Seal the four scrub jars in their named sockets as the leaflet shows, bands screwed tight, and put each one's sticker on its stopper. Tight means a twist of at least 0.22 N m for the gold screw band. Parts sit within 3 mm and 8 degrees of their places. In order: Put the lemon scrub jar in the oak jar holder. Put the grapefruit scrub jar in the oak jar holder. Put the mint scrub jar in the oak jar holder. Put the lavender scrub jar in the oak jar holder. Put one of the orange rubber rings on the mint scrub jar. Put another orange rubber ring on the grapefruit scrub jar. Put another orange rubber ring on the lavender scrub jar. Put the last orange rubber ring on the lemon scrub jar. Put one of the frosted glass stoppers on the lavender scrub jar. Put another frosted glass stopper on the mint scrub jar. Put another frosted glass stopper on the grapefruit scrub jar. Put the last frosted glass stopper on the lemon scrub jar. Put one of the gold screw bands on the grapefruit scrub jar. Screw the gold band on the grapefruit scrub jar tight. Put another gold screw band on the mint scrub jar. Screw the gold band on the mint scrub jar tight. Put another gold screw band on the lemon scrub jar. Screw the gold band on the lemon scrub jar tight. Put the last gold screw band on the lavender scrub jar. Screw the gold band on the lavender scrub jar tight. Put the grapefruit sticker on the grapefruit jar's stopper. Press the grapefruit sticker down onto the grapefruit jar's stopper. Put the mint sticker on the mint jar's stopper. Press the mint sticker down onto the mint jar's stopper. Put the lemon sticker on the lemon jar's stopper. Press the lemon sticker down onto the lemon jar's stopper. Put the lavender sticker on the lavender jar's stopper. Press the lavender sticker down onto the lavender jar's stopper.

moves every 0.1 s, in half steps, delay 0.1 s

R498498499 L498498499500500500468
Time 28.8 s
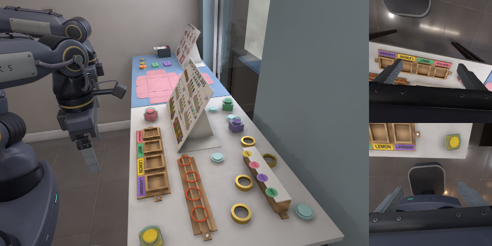C534 R443587351500600500529500404110e400516287 L417590430500600500471500596110e340517422

L504508512500504500500
L513522529500510500500
R498500499 L524538554500516500500
L535552574500522500500
L541560587501526498500
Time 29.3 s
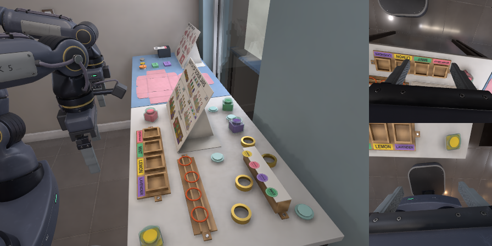C534 R443587351500600500529500404110e400516287 L421596438500600500479500598078e345517424

L543564591501528498500
L544566594501528498500
L544566594501528498500
L543564591501528498500
L545564592501528498500
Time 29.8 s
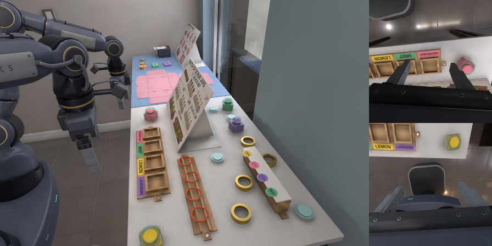C534 R443587351500600500529500404110e400516287 L432613462500600499503501600078e364522432

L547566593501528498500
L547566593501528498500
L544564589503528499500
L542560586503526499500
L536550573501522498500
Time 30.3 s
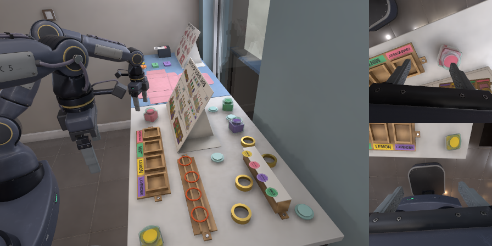C534 R443587351500600500529500404110e400516286 L444630486499600500528501596078e382538445

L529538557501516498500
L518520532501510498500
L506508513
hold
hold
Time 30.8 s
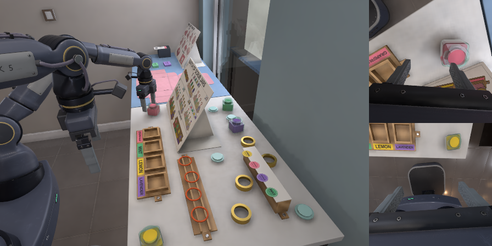C534 R443587351500600500529500404110e400516286 L449637496500600500538501593078e390551452

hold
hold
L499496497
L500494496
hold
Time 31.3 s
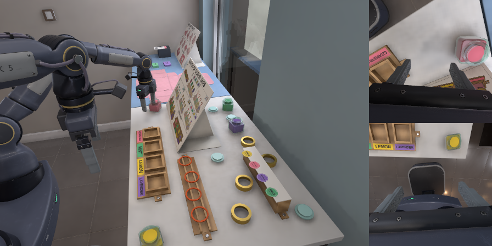C534 R443587351500600500529500404110e400516286 L449637496500600500538500593078e390551452

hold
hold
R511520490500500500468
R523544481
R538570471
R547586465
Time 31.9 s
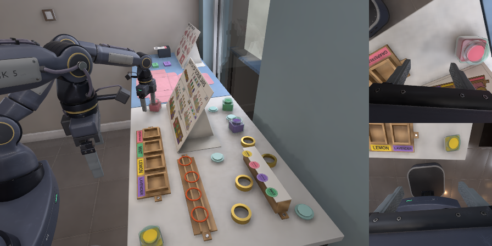C534 R445591350500600500529500404103e401516287 L449637496500600500538500593078e390551452

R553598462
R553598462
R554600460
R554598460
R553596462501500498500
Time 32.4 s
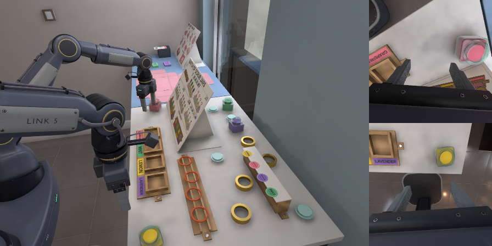C534 R458615341499600500529500404078e411519291 L449637496500600500538500593078e390551452

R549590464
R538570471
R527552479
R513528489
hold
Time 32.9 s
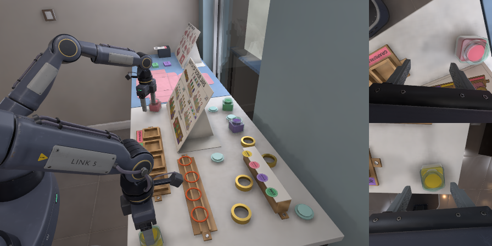C534 R470636333500600500529500404078e424526295 L449637496500600500538500593078e390551452

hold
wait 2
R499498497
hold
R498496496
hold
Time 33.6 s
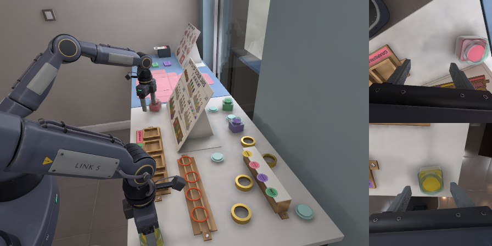C534 R470637333500600500529500404078e425526295 L449637496500600500538500593078e390551452

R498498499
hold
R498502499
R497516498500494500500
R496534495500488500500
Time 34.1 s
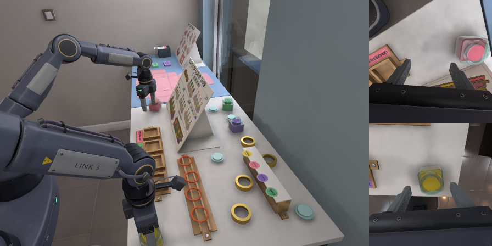C534 R470637333500600500529500404078e425526295 L449637496500600500538500593078e390551452

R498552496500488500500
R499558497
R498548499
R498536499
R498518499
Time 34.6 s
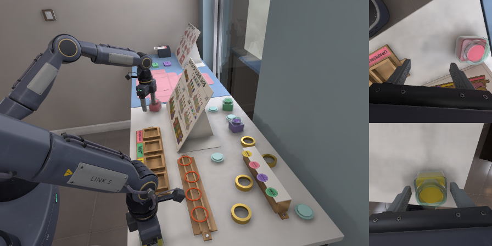C534 R470650333500600500536500407078e431531299 L449637496500600500538500593078e390551452

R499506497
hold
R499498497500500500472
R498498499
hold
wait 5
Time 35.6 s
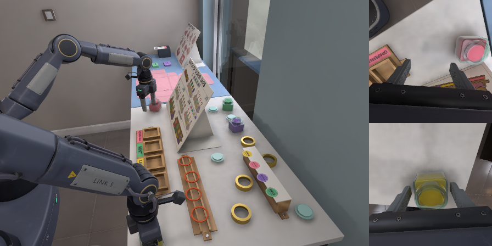C534 R470651333500600500535500406078e432532299 L449637496500600500538500593078e390551452

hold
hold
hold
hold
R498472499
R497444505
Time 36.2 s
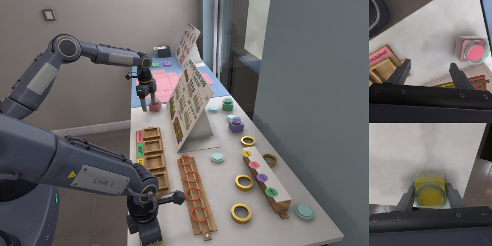C534 R470651333500600500535500406059e432532299 L449637496500600500538500593078e390551452

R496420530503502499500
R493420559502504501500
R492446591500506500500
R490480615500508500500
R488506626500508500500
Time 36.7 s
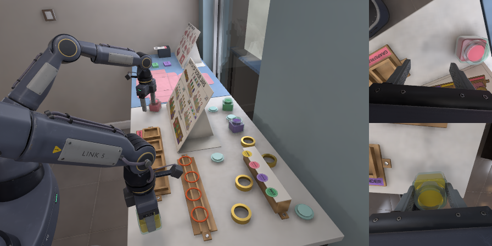C534 R469635344500600500533500406059e426527301 L449637496500600500538500593078e390551452

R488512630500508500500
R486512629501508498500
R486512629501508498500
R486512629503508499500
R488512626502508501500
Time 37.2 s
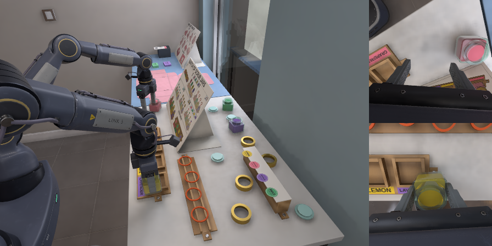C534 R466638377500600500526500403059e429534324 L449637496500600500538500593078e390550452

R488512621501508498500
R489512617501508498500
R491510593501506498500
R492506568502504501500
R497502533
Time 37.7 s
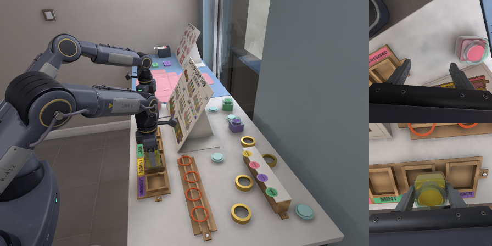C534 R463642407500600499519499402059e429548346 L449637496500600500538500593078e390550452

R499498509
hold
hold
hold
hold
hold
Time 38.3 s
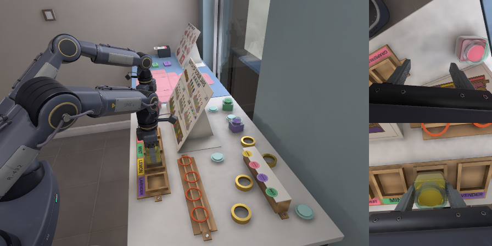C534 R463642412499600500519500402059e428551349 L449637496500600500538500593078e390550452

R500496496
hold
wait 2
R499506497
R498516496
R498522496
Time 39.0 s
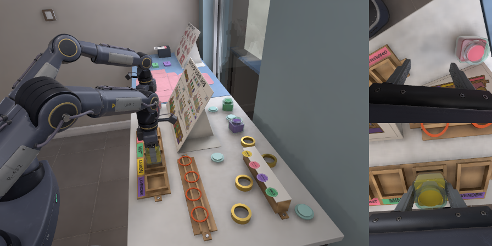C534 R463643412500600500519500402059e429551349 L449637496500600500538500593078e390550452

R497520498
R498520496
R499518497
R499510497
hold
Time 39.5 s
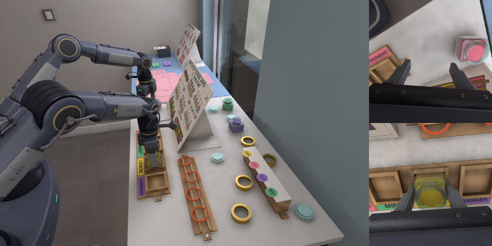C534 R463649411499600500519500402059e429554350 L449637496500600500538500593078e390550452

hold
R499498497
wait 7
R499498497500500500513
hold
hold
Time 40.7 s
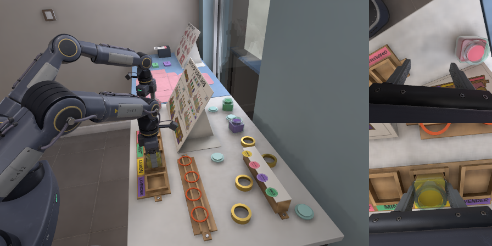C534 R463649411499600500519500402059e429554350 L449637496500600500538500593078e390550452

hold
R498492499 L492498493
R497468498 L470498480500498500500
R497440498 L444498464500496500500
R497412498501502498500 L412498448500492500500
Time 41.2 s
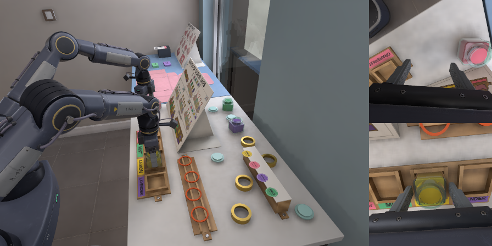C534 R463645411499600500519500402072e429553350 L446637494500600500537500593078e388548452

R499402490 L395498435500490500500
R498412464 L383498427500488500500
R497440431 L384500426500488500500
R499476397 L384500426500488500500
R499498376500502500500 L384500426499490502500
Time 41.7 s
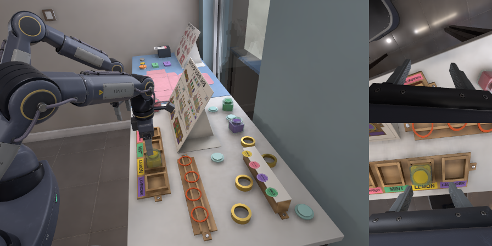C534 R463626402500600500518500402072e425541341 L419637478501600500528499596078e370531443

R498508366 L385500427499490502500
R496508367500504500500 L394502432499490502500
R498510363 L412500445499490502500
R498510366 L439500461499494502500
R498510366499502502500 L468500479
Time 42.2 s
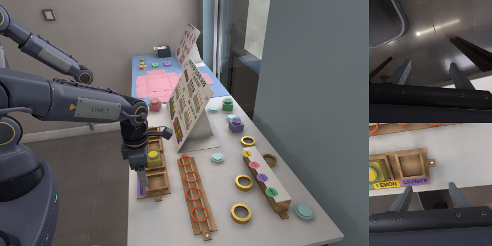C534 R462628368500600501516501401072e423528318 L393638462500600500520500598078e352521432

R498508366499504502500
R497508368 L498498499500500500500
R497508368500502500500
R497510368
R497510368498504499500
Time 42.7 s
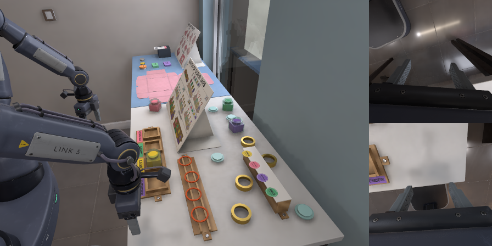C534 R462631335500600501514501401072e418522297 L391638460500600500519500598078e349520430

R497510365
R496508367
R496508367500502500500
R497510368500504500500
R498510371
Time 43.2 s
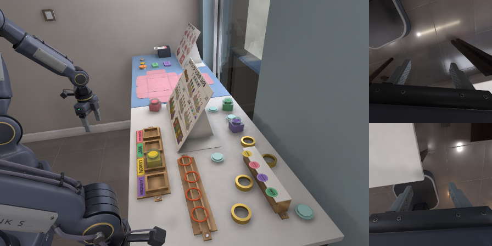C534 R462634301500600501511501401072e410520281 L391638460500600500519500598078e349520430

R498508378
R499506404497502501500
R499504432
R498502464
R497498486
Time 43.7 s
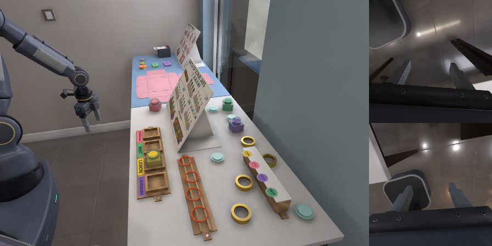C534 R462636276500600500510500400072e407521274 L391638460500600500519500598078e349520430

hold
hold
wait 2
R499500502 L497500501
hold
R497500501
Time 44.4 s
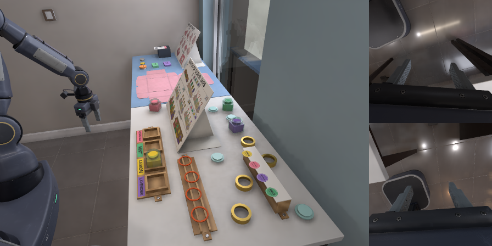C534 R461636275500600500509500400072e407521274 L391638460500600500519500598078e349520430

hold
hold
hold
R500494500 L498494499
R500482500e499484497 L498482499e500484500
R498466499e499466497 L498466499e500466500
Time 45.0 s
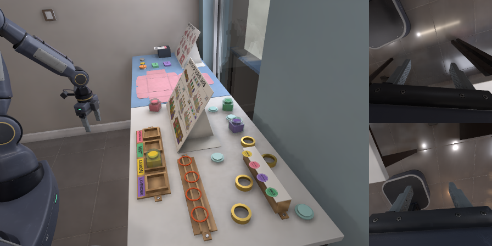C534 R461635275500600500509500400072e407521274 L391638460500600500519500598078e349520430

R497452498e498454499 L498452499e498454499
R497446501e493454500 L496448500e495454497
R497446501e494454499 L497446501e496454495
R498456499e500458500 L498456499e500456500
R498458499e502458501 L500456500e502456501
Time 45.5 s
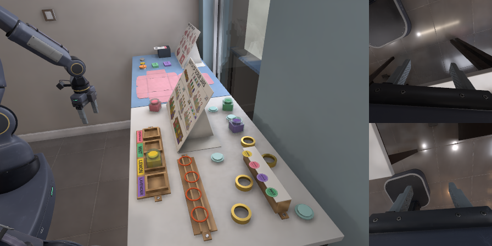C534 R461624275500600500509500400072e405510274 L390626460500600500519500598078e348509429

R500456500e502458501 L498456499e500458500
R498456499e500456500 L498454499e498456499
R498462499e504458500 L498462499e502458504
R498472499e511462502 L498472499e509462508
hold
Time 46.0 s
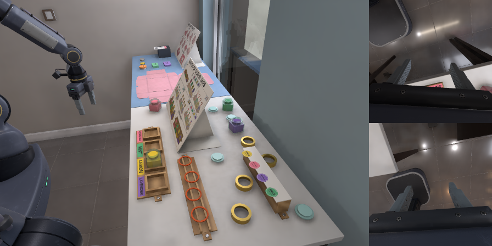C534 R461613275500600500509500400072e406499274 L391615460500600500519500598078e348498429

hold
hold
hold
hold
B501501500
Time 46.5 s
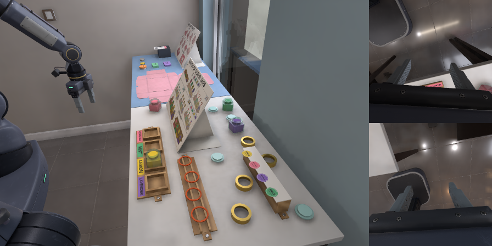C534 R461612275500600500509500400072e407497274 L391614460500600500519500598078e349496430

B506505499
R497498501 B514511497
B523519494
R501498505500500500500 B531526492
R501498503 B539533491
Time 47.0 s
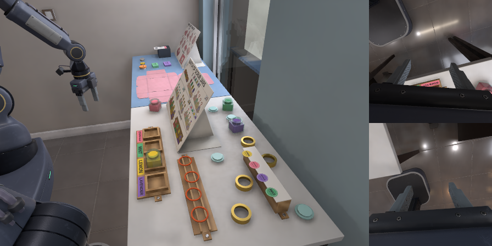C534 R464612279500600500509500400072e410497279 L395614465500600500520500598078e354496436

B545538490
B550542488
B551543488
B554545487
B555545487
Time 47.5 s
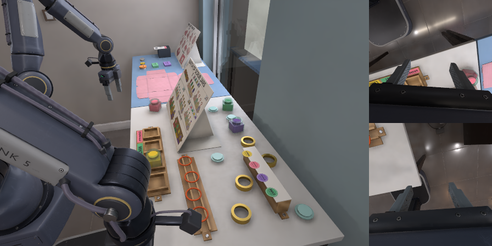C534 R478612300500600500505500400072e424497301 L416614488500600500524500597078e374496460

B552542488
B549541489
L496498498 B544537490
B537531491
B530525493
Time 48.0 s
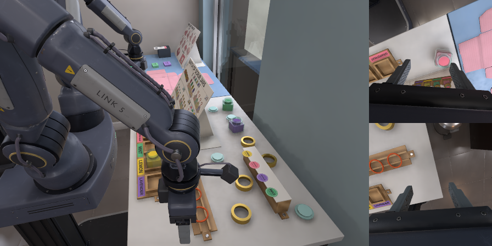C534 R496612323500600500501500400072e441497326 L442614514500600500528500596078e398496487

B522519494
B513511497
hold
hold
hold
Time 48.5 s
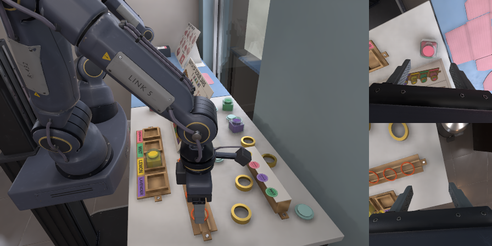C534 R502612332500600500499500400072e447497336 L451614523500600500529500596078e407496497

hold
hold
hold
hold
L499524497
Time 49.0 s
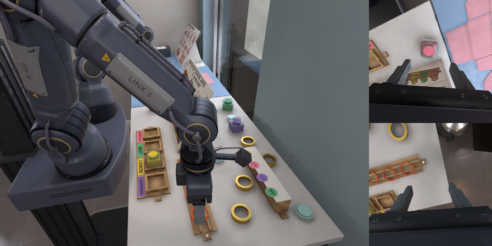C534 R502612331500600500499500400072e448497335 L451614523500600500529500596078e407496497

L502552496
L503582495
L505590494
L502582492
L501560494
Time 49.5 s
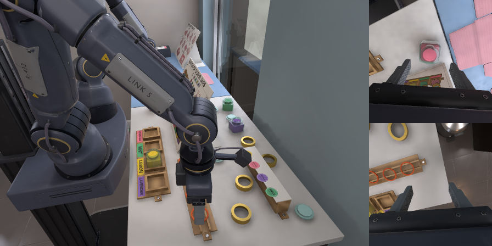C534 R502612331500600500499500400072e448497335 L452629522500600500529500596078e419502505

L499532497
hold
hold
L498498499
L498502499
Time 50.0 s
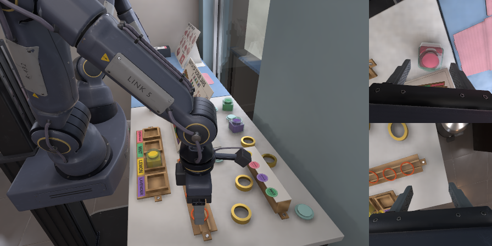C534 R502612331500600500499500400072e448497335 L452637521500600500529500596078e425506508

L498520499
L498538499
L498552499
L500554500
L498546499
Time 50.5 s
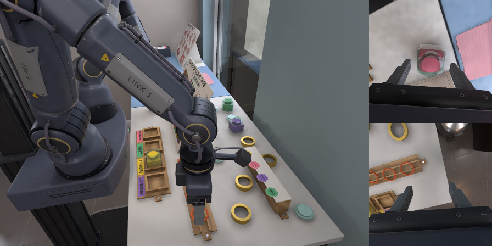C534 R502612331500600500499500400072e448497335 L453644521500600500529500596078e431510511

L498530499
L498516499
hold
hold
L498498499500502500472
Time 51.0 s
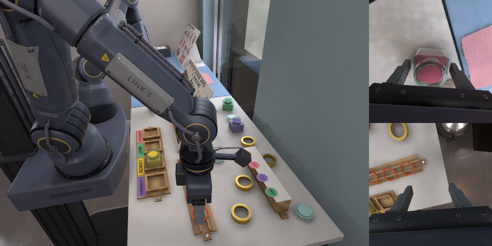C534 R502612331500600500499500400072e448497335 L453651521500600500529500596078e437516514

hold
L498498499
hold
hold
hold
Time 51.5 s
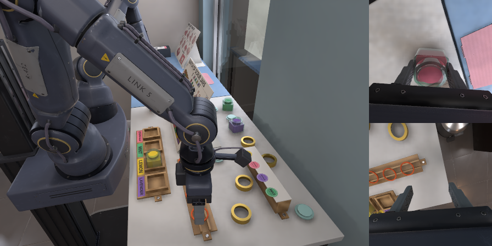C534 R502612331500600500499500400072e448497335 L453651521500600500530500595059e437516514

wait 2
L498478490501504498500
L500460476501510498500
L500458447500524500500
L500470419500538500500
L501480397500550500500
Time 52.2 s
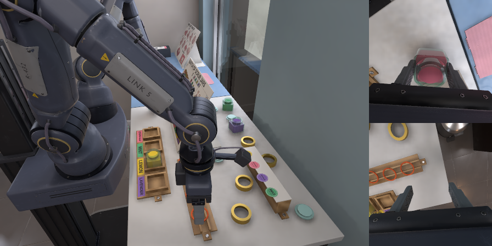C534 R502612331500600500499500400072e448497335 L453645514500600500541500591059e434511510

L503484384500556500500
L502484382500556500500
L501484379500558500500
L501484379500558500500
L501486384499556502500
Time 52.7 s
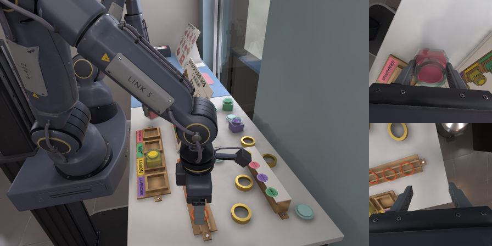C534 R502612331500600500499500400072e448497335 L454641484501600500579499561059e445505489

L500486394498552499500
L502490406498548499500
L500506434498540499500
L499522460500532500500
L499520484500518500500
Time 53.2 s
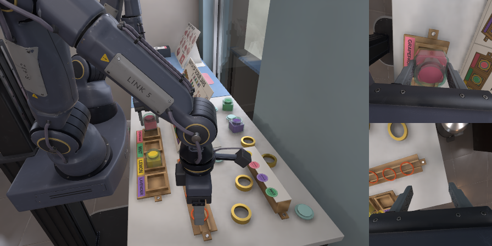C534 R502612331500600500499500400072e448497335 L454640462500600500597500524059e450503465

hold
hold
hold
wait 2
L499498502
hold
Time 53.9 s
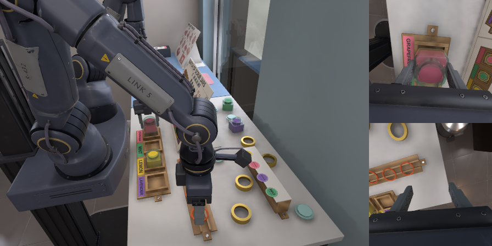C534 R502612331500600500499500400072e448497335 L454642460500600500598500518059e454505460

hold
hold
L497508501
L497516501
L497522501
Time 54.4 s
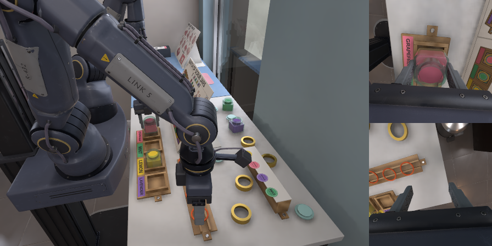C534 R502612331500600500499500400072e448497335 L454643460500600500598500519059e455506459

L497522501
L497520501
L499518502
L500512500
hold
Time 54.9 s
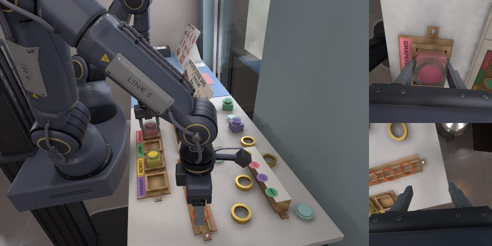C534 R502612331500600500499500400072e448497335 L454649460500600500598500518059e461513452

hold
L497498501500500500500
hold
hold
hold
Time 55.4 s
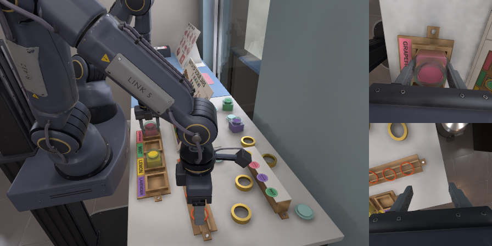C534 R502612331500600500499500400072e448497335 L454649460500600500598500518059e462513452

L497500501500500500513
hold
hold
hold
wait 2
L499496502
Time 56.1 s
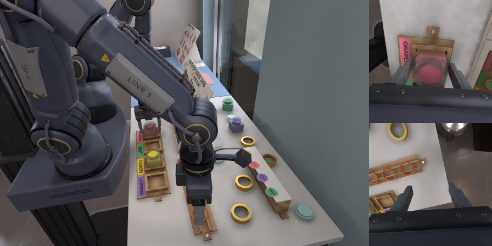C534 R502612331500600500499500400072e448497335 L454649460500600500598500518072e462513452

L499476502
L500450500
L498422499498500499500
L500400500498500499506
L507388508501496498500
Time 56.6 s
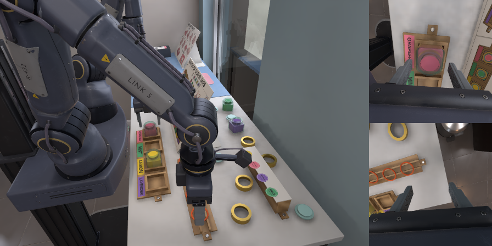C534 R502612331500600500499500400072e448497335 L454637460500600500598500518072e451503464

L517384515501490498500
L530384521500482500500
L545386527499474502500
L557394533499468502500
L568396538499462502500
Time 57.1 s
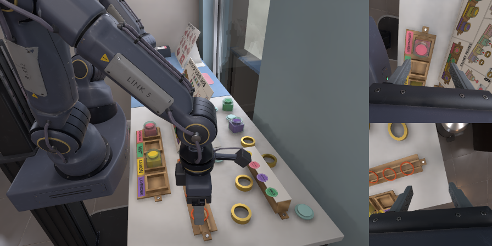C534 R502612331500600500499500400072e448497335 L462608465501600500595499532078e415493487

L575396543499460502500
L576404544500460500500
L585416550500458500500
L597432558500456500500
L606458562500456500500
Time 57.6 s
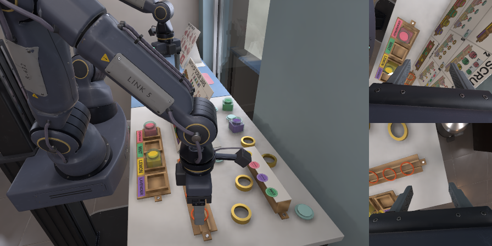C534 R502612331500600500499500400072e448497335 L482584477500600500578500563078e410493488

L613480566500456500500
L612498567502458501500e605524487
L616506569501460498500e611534488
L614510568501462498500
L615512571501460498500
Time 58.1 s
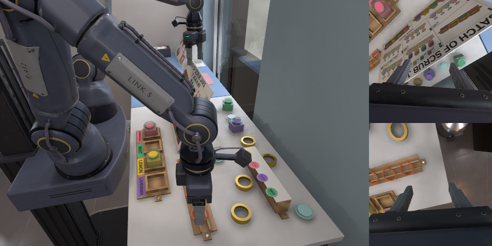C534 R502612331500600500499500400072e448497335 L510581493500600500550501587078e433497486

L614512568503460499500
L607510563501462498500
L588508552501468498500
L565508541501478498500
L537506524501486498500
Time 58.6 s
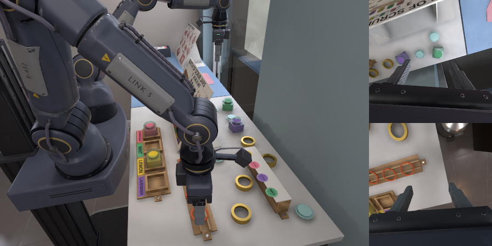C534 R502612331500600500499500400072e447497335 L537583509499600500520500598078e460516487

L515502509
hold
hold
hold
hold
L503526503
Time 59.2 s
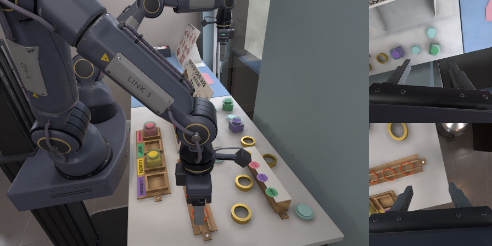C534 R502612331500600500499500400072e447497335 L540584511500600500516500599078e465522488

L511558505
L518596508
L523614508
L524626511
L525626512
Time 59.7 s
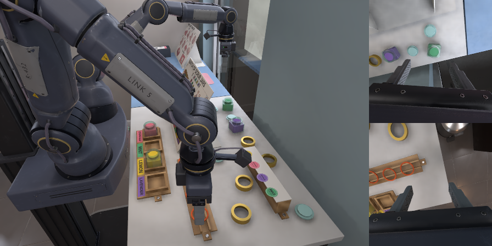C534 R502612331500600500499500400072e447497335 L544601512500600500516500599078e470530489

L525624512
L524620511
L518594508
L513572506501498498500
L507534503
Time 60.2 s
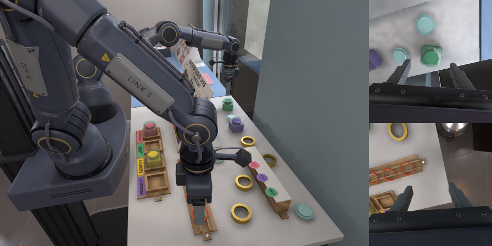C534 R502612331500600500499500400072e447497335 L550631515499600500516500599078e479551491

hold
hold
hold
hold
hold
L496498498
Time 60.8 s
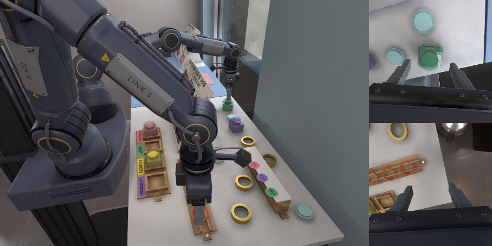C534 R502612331500600500499500400072e447497335 L552636516500600500515500599078e480555492

hold
L496496498
hold
hold
hold
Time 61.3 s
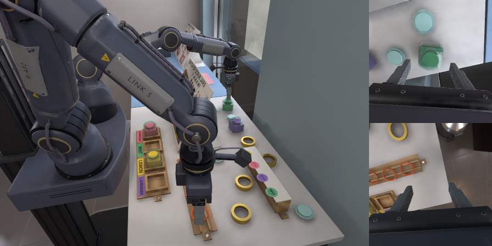C534 R502612331500600500499500400072e447497335 L551636515500600500515500599078e479554491

L498520499500502500500
L498540499
L498554499500502500500
L498552499500502500500
L497544501500502500500
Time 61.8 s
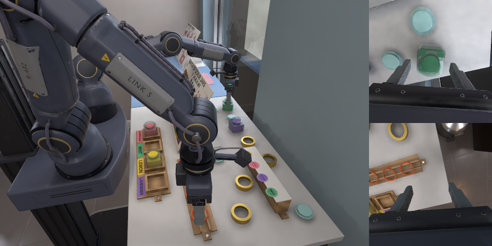C534 R502612331500600500499500400072e447497335 L552644515500600500517500599078e480559492

L497530501
L498516499
L498504499
hold
L497498501500502500472
hold
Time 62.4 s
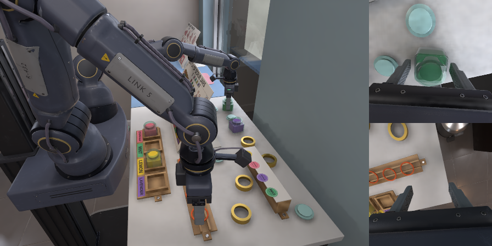C534 R502612331500600500499500400072e447497335 L552650515500600500517500598078e481565492

L496498498500500500500
L496498498
hold
hold
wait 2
L498470499
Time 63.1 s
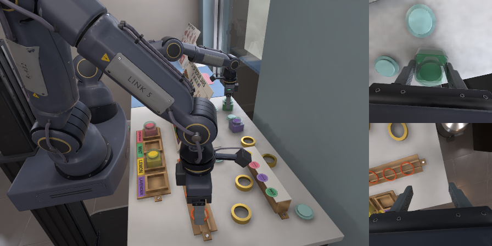C534 R502612331500600500499500400072e447497335 L551650515500600500518500598059e481565492

L498438499
L495402497501502498500
L485390493500506500500
L481378484500510500500
L473378478499514502500
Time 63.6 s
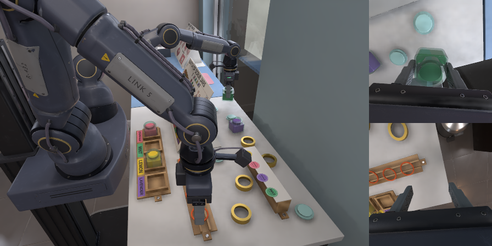C534 R502612331500600500499500400072e447497335 L550631514501600500520499598059e479551491

L465374471500518500500
L458376467500520500500
L457378465500522500500
L457376465499524502500
L456378462499524502500
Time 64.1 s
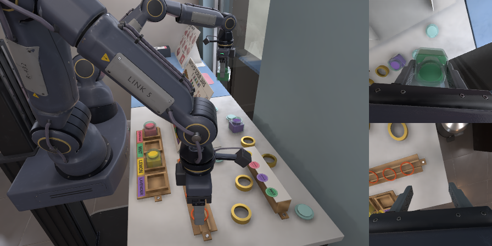C534 R502612331500600500499500400072e447497335 L541600507501600501536499593059e468526488

L449382459499524502500
L437398446500524500500
L424416436500526500500
L411444426500526500500
L404468418499526502500
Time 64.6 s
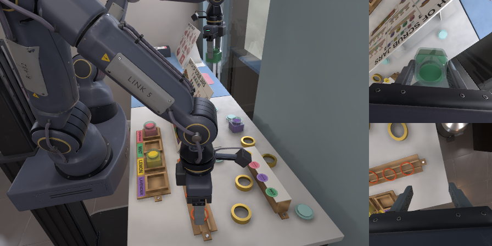C534 R502612331500600500499500400072e447497335 L526575493501600501556499583059e451507484

L397488413499524502500
L397496413499524502500
L398500415499522502500
L400504416499522502500
L402520417500524500500
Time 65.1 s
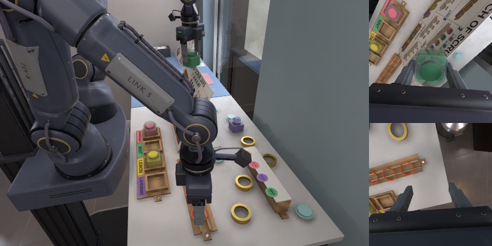C534 R502612331500600500499500400072e448497335 L501573472500600501572499569059e427495483

L406538421498526499500
L417566431497526501500
L432588442499524502500
L443604452499524502500
L447610458500524500500e538502476
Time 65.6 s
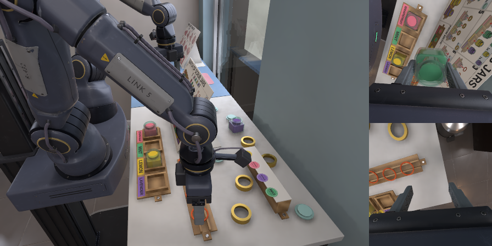C534 R502612331500600500499500400072e448497335 L480588454500600500585500552059e417492483

L448614460500524500500e551506466
L450614459500522500500e568510459
L452612460498522499500e581518449
L452612460498522499500e589524431
L453608463500522500500e589534413
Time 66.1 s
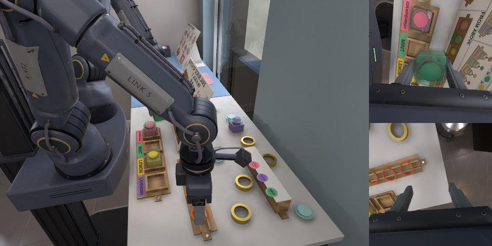C534 R502612331500600500499500400072e448497335 L468618443500600500594500533059e432494474

L452606465500522500500
L462582472500516500500
L472558480500512500500
L485530489
hold
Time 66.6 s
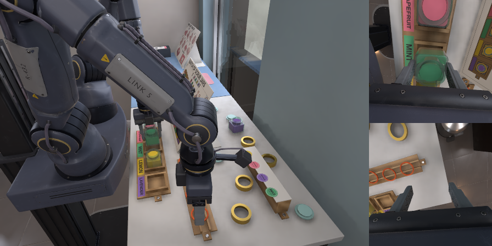C534 R502612331500600500499500400072e447497335 L459640436500600500598500519059e451504450

hold
hold
L497498501
hold
L497504501
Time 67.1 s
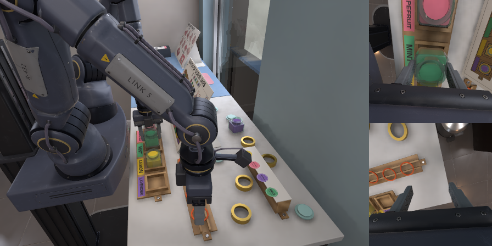C534 R502612331500600500499500400072e448497335 L459641436500600500598500519059e451505447

L497512501
L497520501
L499520502
L499522502
L497520501
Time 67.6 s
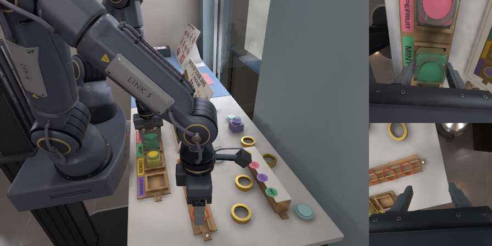C534 R502612331500600500499500400072e448497335 L459645436500600500598500519059e454508443

L497516501
hold
hold
L497500501
hold
L497502501500500500514
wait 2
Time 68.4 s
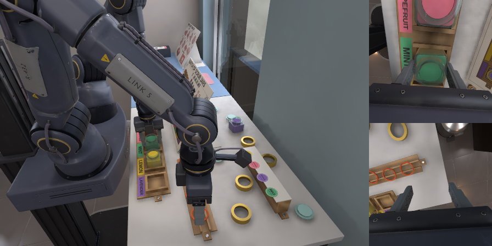C534 R502612331500600500499500400072e448497335 L459648436500600500598500519059e456511439

hold
hold
hold
L497484501
L497458501
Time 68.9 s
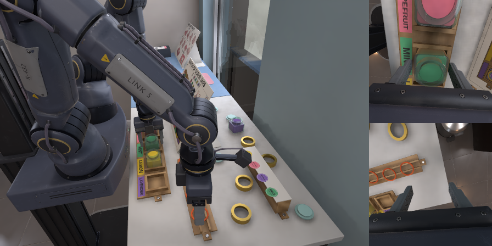C534 R502612331500600500499500400072e448497335 L458648435500600500598500519073e456511439

L501428503
L505404504
L512392508500500500505
L525388512
L542392515
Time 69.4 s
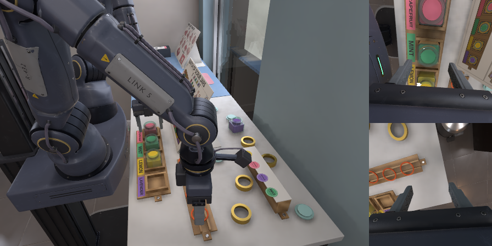C534 R502612331500600500499500400072e448497335 L460627436500600500598500519073e443498461

L560394519500498500500
L570400524
L576400526500498500500
L579402525
L580404526500498500500
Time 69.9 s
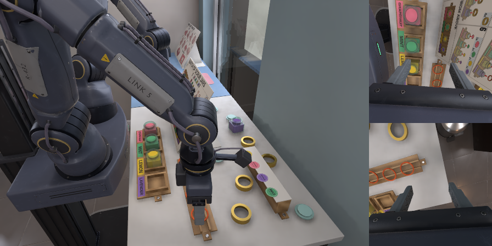C534 R502612331500600500499500400072e448497335 L477600442501600500598499520078e428494478

L586410529
L596422531500498500500
L606440534500498500500
L615460538500498500500
L620478540500496500500
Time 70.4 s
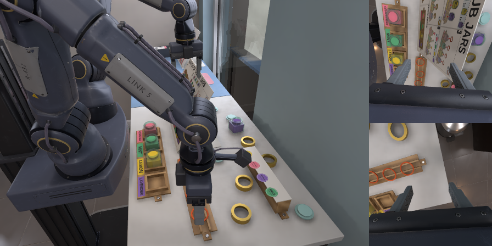C534 R502612331500600500499500400072e448497335 L501580449500600499598500521078e432495480

L624492542
L622508541
L617524539501498498500
L607548536
L589576530501498498500
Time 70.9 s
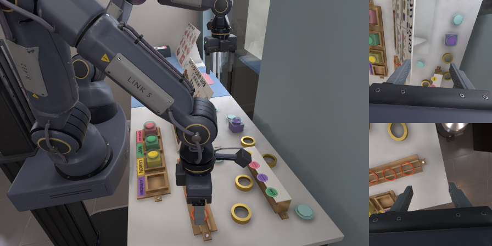C534 R502612331500600500499500400072e447497335 L532581459500600499597501523078e454507476

L569602523501498498500
L548616516
L536626512501498498500
L530624512
L530626512501496498500
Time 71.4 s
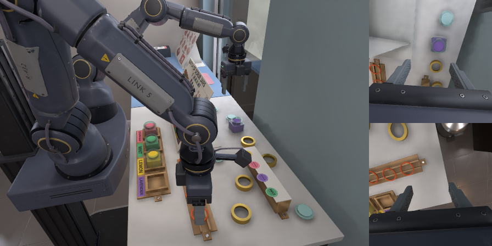C534 R502612331500600500499500400072e447497335 L547608464499600500597501525078e471526475

L530620512
L524606509
L513582506
L504550502
L500520500
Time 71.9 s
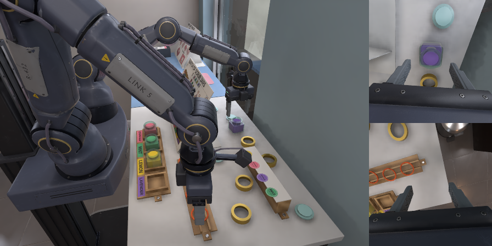C534 R502612331500600500499500400072e447497335 L553635466500600500596500526078e481544474

hold
hold
L497498501
L497508501500498500500
L497528501
L497546501500496500500
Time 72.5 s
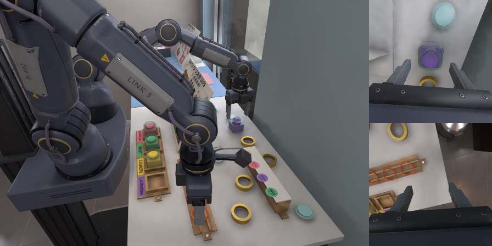C534 R502612331500600500499500400072e447497335 L553638466500600500596500527078e482546474

L497554501498496499500
L497550501498496499500
L497540501
L497522501
hold
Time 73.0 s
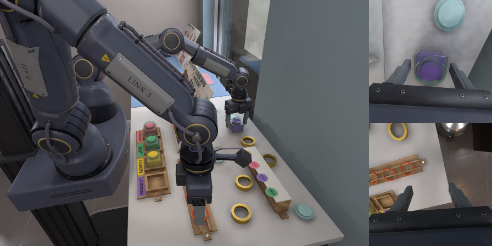C534 R502612331500600500499500400072e447497335 L553650466500600499596500530078e484554474

hold
hold
L497498501500500500473
hold
hold
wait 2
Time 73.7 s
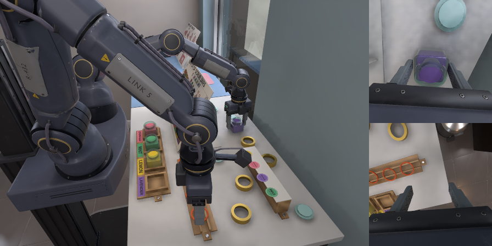C534 R502612331500600500499500400072e447497335 L553651466500600500596500530062e484555474

hold
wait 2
L498470499
L499440493
L498408477501500498490
L490402456
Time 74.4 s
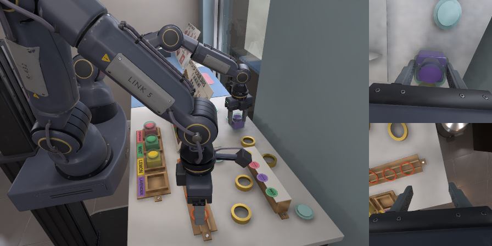C534 R502612331500600500499500400072e447497335 L553643465500600500596500530059e483551474

L488402431500502500500
L486416412
L484426398500502500500
L481430390500504500500
L470438389
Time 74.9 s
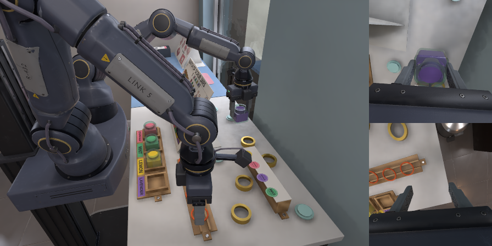C534 R502612331500600500499500400072e447497335 L550621444501600500596499528059e479537465

L460446387500504500500e479464440
L445460391e473460444
L433474396500502500500e470462451
L419486399499504502500e467462456
L412496409
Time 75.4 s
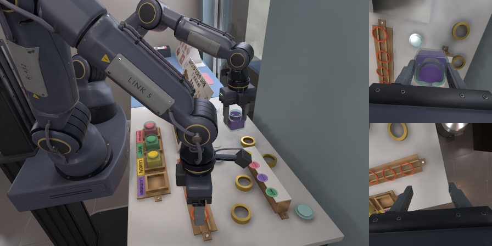C534 R502612331500600500499500400072e447497335 L538611416501600500597499526059e472526451

L404508418498504499500
L395520427
L390534442500504500500
L387546454
L389554468
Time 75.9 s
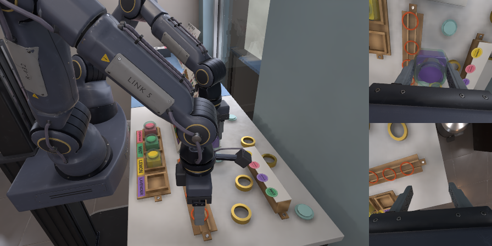C534 R502612331500600500499500400072e447497335 L512617397501600500597499522059e463517442

L390556475499502502500
L387560478500504500500
L388558479500504500500
L387558478500504500500
L397554481
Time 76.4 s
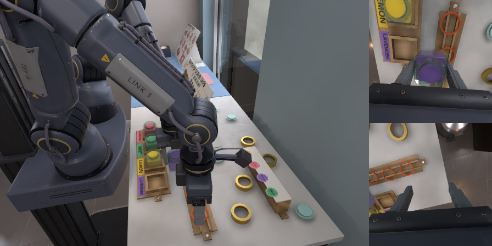C534 R502612331500600500499500400072e448497335 L484633390501600500598499520059e456514433

L416544485499502502500
L441530490
L467514496
hold
L497498501
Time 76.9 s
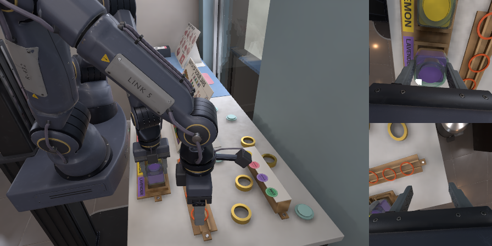C534 R502612331500600500499500400072e448497336 L468642387500600500598500519059e451515423

hold
hold
hold
L497506501
L497516501
L497522501
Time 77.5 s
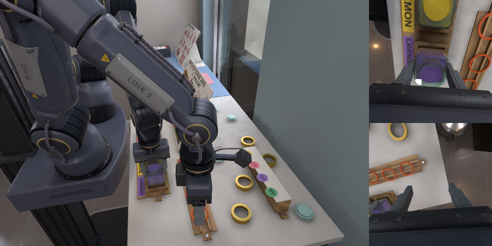C534 R502612331500600500499500400072e448497335 L468643387500600500598500519059e451516422

L497520501
L497520501
L497518501
L497512501
hold
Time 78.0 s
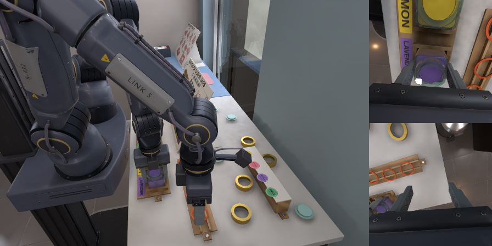C534 R502612331500600500499500400072e448497335 L467649387500600500598500519059e453520419

hold
L497498501
hold
hold
hold
L499498502500500500514
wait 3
L497500501
hold
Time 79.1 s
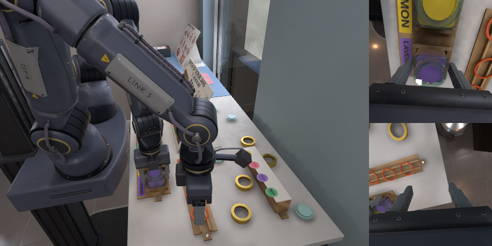C534 R502612331500600500499500400072e448497335 L468648387500600500598500519073e453520419

L497490501
L499468502
L498442504
L497420501
L503412503500498500460
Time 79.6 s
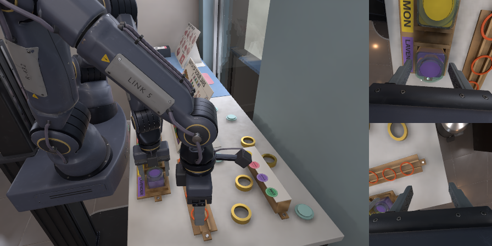C534 R502612331500600500499500400072e448497335 L468643387500600500598500519073e451516422

L519422507500488500460
L543448516500474500460
L568490520500456500500
L588522525500446500460
L597538529500440500464
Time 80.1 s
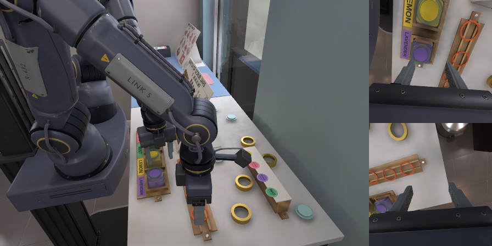C534 R502612331500600500499500400072e448497335 L476628389500600500593500536053e449509431

L600544531501436498500
L589550528501436498500
L570556521501440498500
L538554513499454497500
L513542506499470497500
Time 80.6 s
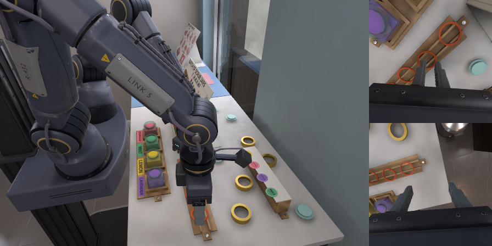C534 R502612331500600500499500400072e448497335 L499640396500600501561500579017e461521428

L501522503498484499500
hold
L499498502500500500500
L497498501
hold
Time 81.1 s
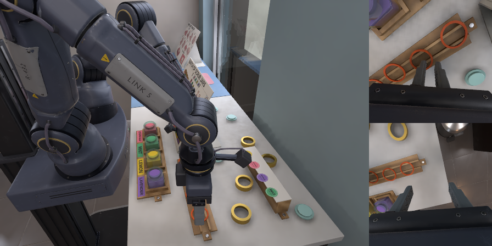C534 R502612331500600500499500400072e447497335 L501646396500600500549500587017e463525426

L499504502
L503520503
L505532504
L501530503
L499520502
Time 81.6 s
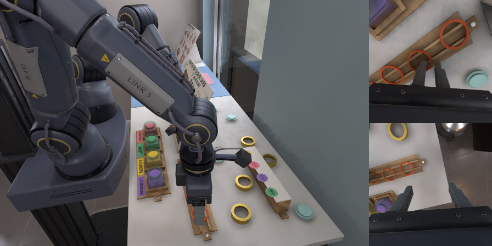C534 R502612331500600500499500400072e448497335 L502650396500600500549500587017e464528425

L497508501
L497502501
L497500501500500500483
hold
hold
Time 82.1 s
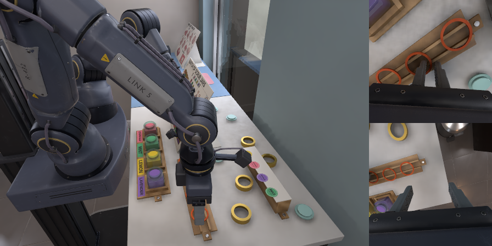C534 R502612331500600500499500400072e448497335 L502652396500600500549500587017e465530424

hold
hold
hold
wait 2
L499472502
L496442505
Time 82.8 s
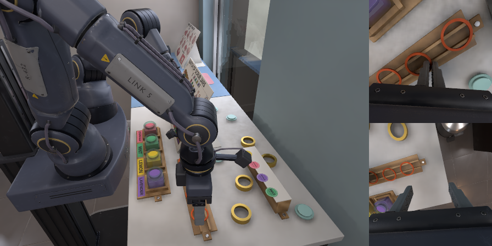C534 R502612331500600500499500400072e448497335 L502652396500600500549500587005e465530425

L483412517
L466410535
L444428560
L423460581500500500500
L412484594
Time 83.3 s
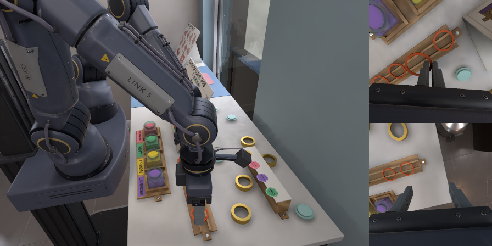C534 R502612331500600500499500400072e448497335 L496634403500600500549500587005e457514433

L411494597
L407498600
L409498597
L412500594
L424502584
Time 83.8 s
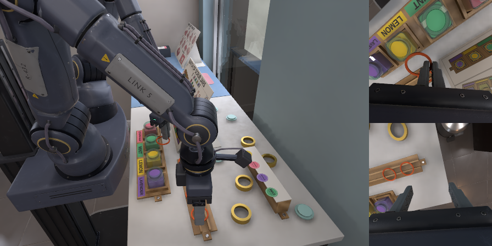C534 R502612331500600500499500400072e448497335 L474632427501600500549500587005e447502446

L444514558
L465526537
L483522517
hold
hold
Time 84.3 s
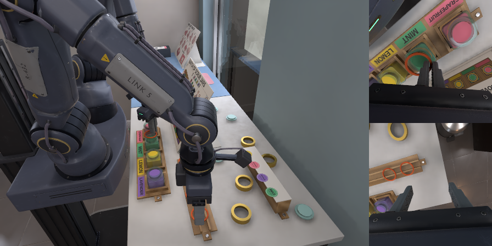C534 R502612331500600500499500400072e448497335 L461636441500600500549500587005e446501450

hold
L497504501
L496508498
L496510498
L498508499
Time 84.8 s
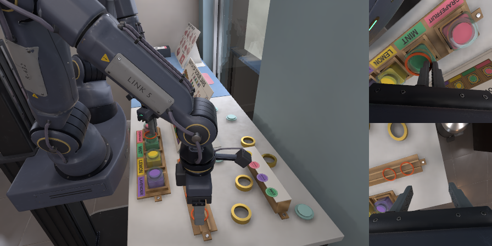C534 R502612331500600500499500400072e448497335 L461637441500600500549500587005e447502449

L499506502
L499502502500500500510
L497500501500500500508
hold
hold
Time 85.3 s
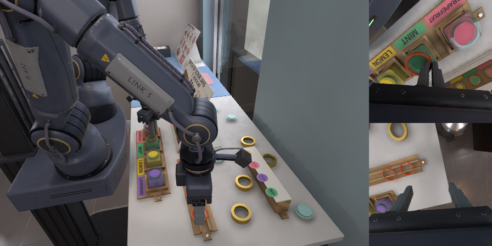C534 R502612331500600500499500400072e448497335 L461638440500600500549500587005e449503448

hold
hold
L499498502
L500498504
L501498507
L502500510
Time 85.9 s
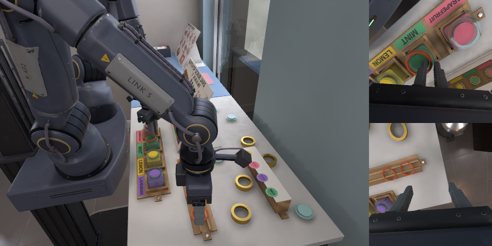C534 R502612331500600500499500400072e448497335 L461638441500600500549500587013e449503449

L502500510
hold
hold
L496498498
L495498496
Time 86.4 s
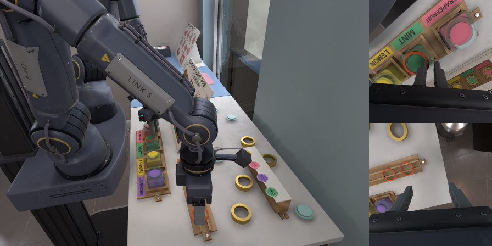C534 R502612331500600500499500400072e448497335 L462638442500600500549500587013e449503450

L495496496
L495492496
L496476498
L497462501
L497470501
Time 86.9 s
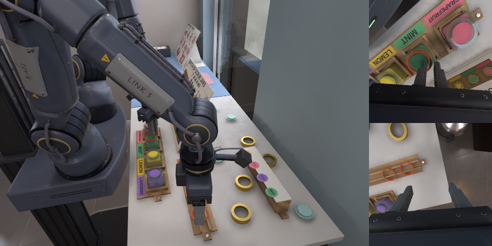C534 R502612331500600500499500400072e448497335 L461636441500600500549500587013e447501450

L497486501
hold
hold
hold
hold
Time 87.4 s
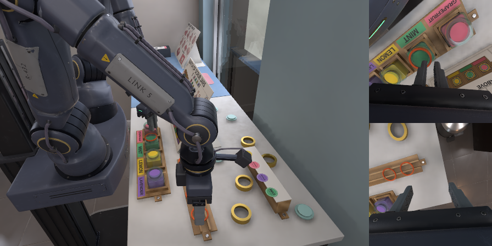C534 R502612331500600500499500400072e448497335 L461632441500600500549500587013e443499453

L498500504
hold
hold
L497500501
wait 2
L508490493500490500504
L519484482500476500500
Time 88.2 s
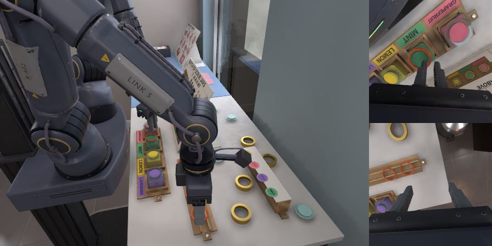C534 R502612331500600500499500400072e448497335 L461633441500600500549500587013e443499453

L537496467500458500500
L553516452500440500500
L568530439500424500500
L578536432501416498500
L578536431501412498500
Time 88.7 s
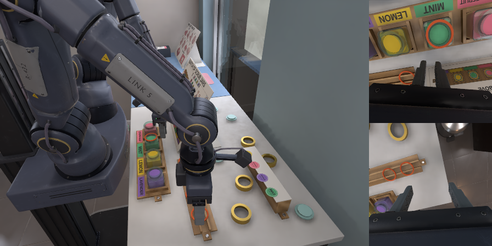C534 R502612331500600500499500400072e448497335 L475635430499600501501499600017e447503443

L578536431499412497500
L578534432498414499500
L571532438498422499500
L556526451499436497500
L538518465499454497500e503540455
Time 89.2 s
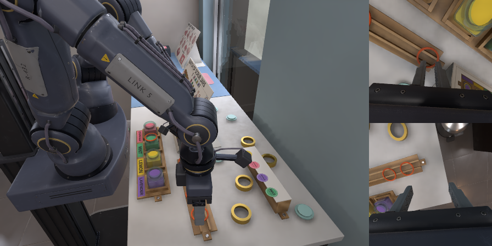C534 R502612331500600500499500400072e448497335 L494644412499600501433499575017e454518423

L519508482498476499500
hold
hold
hold
L499498502
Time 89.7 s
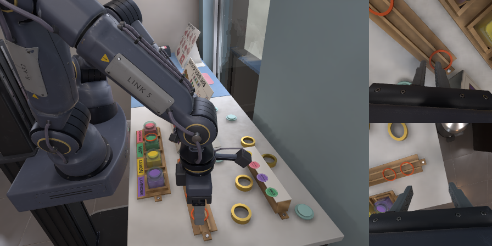C534 R502612331500600500499500400072e447497335 L498646409500600500423500563017e454523417

L499500502
L497514501
L497530501
L497532503
L497524503
hold
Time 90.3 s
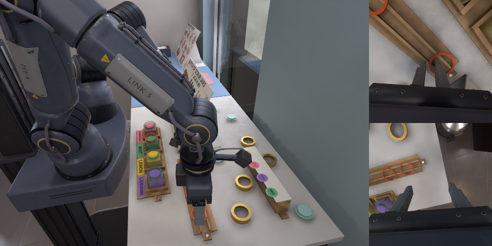C534 R502612331500600500499500400072e447497335 L498651409500600500423500564017e457526416

L497504501
hold
hold
L499500502500500500483
hold
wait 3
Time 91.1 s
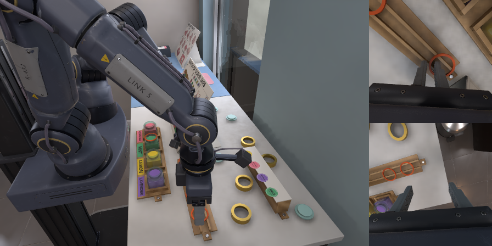C534 R502612331500600500499500400072e447497335 L498652409500600500423500564007e457527416

hold
hold
hold
L497474501
L497444501
L493412501
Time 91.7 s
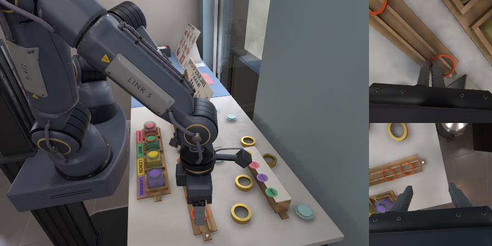C534 R502612331500600500499500400072e447497335 L498649409500600500423500564005e457526416

L481408502
L447428509
L417460521
L406484551
L414494581
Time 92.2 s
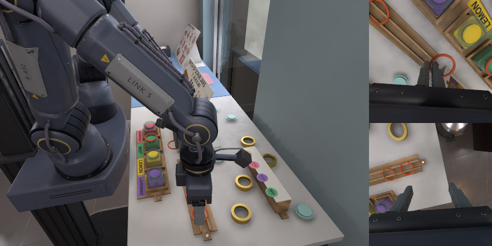C534 R502612331500600500499500400072e447497335 L486633412500600500423500564005e443511421

L424498606
L433500612
L436500614
L436498614
L442498605
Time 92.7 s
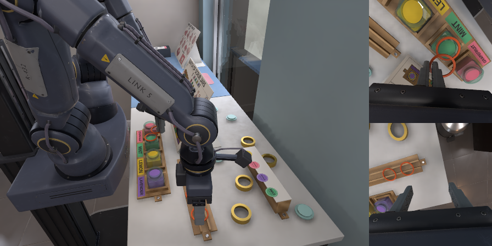C534 R502612331500600500499500400072e448497335 L468632438500600499423500564005e441501438

L446502596
L462516568
L474526541
L487522518
hold
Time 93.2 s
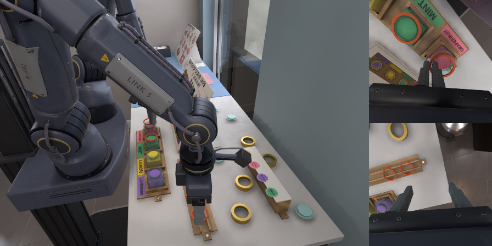C534 R502612331500600500499500400072e448497335 L458636456500600500423500564005e445500454

hold
hold
L498506504
L497512505
L496512505
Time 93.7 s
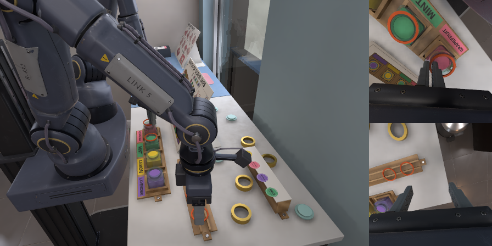C534 R502612331500600500499500400072e447497335 L458637457500600500423500564005e447501455

L497504501501500498510
L497500501500500500508
hold
hold
hold
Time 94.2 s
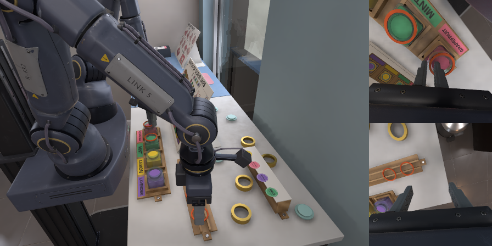C534 R502612331500600500499500400072e448497335 L458638457500600500423500564013e449502455

L501498498
L504498495
L507500494
L504500495
hold
hold
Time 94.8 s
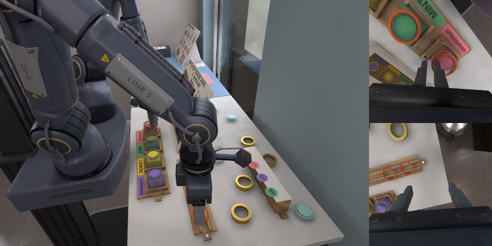C534 R502612331500600500499500400072e448497335 L459638456499600500423499564013e449502454

L497500503
L494498504
L493496506
L493490506
L497476503
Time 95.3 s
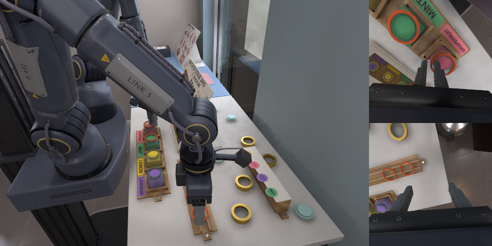C534 R502612331500600500499500400072e448497335 L459638457499600500423500564013e448502455

L497462501
L497470501
L497488501
hold
hold
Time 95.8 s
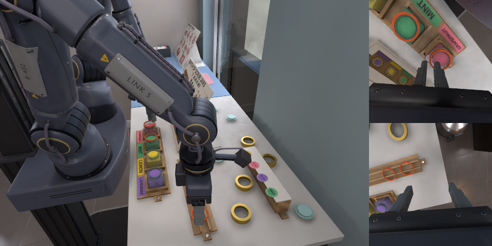C534 R502612331500600500499500400072e448497335 L458632457500600500423500564013e441497454

R500516515500508500460 L499482513501512498540
R503536532500516500460 L499466526501528498540
R505560551500524500460 L500458548500552500540
R508572559500532500460 L500462566500572500540
R508582568500536500464 L499462579500584500540
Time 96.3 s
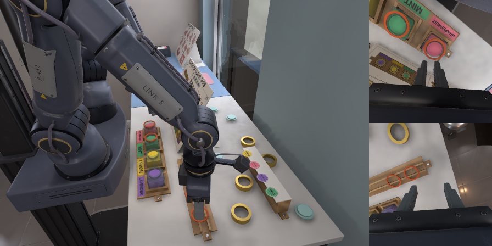C534 R503621338499600500486500401046e454499337 L459626464500600500442500582016e434494459

R509584570499536497500 L498462585500590500535
R508580568499534497500 L497464582502590501500
R508576563501534498500 L499464579502586501500
R508560550501528498500 L499470564502570501500
R504544535500518500500 L500478544500550500500
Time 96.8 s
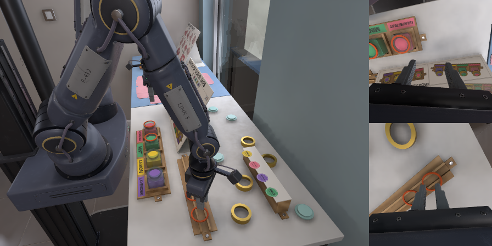C534 R506642355500600500456500410017e476509350 L459617484500600500515500599058e418492481

R501522518500510500500 L499490522500526500500
L498496508
hold
hold
hold
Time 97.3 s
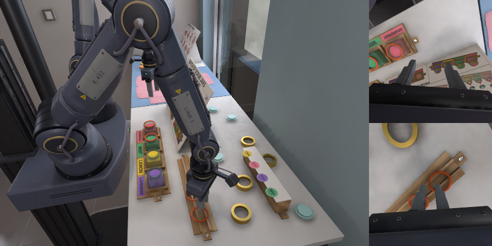C534 R507646358500600500450500413017e481513355 L459615488500600500531500595058e414492485

hold
L499498497
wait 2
L498500499
hold
R500502500
R500516500
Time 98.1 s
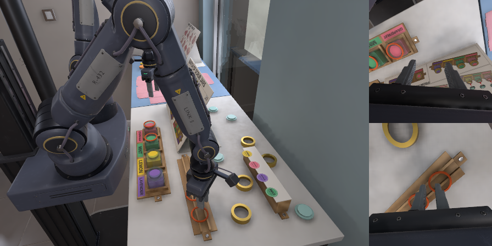C534 R507646358500600500451500413017e481513355 L459615488500600500531500595058e414492485

R501530503501500498500
R499532502
R499522502
R497512501
hold
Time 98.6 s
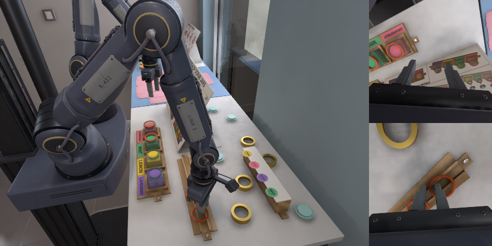C534 R507652359500600500451500413017e486518356 L459615488500600500531500595058e414492485

hold
R498500499500500500483
hold
hold
hold
hold
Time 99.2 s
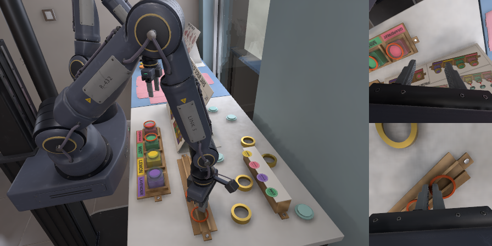C534 R507652359501600500451500413005e486518356 L459615488500600500531500595058e414492485

hold
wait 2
R497474501
R493446506
R474422523 L496498498
R449420543
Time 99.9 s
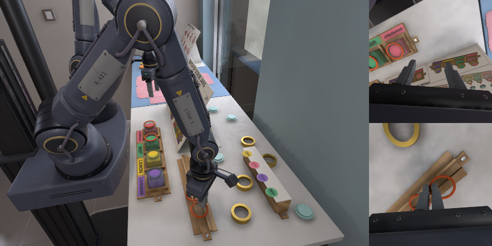C534 R506645360501600500451501413005e482514356 L459615488500600500531500595058e414492485

R427440563
R411466578
R405484586
R404486588
R408488581
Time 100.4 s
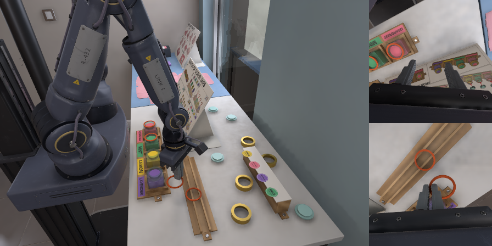C534 R486634378501600500451500413005e466501368 L459615488500600500531500595058e414492485

R417494570
R442510548
R464522530
R483520514
hold
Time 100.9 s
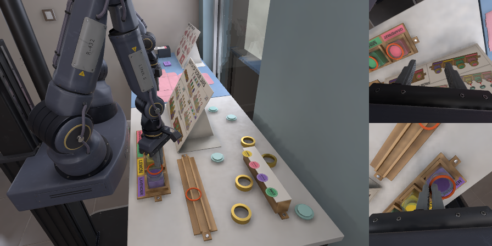C534 R471636392501600500451500413005e459500384 L459615488500600500531500595058e414492485

hold
hold
R497506497
R494514495
hold
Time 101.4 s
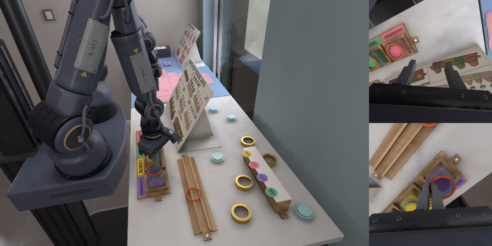C534 R470637392500600500451500413005e460501385 L459615488500600500531500595058e414492485

R497504497502500501510
R499498497500498500508
hold
R500498500500500500500
R500500500
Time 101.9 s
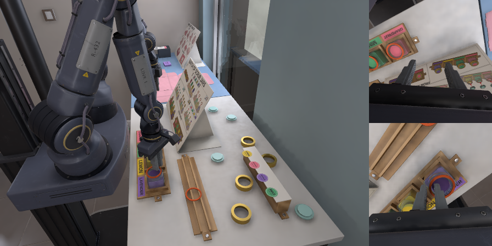C534 R470638391500600500451500413013e462502386 L459615488500600500531500595058e414492485

R501500503
R502500505
R501500507
R501500507
hold
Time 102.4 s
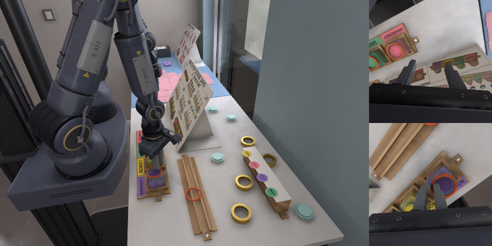C534 R471638393500600500451500413013e462502386 L459615488500600500531500595058e414492485

R500498500
R497498497
R496498494
R494496493
R496492494
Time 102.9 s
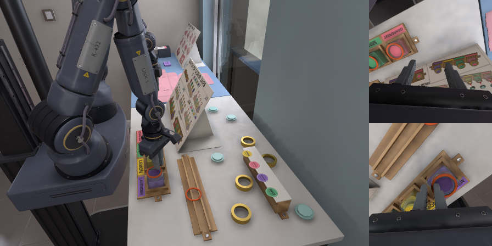C534 R471638392500600500451500413013e462502386 L459615488500600500531500595058e414492485

R497476497
R499462497
R496468498
hold
hold
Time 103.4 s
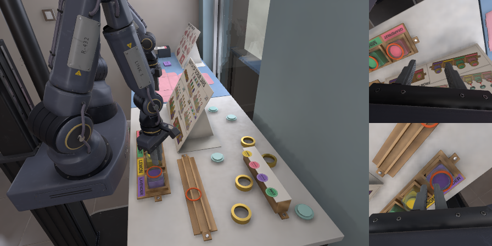C534 R470632392500600500451500413013e456498382 L459615488500600500531500595058e414492485

hold
hold
R510490493500500500504
R526486488
R546502477
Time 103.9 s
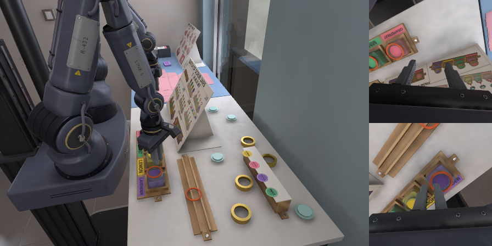C534 R472631391500600500451500413013e455497381 L459615488500600500531500595058e414492485

R563526470
R577542463
R587546459
R587546459
R582542461501500498500
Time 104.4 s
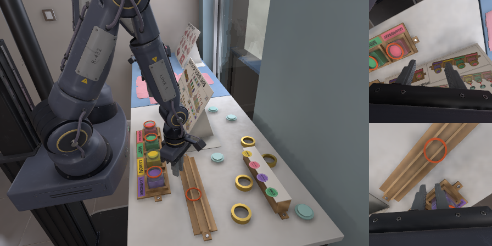C534 R490639383500600500451500413017e469504375 L459615488500600500531500595058e414492485

R563532470
R544522476
R523510489
R509504495
hold
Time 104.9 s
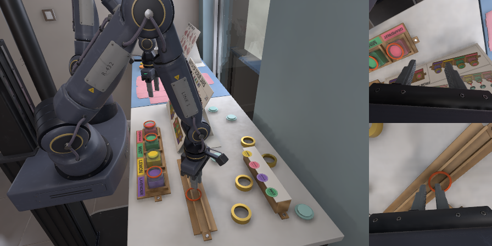C534 R503646377500600500451500413017e480512370 L459615488500600500531500595058e414492485

hold
R499516502
R499530502
R499534502
R497524501
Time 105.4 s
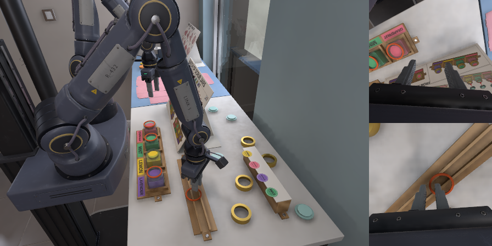C534 R503650377500600500451500413017e483515371 L459615488500600500531500595058e414492485

hold
R498502499
hold
R498500499500500500483
hold
hold
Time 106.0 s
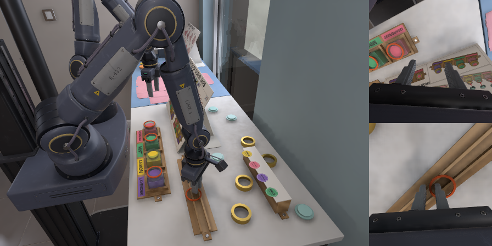C534 R503652378500600500451500413017e485518372 L459615488500600500531500595058e414492485

hold
hold
hold
hold
hold
R500474500
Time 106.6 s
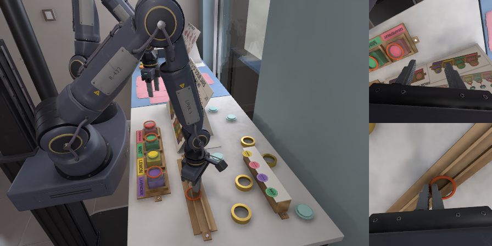C534 R503652378500600500451500413005e485518372 L459615488500600500531500595058e414492485

R497448501
R488420512
R473412525
R451428548e430444514
R432452570
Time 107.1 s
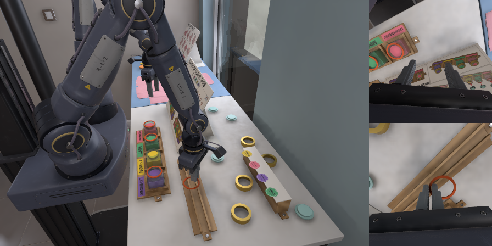C534 R501639380500600501451501413005e474507371 L459615488500600500531500595058e414492485

R420478582
R415492588
R414498586
R414500586
R421500580
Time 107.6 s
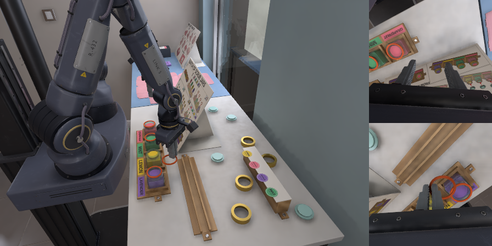C534 R481632400500600500451500413005e459500385 L459615488500600500531500595058e414492485

R430502571
R450514550
R469526530
R486522511
hold
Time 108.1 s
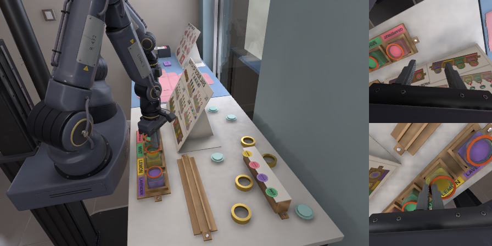C534 R466635416500600500451500413005e450502399 L459615488500600500531500595058e414492484

hold
hold
hold
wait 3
R500506496
R498514495
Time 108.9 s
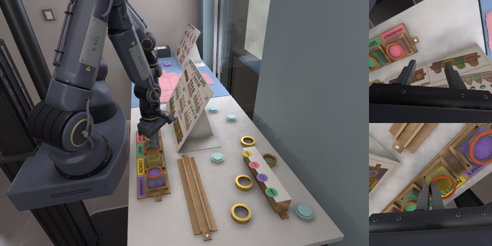C534 R466636417500600500451500413005e451503400 L459615488500600500531500595058e414492485

R498512495
R497504497500500500510
R497498497500500500508
hold
hold
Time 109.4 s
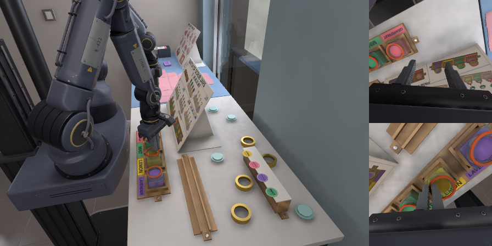C534 R466638416500600500451500413005e453504402 L459615488500600500531500595058e414492485

hold
hold
R500500500
R501500503
R502500505
R502500505
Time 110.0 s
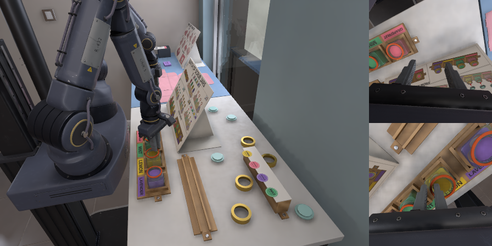C534 R466638416500600500451500413013e453504402 L459615488500600500531500595058e414492485

R504498506
hold
hold
R495500496
R494500493
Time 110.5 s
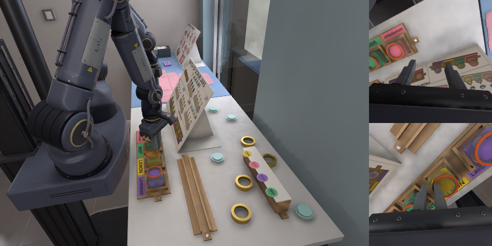C534 R467638418500600500451500413013e453504402 L459615488500600500531500595058e414492485

R494496493
R498490495
R497474497
R497462497
R497470497
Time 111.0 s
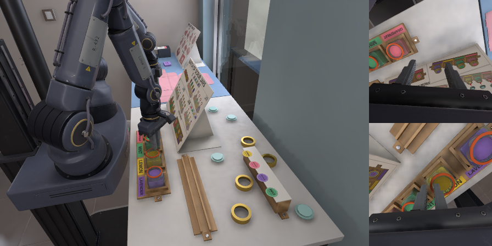C534 R466635417500600500451500413013e451502400 L459615488500600500531500595058e414492485

R499488497
hold
hold
R509490495500488500540
R524484491500472500540
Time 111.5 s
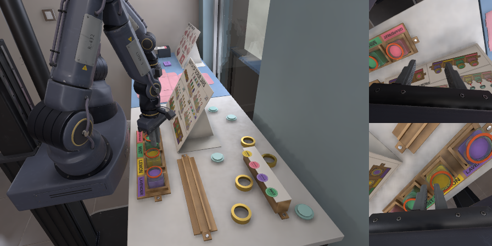C534 R466632417500600500451500413013e449500397 L459615488500600500531500595058e414492484

R547496484500450500540
R567518480501430498540
R581530473500416500529
R585534473500408500500
R586534472500406500500
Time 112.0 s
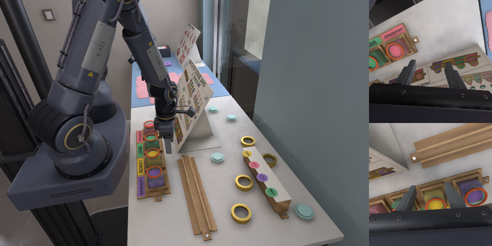C534 R482635412500600500505500400058e461503390 L459615488500600500531500595058e414492485

R590534473501402498500
R590532478501404498500
R587528488500404500500
R582522503500406500500
R584516519501402498500
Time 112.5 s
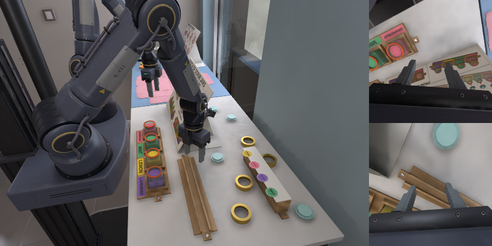C534 R505643407499600500579501438058e482515377 L459615488500600500531500595058e414492485

R579510534501406498500
R570504544500414500500
R557500539500430500500
R541498530501448498500
R521498516501472498500
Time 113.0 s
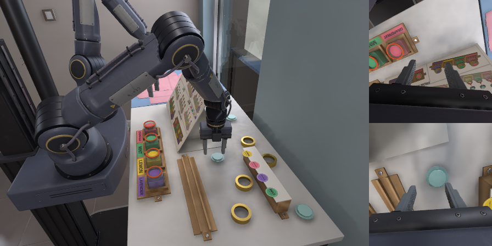C534 R523645416499600500600501507058e493529371 L459615488500600500531500595058e414492485

R506500507
hold
hold
R503516499
R506534501
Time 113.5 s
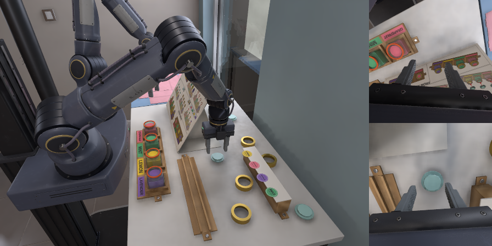C534 R525646418500600500599500515058e495531372 L459615488500600500531500595058e414492485

R504540500500498500500
R500528500
R498514499
hold
hold
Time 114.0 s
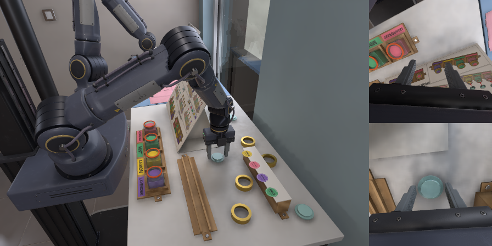C534 R526653418499600500599501516058e497536374 L459615488500600500531500595058e414492485

R498498499500500500478
hold
hold
hold
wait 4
R488476492
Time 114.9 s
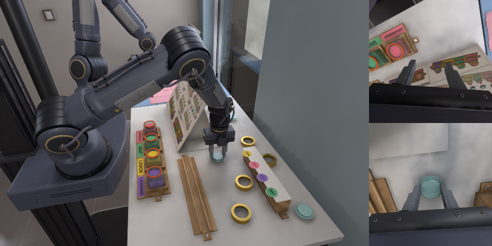C534 R526653418499600500599501516039e497536374 L459615488500600500531500595058e414492485

R474452486
R445444470
R417454455e463436461
R398458444e455432459
R391458441
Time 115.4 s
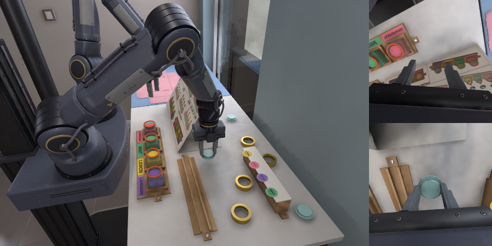C534 R513643411500600500599500516039e491525368 L459615488500600500531500595058e414492485

R389458440
R387458439
R387458439
R387460439
R395466442
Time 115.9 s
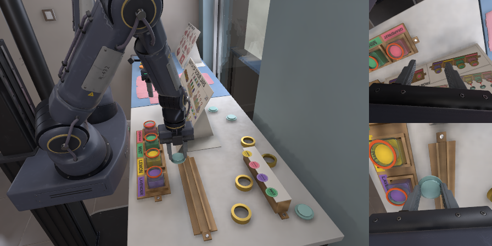C534 R485632396500600500599500516039e475507359 L459615488500600500531500595058e414492485

R405480447
R436510466
R466534482
R487532494
hold
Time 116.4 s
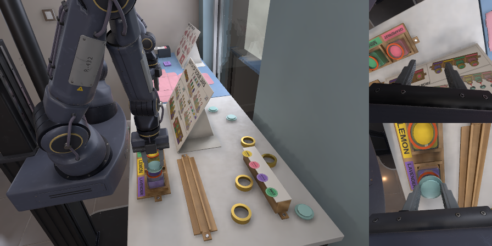C534 R468633387499600500599501516039e466501358 L459615488500600500531500595058e414492485

hold
hold
R498504499
R497512501
R497514501
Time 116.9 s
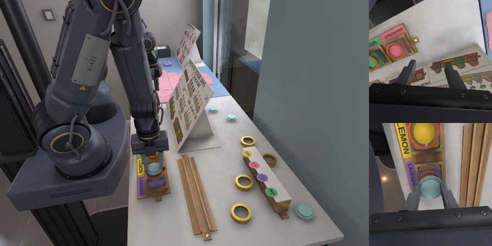C534 R468634387499600500599501515039e467501361 L459615488500600500531500595058e414492485

R499512502
hold
R498502499
hold
R498500499
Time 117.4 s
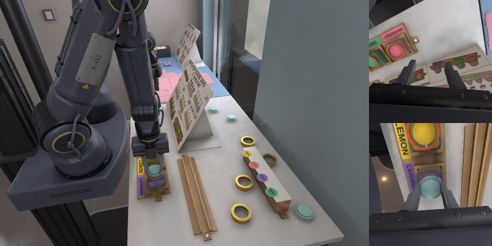C534 R468637387499600500599501515039e469503366 L459615488500600500531500595058e414492485

R498500499500500500513
hold
hold
hold
R501496498500502500500 L501496498
R508474493500510500500 L515478500500502500500
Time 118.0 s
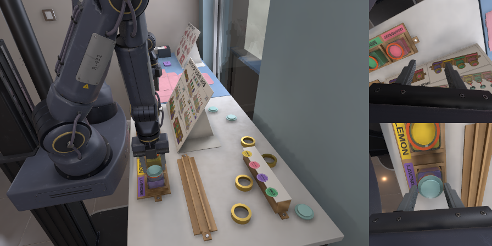C534 R468637387499600500599501515052e469503366 L459615488500600500531500595058e414492485

R522454481501524498505 L533454500501506498500
R550458459501552498500 L551428499501508498500
R576474440500578500500 L564412499500510500500
R595484427499596502500 L576404502500510500500
R604486423500604500500 L581402500500510500500
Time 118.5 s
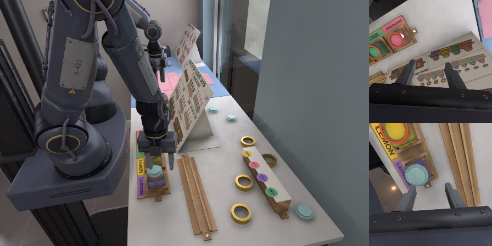C534 R477629380500600500598500482057e463500350 L469602488501600500536500593058e410492485

R602488422500604500500 L588410501500510500500
R597488424500600500500 L598420502500512500500e563500468
R577490439500578500500 L607444501500512500500e587508461
R556492455499556497500 L616462501500512500500e603518464
R531494477499532497500 L624482503500510500500
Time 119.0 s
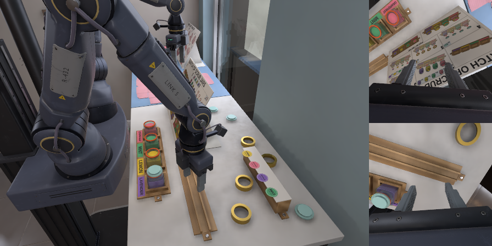C534 R502626361499600501550501414057e464502342 L493581489501600500545500590058e420492480

R510496492 L625496505500510500500
L622510504501510498500
L620524503501512498500
L607552503501512498500
L591580503501512498500
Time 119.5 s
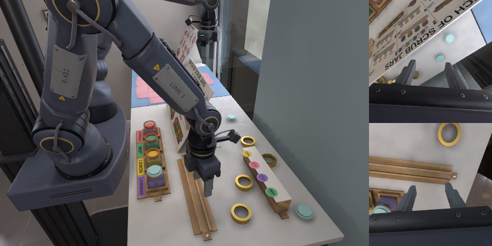C534 R506626358500600501538501407057e464503341 L525580489500600500553500585058e450503474

L565602503499512497500
L545616503499510497500
L534620503501510498500
L532624502501510498500
L532624502501510498500
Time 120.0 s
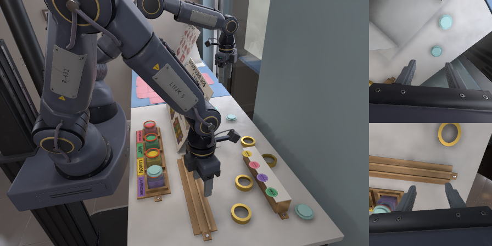C534 R506626358500600501538501407057e464502342 L542606490500600500561500579058e469522475

L530620501501510498500
L530620501500510500500e547596498
L530612501500510500500
L523590502501508498500
L515566500
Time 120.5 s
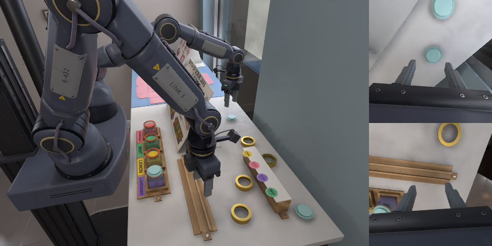C534 R506626358500600501538501407057e464502342 L550636490499600500568501573058e481544476

L506534501499502497500
hold
hold
hold
hold
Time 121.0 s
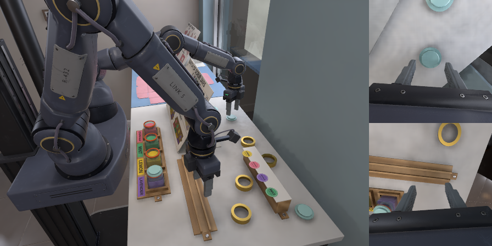C534 R506626358500600501538501407057e464502342 L553645490500600500570500571058e483552476

hold
R497498501
R497498503 L499496502
hold
L497498501
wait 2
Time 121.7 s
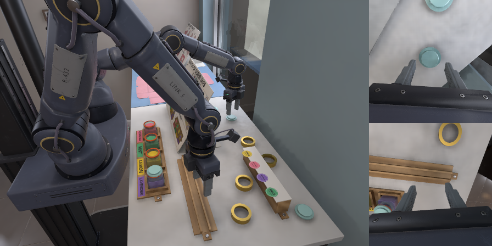C534 R506626358500600501538501407057e464502342 L553645490500600500570500572058e483552476

L496518500
L494536499
L494540499
L496528500
L497514501
hold
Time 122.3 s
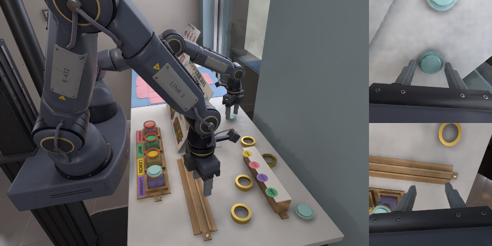C534 R506626358500600501538501407057e464502342 L552652490500600500570500572058e484556477

hold
L497498501500500500478
hold
hold
hold
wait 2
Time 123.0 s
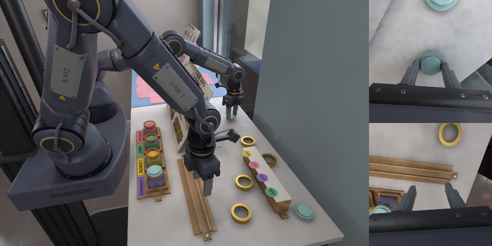C534 R506626358500600501538501407057e464502342 L552653490500600500570500571040e484557477

hold
hold
L496472498
L493442497
L486410491
L477392487
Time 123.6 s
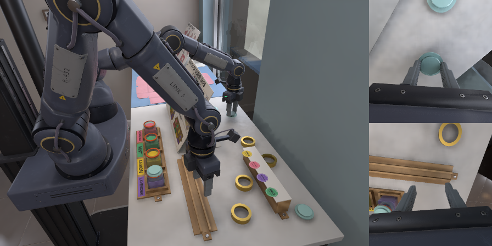C534 R506626358500600501538501407057e464502342 L552646490500600500570500572040e483552476

L472380485
L467376485
L468376483
L470374484
L470376484e457436484
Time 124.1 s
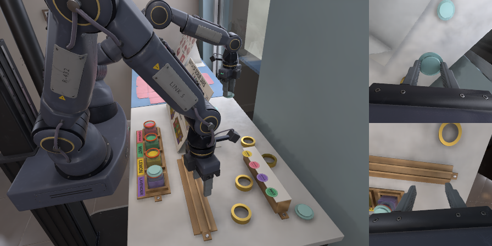C534 R506626358500600501538501407057e464502342 L545615486501600500570500572040e474529474

L470378484
L465378481
L457382478
L442398469
L424416456
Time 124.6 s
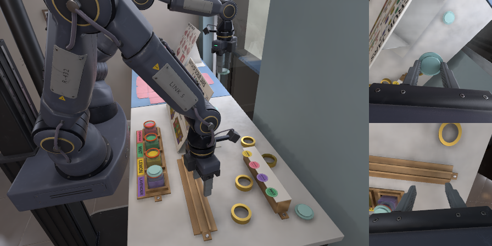C534 R506626358500600501538501407057e464502342 L536585481501600500570500572040e461512472

L405446447
L394470440
L390490438
L390500438
L392514439e420468502
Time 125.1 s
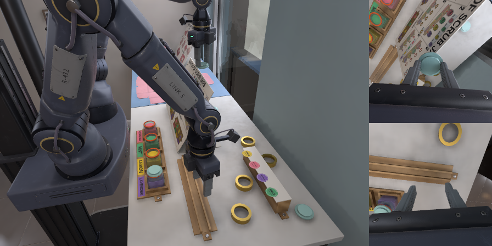C534 R506626358500600501538501407057e464502342 L511575466501600500570499571040e438496470

L394528440
L401550443
L411568450
L421586457
L432594462
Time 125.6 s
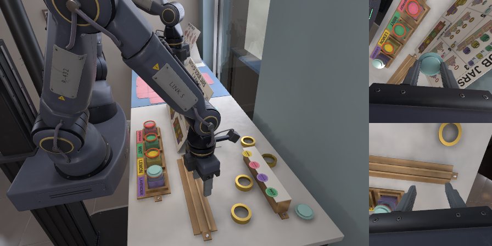C534 R506626358500600501538501407057e464502342 L486588452500600500570500571040e421491472

L437600464
L437602464
L435602465
L435600465
L438596467
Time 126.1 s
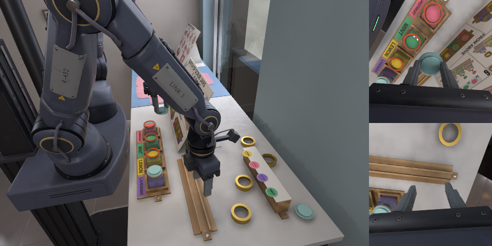C534 R506626358500600501538501407057e464502342 L470614443500600500570500572040e427492464

L442592469
L455572474
L466550482
L480526491
hold
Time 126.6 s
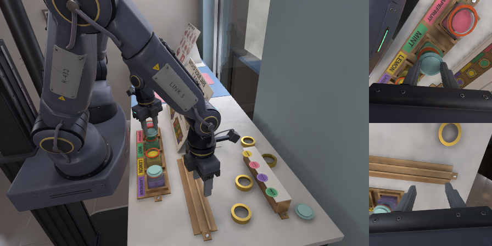C534 R506626358500600501538501407057e464502342 L459633436500600500570500571040e441498448

hold
L499498502
hold
hold
L499506502
L500514500
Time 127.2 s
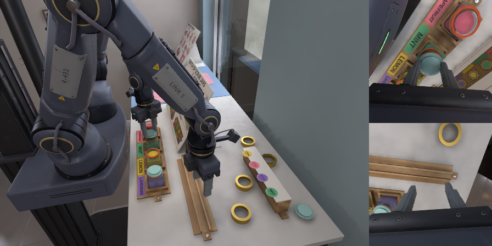C534 R506626358500600501538501407057e464502342 L458634436500600500570500571040e442499447

L498518499
L498516499
L497510501
L499504502
hold
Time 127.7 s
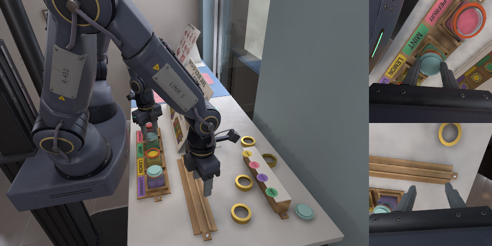C534 R506626358500600501538501407057e464502342 L459637436500600500570500571040e446502444

hold
L497498501
hold
hold
hold
L499500502500500500513
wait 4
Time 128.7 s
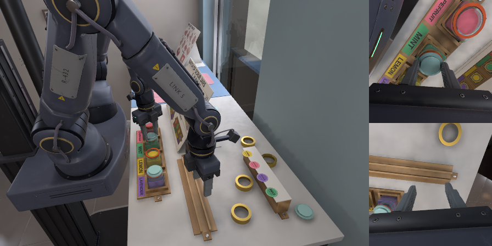C534 R506626358500600501538501407057e464502342 L459637436500600500570500571051e446502444

hold
L499490502
L501466507500502500500
L512442517501504498505
L530422536501506498500
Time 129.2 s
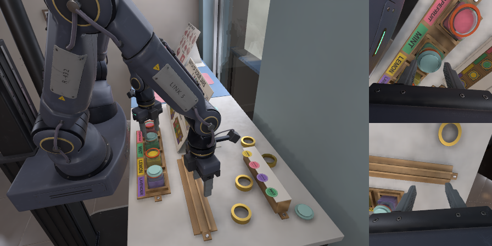C534 R506626358500600501538501407057e464502342 L459633436500600500570500571053e443500446

L545410550500508500500
L554404560500508500500
L555402561500510500500
L555404561502510501500
L555404561502510501500
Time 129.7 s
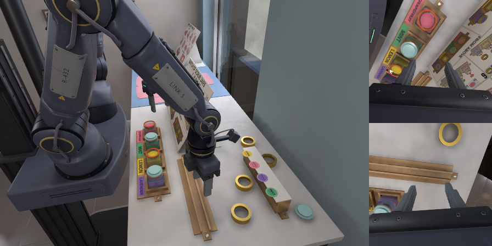C534 R506626358500600501538501407057e464502342 L472610449501600499576500566058e426492469

L557404562502510501500
L559406563500510500500
L562410566500510500500
L567422571500510500500
L576436579502510501500
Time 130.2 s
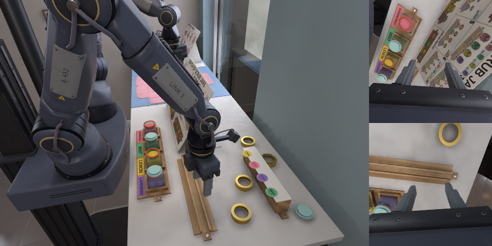C534 R506626358500600501538501407057e464502342 L487586466500600499581500559058e418491479

L579458585502510501500
L586476591501510498500e569518494
L586492591501510498500
L587496593501510498500
L587502593501510498500
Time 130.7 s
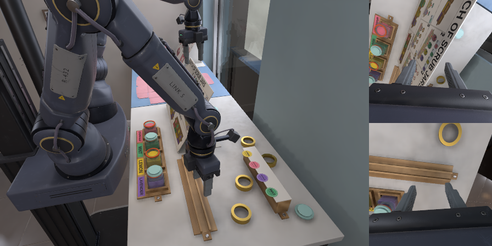C534 R506626358500600501538501407057e464502342 L508578488500600500586500551058e432495479

L583506592501510498500
L579520585501512498500
L570548577501512498500
L554580560501512498500
L531606532500510500500
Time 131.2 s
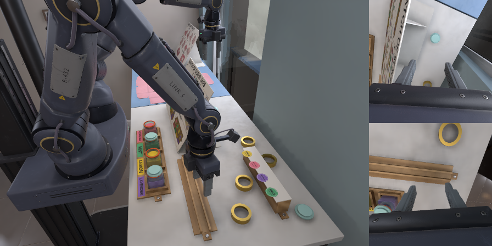C534 R506626358500600501538501407057e464502342 L529585510500600500590500543058e454509485

L514622513501510498500
L502626501501510498500
L496628498501510498500e534544507
L496626498501510498500e537550506
L498626499501510498500e538556509
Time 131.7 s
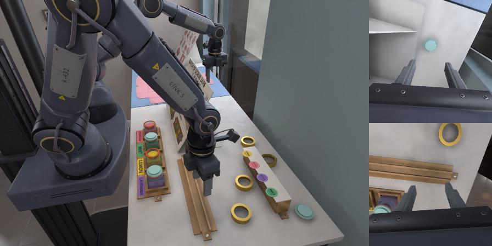C534 R506626358500600501538501407057e464502342 L532616513500600500594500534058e464522489

L498620499500510500500e534560512
L498610499500508500500e531560510
L497586501501506498500e526552510
L498554499499504497500e515534505
L498524499e508518502
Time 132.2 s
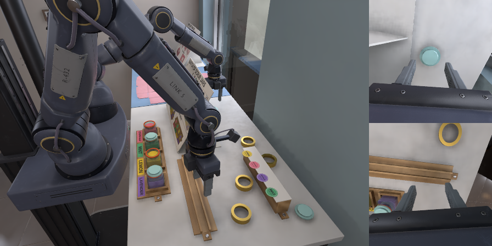C534 R506626358500600501538501407057e464502342 L532643513500600500596500527058e472536492

L498506499e504508500
Le502502501
hold
L498506499
L498524499
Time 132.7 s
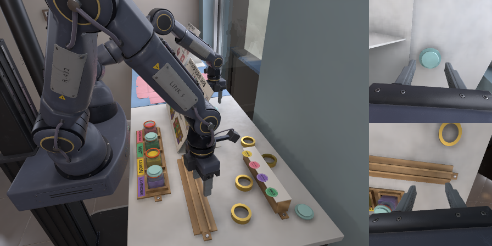C534 R506626358500600501538501407057e464502342 L532645513500600499596500527058e473538492

L496536498
L496536498
L498524499
hold
hold
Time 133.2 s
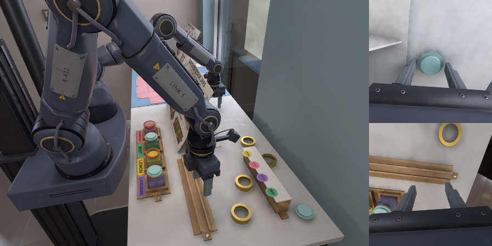C534 R506626358500600501538501407057e464502342 L532653512500600499596500527058e475543493

L498498499500500500478
hold
hold
hold
hold
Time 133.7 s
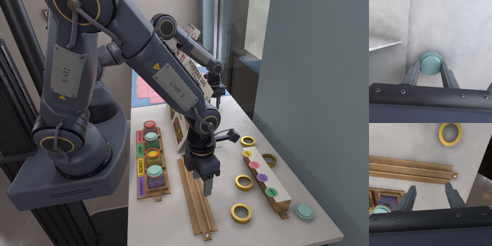C534 R506626358500600501538501407057e464502342 L532653512500600499596500527040e475543493

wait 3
L497472501
L497442501
L500408500
L498390499
L498374499
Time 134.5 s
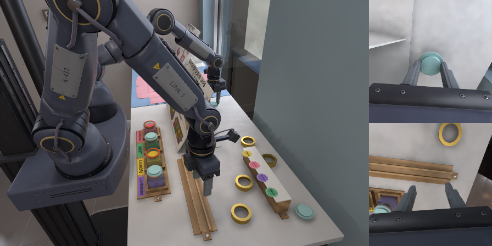C534 R506626358500600501538501407057e464502342 L532643512500600499596500527040e473536492

L496374498
L498372499
L498374499
L498374499
L498372499e474466484
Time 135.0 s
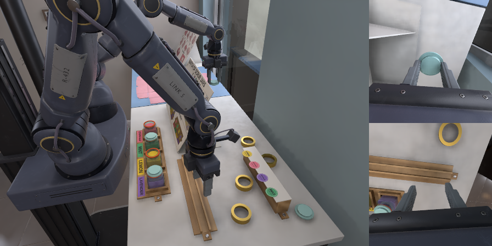C534 R506626358500600501538501407057e464502342 L532611512500600500596500527040e463521490

L491376496
L480380486
L453398469
L425424452
L405458438
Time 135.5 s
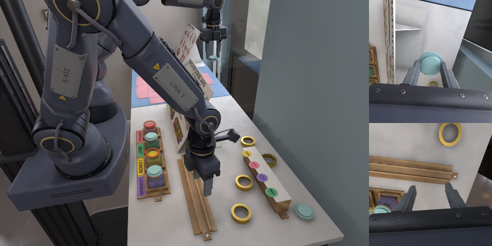C534 R506626358500600501538501407057e464502342 L527581509501600499596500527040e453509486

L397482432
L394496429
L393502431
L393514431
L399530433
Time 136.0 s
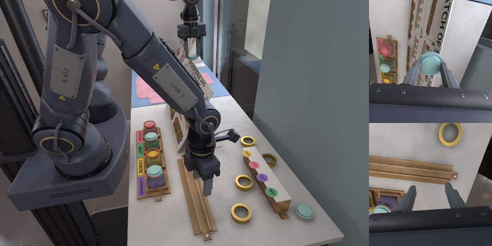C534 R506626358500600501538501407057e464502342 L502576493501600500596499527040e427494484

L406552437
L416570443
L425586452
L432596455500500500500
L435600459
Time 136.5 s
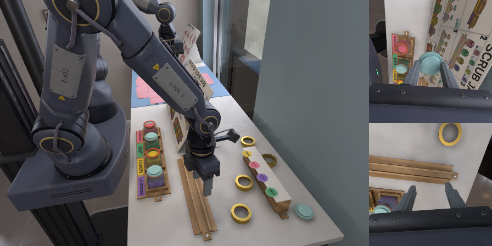C534 R506626358500600501538501407057e464502342 L480590478500600500596500527040e412492486

L437600460
L439600461e553502472
L437602460
L439598461
L444590463
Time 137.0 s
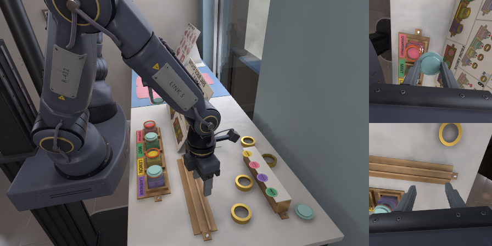C534 R506626358500600501538501407057e464502342 L464617467500600500596500527040e423492480

L454574470
L466550478
L481526489
hold
hold
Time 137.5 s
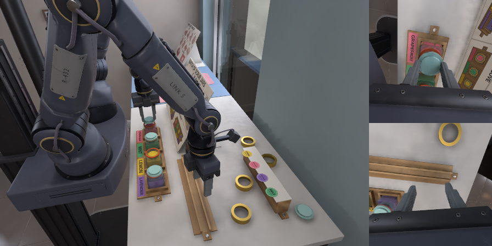C534 R506626358500600501538501407057e464502342 L454634460500600500596500527040e442498467

hold
L498504499
L498510499
L497514501
L497512501
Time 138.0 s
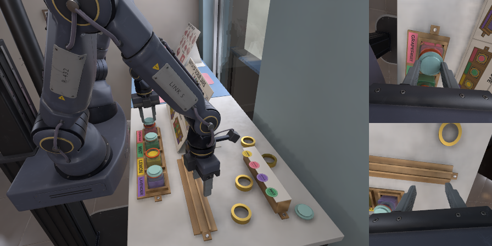C534 R506626358500600501538501407057e464502342 L454635460500600500596500527040e444499466

L497512501
L498512499
hold
hold
L497498501
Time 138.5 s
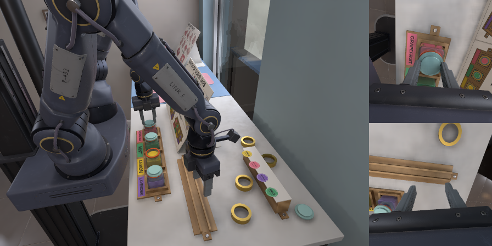C534 R506626358500600501538501407057e464502342 L454637460500600500596500527040e448501464

hold
hold
hold
L498500499500500500512
hold
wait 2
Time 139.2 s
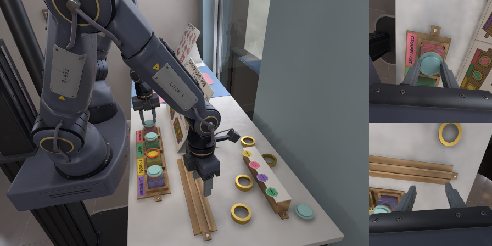C534 R506626358500600501538501407057e464502342 L454637460500600500596500527045e448501464

L499498502
L499482506
L498464514500498500508
L494460541500494500500
L495468573500490500500
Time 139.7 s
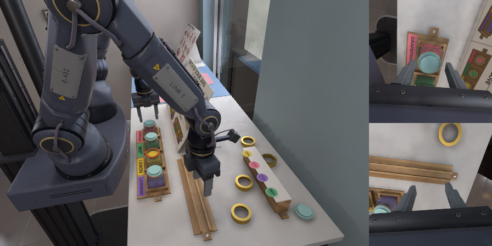C534 R506626358500600501538501407057e464502342 L454633462500600500596500528060e442498468

L494476599500488500500
L494480612500486500500
L493482616502486501500
L492482617502484501500
L493482616502486501500
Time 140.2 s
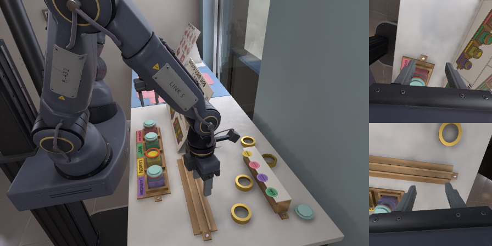C534 R506626358500600501538501407057e464502342 L453627488500600499592500539060e426495488

L493482616500486500500
L494482612500486500500
L494484608502486501500
L495486586503488499500
L496490566503492499500
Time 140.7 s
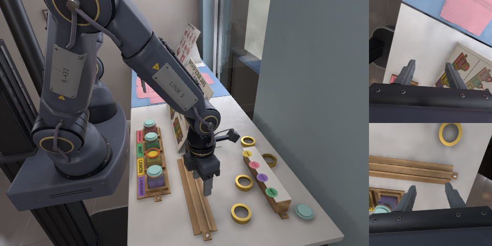C534 R506626358500600501538501407057e464502342 L451623517500600500587500550060e416497497

L497494534500496500500
L499498513500498500500
L499498502
hold
hold
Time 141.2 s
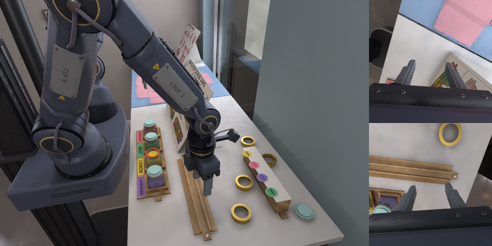C534 R506626358500600501538501407057e464502342 L451622524500600500585500553060e416498499

B500498508
B500494523
B500490536
B500489536
B500493524
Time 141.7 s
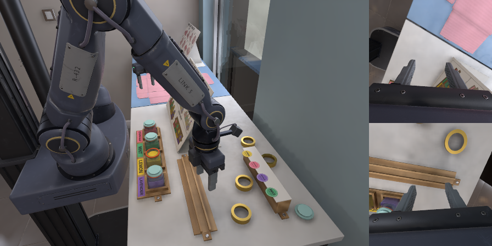C534 R510626364500600501544501410057e468502343 L443622525500600500581500558060e411498497

hold
hold
hold
hold
R502500497
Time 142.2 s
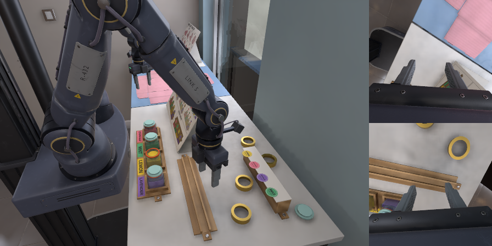C534 R511626366500600501547501412057e471502345 L440622525500600500579500561060e408498496

R524502495500502500500
R549504492498506499500
R582506488498508499500
R600508485500510500500
R615510482500512500500
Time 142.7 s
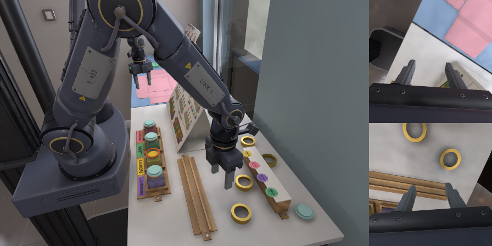C534 R524627364500600500543500410057e476506346 L440622525500600500580500561060e408498496

R618512481500512500500
R620512482500512500500
R617510483501512498500
R620510482499512497500
R619510480499514497500
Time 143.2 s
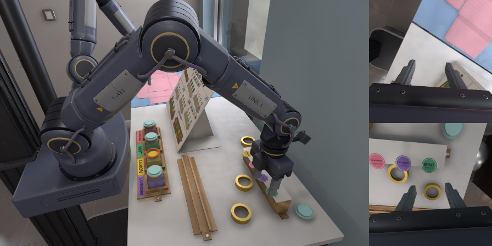C534 R554630359499600500533500406057e492521347 L440622525500600500580500561060e408498496

R615510482501512498500
R608512482501512498500
R587532486499512497500
R564554489499512497500
R536564494498510499500
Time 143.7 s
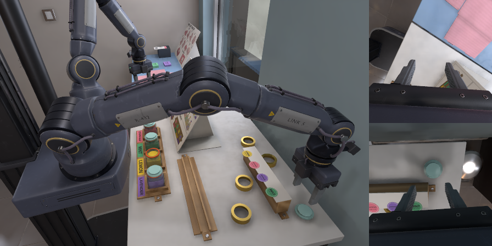C534 R580636355500600500523500403057e506545351 L440622525500600500580500561060e408497496

R513554498
R500532500499504497500
R498510499
hold
hold
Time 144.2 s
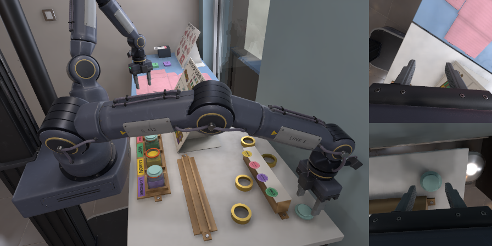C534 R583645355500600500518500402057e510559353 L440622524500600500580500561060e408497496

R497518498
R497536498
R495540497502500501500
R497526498
R498512499500500500500
hold
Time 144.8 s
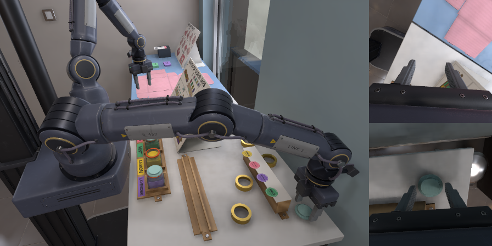C534 R583652354500600501518501402057e510564353 L440622525500600500580500561060e408497496

R498498499
hold
R498498499500500500478
hold
hold
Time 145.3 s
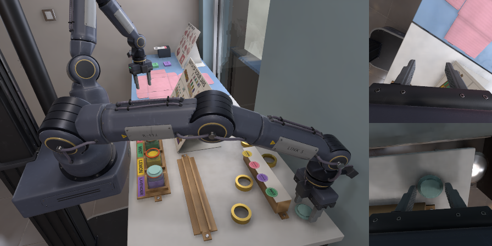C534 R583653354500600500518500402057e511564353 L440622525500600500580500561060e408497496

hold
hold
hold
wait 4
R498472499
R498444499
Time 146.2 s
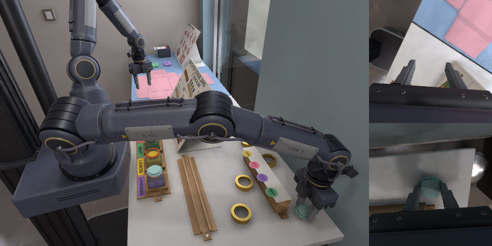C534 R583653354500600500518500402040e511565353 L440622525500600500580500561060e408497496

R498412499
R492402502
R479394508
R459404518
R431430531
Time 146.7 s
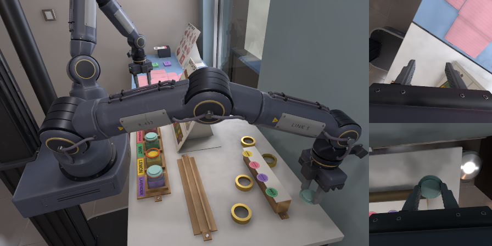C534 R582633355500600500518500402040e507549352 L440622525500600500580500561060e408497496

R405462544
R388486552
R385500553
R385506553
R383506552
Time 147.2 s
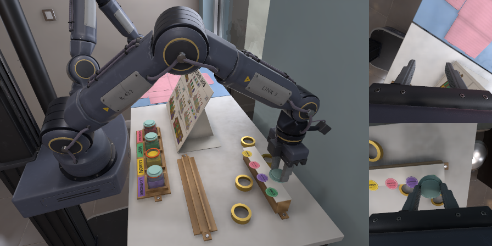C534 R559624366500600500518500402040e494522352 L440622525500600500580500561060e408498496

R386504551
R382506554
R385506553
R388506552
R388504552
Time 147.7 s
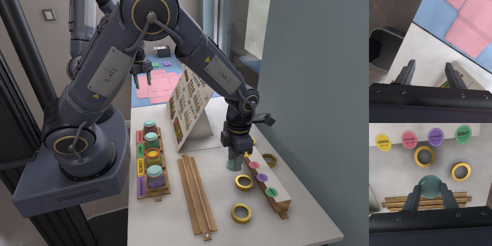C534 R530625380500600500518500402040e482509357 L440622525500600500580500561060e408498496

R383504552
R386504551
R383506552
R388506552
R386506551
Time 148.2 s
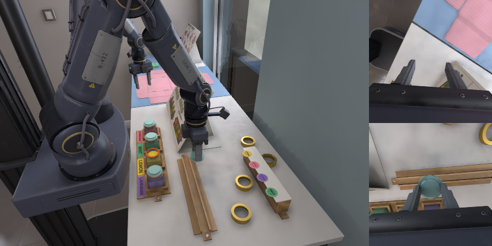C534 R501627394500600500518500402040e472501365 L440622525500600500580500561060e408498496

R385506553
R386506551
R394506546
R407508540
R434518529
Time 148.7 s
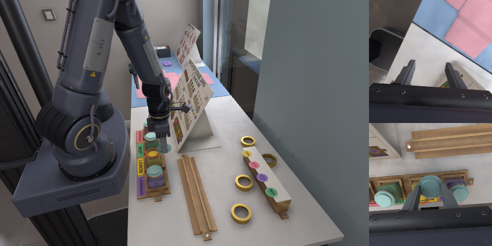C534 R473629407500600500518500402040e460497381 L440622525500600500580500561060e408498496

R460528516
R483522506
hold
hold
hold
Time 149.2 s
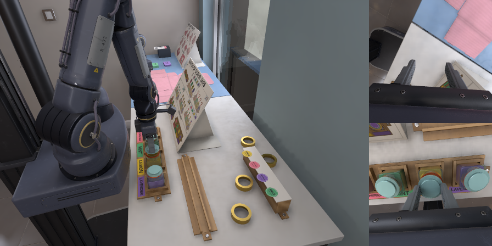C534 R463633412500600500518500402040e457499392 L440622525500600500580500561060e408498496

hold
hold
hold
R499500497
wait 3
R499504497
R499510497
R499514497
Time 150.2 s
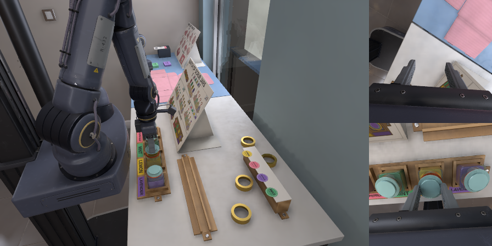C534 R463634411500600500518500402040e457499392 L440622525500600500580500561060e408498496

R499514497
R499512497
R499512497
hold
hold
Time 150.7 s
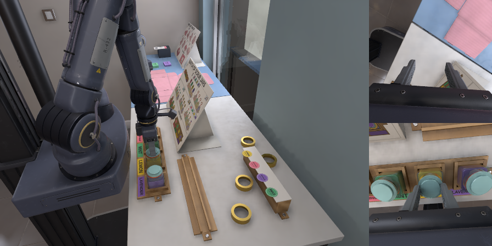C534 R463637411500600500518500402040e459502396 L440622525500600500580500561060e408498496

R499500497
hold
hold
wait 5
R499498497500500500512
hold
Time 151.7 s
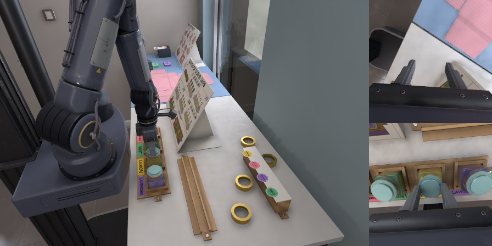C534 R463637411500600500518500402040e459502396 L440622525500600500580500561060e408498496

hold
R498500499
hold
hold
hold
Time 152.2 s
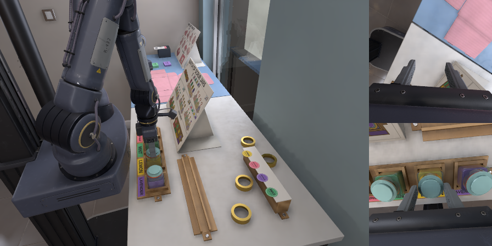C534 R463637411500600500518500402052e459502396 L440622525500600500580500561060e408498496

R502484497
R506460494500500500526
R532452484
R572462473
R605486464
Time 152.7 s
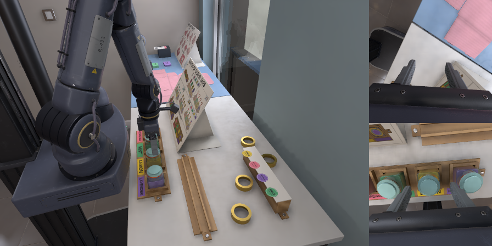C534 R468630410500600500518500402078e458498387 L440622525500600500580500561060e408498496

R619510459
R619524456
R619528456
R620530457
R623530457
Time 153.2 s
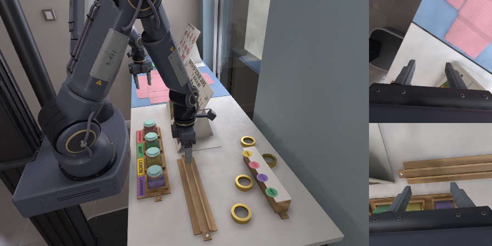C534 R498634400499600500518500402078e474503374 L440622525500600500580500561060e408498496

R623530457
R623528457
R618528458
R615526459
R599524466
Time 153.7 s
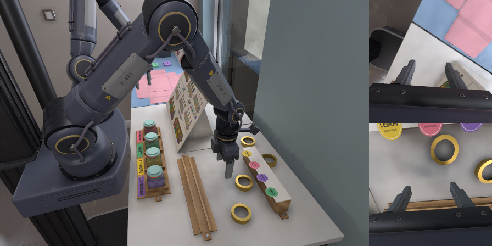C534 R530641389499600500519500402078e491517366 L440622525500600500580500561060e408498496

R576518473
R547510484
R518502492
hold
R498498499501500498500
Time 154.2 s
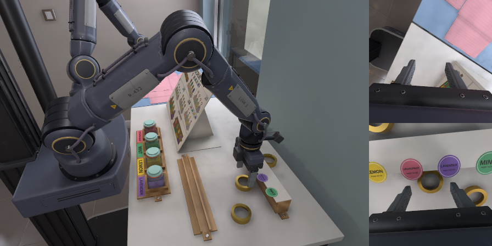C534 R544645384499600500518500402078e498527362 L440622525500600500580500561060e408497496

hold
hold
R498512499
R500534500
R500548500
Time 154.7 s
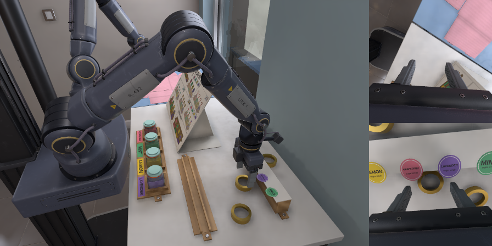C534 R544646384500600500519500402078e498527362 L440622525500600500580500561060e408498496

R500546500
R500530500
hold
hold
R498498499500500500460
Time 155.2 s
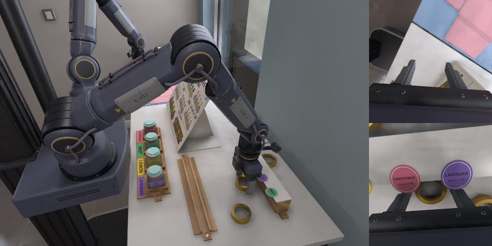C534 R544655384500600500518500402078e502533364 L440622525500600500580500561060e408498496

R498498499500500500460
R498498499500500500460
hold
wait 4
R500500500500500500460
R498500499500500500460
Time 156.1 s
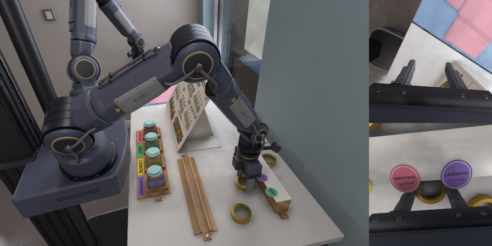C534 R544655384500600500518500402059e502533364 L440622525500600500580500561060e408498496

R498498499500500500490
R498498499500500500490
R498498499501500498490
hold
hold
R501500498
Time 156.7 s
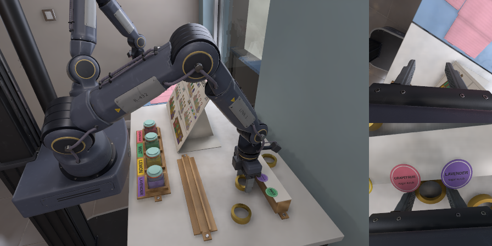C534 R544655384500600501518500402059e502533364 L440622525500600500580500561060e408498496

hold
hold
hold
R496472500500496500500
R485444503500488500500
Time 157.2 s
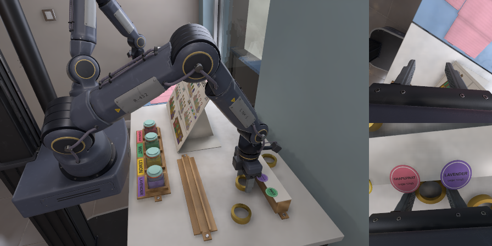C534 R544655384500600500518500402059e502533363 L440622525500600500580500561060e408498496

R452434511500462500500
R416446516500434500500
R393468520500414500500
R381486525500402500500
R377498527499400502500e476472497
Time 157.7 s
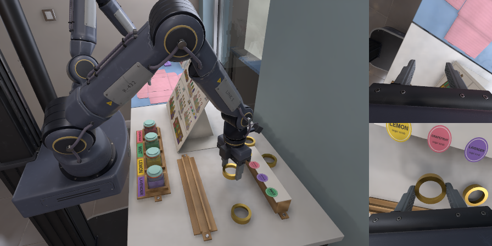C534 R530642387500600501557500418059e493519360 L440622525500600500580500561060e408498496

R378498530499400502500e479476504
R385496534500400500500
R392492541500400500500
R402486556499402502500
R413480569499402502500
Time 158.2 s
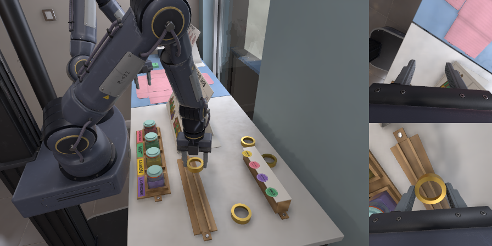C534 R500641396500600500600500495059e487513363 L440622525500600500580500561060e408498496

R422474584502400501500
R429470593502400501500
R433468598500400500500
R436466601500400500500
R436466601502398501500
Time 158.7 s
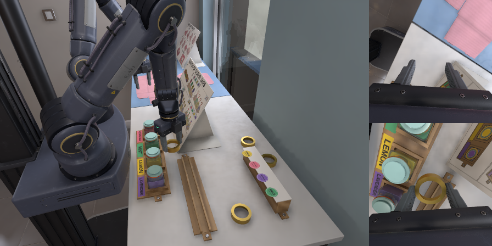C534 R480635418500600499567500574059e484512374 L440622525500600500580500561060e408498496

R435466603502398501500
R436466601502400501500
R434466600500398500500
R437472595500398500500
R443482589500400500500
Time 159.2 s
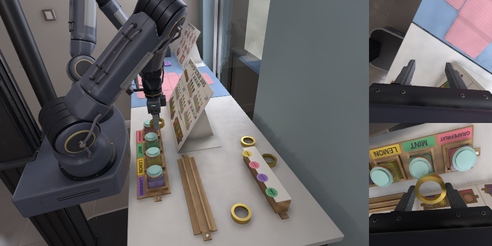C534 R464626444500600499484501599059e485517388 L440622525500600500580500561060e408498496

R458506568502408501500
R469530544502414501500
R482546522502428501500
R492546509502448501500
R499530502503472499500
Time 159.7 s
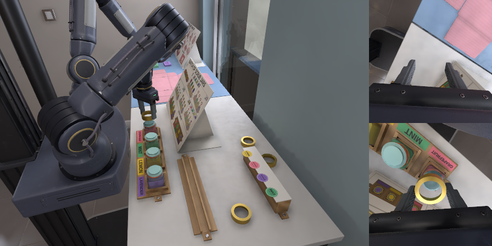C534 R454630460500600499418501557059e486529403 L440622525500600500580500561060e408498496

R499510497501490498500
hold
R499498497
R499500497500498500500
R499506497500486500500
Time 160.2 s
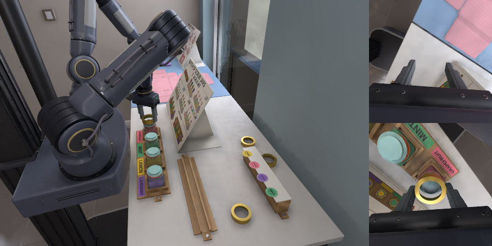C534 R454634461501600500411501546059e487532405 L440622525500600500580500561060e408498496

R498510496500470500500
R498514496500462500500
R498514499502466501500
R498512499502492501500
R499508497500526500500
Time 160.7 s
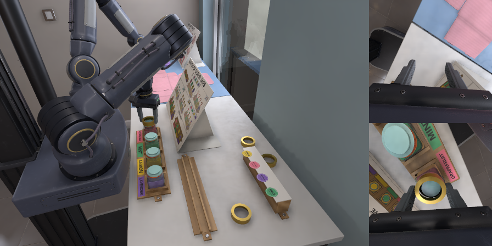C534 R454636460500600500403500525059e489535405 L440622525500600500580500561060e408498496

R499506497500554500500
R499504497500572500500
R499502497500586500500
R499502497500594500500
R498504499500598500500
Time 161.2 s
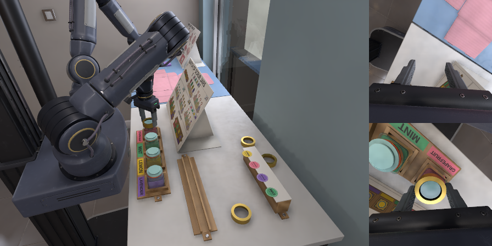C534 R454638460500600500425500566059e486532407 L440622525500600500580500561060e408498496

R499506497498598499500
R498504496498598499500
R498504496500600500500
R497504498500600500500
R497506498500598500500
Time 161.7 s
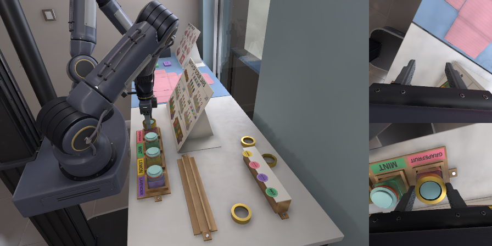C534 R454639460500600500503500600059e479526410 L440622525500600500580500561060e408498496

R497504498500598500500
R497504498498598499500
R497504498498596499500
R497506498500596500500
R497506498500600500500
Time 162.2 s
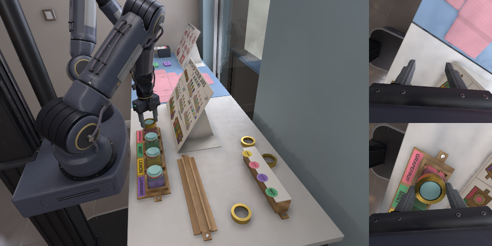C534 R454639460500600500578501562059e470521413 L440622525500600500580500561060e408498496

R497504498500598500500
R497504498500598500500
R497504498500598500500
R497506498500598500500
R497506498500600500500
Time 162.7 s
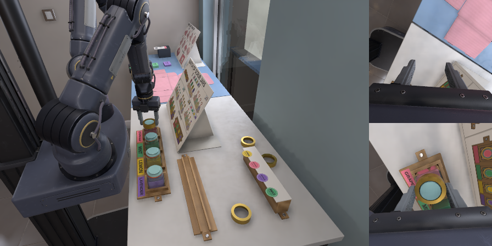C534 R454639460500600500598500480059e460516416 L440622525500600500580500561060e408498496

R498504499500600500500
R498504499500598500500
R498506499500600500500
R498506499500598500500
R498506499500600500500
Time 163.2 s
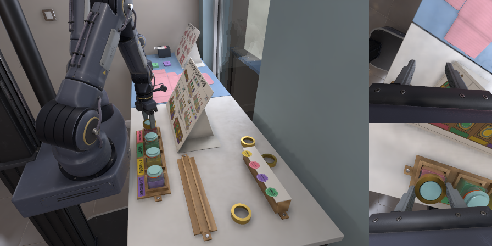C534 R454639460500600500548500412059e449514419 L440622525500600500580500561060e408498496

R499504497500598500500
R499504497500598500500
R499504497500598500500
R499506497500598500500
R498506496500598500500
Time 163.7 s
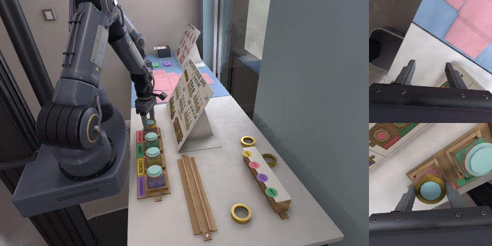C534 R454640461500600500462500407059e438514422 L440622525500600500580500561060e408498496

R498506496500598500500
R498506496500590500500
R498506496500554500500
R498506496500522500500
hold
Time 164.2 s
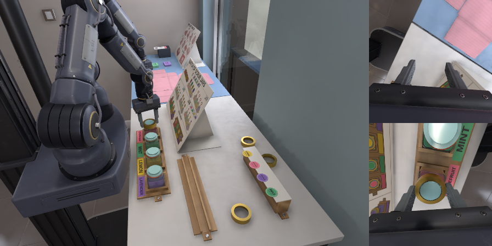C534 R454640461500600500409500459059e429516424 L440622525500600500580500561060e408498496

hold
R498500496
R496500495499498502510
hold
hold
hold
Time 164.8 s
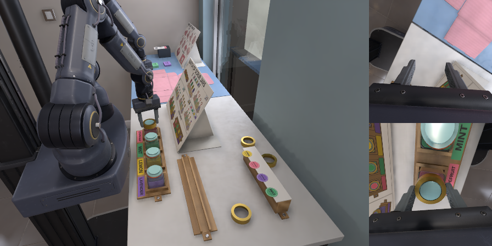C534 R454640461500600500408500460059e428516424 L440622525500600500580500561060e408498496

hold
hold
R499500497500492500500
R499500497500458500500
R499500497500418500500
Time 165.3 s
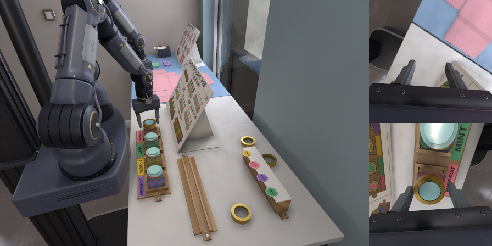C534 R453640460500600500409500458069e429516425 L440622525500600500580500561060e408498496

R500498500500398500500
R498498499500392500500
R498498499500392500500
R499500497500394500500
R499498497502392501500
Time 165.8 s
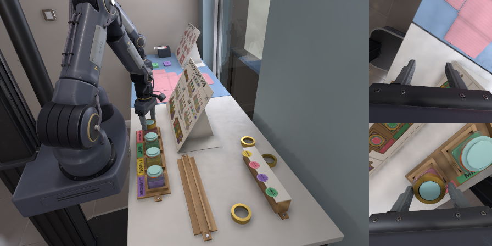C534 R453640460500600499471499404069e438514422 L440622525500600500580500561060e408498496

R499498497502390501500
R499498497500394500500
R499500497500394500500
R498500499500392500500
R499500497500392500500
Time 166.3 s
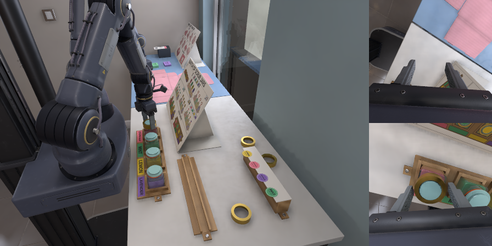C534 R453640460500600500561500421069e450515419 L440622525500600500580500561060e408498496

R499498497500392500500
R499498497500396500500
R498498499500394500500
R498500499500394500500
R499500497502392501500
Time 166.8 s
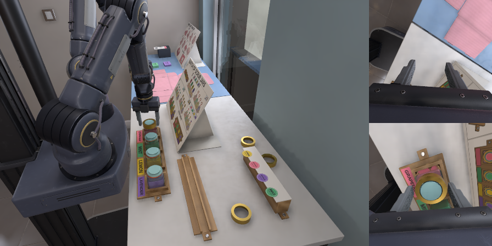C534 R453640460500600500600500505069e461517416 L440622525500600500580500561060e408498496

R499500497502394501500
R498498496500392500500
R497498498500392500500
R499498497500392500500
R499500497500392500500
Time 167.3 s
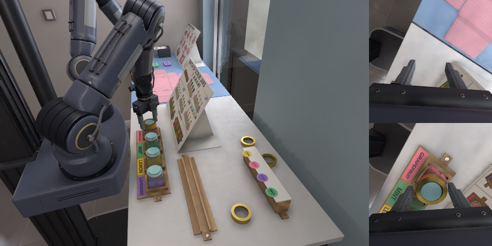C534 R453640460500600500554500584069e472522412 L440622525500600500580500561060e408498496

R499500497501390498500
R498500499502390501500
R499500497500392500500
R499498497500400500484
R498498499500434500500
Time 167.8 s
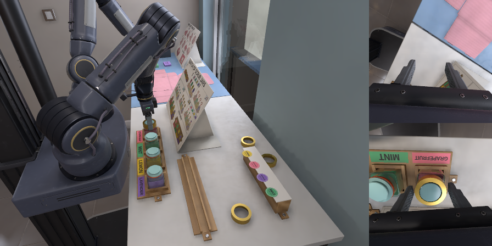C534 R454640460500600500462500593069e481529409 L440622525500600500580500561060e408498496

R498500499502474501500
hold
R499498497
hold
R499498497500508500500
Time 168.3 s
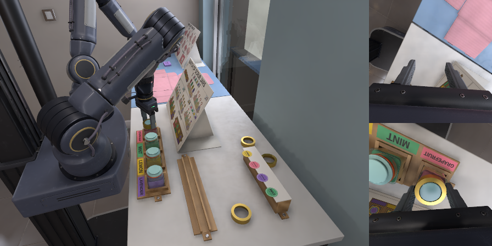C534 R453640460499600500437500577059e484531408 L440622525500600500580500561060e408498496

R499498497500546500500e492496505
R497498498500588500500
R498498496498612499500
R498498496498618499500
R498498496498618499500
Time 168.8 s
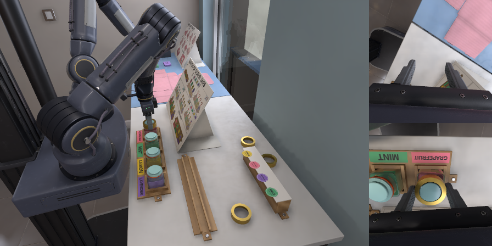C534 R454640460500600500482499598058e480528410 L440622525500600500580500561060e408497496

R498498496498616499500
R499498495500618500500
R499500495499616502500
R499500495497616501500
R497500494497618501500
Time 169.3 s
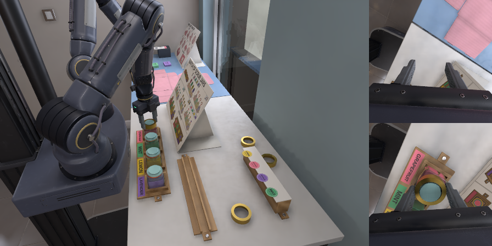C534 R454640461500600501575499566058e470521413 L440622525500600500580500561060e408497496

R497500494497616501500
R497500494497620501500
R497500494497618501500
R496500495499616502500
R494500494499616502500
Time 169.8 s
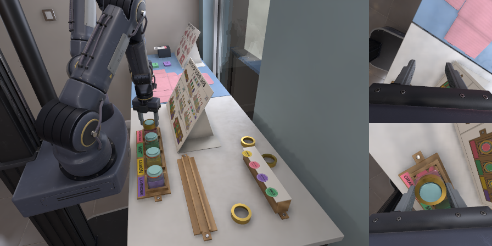C534 R454640461500600500595500468058e457516417 L440622525500600500580500561060e408497496

R494500494499618502500
R494500494499616502500
R496500495499616502500
R496500495497616501500
R496500495497614501500
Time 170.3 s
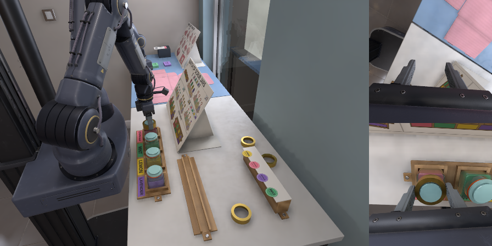C534 R454640460500600501520500402058e445514421 L440622525500600500580500561060e408497496

R495500497500616500500
R495500497500618500500e455506513
R495500497500618500500
R496500495499618502500
R495500497499616502500
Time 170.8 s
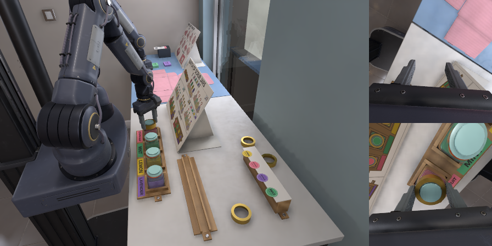C534 R454641460500600500427500432058e433515424 L440622525500600500580500561060e408497496

R495500497499616502500
R496500495499598502500
R496502495500572500504
R496502495499554502500
R496500495499536502500
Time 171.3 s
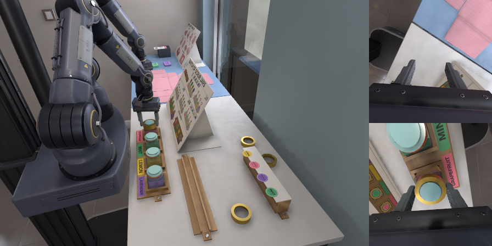C534 R454641460501600501401500511060e422518426 L440622525500600500580500561060e408497496

R496500495499522502500
hold
hold
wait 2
R497500498500500500513
hold
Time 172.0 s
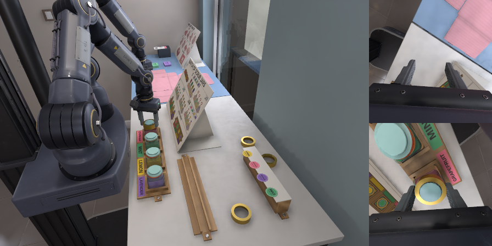C534 R454641460500600500404500527059e420519427 L440622525500600500580500561060e408497496

hold
hold
R499500497
hold
R499484497
R499456497
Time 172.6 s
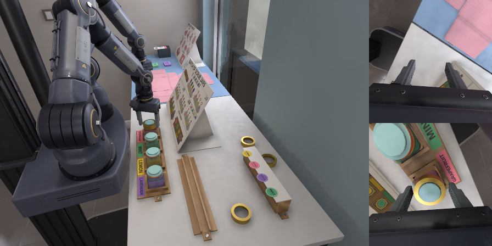C534 R453641460500600500404500528072e420519427 L440622525500600500580500561060e408497496

R508438482500494500506
R525440454500482500500
R545458424500466500500
R560478403500454500500
R565494390500450500500
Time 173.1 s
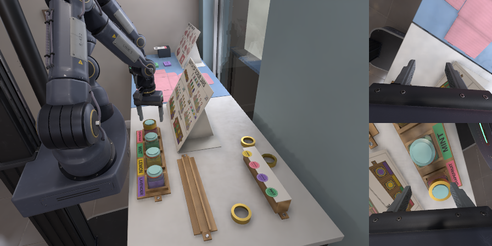C534 R460628450500600500401500511078e423509418 L440622525500600500580500561060e408497496

R568500385498448499500
R570500386498448499500
R571500388498446499500
R578498395500444500500
R592498408500444500500
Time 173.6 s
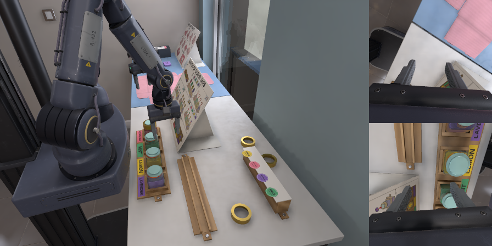C534 R478628421500600500406500465078e446501403 L440622525500600500580500561060e408498496

R610500428500442500500
R621500453498442499500
R627500473498444499500
R630498484498446499500
R632498489501448498500
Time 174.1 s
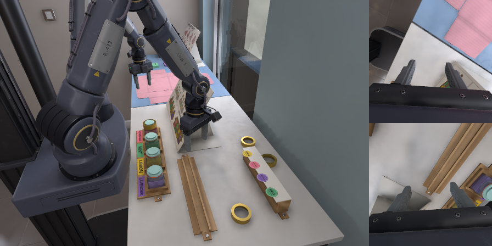C534 R508628408499600499435499424078e468503388 L440622525500600500580500561060e408498496

R631498494501448498500
R635500496501446498500
R631500503500446500500
R633498507500446500500
R630496512501448498500
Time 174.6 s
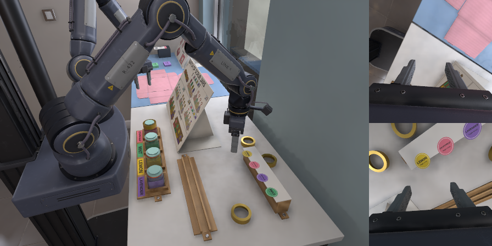C534 R542628407499600499478499403078e487517382 L440622525500600500580500561060e408497496

R625498513501450498500
R615502514501452498500
R594518514501454498500
R564552510501452498500
R534578506501454498500
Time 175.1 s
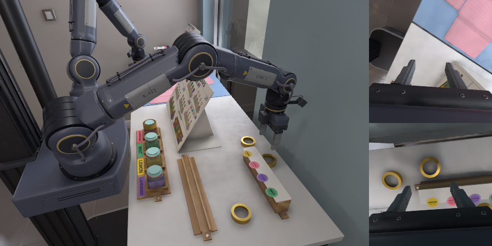C534 R571631410499600499521499402078e502541383 L440622525500600500580500561060e408497496

R512578503501462498500
R503554499502476497500
R500530500501488498500
hold
hold
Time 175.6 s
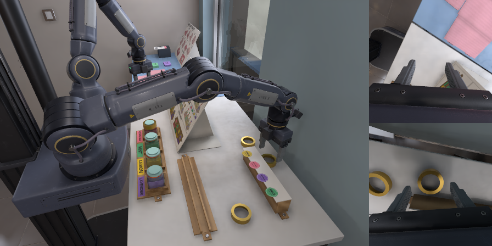C534 R574645411500600500544500410078e507556384 L440622525500600500580500561060e408497496

hold
hold
hold
R497496498
hold
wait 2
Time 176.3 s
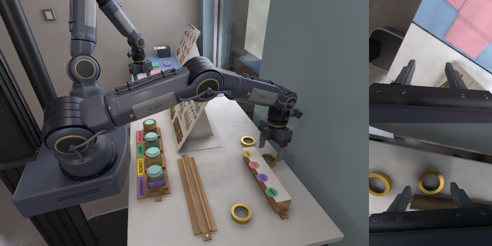C534 R574645411500600500544500410078e507556384 L440622525500600500580500561060e408497496

R498520499
R498542496
R498550496
R499538497
R498522499501500498500
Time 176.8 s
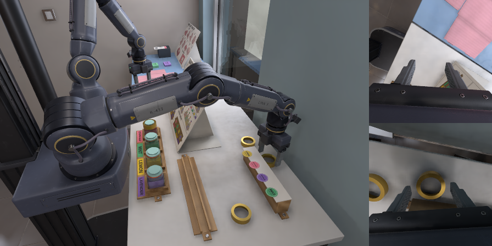C534 R574652411500600500544500410078e507560384 L440622525500600500580500561060e408497496

R499506497
hold
R497498498500500500460
R497498498500500500460
R498498499500500500460
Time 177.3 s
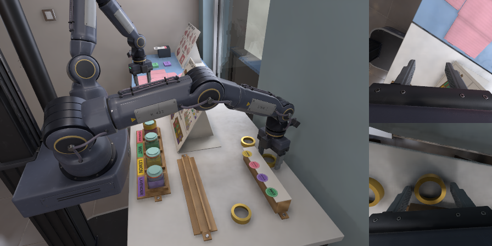C534 R574655411500600500544500410078e508562384 L440622525500600500580500561060e408497496

hold
R498500499500500500460
R497500498500500500460
R497498498500500500490
R498498499500500500490
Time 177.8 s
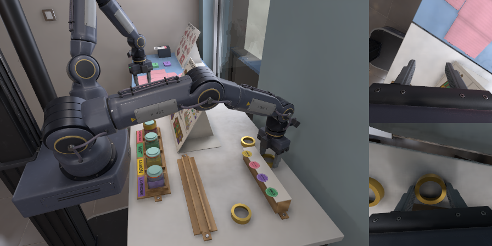C534 R574655411500600500544500410059e508562384 L440622525500600500580500561060e408497496

R498498499500500500490
hold
hold
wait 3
R498474499
R498444499
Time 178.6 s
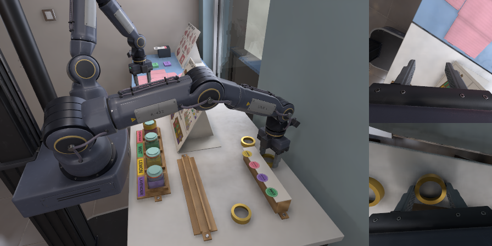C534 R574655411500600500544500410059e508562384 L440622525500600500580500561060e408497496

R498414499
R495404497502498501500
R474410496502482501500
R449426496500460500500
R418458493500436500500
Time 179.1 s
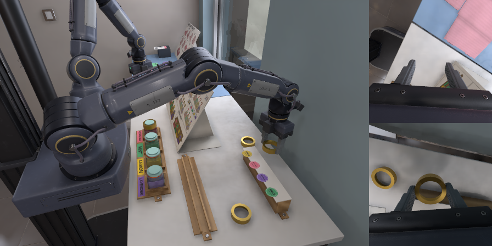C534 R572636411500600501548501412059e505547382 L440622525500600500580500561060e408497496

R397482493500418500500
R384498492499408502500
R379498493499404502500
R379498493500404500500
R380498492500406500500
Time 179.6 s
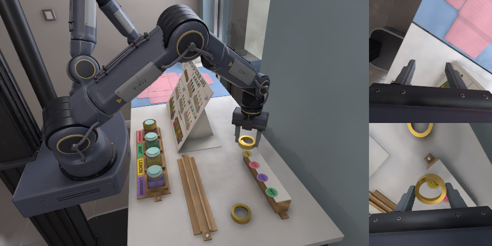C534 R547630409500600500594500465059e495524373 L440622525500600500580500561060e408497496

R377500492499404502500
R377500492499404502500
R381498493499406502500
R379498493499404502500
R382498503500404500500
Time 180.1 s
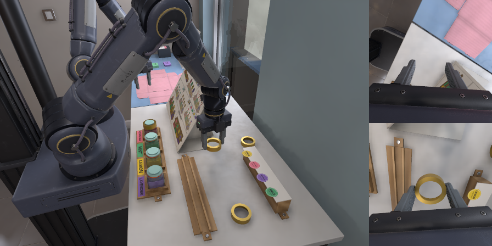C534 R516630408500600500588500547059e487513365 L440622525500600500580500561060e408497496

R388500513502404501500
R394498526501406503500
R393498539499404502500
R400498555500406500500
R404498564500406500500
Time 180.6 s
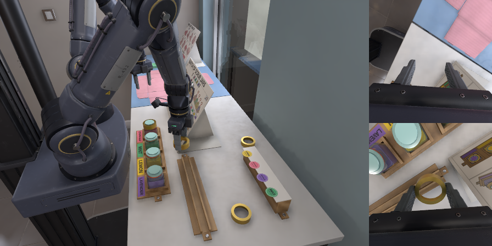C534 R488630413500600500522500598059e482509367 L440622525500600500580500561060e408498496

R407498568500406500500
R407498571500406500500
R419500563502416501500
R431504554501426503500
R452514534501438503500
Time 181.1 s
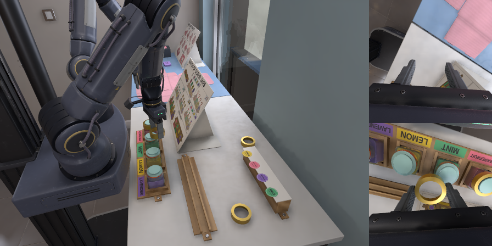C534 R465630430500600499443501582059e482512383 L440622525500600500580500561060e408497496

R473524519502454501500
R491520504500474500500
hold
hold
hold
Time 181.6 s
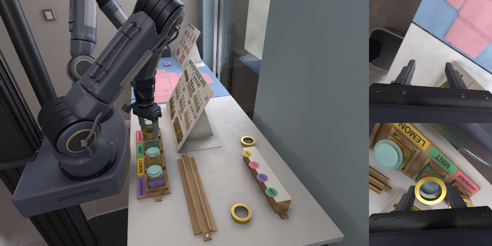C534 R458634436500600499418500557059e484517390 L440622525500600500580500561060e408497496

hold
hold
hold
R500500496
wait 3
R498502499503492499500
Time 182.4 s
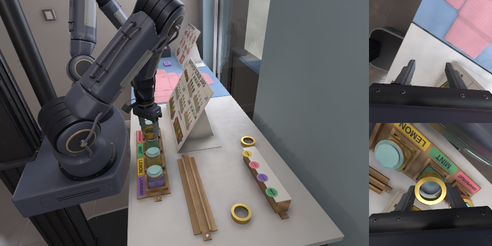C534 R458634435500600499418500558059e484517390 L440622525500600500580500561060e408498496

R498506499503478499500
R498512499500466500500
R499514497500460500500
R499514497500476500500
R499510497500508500500
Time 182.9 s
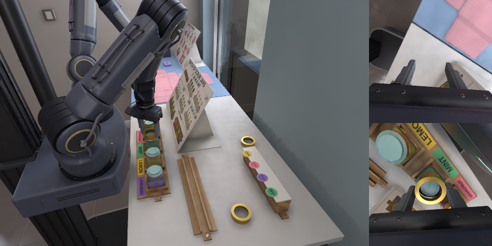C534 R458636436500600499408500540059e486520391 L440622525500600500580500561060e408498496

R498508499500540500500
R498506499500564500500
R500506496500580500500
R499504497500592500500
R499502497498598499500
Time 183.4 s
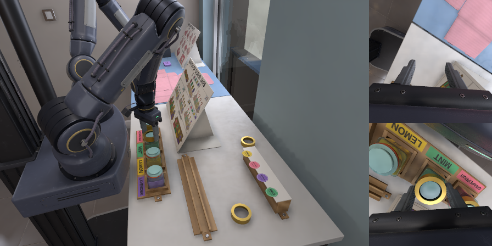C534 R458638436499600500429500570059e484519394 L440622525500600500580500561060e408498496

R499502497498602499500
R499504497500604500500
R499506497500602500500
R499506497499602497500
R498506496499600497500
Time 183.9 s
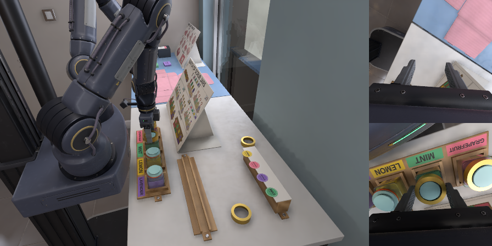C534 R458639436499600500510500600059e476514398 L440622525500600500580500561060e408497496

R498504496498602499500
R498504496500600500500
R498504496500600500500
R498504496500600500500
R498506496500600500500
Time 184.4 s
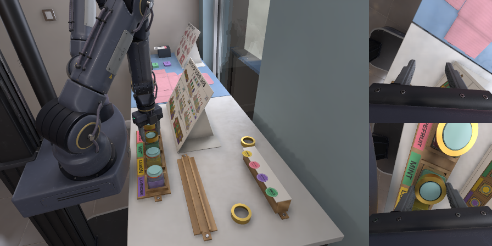C534 R459639436500600501584500555059e465510403 L440622525500600500580500561060e408498496

R498504496499600502500
R498504496499600502500
R498506496500602500500
R498506496500602500500
R498506496499600502500
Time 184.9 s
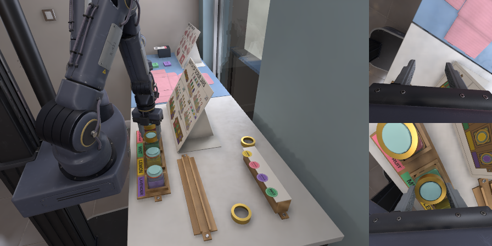C534 R459639436500600501595500468059e456507408 L440622525500600500580500561060e408498496

R498504496499602502500
R498506496500602500500
R498506496500602500500
R498506496500602500500
R498506496500602500500
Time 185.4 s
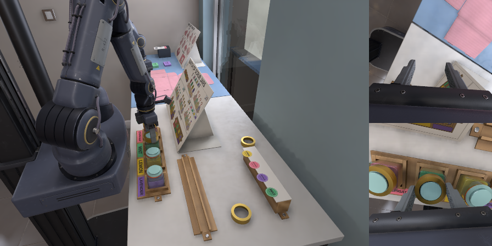C534 R459639436501600500535500406059e447507412 L440622525500600500580500561060e408498496

R498506496500602500500
R498506496500600500500
R498504496500602500500
R498506496500602500500
R498506496500602500500
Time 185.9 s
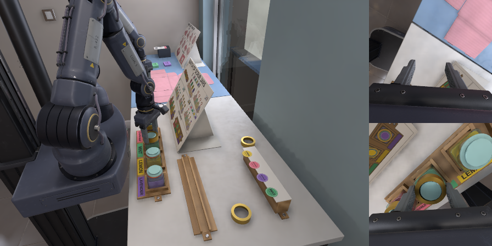C534 R459640436501600500448500415059e438508416 L440622525500600500580500561060e408498496

R498504496500596500500
R498504496500564500500
hold
hold
R498504496500500500500
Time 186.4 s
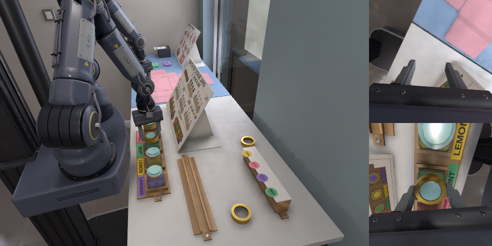C534 R459640436500600500407500464059e430510419 L440622525500600500580500561060e408498496

hold
R499500497
hold
R497500498500498500510
hold
hold
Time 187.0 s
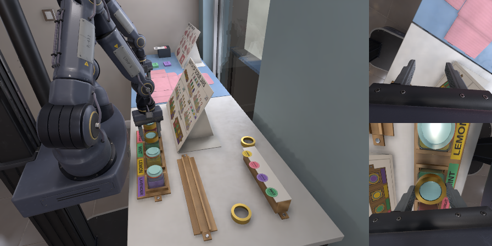C534 R459640436500600500407500464059e430510419 L440622525500600500580500561060e408498496

R498500496
R498500496502496501500
R498500496502462501500
R499500497500420500500
R499498497500396500500
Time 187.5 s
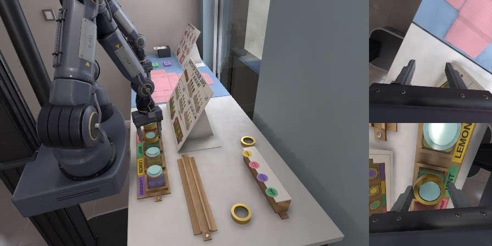C534 R458640435500600500415500448069e432510418 L440622525500600500580500561060e408497496

R498498499500394500500
R498500499500392500500
R498500499500392500500
R499498497500394500500
R499498497500392500500
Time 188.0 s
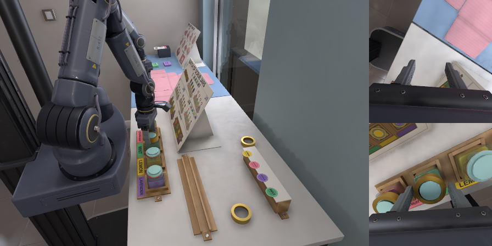C534 R458640436500600500493500400069e442508414 L440622525500600500580500561060e408497496

R499500497500392500500
R499500497500394500500
R499498497500392500500
R499498497500392500500
R499500497500394500500
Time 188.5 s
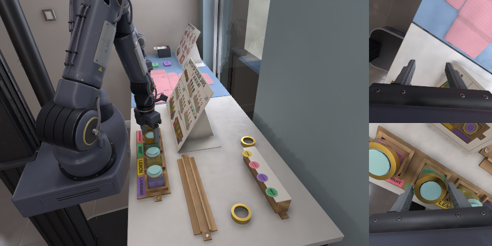C534 R458640436500600500578500438069e451507410 L440622525500600500580500561060e408497496

R499500497500392500500
R498498499500392500500
R498498499500392500500
R499500497500394500500
R499500497500392500500
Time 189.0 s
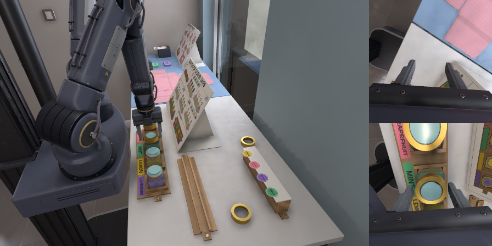C534 R458640436500600500596500529069e460509406 L440622525500600500580500561060e408497496

R499500497500394500500
R498500499500392500500
R499500497500390500500
R499498497500394500500
R499498497500392500500
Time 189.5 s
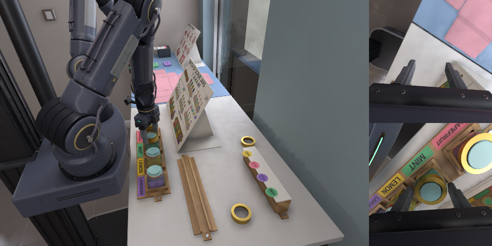C534 R458640436500600500531500595069e471512401 L440622525500600500580500561060e408497496

R498498499500398500484
R498500499502432501500
R498500499502472501500
R498500496500494500500
hold
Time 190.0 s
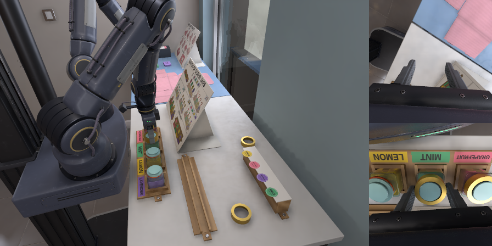C534 R458640436500600500473500596059e479516397 L440622525500600500580500561060e408497496

hold
R499498497500506500493
R498498496500540500504
R498500496500580500500
R498500496500604500500
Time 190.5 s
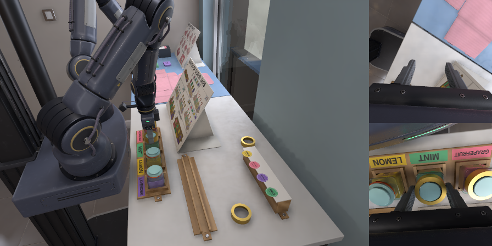C534 R458640436500600500491500600059e478515398 L440622525500600500580500561060e408497496

R499500497498608499500
R499500497498610499500
R499500497500608500500
R499500497500608500500
R499500497500610500500
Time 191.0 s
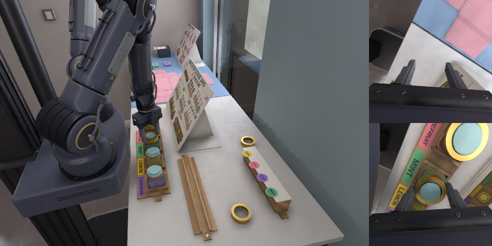C534 R458640436500600500576500565059e468511403 L440622525500600500580500561060e408497496

R499498497500608500500
R498498496500608500500
R498498496498608499500
R498500496497610501500
R498498496499608502500
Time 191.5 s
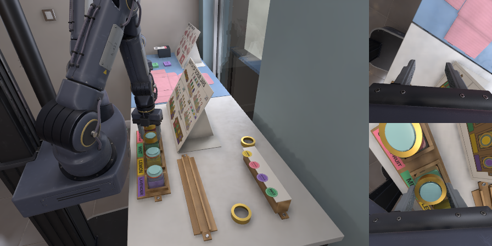C534 R458640436500600500597500474059e457508408 L440622525500600500580500561060e408498496

R498498496500610500500
R498498496500608500500
R498498496500610500500
R499500497499610502500
R499500497499608502500
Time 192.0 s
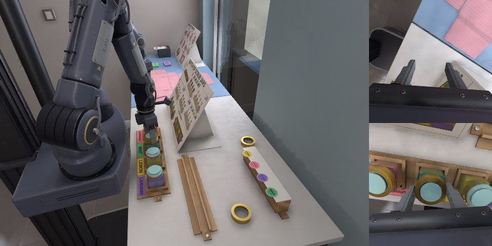C534 R458640436500600501533500406059e448508412 L440622525500600500580500561060e408497496

R499498497500608500500
R498498496500610500500
R498498496498608499500
R498498496498606499500
R498498496498608499500
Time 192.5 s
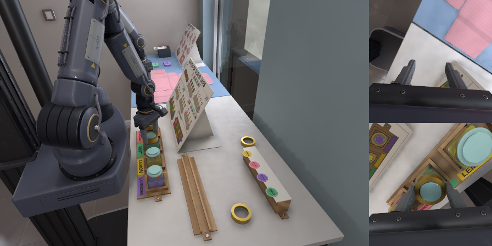C534 R458641436500600500441500419059e439509416 L440622525500600500580500561060e408497496

R499498497500608500500
R499498497500610500500
R499498497500608500500
R498500496498608499500
R498500496498606499500
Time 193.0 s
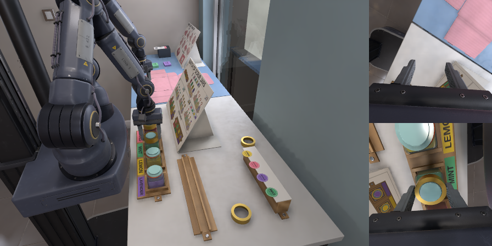C534 R458641436500600500400500502058e428511420 L440622525500600500580500561060e408497496

R499500497500594500500
R499500497502576501500
R499500497500552500500
R499500497500540500500
R499500497500524500500
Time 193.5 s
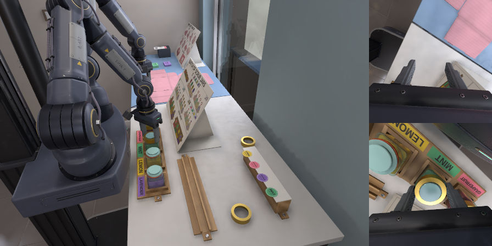C534 R458641436500600500421500561060e419515424 L440622525500600500580500561060e408497496

hold
hold
R499500497500504500513
hold
hold
hold
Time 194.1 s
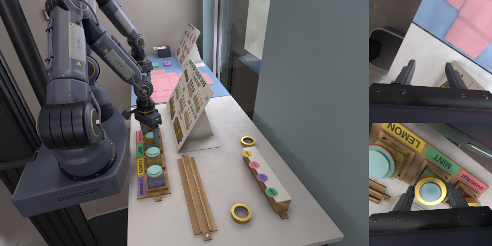C534 R458641436500600500425500567070e418516424 L440622525500600500580500561060e408498496

R499496497
R499474497
R499450497500498500506
R509432489500490500500
R520430477500476500500
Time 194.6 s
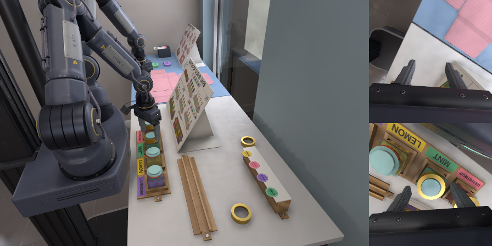C534 R458634435500600500425500566078e415513421 L440622525500600500580500561060e408497496

R543460455500454500500
R564498435500434500500
R579524421500420500500
R585528418501414498500
R588530417501408498500
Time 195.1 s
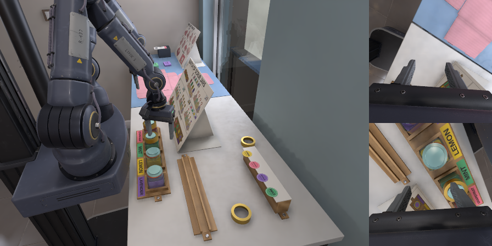C534 R473630421499600500402499520078e431504412 L440622525500600500580500561060e408498496

R591528424500406500500
R599524438500404500500
R603518459500406500500
R611512484501406498500
R619506503501404498500
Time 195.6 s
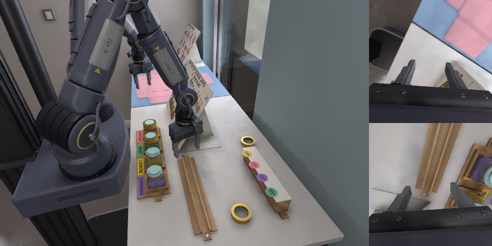C534 R499636406499600500419499441078e464506399 L440622525500600500580500561060e408498496

R618502521501408498500
R616500531498408499500
R614498544500410500500
R611498552501408498500
R603498561501410498500
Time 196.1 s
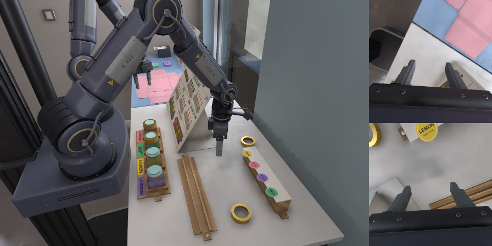C534 R529637414499600500489499401078e483517393 L440622525500600500580500561060e408497496

R597498571501408498500
R592498580503410499500
R591500582503410499500
R580508573501416498500
R566520562501420498500
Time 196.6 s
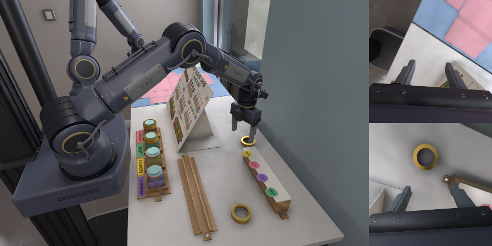C534 R554637433499600500564500423078e496537394 L440622525500600500580500561060e408497496

R540534538501434498500
R519540516501450498500
R504528505501472498500
R502512501501488498500
hold
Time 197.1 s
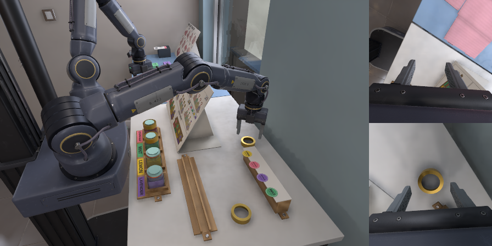C534 R561645440499600499591500459078e501557399 L440622525500600500580500561060e408497496

R499498497
hold
R499500497
R497518498501502498500
R498538496
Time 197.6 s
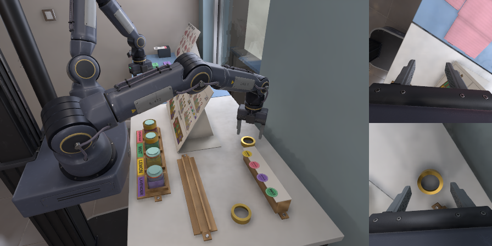C534 R561645440500600500591500459078e501557399 L440622525500600500580500561060e408497496

R498544496503502499500
R499540497
R497524498
hold
hold
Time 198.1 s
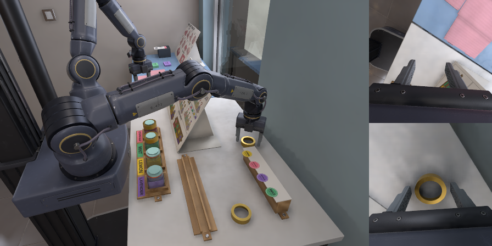C534 R561655440500600501591500458078e502563399 L440622525500600500580500561060e408497496

R499498497500500500460
R499498497500500500460
R498498499500500500460
R498498499500500500460
R497498498500500500460
R498498496500500500490
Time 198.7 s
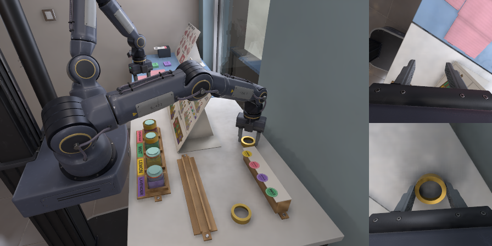C534 R561655440500600501591500458059e502563399 L440622525500600500580500561060e408497496

R499498497500500500490
R499498497500500500490
hold
hold
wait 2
R498470499
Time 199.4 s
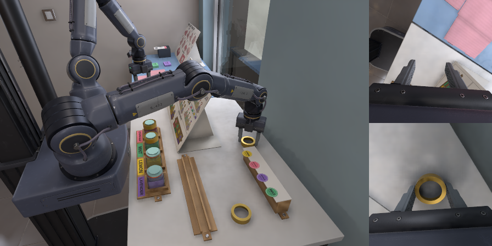C534 R561655440500600500591500458058e502563399 L440622525500600500580500561060e408497496

R497438498
R492406493501494498500
R481398482500484500500
R459408459500462500500
R433434437499440502500
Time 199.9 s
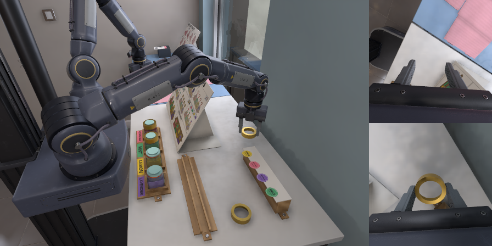C534 R560639439501600501593499462058e500549397 L440622525500600500580500561060e408497496

R414466421499424502500
R404484411500414500500
R394498412499408502500
R389500421499408502500
R380500432499406502500e464442435
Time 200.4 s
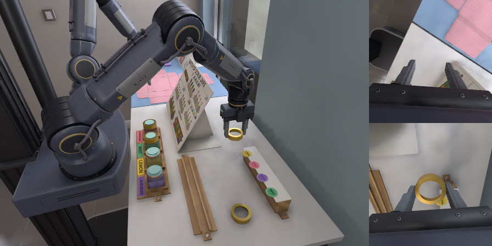C534 R539630420501600501596499527058e493522378 L440622525500600500580500561060e408497496

R376498443499406502500e463450445
R370500453499406502500e464456455
R371500463499410502500
R366500475499408502500
R365498485500408500500
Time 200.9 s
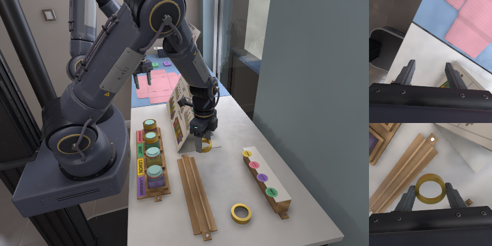C534 R507630407500600500545500589058e484510364 L440622525500600500580500561060e408497496

R365498501500406500500
R368498515501408503500
R377498523499414502500
R392500525499424502500
R421512520500436500500
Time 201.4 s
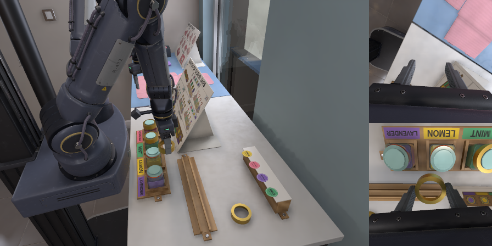C534 R474630408500600500466500594058e477504367 L440622525500600500580500561060e408497496

R453526512502452501500
R479524504501470503500
R493510500
hold
hold
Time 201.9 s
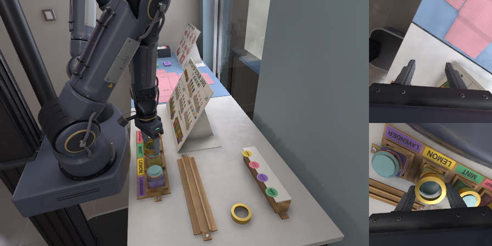C534 R463634411499600499434500575058e478506376 L440622525500600500580500561060e408497496

R498500499501498498500
R498504499501486498500
R498508499500472500500
R501512498500464500500
R501514498500464500500
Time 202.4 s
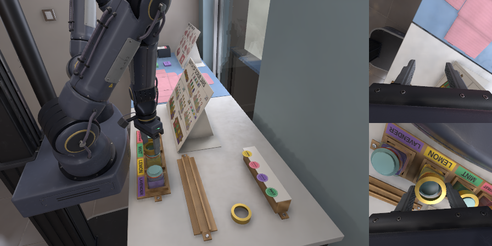C534 R463634411499600500427500568058e479507377 L440622525500600500580500561060e408497496

R499512497500490500500
R498508499500522500500
R497506498500552500500
R497506498500572500500
R498502496500584500500
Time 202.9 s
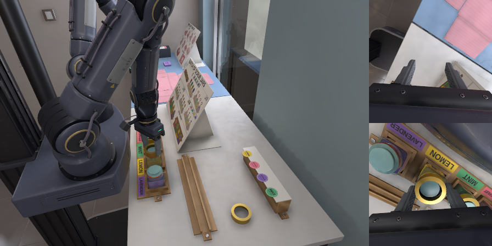C534 R463637411500600499429500570058e479508380 L440622525500600500580500561060e408497496

R499500497500592500500
R499502497500598500500
R498502499500600500500
R498504499500600500500
R498504499500600500500
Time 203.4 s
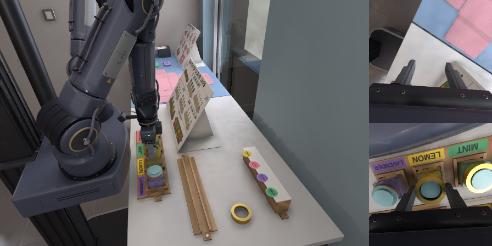C534 R463638411499600500502500600058e473506386 L440622525500600500580500561060e408497496

R498506499500600500500
R498504499500600500500
R499504497500598500500
R499506497500600500500
R499506497498598499500
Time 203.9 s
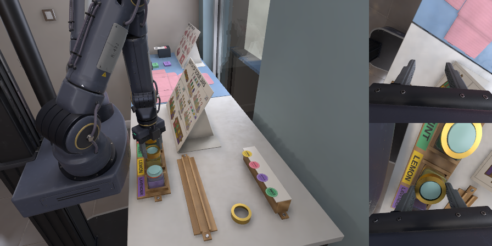C534 R463639411499600501579500562058e465504394 L440622525500600500580500561060e408497496

R499506497498598499500
R499504497500598500500
R499504497500600500500
R499504497500598500500
R499504497500600500500
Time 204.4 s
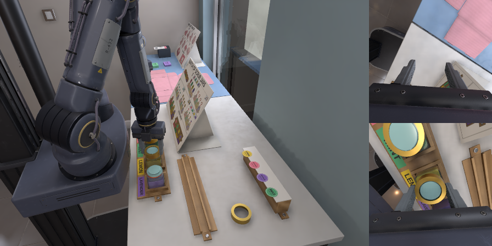C534 R463639411500600501598500478058e459503398 L440622525500600500580500561060e408497496

R499504497500598500500
R499504497500598500500
R499504497500598500500
R499504497500598500500
R499504497500600500500
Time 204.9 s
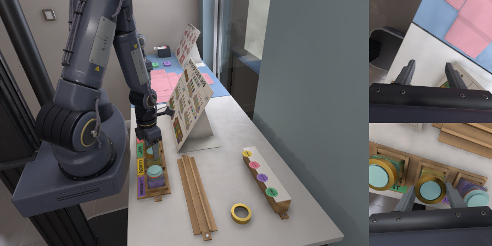C534 R463639411501600500546500411058e455503402 L440622525500600500580500561060e408497496

R499504497500598500500
R499504497500598500500
R499504497500600500500
R499504497500598500500
R499506497500598500500
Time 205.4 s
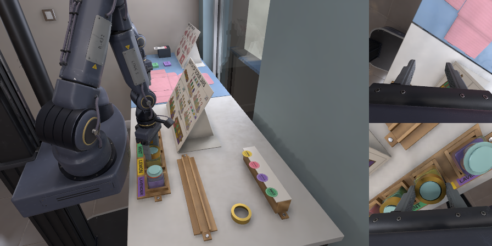C534 R463639411501600500460500409058e450504405 L440622525500600500580500561060e408497496

R499504497500600500500
R499504497500598500500
R499504497500584500500
R498504499500548500500
hold
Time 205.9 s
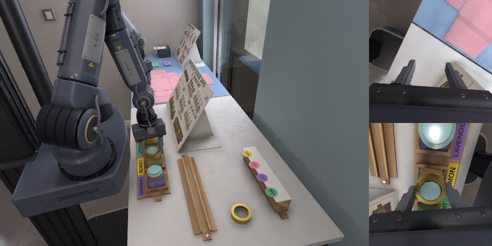C534 R463639411500600499405500470058e444505410 L440622525500600500580500561060e408497496

hold
R499500497502500501500
R499500497502498501511
hold
hold
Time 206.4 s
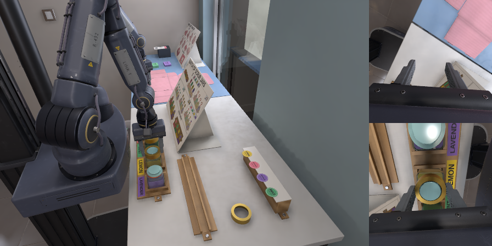C534 R463639411500600500403500478058e444505410 L440622525500600500580500561060e408497496

hold
hold
hold
R497500498502492501500
R497500498502456501500
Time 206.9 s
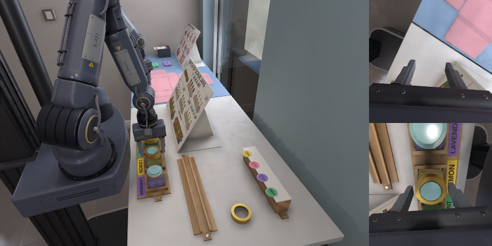C534 R463640411500600500403500477069e444505410 L440622525500600500580500561060e408497496

R499500497500416500500
R498498499500394500500
R498498499500390500500
R499500497502392501500
R499500497502392501500
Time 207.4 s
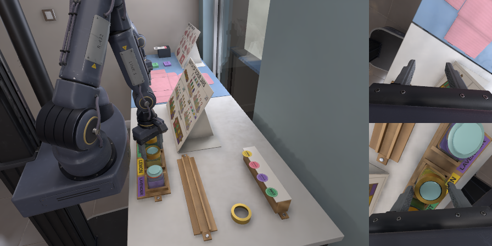C534 R463640411500600500440499420069e450504406 L440622525500600500580500561060e408497496

R499500497500390500500
R498498499501392498500
R497498498500390500500
R499500497500394500500
R499500497500394500500
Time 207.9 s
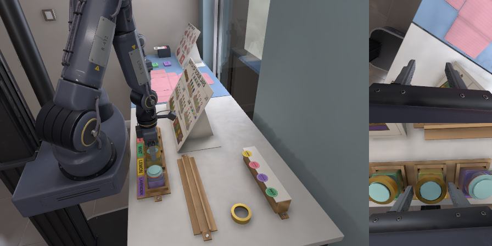C534 R463640411500600500533500406069e455504402 L440622525500600500580500561060e408497496

R499500497500392500500
R499498497500390500500
R499498497500390500500
R499500497500392500500
R498500499500392500500
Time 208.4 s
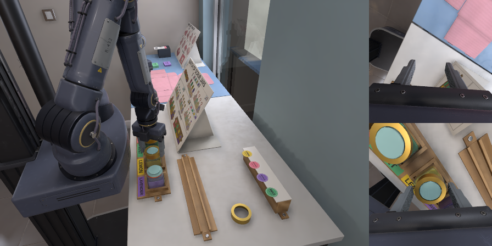C534 R463639411500600499597500474069e459504399 L440622525500600500580500561060e408497496

R498500499500390500500
R498498499500390500500
R499500497500394500500
R499500497502392501500
R499500497502394501500
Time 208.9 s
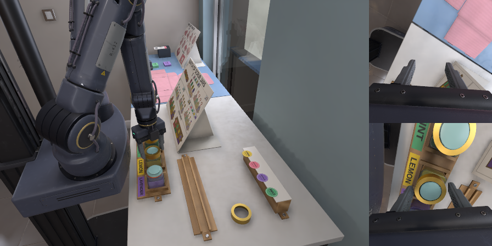C534 R463640411500600499576500565069e464504396 L440622525500600500580500561060e408497496

R499498497501398498483
R499498497501432498500
hold
hold
hold
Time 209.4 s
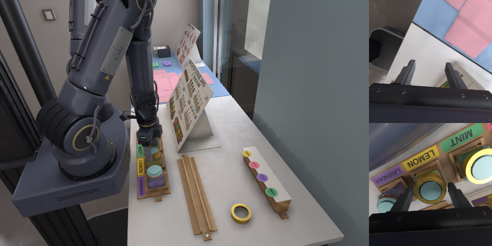C534 R463640411500600500518500598069e470506391 L440622525500600500580500561060e408497496

hold
R499500497500508500500
R499500497500544500500
R499500497500584500500
R499500497500608500500
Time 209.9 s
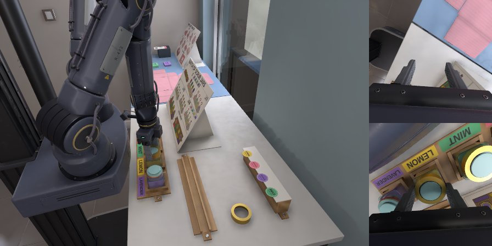C534 R463640411500600500529500596059e469505392 L440622525500600500580500561060e408497496

R499500497500612500500
R499500497500610500500
R498500499500612500500
R498500499500610500500
R499500497500612500500
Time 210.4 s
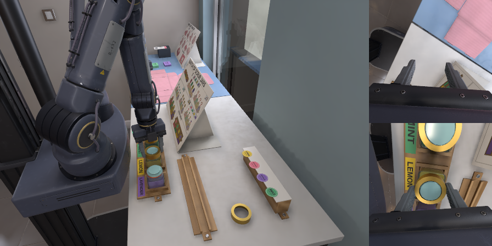C534 R463640411500600500595500530059e462504397 L440622525500600500580500561060e408497496

R499500497500608500500
R499502497500610500500
R499502497500610500500
R499502497500610500500
R499502497500610500500
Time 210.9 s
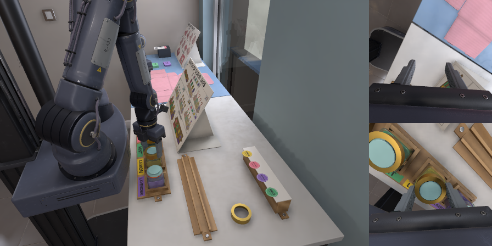C534 R463640411500600500578500437059e457504401 L440622525500600500580500561060e408497496

R499502497500610500500
R499502497500610500500
R499502497500610500500
R499502497500610500500
R499502497500610500500
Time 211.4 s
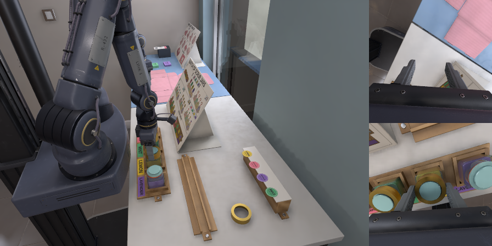C534 R463640411500600500490500401059e453504404 L440622525500600500580500561060e408497496

R499502497500610500500
R499502497500610500500
R499502497500608500500
R499502497500610500500
R499502497498610499500
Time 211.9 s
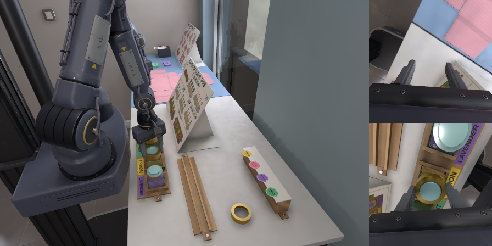C534 R463640411499600500412500453059e449505408 L440622525500600500580500561060e408497496

R499502497498610499500
R499502497500612500500
R499502497500612500500
R499502497500610500500
R499502497500604500500
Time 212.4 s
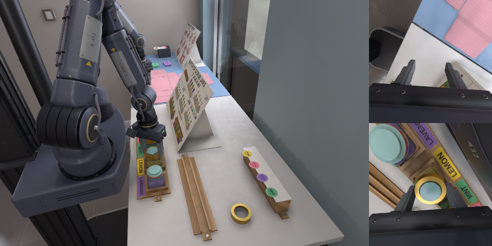C534 R463640411500600501413499549059e439507415 L440622525500600500580500561060e408497496

R499502497500588500500
R499502497500568500500
R499502497500548500500
R498502496500536500500
R496502495500520500504
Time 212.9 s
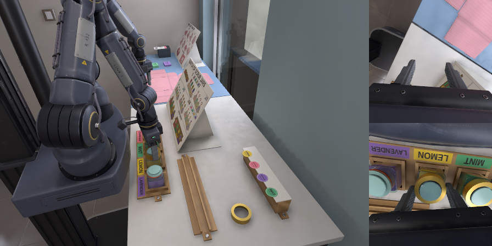C534 R463640412500600500464500593059e431511420 L440622525500600500580500561060e408497496

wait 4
R495500497
hold
hold
R495500497499504502513
hold
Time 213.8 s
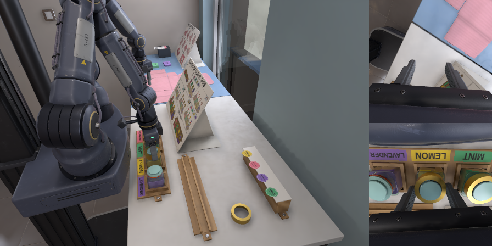C534 R464640412501600500472500596059e431511420 L440622525500600500580500561060e408497496

hold
hold
R498496496
R498476496
R500452496500498500506
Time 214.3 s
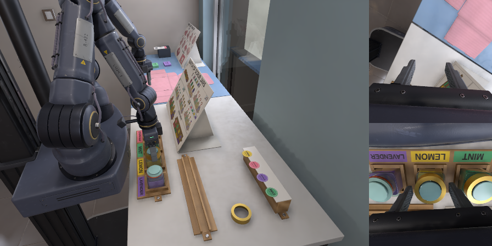C534 R463640411500600500473500596072e430511420 L440622525500600500580500561060e408497496

R509432489500490500500e444468460
R521428480500478500500e464466455
R546460462500456500500e534470462
R569496443500436500500
R588520429500422500500
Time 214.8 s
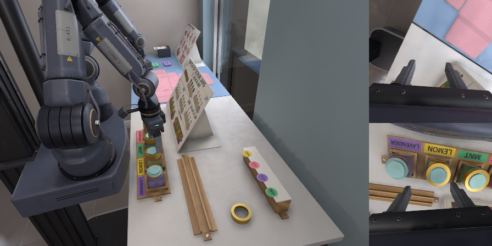C534 R469627406500600500453500588078e423503411 L440622525501600500580500561060e408497496

R593524425500416500500
R593526425500412500500
R593526425500412500500
R591526424501412498500
R591524424501412498500
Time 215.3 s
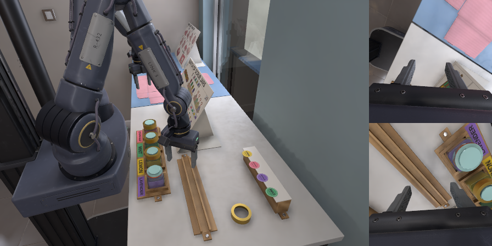C534 R493633388499600500405499532078e460503397 L440622525500600500580500561060e408497496

R591524424501414498500
R594526423500414500500
R592526427500416500500
R590526426501414498500
R589524427501416498500
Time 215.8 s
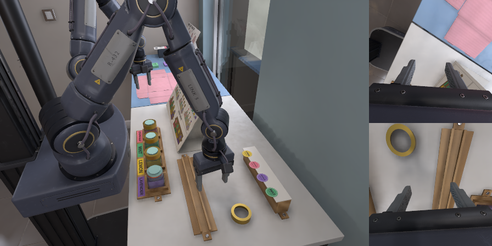C534 R517640369499600500409499458078e482510377 L440622525500600500580500561060e408497496

R582522432499422497500
R567518445498436499500
R547512460500454500500
R527506479501476498500
R507500492501492498500
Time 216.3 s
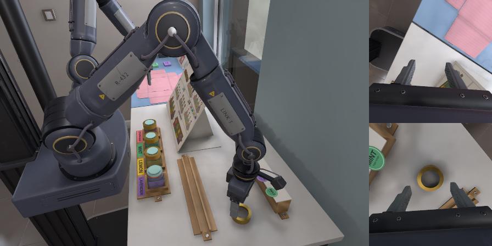C534 R535645355499600500446499416078e493520362 L440622525500600500580500561060e408497496

hold
R497498501
hold
hold
R497500501
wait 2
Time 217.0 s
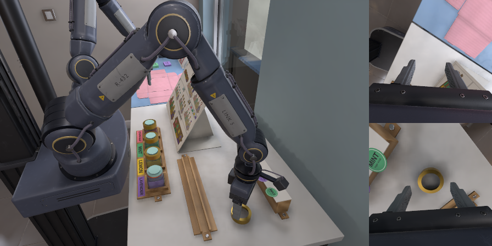C534 R535645355500600500447500415078e494520360 L440622525500600500580500561060e408497496

hold
R501520498
R502540497498502499500
R500548496
R501538498
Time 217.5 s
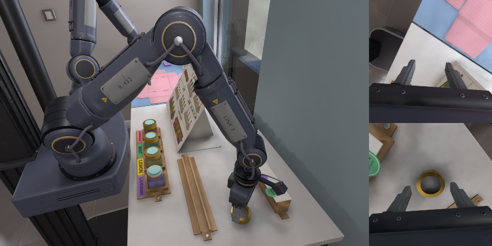C534 R535651355500600499446499416078e496523361 L440622525500600500580500561060e408497496

R498522499
R498508499
hold
R498498499500500500460
R499498502500500500460
R500498500501500498460
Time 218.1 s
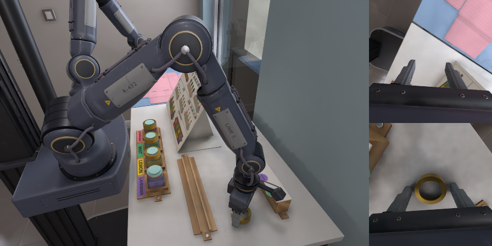C534 R535655354500600499446499416078e498527361 L440622525500600500580500561060e408497496

hold
R497500498500500500460
R498500499500500500490
R498500499500500500490
R498500499502500501490
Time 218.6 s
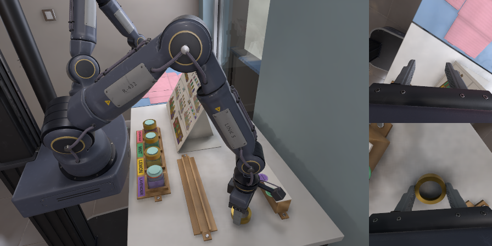C534 R536655354500600500446500416059e498527361 L440622525500600500580500561060e408497496

hold
R498500499500500500500
hold
hold
hold
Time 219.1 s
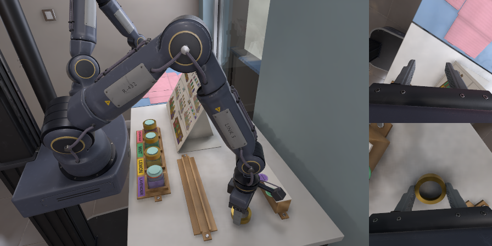C534 R536655354500600500446500416059e498527360 L440622525500600500580500561060e408497496

R496470502500494500500
R496444507500482500500
R493440519500452500500
R489458531500420500500
R488472540500402500500
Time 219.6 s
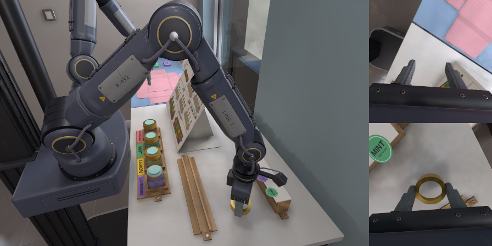C534 R534646357500600500467500406059e494521360 L440622525500600500580500561060e408497496

R487478541500398500500
R486482540500398500500
R486482540500398500500
R486482540500396500500
R487482541500398500500
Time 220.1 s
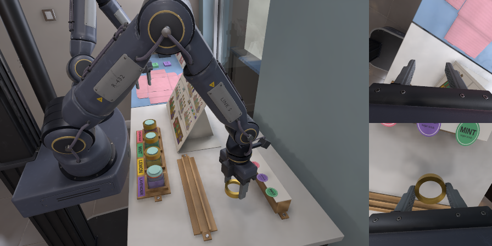C534 R531640368500600500555500417059e490516356 L440622525500600500580500561060e408497496

R487484541502400501500
R487482541500396500500
R487482539500398500500
R486482540500398500500
R486484540500398500500
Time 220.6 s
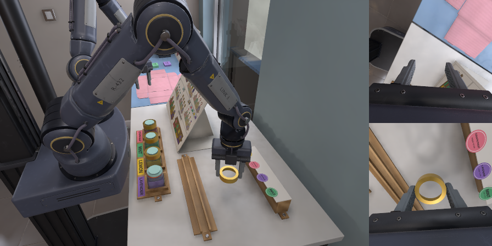C534 R528636378500600500600500493059e489515353 L440622525500600500580500561060e408497496

R486482540500398500500
R486482540500398500500
R487482539502400501500
R486484540502396501500
R487484541500396500500
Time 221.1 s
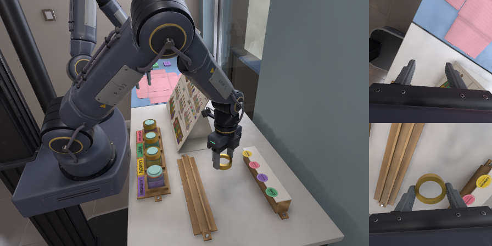C534 R525632389500600500567500574059e489516350 L440622525500600500580500561060e408497496

R487484539501400498500
R487482539500404500500
R490486529500424500500
R492490521500446500500
R496494511502470501500
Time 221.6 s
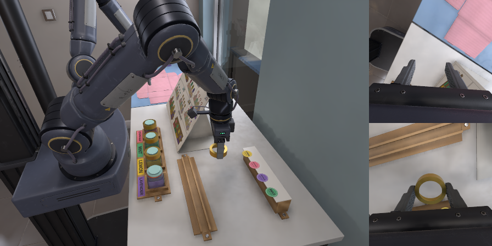C534 R523628398500600500494500600059e490518349 L440622525500600500580500561060e408497496

hold
hold
hold
B497501499
B488504495
B474508490
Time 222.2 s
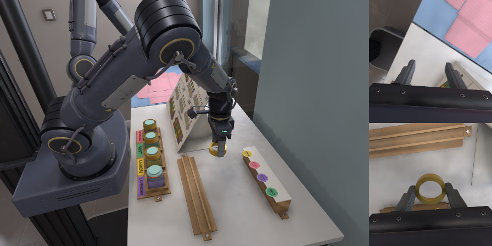C534 R522628399499600500485500599059e491519348 L440622525500600500580500561060e408497496

B460512485
R494496499499498497500 B449516482
B442519479
B440520477
B439520476
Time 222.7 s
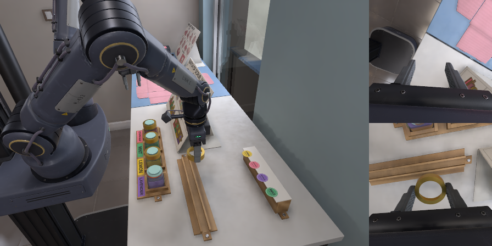C534 R500627393500600500489500599059e466518344 L424622523501600500583500556060e391497496

B444518479
B451516482
B460513485
B474508490
B488504495
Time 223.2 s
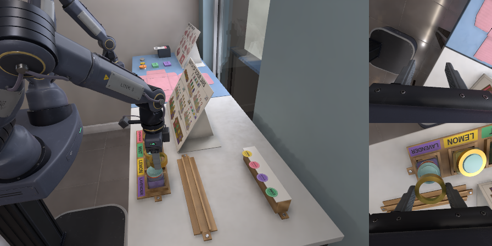C534 R470628387500600500497500600059e433519341 L404622522501600500586500550060e370497498

hold
hold
hold
hold
R496508498
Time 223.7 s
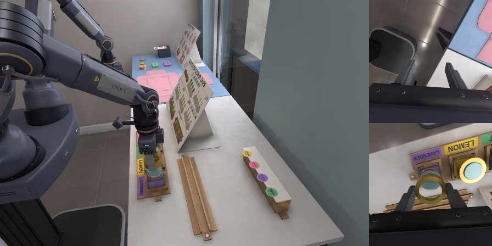C534 R468628387500600500498500600059e429519340 L403622522500600500587500549060e367497498

R498522499
R498528499
R498524499
R496514498
hold
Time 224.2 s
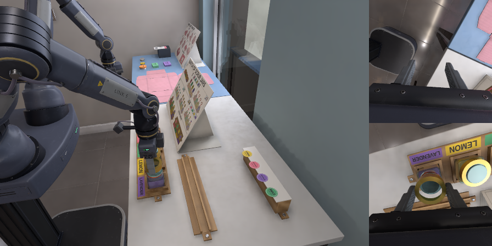C534 R467633387500600500498500600059e431521341 L403622522500600500587500549060e367497498

hold
hold
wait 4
R499502497500492500500
R501508498500476500500
R500514500500466500500
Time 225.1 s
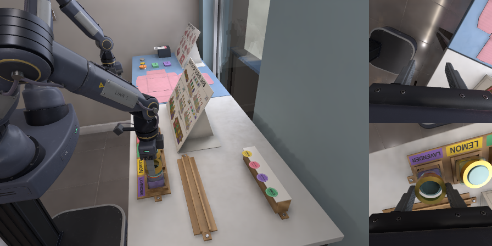C534 R467634386500600500496500600059e432521341 L403622522500600500587500549060e367497498

R500516500501462498500
R498514499
R498510499500508500500
R498506499500540500500
R498506499500564500500
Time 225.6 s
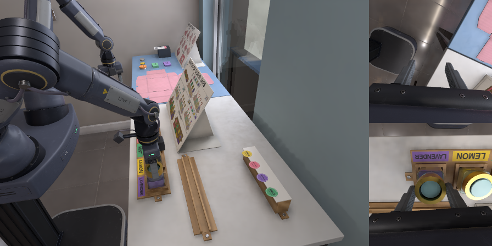C534 R467637386500600500477500597059e434524341 L403622522500600500587500549060e367497498

R498506499500578500500
R498506499500588500500
R498506499500594500500
R498504499500596500500
R498504499500598500500
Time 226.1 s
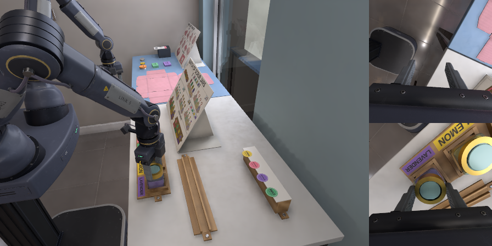C534 R467639387500600500544500590059e434522346 L403622522500600500587500549060e367497498

R498504499500596500500
R498504499498596499500
R498506499498598499500
R498506499500596500500
R498504499500598500500
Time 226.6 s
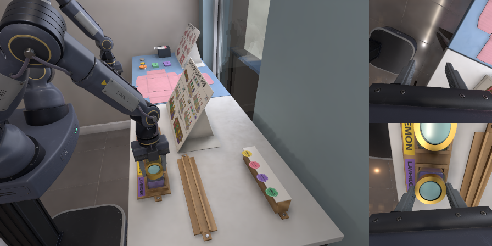C534 R467639386500600500597500524059e432518354 L403622522500600500587500549060e367497498

R498504499500598500500
R498506499500596500500
R498506499500596500500
R498504499500596500500
R498504499500596500500
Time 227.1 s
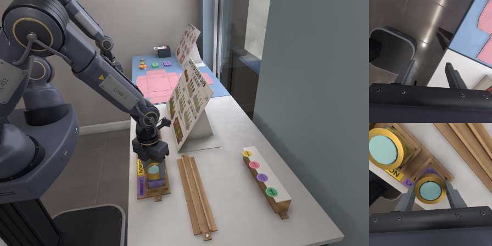C534 R467639386500600500581500442059e430516363 L403622522500600500587500549060e367497498

R498506499500596500500
R498506499500596500500
R498506499500596500500
R498506499500596500500
R498506499500598500500
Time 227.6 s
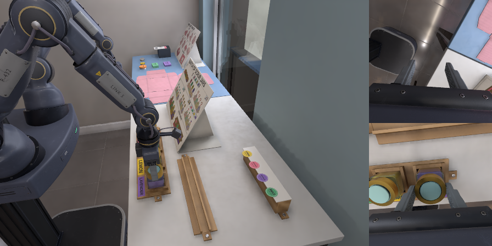C534 R467639387500600500510500400059e428514372 L403622522500600500587500549060e367497498

R498506499500596500500
R498506499500598500500
R498506499500596500500
R498506499500596500500
R498506499500598500500
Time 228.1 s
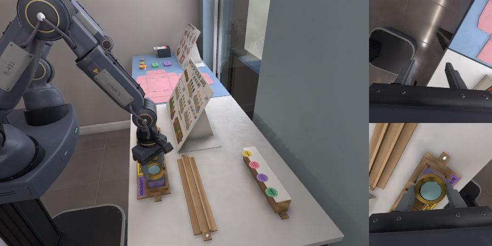C534 R467640387500600500430500428059e426515382 L403622522500600500587500549060e367497498

R498506499500596500500
R498506499500596500500
R498506499500596500500
R498504499500596500500
R498506499500596500500
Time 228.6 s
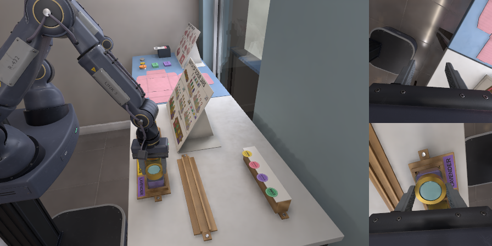C534 R467640387500600500400500506059e424516392 L403622522500600500587500549060e367497498

R497506497500598500500
R497506497500584500500
R496506498500548500500
R496506498500516500500
hold
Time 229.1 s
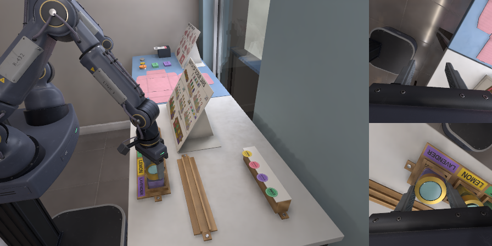C534 R467640387500600500429500570059e421520401 L403622522500600500587500549060e367497498

hold
R497500497
R496500498500500500510
hold
hold
hold
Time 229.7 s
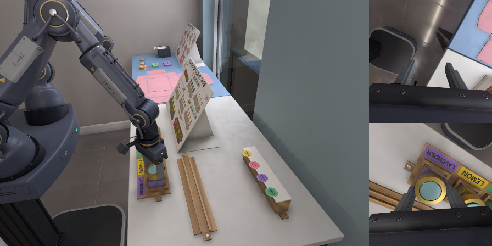C534 R467640387500600500430500572059e421519401 L403622522500600500587500549060e367497498

hold
R499500497
R499500497500492500500
R499500497500454500500
R499498497500412500500
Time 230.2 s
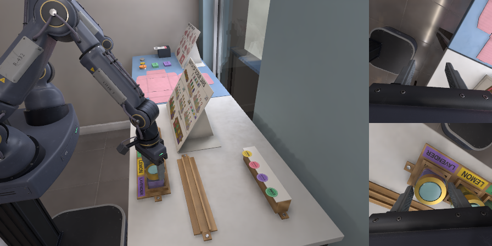C534 R467640387500600500429500570069e421520401 L403622522500600500587500549060e367497498

R498498499500390500500
R498498499500386500500
R498500499500384500500
R499500497500386500500
R499498497500386500500
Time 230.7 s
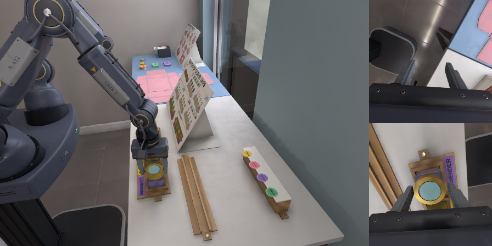C534 R467640387500600500401500487069e424516390 L403622522500600500587500549060e367497498

R499498497500382500500
R498500499500384500500
R498500499500388500500
R498498499500386500500
R499498497500384500500
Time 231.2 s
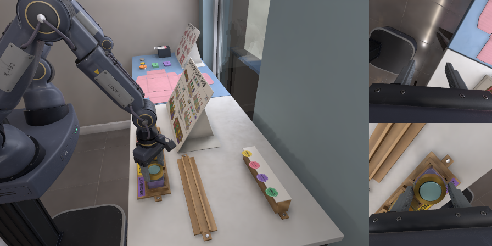C534 R467640387500600500459500409069e427514378 L403622522500600500587500549060e367497498

R499498497500384500500
R498500499499384502500
R498500499500386500500
R498500499500386500500
R497498497500386500500
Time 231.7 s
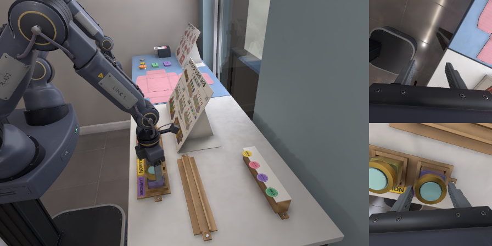C534 R467640387500600500558500418069e430515367 L403622522500600500587500549060e367497498

R498498499500386500500
R498498499500384500500
R498500499500386500500
R499500497500384500500
R499500497500384500500
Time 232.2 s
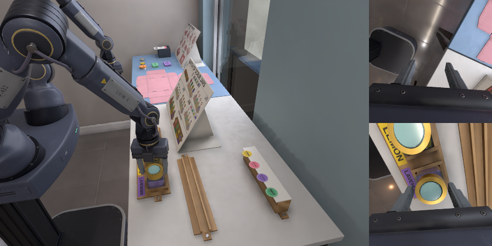C534 R467640387500600500600500506069e432518356 L403622522500600500587500549060e367497498

R498498499502386501500
R498498499502394501484
R498498499500430500500
hold
R498500499500496500500
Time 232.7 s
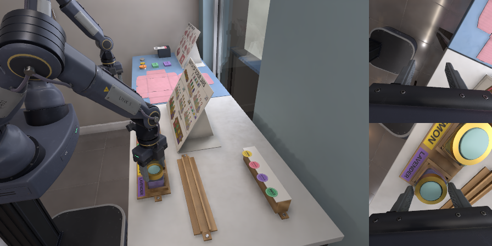C534 R467640386500600500557500582069e434522347 L403622522500600500587500549060e367497498

hold
hold
R497500497500508500493
R496500498500546500504
R496502498500588500500
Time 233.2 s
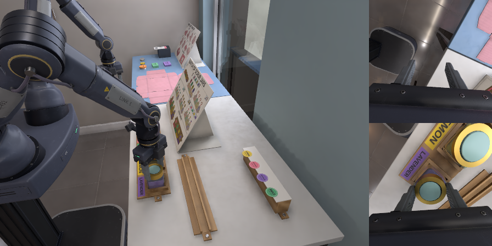C534 R467640387500600500556500583059e434522347 L403622522500600500587500549060e367497498

R496502498500614500500
R496502498500618500500
R497502497500620500500
R497502497500618500500
R497502497500618500500
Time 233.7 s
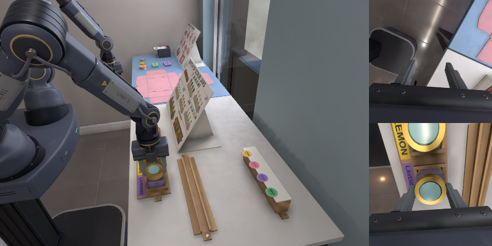C534 R467640387500600501600500507059e432518355 L403622522500600500587500549060e367497498

R497502497499616502500
R497502497499620502500
R497502497497618501500
R496502498497618501500
R496502498500618500500
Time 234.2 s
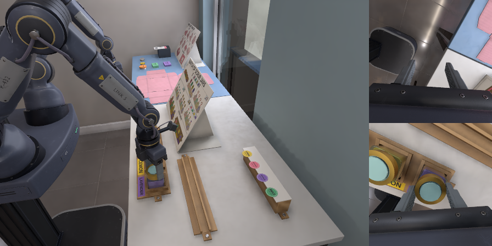C534 R467640387500600500557500418059e430516366 L403622522500600500587500549060e367497498

R496502498500618500500
R496502498500618500500
R496502498499618502500
R496502498500618500500
R496502498500618500500
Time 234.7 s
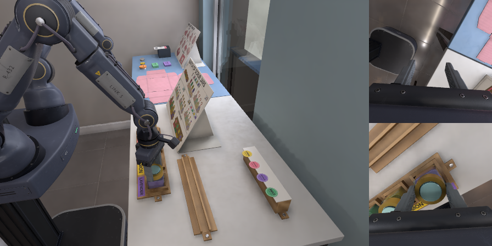C534 R467640387500600500459500409059e428515377 L403622522500600500587500549060e367497498

R496502498499616502500
R496502498499618502500
R496502498498620499500
R496502498497616501500
R496502498499618502500
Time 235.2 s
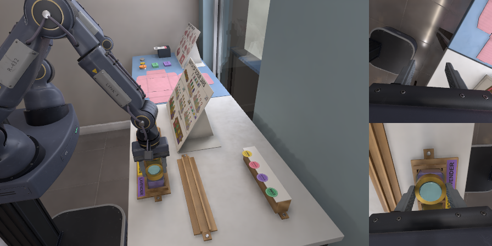C534 R467640387500600500401500489059e425516389 L403622522500600500587500549060e367497498

R496502498500618500500
R497502497500620500500
R497502497500622500500
R497502497500620500500
R496502498499598502500
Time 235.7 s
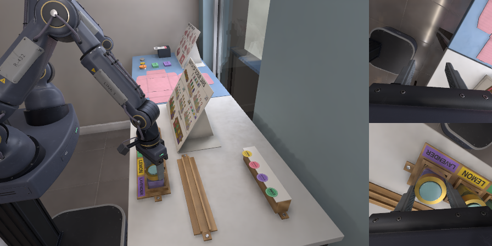C534 R468641387500600500439500579059e421520402 L403622522500600500587500549060e367497498

R498502499500572500500
R499502497500552500500
R499502497501538498500e497514518
R499502497500522500500
hold
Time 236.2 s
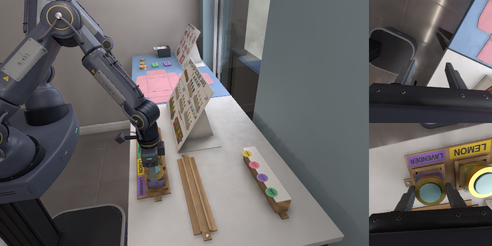C534 R467641387500600500494500600059e419524409 L403622522500600500587500549060e367497498

hold
R499498497500500500500
hold
hold
hold
R499498497500500500514
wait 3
R498498499 L501498498500502500460
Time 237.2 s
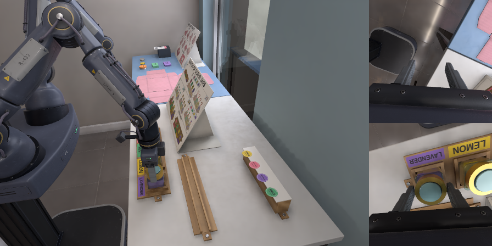C534 R467641387500600500496500600071e419525409 L403622522500600500587500549060e367497498

R498478499 L519498491500518500460
R501452498503498499460 L543500481500540500460
R511432500508476501460 L571500471500566500460
R523426503514448504460 L594500463500588500465
R533446503517424505500 L608498459501600498500
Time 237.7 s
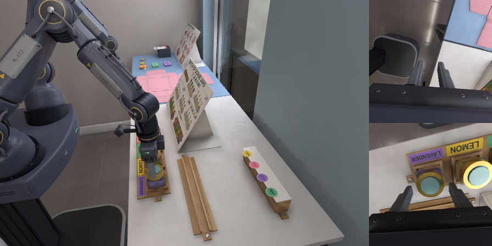C534 R468632387500600502491498600072e416520407 L411622519500600499597500525021e371499499

R535478504520412509460 L612498456501602498500
R536498502521406513500 L612498456501602498500
R536502502519404517500 L611500458500604500500
R537502500516406518500 L606500460500600500500
R536502498513404521500e562568476 L606500460498600499500
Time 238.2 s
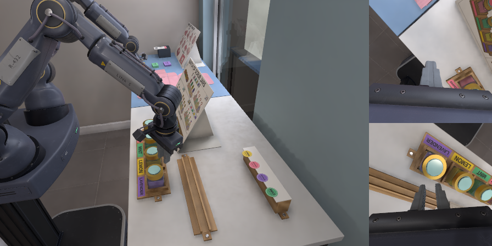C534 R477626388484598513426479564018e427519392 L439622509500600500580500440000e386506502

R535502495510404524500e558580490 L588498466499582497500
R535502495505404524500 L565498475499560497500
R538502492501402524500 L537498485501536498500
R540502488496404524500
R542502487491404522500
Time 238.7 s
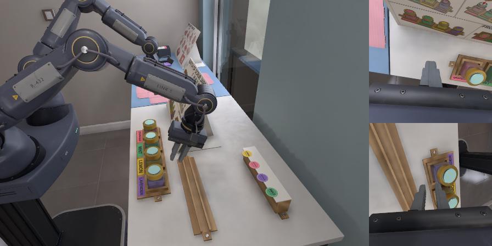C534 R487627387459591494410459487018e440539389 L460622501500600500527500404000e398515503

R544500488487402521500
R548500490484402517500 L498498499500500500500
R550502489482404516500
R552500489480406511500
R556500491477402508500
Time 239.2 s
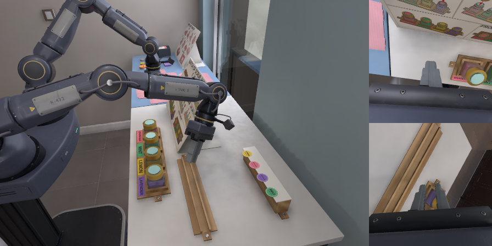C534 R500627384468580450457440432018e444561395 L460622501500600500526500403000e398515503

R559498494475404503500
R561498495474402500500e447460573
R564496499476402494500
R562496502478404491500
R562498507480404485500
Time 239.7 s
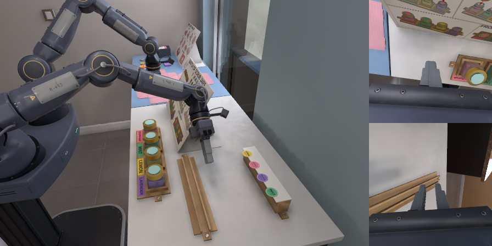C534 R516627383522565427520424438018e434554411 L460622501500600500526500403000e398515503

R562498509483402484500
R554496512486410481500
R545498512490420483500
R538502512494426484500
R538500512498426484500e467682538 Le502504501
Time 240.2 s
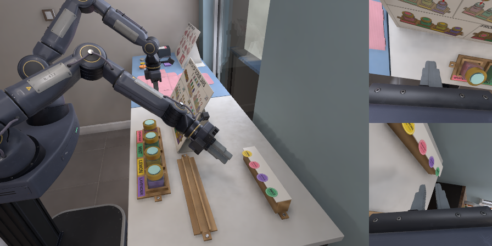C534 R531627386577548459543412478018e421556425 L460622501500600500526500403000e398515503

R535496519501424483500e492666499
R533488520501430481500e525604467
R524488515503442482500e542546457
R514488508504464486500e536514467
hold
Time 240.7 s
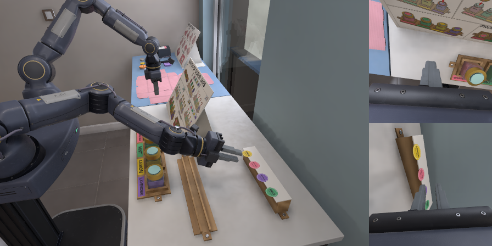C534 R540628390592537511537407505018e421587425 L460622501500600500526500403000e398515503

hold
hold
hold
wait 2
R500498496 L498498495
hold
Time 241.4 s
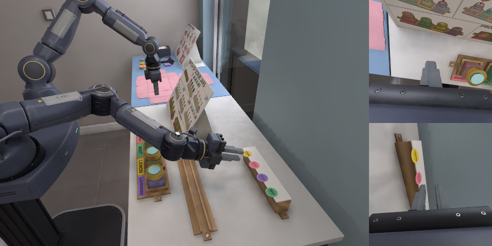C534 R540627391592534517533406507018e423587424 L460622501500600500526500403000e398515503

hold
hold
R509520499e514492488
R523542501502500501500e528488475
R536556502e540490461
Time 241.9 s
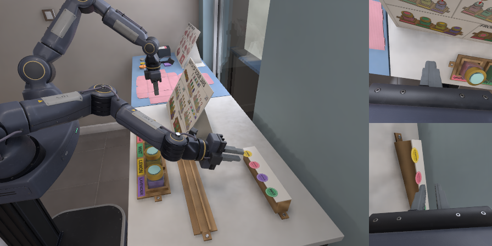C534 R541628391593534517533406507018e424587423 L460622501500600500526500403000e398515503

R540554504e543494455
R537538505e543490455 L498498499
R531518504e533488464
R518504503e517492479
Re506496492
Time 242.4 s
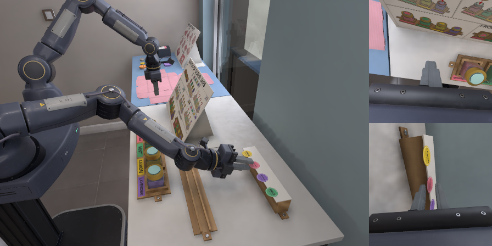C534 R551639392592534517534406506018e434584413 L460622501500600500526500403000e398515503

hold
hold
R496498498500498500482
hold
R499498497
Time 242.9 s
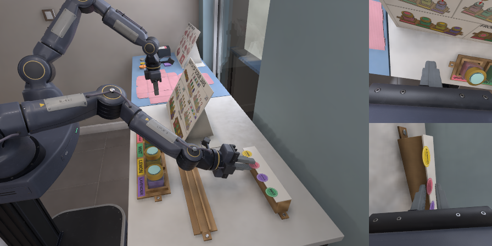C534 R552640392592534517534406506018e434584412 L460622501500600500526500403000e398515503

hold
hold
hold
hold
hold
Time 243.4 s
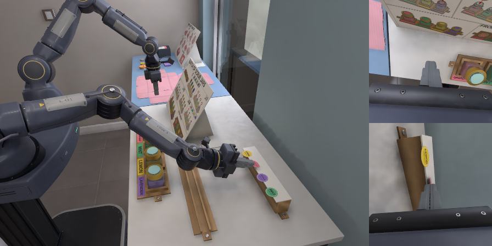C534 R552639392592534518533406506000e435583412 L460622501500600500526500403000e398515503

Re508488492
Re515468485
Re521452476
Re527446466
Re529446462
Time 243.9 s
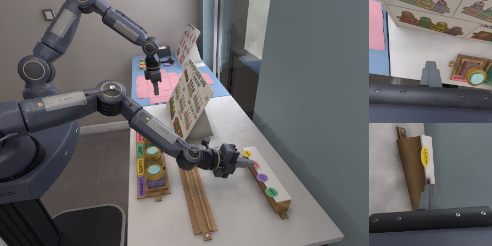C534 R552639392593533518533406506000e437578410 L460622501500600500526500403000e398515503

Re528452455
Re526454453 Le504500495
Re524458449
Re523462445
Re523468440
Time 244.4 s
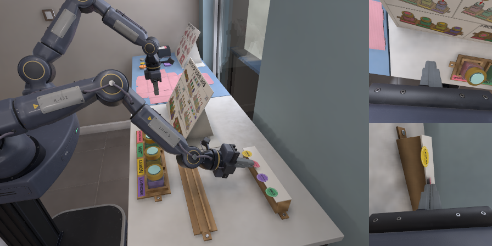C534 R552639392593533518533406506000e443566400 L460622501500600500526500404000e398515503

Re521474439
R493492497e515470450
R483470495e503456471
R462452493e488434493
R433446489501500503500
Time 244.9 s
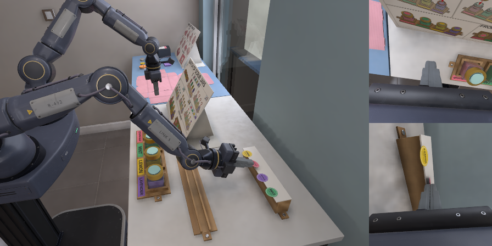C534 R551637392592534518533406506000e446557388 L460622501500600500526500403000e398515503

R407456494500500506500
R390462508500500506500
R386470528500500506500
R387478548498500506500
R392482561498500506500
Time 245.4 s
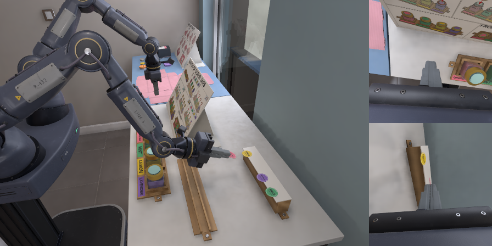C534 R528626393591538518537407506000e437536392 L460622501500600500526500403000e398515503

R393486568
R394488571500500504500
R398488577500500506500
R404488583500500506500
R409492588498500506500
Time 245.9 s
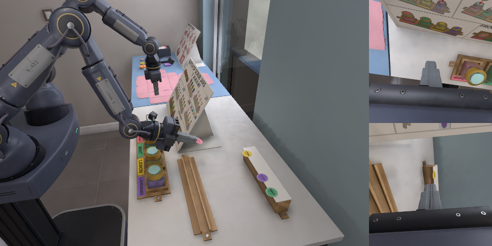C534 R501623410589542517542409507000e421525408 L460622501500600500526500403000e398515503

R414496592498500506500
R419496594500502506500
R419496598e403500555 L500502485
R422496597500500504500e402504548 L502506460
R425496596498500506500e395510543 L505514431
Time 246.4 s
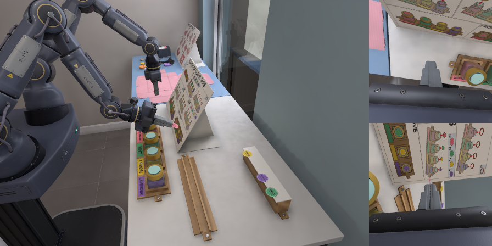C534 R480621435587547516546412508000e397522424 L460623500500600500526500404000e399515502

R421494599498500506500e385516541 L509520402
R422504588500500506500e396522535 L510522400
R423522570500500506500e421528528 L507516416
R429536544500500506500e446530521 L504512445
R442542519 L502504470
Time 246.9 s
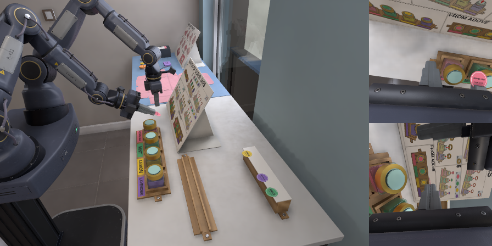C534 R460623458584551516550414509000e371527433 L462627480499600500526500403000e406516494

R465534500
R484518496
R495504496
hold
hold
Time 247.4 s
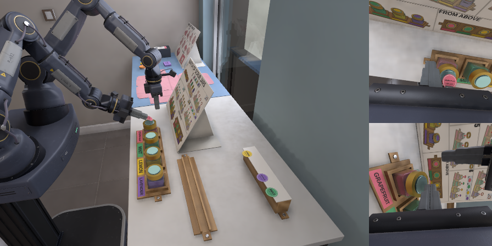C534 R452630460584552516552415509000e366531436 L462628476500600500526500403000e407516492

R499504497 L495504476
R501508498 L490512450501500498500
R501512498 L487518432
R501510498 L487520432
R499506497 L487524449
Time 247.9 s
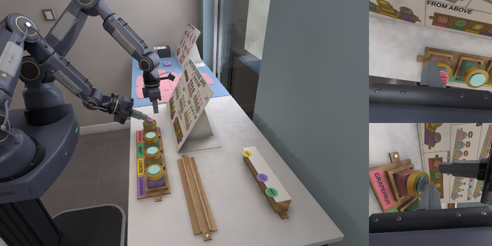C534 R452631460584553516552415509000e367533437 L461630468500600500526500404000e409516488

L490524472
L493514491
L497504497
hold
hold
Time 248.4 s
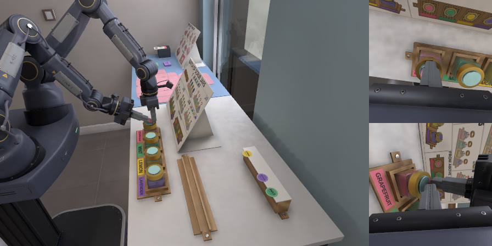C534 R452632460584553516552415509000e367533437 L459635461500600500526500404000e412518484

hold
L499502497
L499504497
L498506499
L496508498
L496506498
L496506498
hold
hold
R498498499500500500513
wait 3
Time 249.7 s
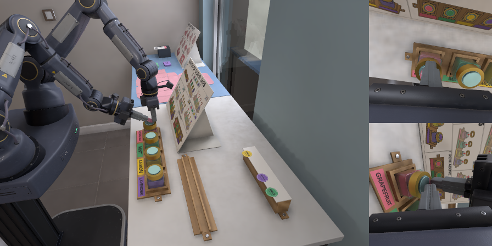C534 R452632460584553516552415510000e367533437 L460635461501600500526500404000e413518484

hold
R499498497
hold
hold
L496506498
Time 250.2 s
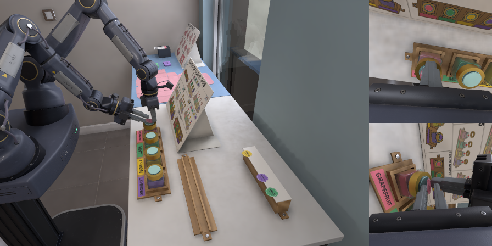C534 R452632460584553516552415510013e367533437 L460636461500600500526500404000e413518484

R497498497
R494498498
R491498496
R488498497
R486498496
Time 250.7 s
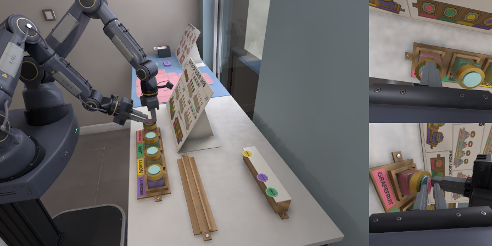C534 R451632460584553516552415510013e366533437 L460636461500600500526500404000e413518484

R484498496
R483496495
R479494493
R483494495
L498504499
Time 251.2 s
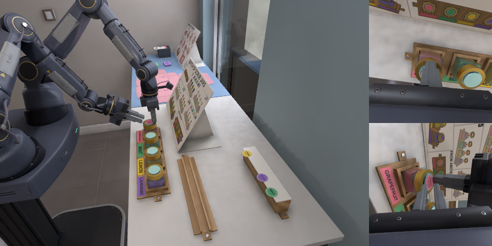C534 R447632459584553516552415509013e364532436 L459636461500600500526500404000e413518484

hold
L498506499
hold
hold
L498504499
hold
R498500499
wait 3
R493484497 L498498499
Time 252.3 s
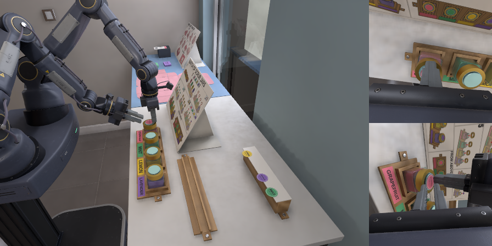C534 R447632459584553516552415510013e363532436 L459636461500600500526500404000e413519485

R489474495 L494492498502502501500
R489476495 L476490494
R494490498 L461494490
L468500493
L487506495
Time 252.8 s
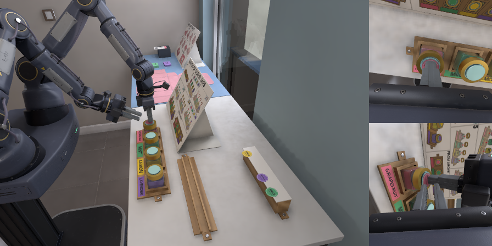C534 R445628459584553516552415509013e361529434 L454635461500600500525500403000e411516484

L499508497
L499510497
hold
R500496496500500500505 L500504500
R509480489 L506482507
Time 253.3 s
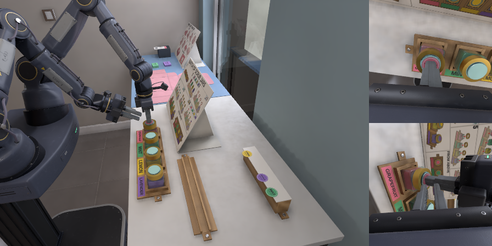C534 R445628459584553516552415510013e361529434 L454636460500600500525500403000e411516484

R521462476 L516458520
R543468455501500498500 L531444545
R565486432502500496500 L543446568
R586500415502500494500 L547456570
R594502410502500494500 L538468553
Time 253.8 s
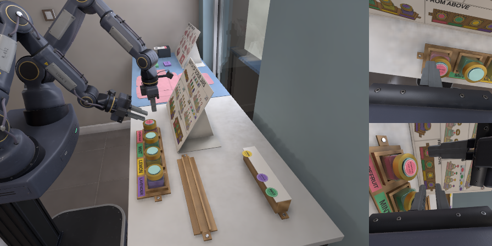C534 R456623449584551516550414509018e368524431 L461626471500600500525500403000e407514489

R593504409500500494500 L520482526
R592502406500500494500 L505490509
R591502408500500494500
R592502406502500494500
R593502407502500494500
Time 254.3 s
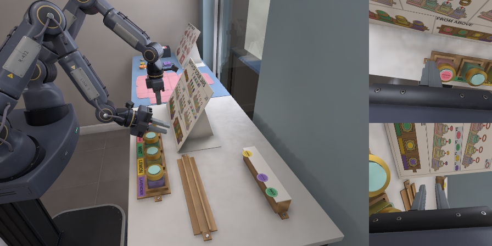C534 R480624426587547516546412509018e397524424 L465623477500600500525500403000e406515493

R593502409502500494500
R593502409501500492500
R590502410
R592502406500500494500
R591500408502500494500
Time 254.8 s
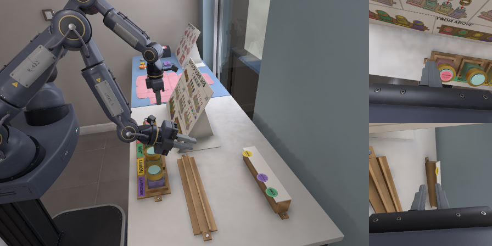C534 R505625402589543516542410507018e422528409 L465623477500600500525500403000e406515493

R591502408500500494500
R591502408500500494500
R591502408500498494500
R590502410502500494500
R589502412502500494500
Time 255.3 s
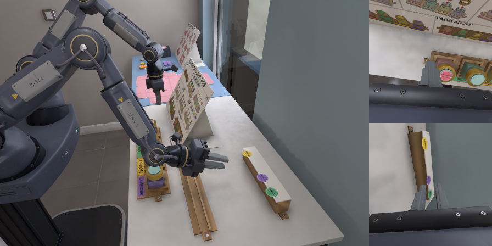C534 R529626379591538517537407507018e439535389 L465623476500600500525500403000e406515493

R584502418502500494500
R568500431
R546500452501500498500
R523498477
R507498494
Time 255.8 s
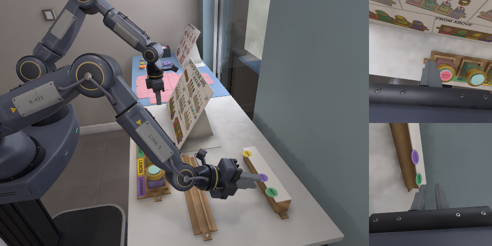C534 R547627361592535518534406506018e447545372 L465623476500600501525501403000e406515493

hold
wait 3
R497498501 L497500501
R497498503
hold
hold
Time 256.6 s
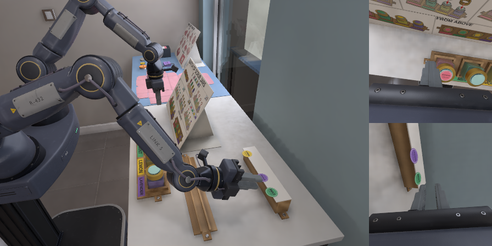C534 R547627361592535518534406506018e447546372 L465623476500600500525501403000e406515493

hold
R508520501
R518542503
R528558505
R534554506
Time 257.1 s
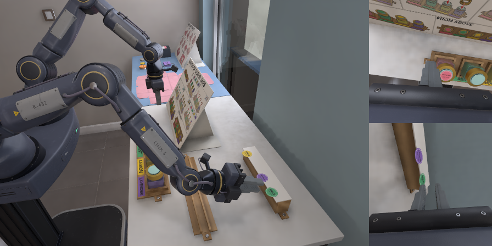C534 R550633362592535518534406506018e448550371 L465623476500600500525501403000e406515493

R534538506
R530516506
R517502505
hold
R498498499
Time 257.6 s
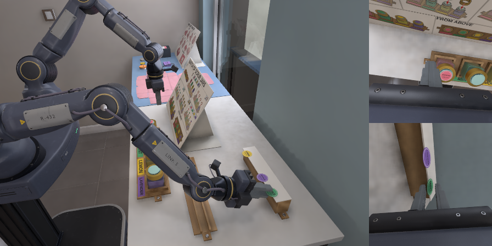C534 R557640363592535518534406506018e451562370 L465623476500600501525501403000e406515493

R498496499499500497482
hold
R498498499
hold
hold
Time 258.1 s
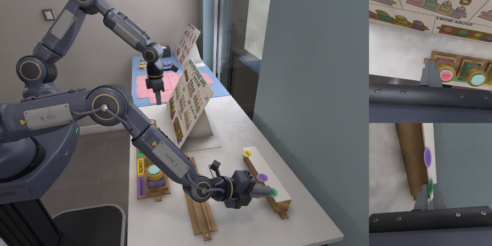C534 R557641363592535518534406506003e451563370 L465623476500600500525501403000e406515493

hold
hold
hold
R486480498
R472458495
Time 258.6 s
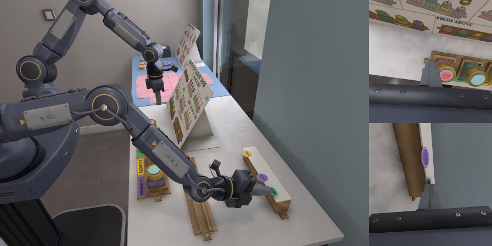C534 R557639363593533518532406506000e451563370 L465623476500600500525501403000e406515493

R443444491500500504500
R414452492500500506500
R396460510500500506500
R391470537500500506500
R399480564498500506500
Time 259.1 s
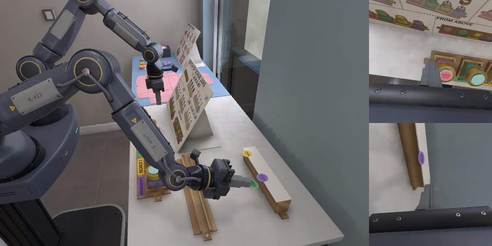C534 R538627363591537517536407506000e446543373 L465623476500600501525501403000e406515493

R407488582498500506500
R408492594
R408494594500500504500
R408492594500500506500
R412492591500500506500
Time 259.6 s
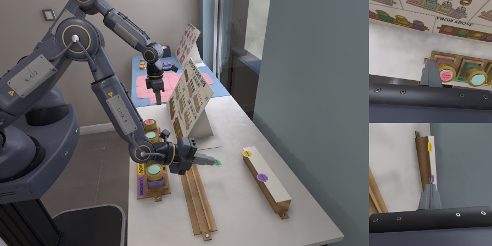C534 R515625384590541517541409507000e435530390 L465623477500600500525501403000e406515493

R409492592500498506500
R408494594498498506500
R412492591498500506500
R412492591500500506500 L500500496
R413492589500500504500 L501504472
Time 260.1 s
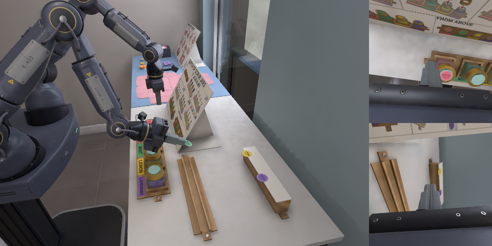C534 R492623408587546516545411508000e418523408 L465623477500600500525500403000e406515493

R410492590500500504500 L504510443
R411492588498500506500 L507518412
R412496586500500506500 L510522398
R411512573500500506500 L507520405
R416528551 L505514431e525510456
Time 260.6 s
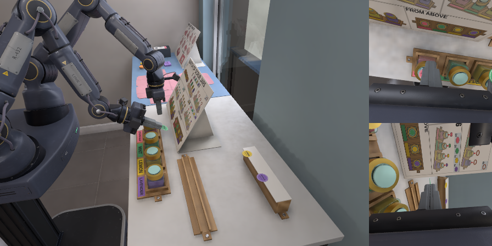C534 R469622431585550516550414509000e392520423 L467627459500600500525501403000e412517485

R433538526498500504500 L501506461
R455538505498500504500
R476528496 L499500497
hold
hold
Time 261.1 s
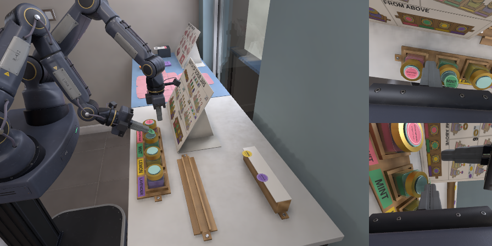C534 R457630436583553516552415510000e380525431 L467628452500600500525501403000e415518479

hold
L498498499
hold
R499498497
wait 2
R499498497
hold
R499500497 L498500495
R497508501 L494504474
R497516503 L490510452
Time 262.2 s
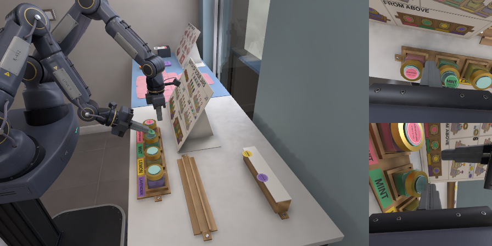C534 R457630436583553516552415510000e381525431 L467628452500600500525500403000e415518479

R497512501 L487516434
L486518431
L486522446
L488522471498498499500
L493516491
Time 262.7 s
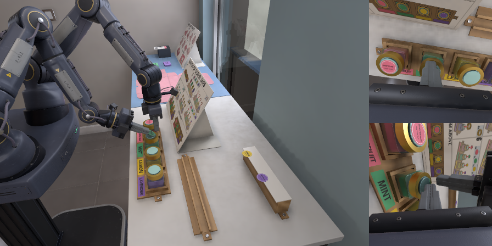C534 R457632436583553516552415510000e381528433 L465633438500600501525501403000e418520471

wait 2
R499500497
hold
L499502497
L499504497
L498506499
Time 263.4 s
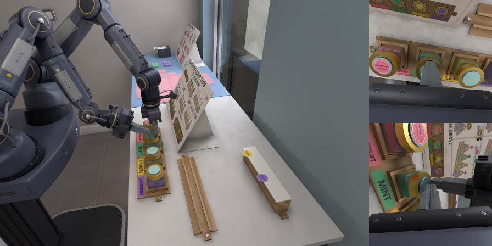C534 R457632436583553516552415510000e381528433 L464635437500600500526500404000e419521470

L496506498
hold
hold
R498498499500500500513 L496506498
hold
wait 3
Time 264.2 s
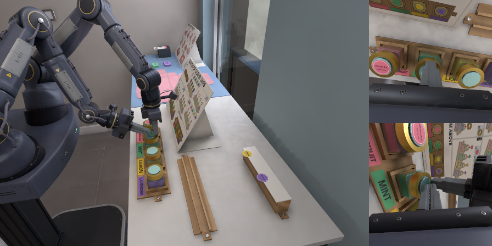C534 R457632436583553516552415510008e381528433 L464635437500600500526500404000e419522470

hold
hold
L498506499
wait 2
R496498498
R494498498
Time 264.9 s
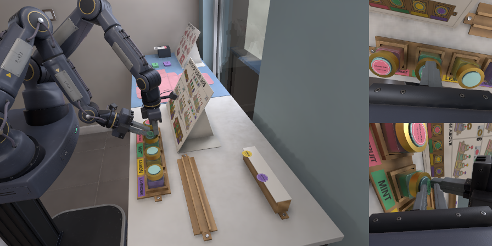C534 R457632436583553516552415510013e381528433 L464636437500600500526500404000e419522470

R490498498
R486498496
R483498495
R483498495
R480496496
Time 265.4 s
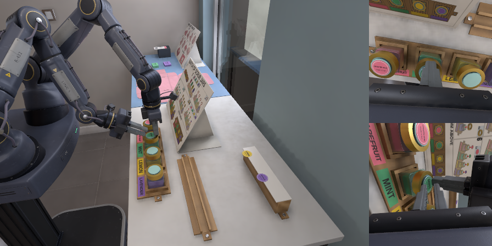C534 R454632435583553516552415510013e379528433 L464636437500600500526500404000e420522470

R480494496 L496504498
hold
R494496498
L496506498
hold
R499498497 L496504498
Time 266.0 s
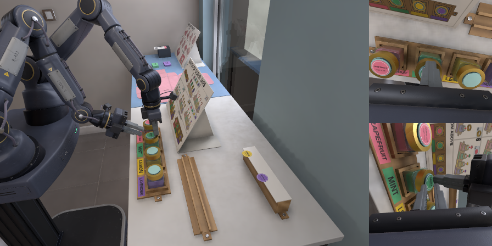C534 R451631435583553516552415510013e377527433 L464636437500600500526500404000e419522470

R494486498 L496498498502500501500
R488474497 L494492500
R488478497 L476490496
L458494491
L466500492
L484506496500502500500
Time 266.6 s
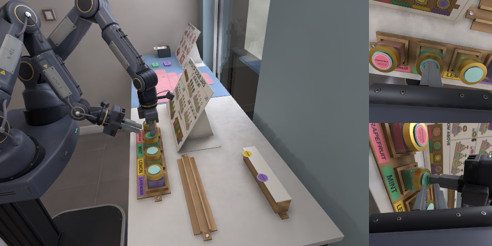C534 R449628435583553516552415510013e374523431 L460635436500600500526500404000e418520469

L498510499
L499510497
L499508497
R499496497500500500505 L500504500
R505478489 L506482507
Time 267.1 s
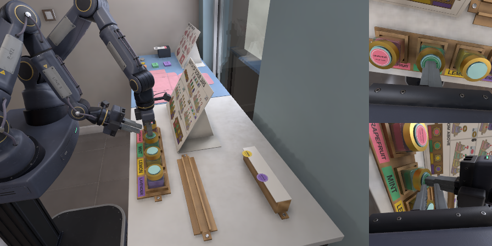C534 R449628435583553516552415510013e374523431 L458636436500600500526500403000e418519469

R510460476501500498500 L515458521
R520462448502500496500 L533442546
R532478420502500494500 L545444569
R547490403502500494500 L547458570
R559492401500500494500e610504466 L537470552
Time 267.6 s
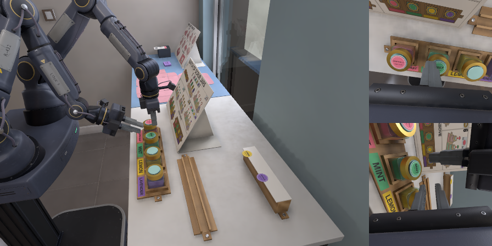C534 R454622425584551516550414509018e380518426 L464627445500600500525500403000e414517476

R574494412501500492500 L519482527
R592498426501500492500
R607504452501500492500
R616506477501500492500
R619508491501500492500
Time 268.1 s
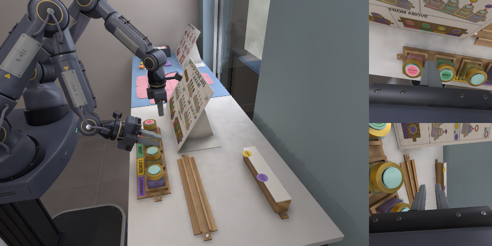C534 R475621405587546517545411508018e407521416 L469623452500600500525500403000e413517480

R622508499501500492500
R621508501503500493500
R617508501502500494500
R619508500500502494500
R618508502500502494500
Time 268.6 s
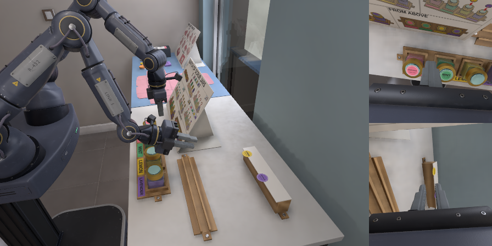C534 R506624404590540518539408507018e423530410 L469623452500600500525500403000e413517480

R614508502502500494500
R606508501502500494500
R585506503502500494500
R561504504
R531500504501500498500
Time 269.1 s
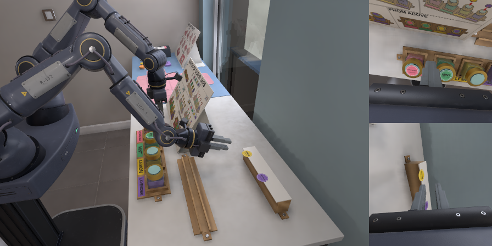C534 R535626404592535517535406506018e434543404 L469623452500600500525500403000e413517480

hold
hold
R497498501
hold
hold
hold
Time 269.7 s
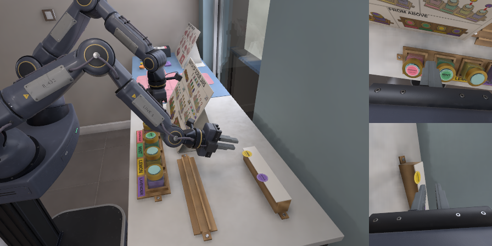C534 R539627405592534517534406506018e436545403 L469623452500600500525500403000e413517480

R497498501
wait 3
R508520501
R517544505
R530560506
R534554508
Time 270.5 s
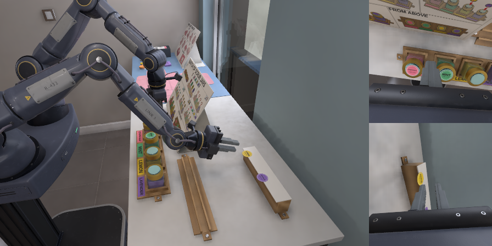C534 R541631405592534517534406506018e438550404 L469623452500600500525500403000e413517480

R534538506
R530518506
R517502501
hold
hold
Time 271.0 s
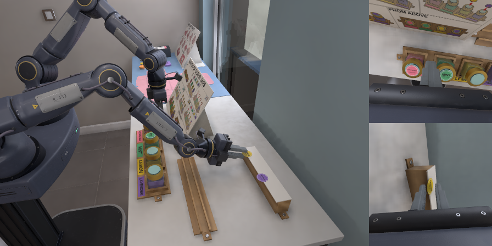C534 R549640407592534517534406506018e441562402 L469623452500600500525500403000e413517480

R498498499500500500482
hold
hold
hold
hold
hold
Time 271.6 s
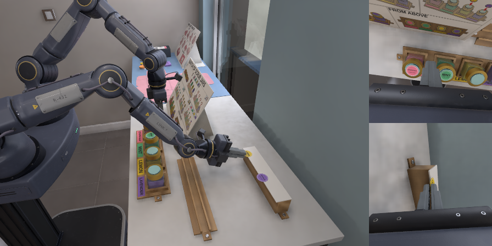C534 R549640407592534518534406506000e441562402 L469623452500600500525500403000e413517480

hold
hold
R488482497
R474460495
R446446490498500504500
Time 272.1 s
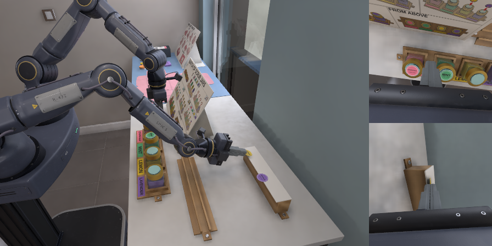C534 R548638407592534517533406506000e441560402 L469623452500600500525500403000e413517480

R417452487500500506500
R394460488499500508500
R385468495499500508500
R381476504497500507500
R378482512499500508500
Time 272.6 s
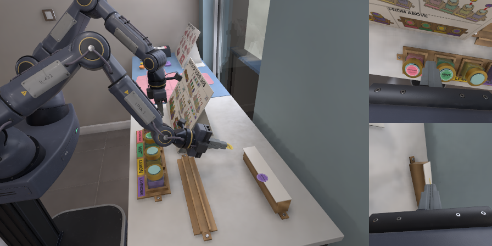C534 R527627405591539517538408507000e432539406 L469623452500600500525500403000e413517480

R378486516499500508500
R376488515499500508500 L500500496
R376488515497500507500 L501504472
R376486517499500508500 L504512443
R378488516499500508500e430462523 L506518414
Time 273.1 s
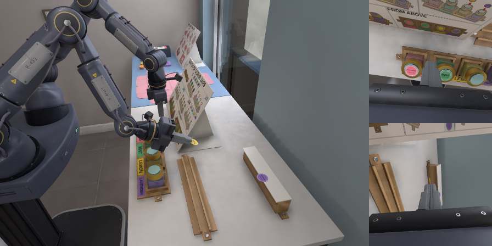C534 R496623408588545517545411508000e415526414 L470623450500600500525500403000e414517479

R379492514500500506500e430468523 L510522398
R388510509498500506500 L508520408
R403528505497500507500 L505514431
R429538498 L502506464
R452538495500500504500 L500502485
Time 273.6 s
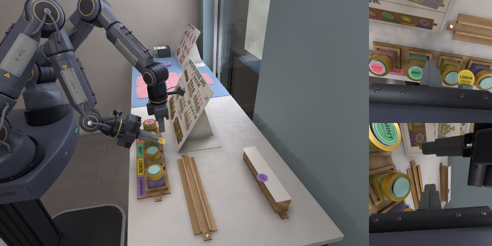C534 R468624411584551516550414509000e399521421 L472628429499600501525501403000e421523466

R476526496
R490510498
hold
hold
hold
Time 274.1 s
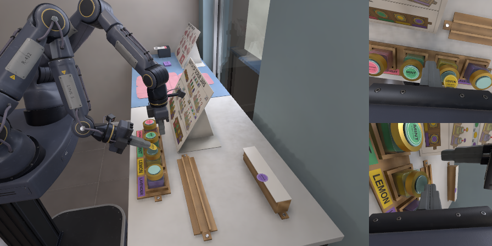C534 R461630411583553516552415509000e399525425 L472628427500600500525500403000e421524465

R498508499 L495504476
R497516501 L490510452501498498500
R497514501 L486516431
L483518432
L485522448
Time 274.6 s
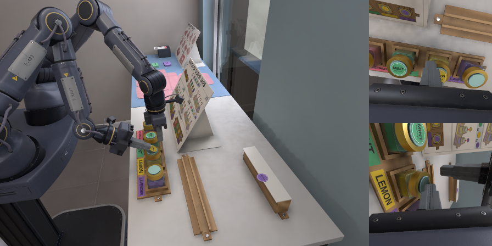C534 R461632411583553516552415509000e400528426 L470631417500600501526501404000e422525459

L489522474
L495516491
hold
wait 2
L497500501
L498502499
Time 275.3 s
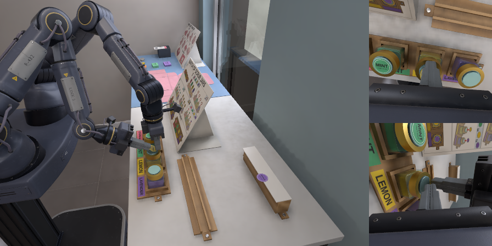C534 R461632411583553516552415509000e400528426 L469635412500600501526501404000e423528454

L498506499
L498508499
hold
hold
R498500499500500500513 L496508500
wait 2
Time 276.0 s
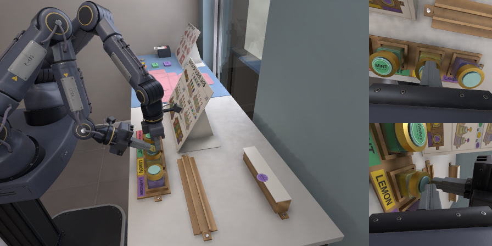C534 R461632411583553516552415509000e400528426 L469635412501600501526500404000e424528454

hold
L496506500
hold
hold
hold
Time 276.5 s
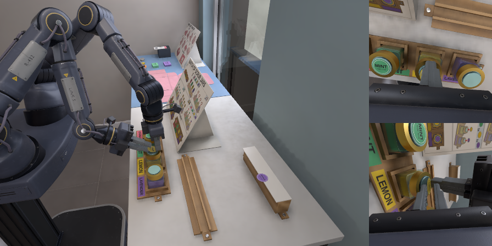C534 R461632411583553516552415509013e400528427 L469636412500600500526500404000e424528454

L497506501
hold
R496498498
R494498500
R490498498 L497506501500500500500
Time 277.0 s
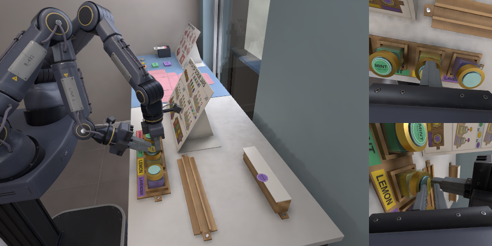C534 R461632411583553516552415509013e400528426 L469636412500600500526500404000e424528454

R486498498
R484498497
R482498497
R480496496
R480494496 L498504499
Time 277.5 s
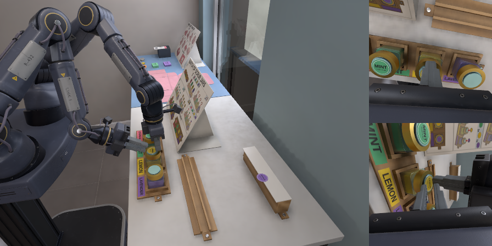C534 R457632411583553516552415509013e398528427 L469636412500600500526500404000e424528454

R488494497 L498506499
hold
hold
hold
R492486499 L496498498
R488474497 L494492498
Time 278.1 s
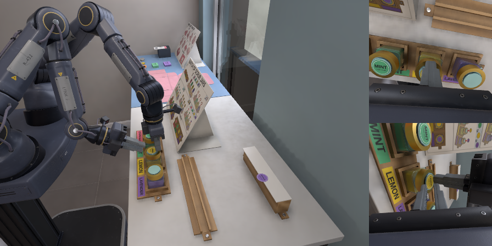C534 R456631410583553516552415509013e397528428 L469636412500600500526500404000e424528454

R488478497 L476490494
R494490498 L460494492
L466500492
L486506498
L498508499
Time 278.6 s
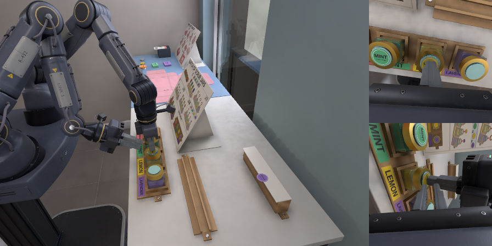C534 R454628410583553516552415509013e394524426 L463635411500600500526500404000e422525453

L498510499
L498508499
R499496497500500500505 L499504502
R502478490 L505482509
R510462476 L512458523
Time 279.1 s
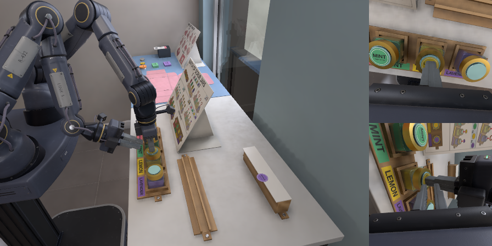C534 R454628410583553516552415509013e394524426 L463636411500600500526500404000e422526453

R521464450502500496500 L532442548
R533478421500500494500 L545446569
R547490403500500494500 L547458570499500502500
R558492399500500494500 L535470552
R574496407501500492500 L518482529
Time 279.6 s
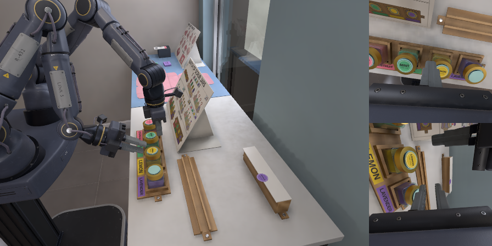C534 R461621395585550516549414509018e406520416 L471625423500600500526500404000e420522463

R592498426501500492500
R607502452501500492500
R614504472501500492500 L498498499
R618508487501500492500
R620508494502500494500
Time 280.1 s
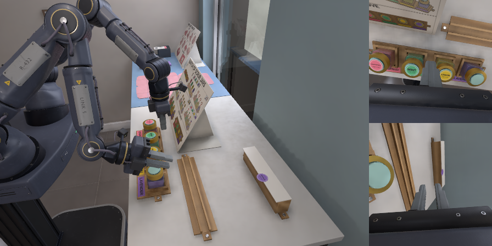C534 R486622378588544517544410508018e426525402 L474623427500600500526500403000e420522466

R623508496502502494500
R619510496500502494500
R620510498501500492500
R620510498501500492500
R616508497502500494500
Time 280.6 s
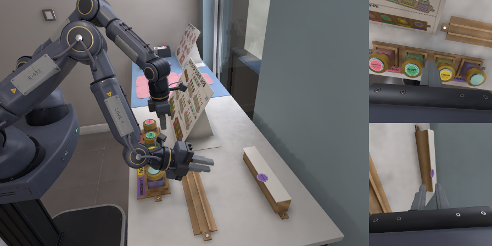C534 R518625376590539517538408507018e436535395 L474623427500600500526500403000e420522466

R607506497502500494500
R589504500502500494500
R562504502
R531500504501502498500
R509500504
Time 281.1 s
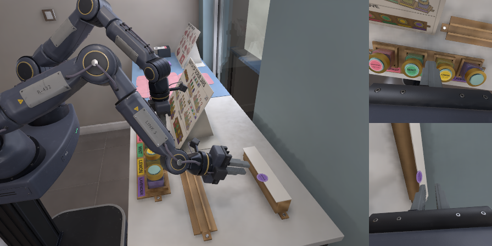C534 R543626375592534518534406506018e444546388 L474623427500600500526500403000e420522466

hold
hold
hold
hold
R507520503
R519542506
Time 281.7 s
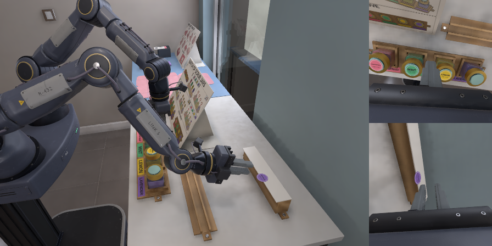C534 R544627375592534517534406506018e444547388 L474623427500600500526500403000e420522466

R530558506
R533552510
R534536508
R529518508
R516504504
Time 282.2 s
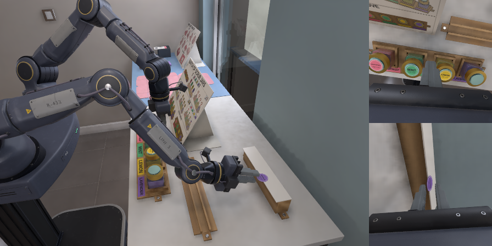C534 R552639377592534517534406506018e448561386 L474623427500600500526500403000e420522466

R504500502
hold
R500496500500500500482
hold
hold
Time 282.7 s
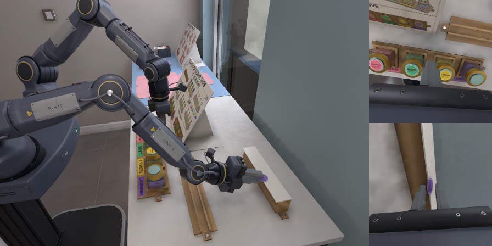C534 R554640377592534517534406506018e448563385 L474623427500600500526500403000e420522466

hold
hold
R499492502
hold
hold
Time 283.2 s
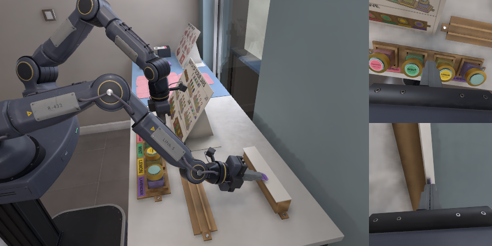C534 R555639378593534517533406505000e448563385 L474623427500600500526500403000e420522466

R486480498
R472458495
R443446491498500504500e481430520 L497498501
R416454488498500506500e473420523
R395462493499500508500e467420527
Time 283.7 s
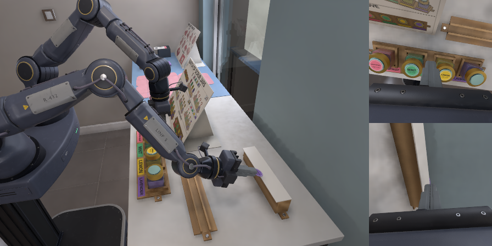C534 R547631376592535517535406506000e446554387 L474623427500600500526500403000e420522466

R385468499499500508500
R378476512499498508500
R376482522499500508500
R376486526499500508500
R375488528499500508500 L500500496
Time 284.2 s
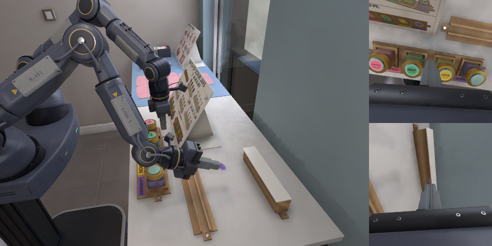C534 R517625378589542517541409507000e436535395 L474623427500600500526500403000e420522466

R376488526499500508500 L501504472
R374488527499500508500 L504512445
R374488525497498507500 L506518414
R379492525499498508500e446476540 L510522400
R388510518499500508500e463498541 L506520407
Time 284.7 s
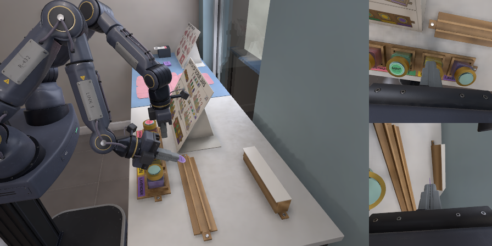C534 R486622385586548516547412509000e422523404 L475625414499600500526500403000e423526459

R399528512500500506500 L505514432
R427540504498500506500 L503506467
R451540499 L501502487
R475526498499500502500
hold
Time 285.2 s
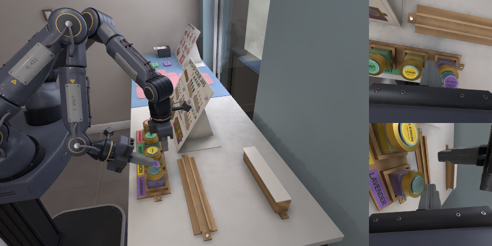C534 R466629386584553516552415509000e419528413 L477628402499600500526500403000e425532448

hold
hold
hold
Le505508509
Le509514519
Le514522530
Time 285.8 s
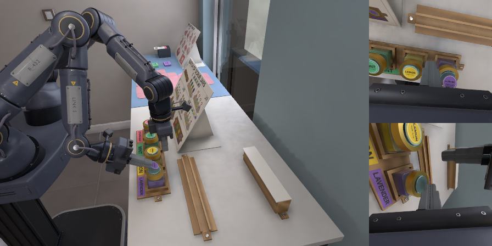C534 R466630386583553516552415509000e420530413 L477628402500600500526500403000e425532449

Le515524530
R498502499 L497502488e513524516
R500506500 L491506466501500498500e508520486
R500510500 L485514444
R499512502 L482518429
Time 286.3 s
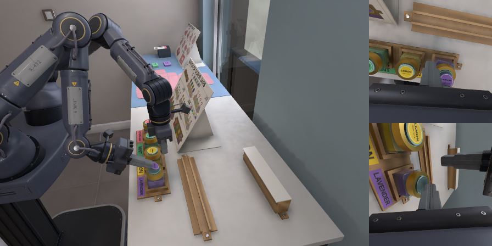C534 R466631386583553516552415509000e420530413 L476629398500600500526500403000e428537453

R497508501 L484522441
L486526461
L492520484498500499500
hold
hold
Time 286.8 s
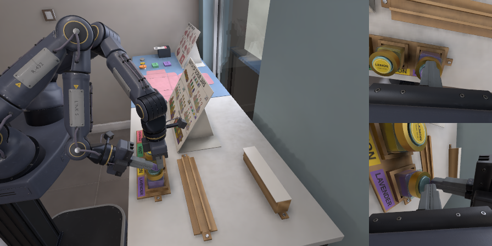C534 R466632387583553516552415509000e421532414 L473635387500600500526500403000e429542443

hold
hold
L497500501
L497502501
L497506501
L497508501
hold
L497508501
hold
hold
R500498500500500500513 L497508501
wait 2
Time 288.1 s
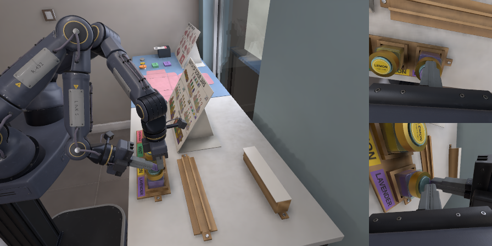C534 R466632387583553516552415509000e421533414 L473635387500600500526500403000e429543443

hold
hold
hold
hold
hold
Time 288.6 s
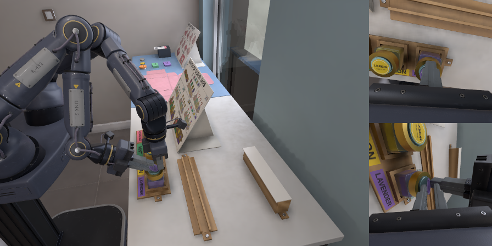C534 R466632387583553516552415509013e421532414 L473635387500600500526500403000e429543443

R496500500
R492500499
R488498497
R486498498
R483498499e504500495
R481498499e508498490
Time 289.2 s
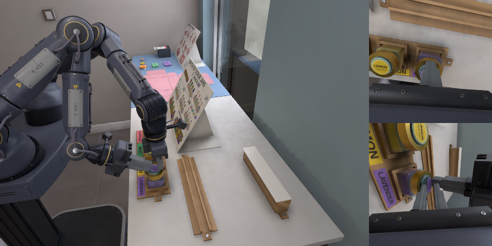C534 R464632386583553516552415509013e421533414 L473636387500600500526500403000e429543443

R482496497
R482494497 L497504501
R487494499 L497506501
hold
hold
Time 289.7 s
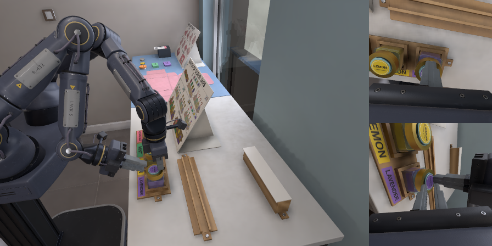C534 R460632385583553516552415509013e422533414 L473636388500600500526500403000e429543443

R498500499
hold
R496498498 L497504501
R492486499 L497498501
R489474500 L494492500
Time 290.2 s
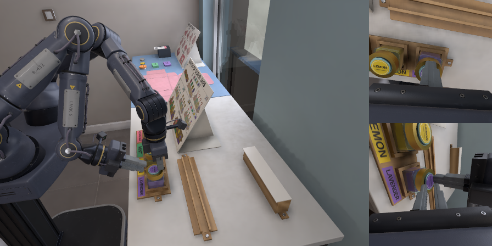C534 R460631385583553516552415509013e422533414 L473636388500600500526500403000e429543443

R489478500 L477490497
L462494493
L467500495
L486506498502500501500
L497508501
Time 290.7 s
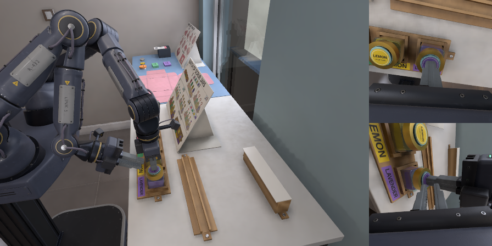C534 R459628385583553516552415509013e419529413 L467635387500600500526500403000e428540443

L498510499
hold
L497504501
L496486509
L494466524500500500540
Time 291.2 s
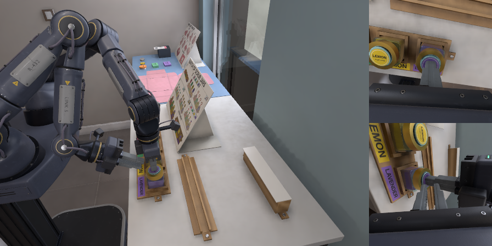C534 R459628385583553516552415509013e420529413 L467636387500600501526501403000e428540443

L493456553498500499540
L489462582500500500540
L488470606500500500540
R500496500500500500540 L486470616500500500540
R506484492500500500540 L484472619500500500540
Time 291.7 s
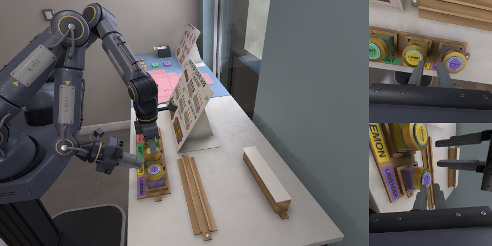C534 R459628385583553516552415509013e420529413 L466627405500600500526500403034e425530456

R514472478500500500540 L486472616501500503529
R529472456500500500540 L486472616
R546476437500500500540 L485470617
R559480423 L486472611500500500500
R564478414 L488472606
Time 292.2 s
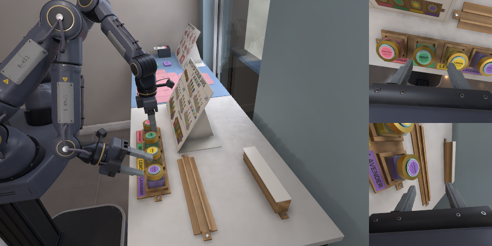C534 R467623375583553516552415509066e422523403 L462620435500600500526500403070e416520479

R562478413 L488478584
R556478417 L490484561
R545482434 L494492530
R533486453
R517492475
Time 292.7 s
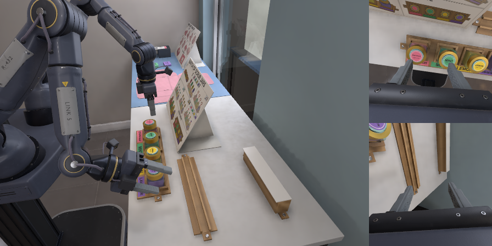C534 R481618356583553516552415509070e429518384 L460616452500600500526500403070e407515491

hold
hold
hold
hold
hold
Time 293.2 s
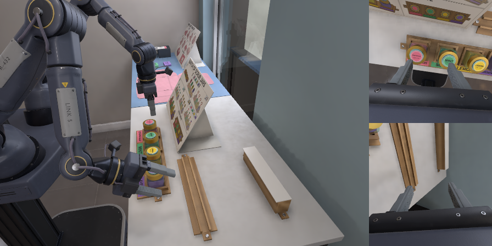C534 R483617354583553516552415509070e429518382 L460616451500600500526500403070e407515491

hold
R497498501
hold
hold
hold
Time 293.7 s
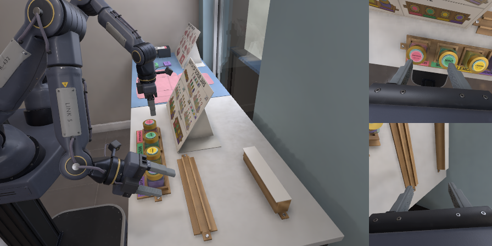C534 R483617354583553516552415509070e429517382 L461616451500600500526500403070e407515491

hold
hold
L497498501
done
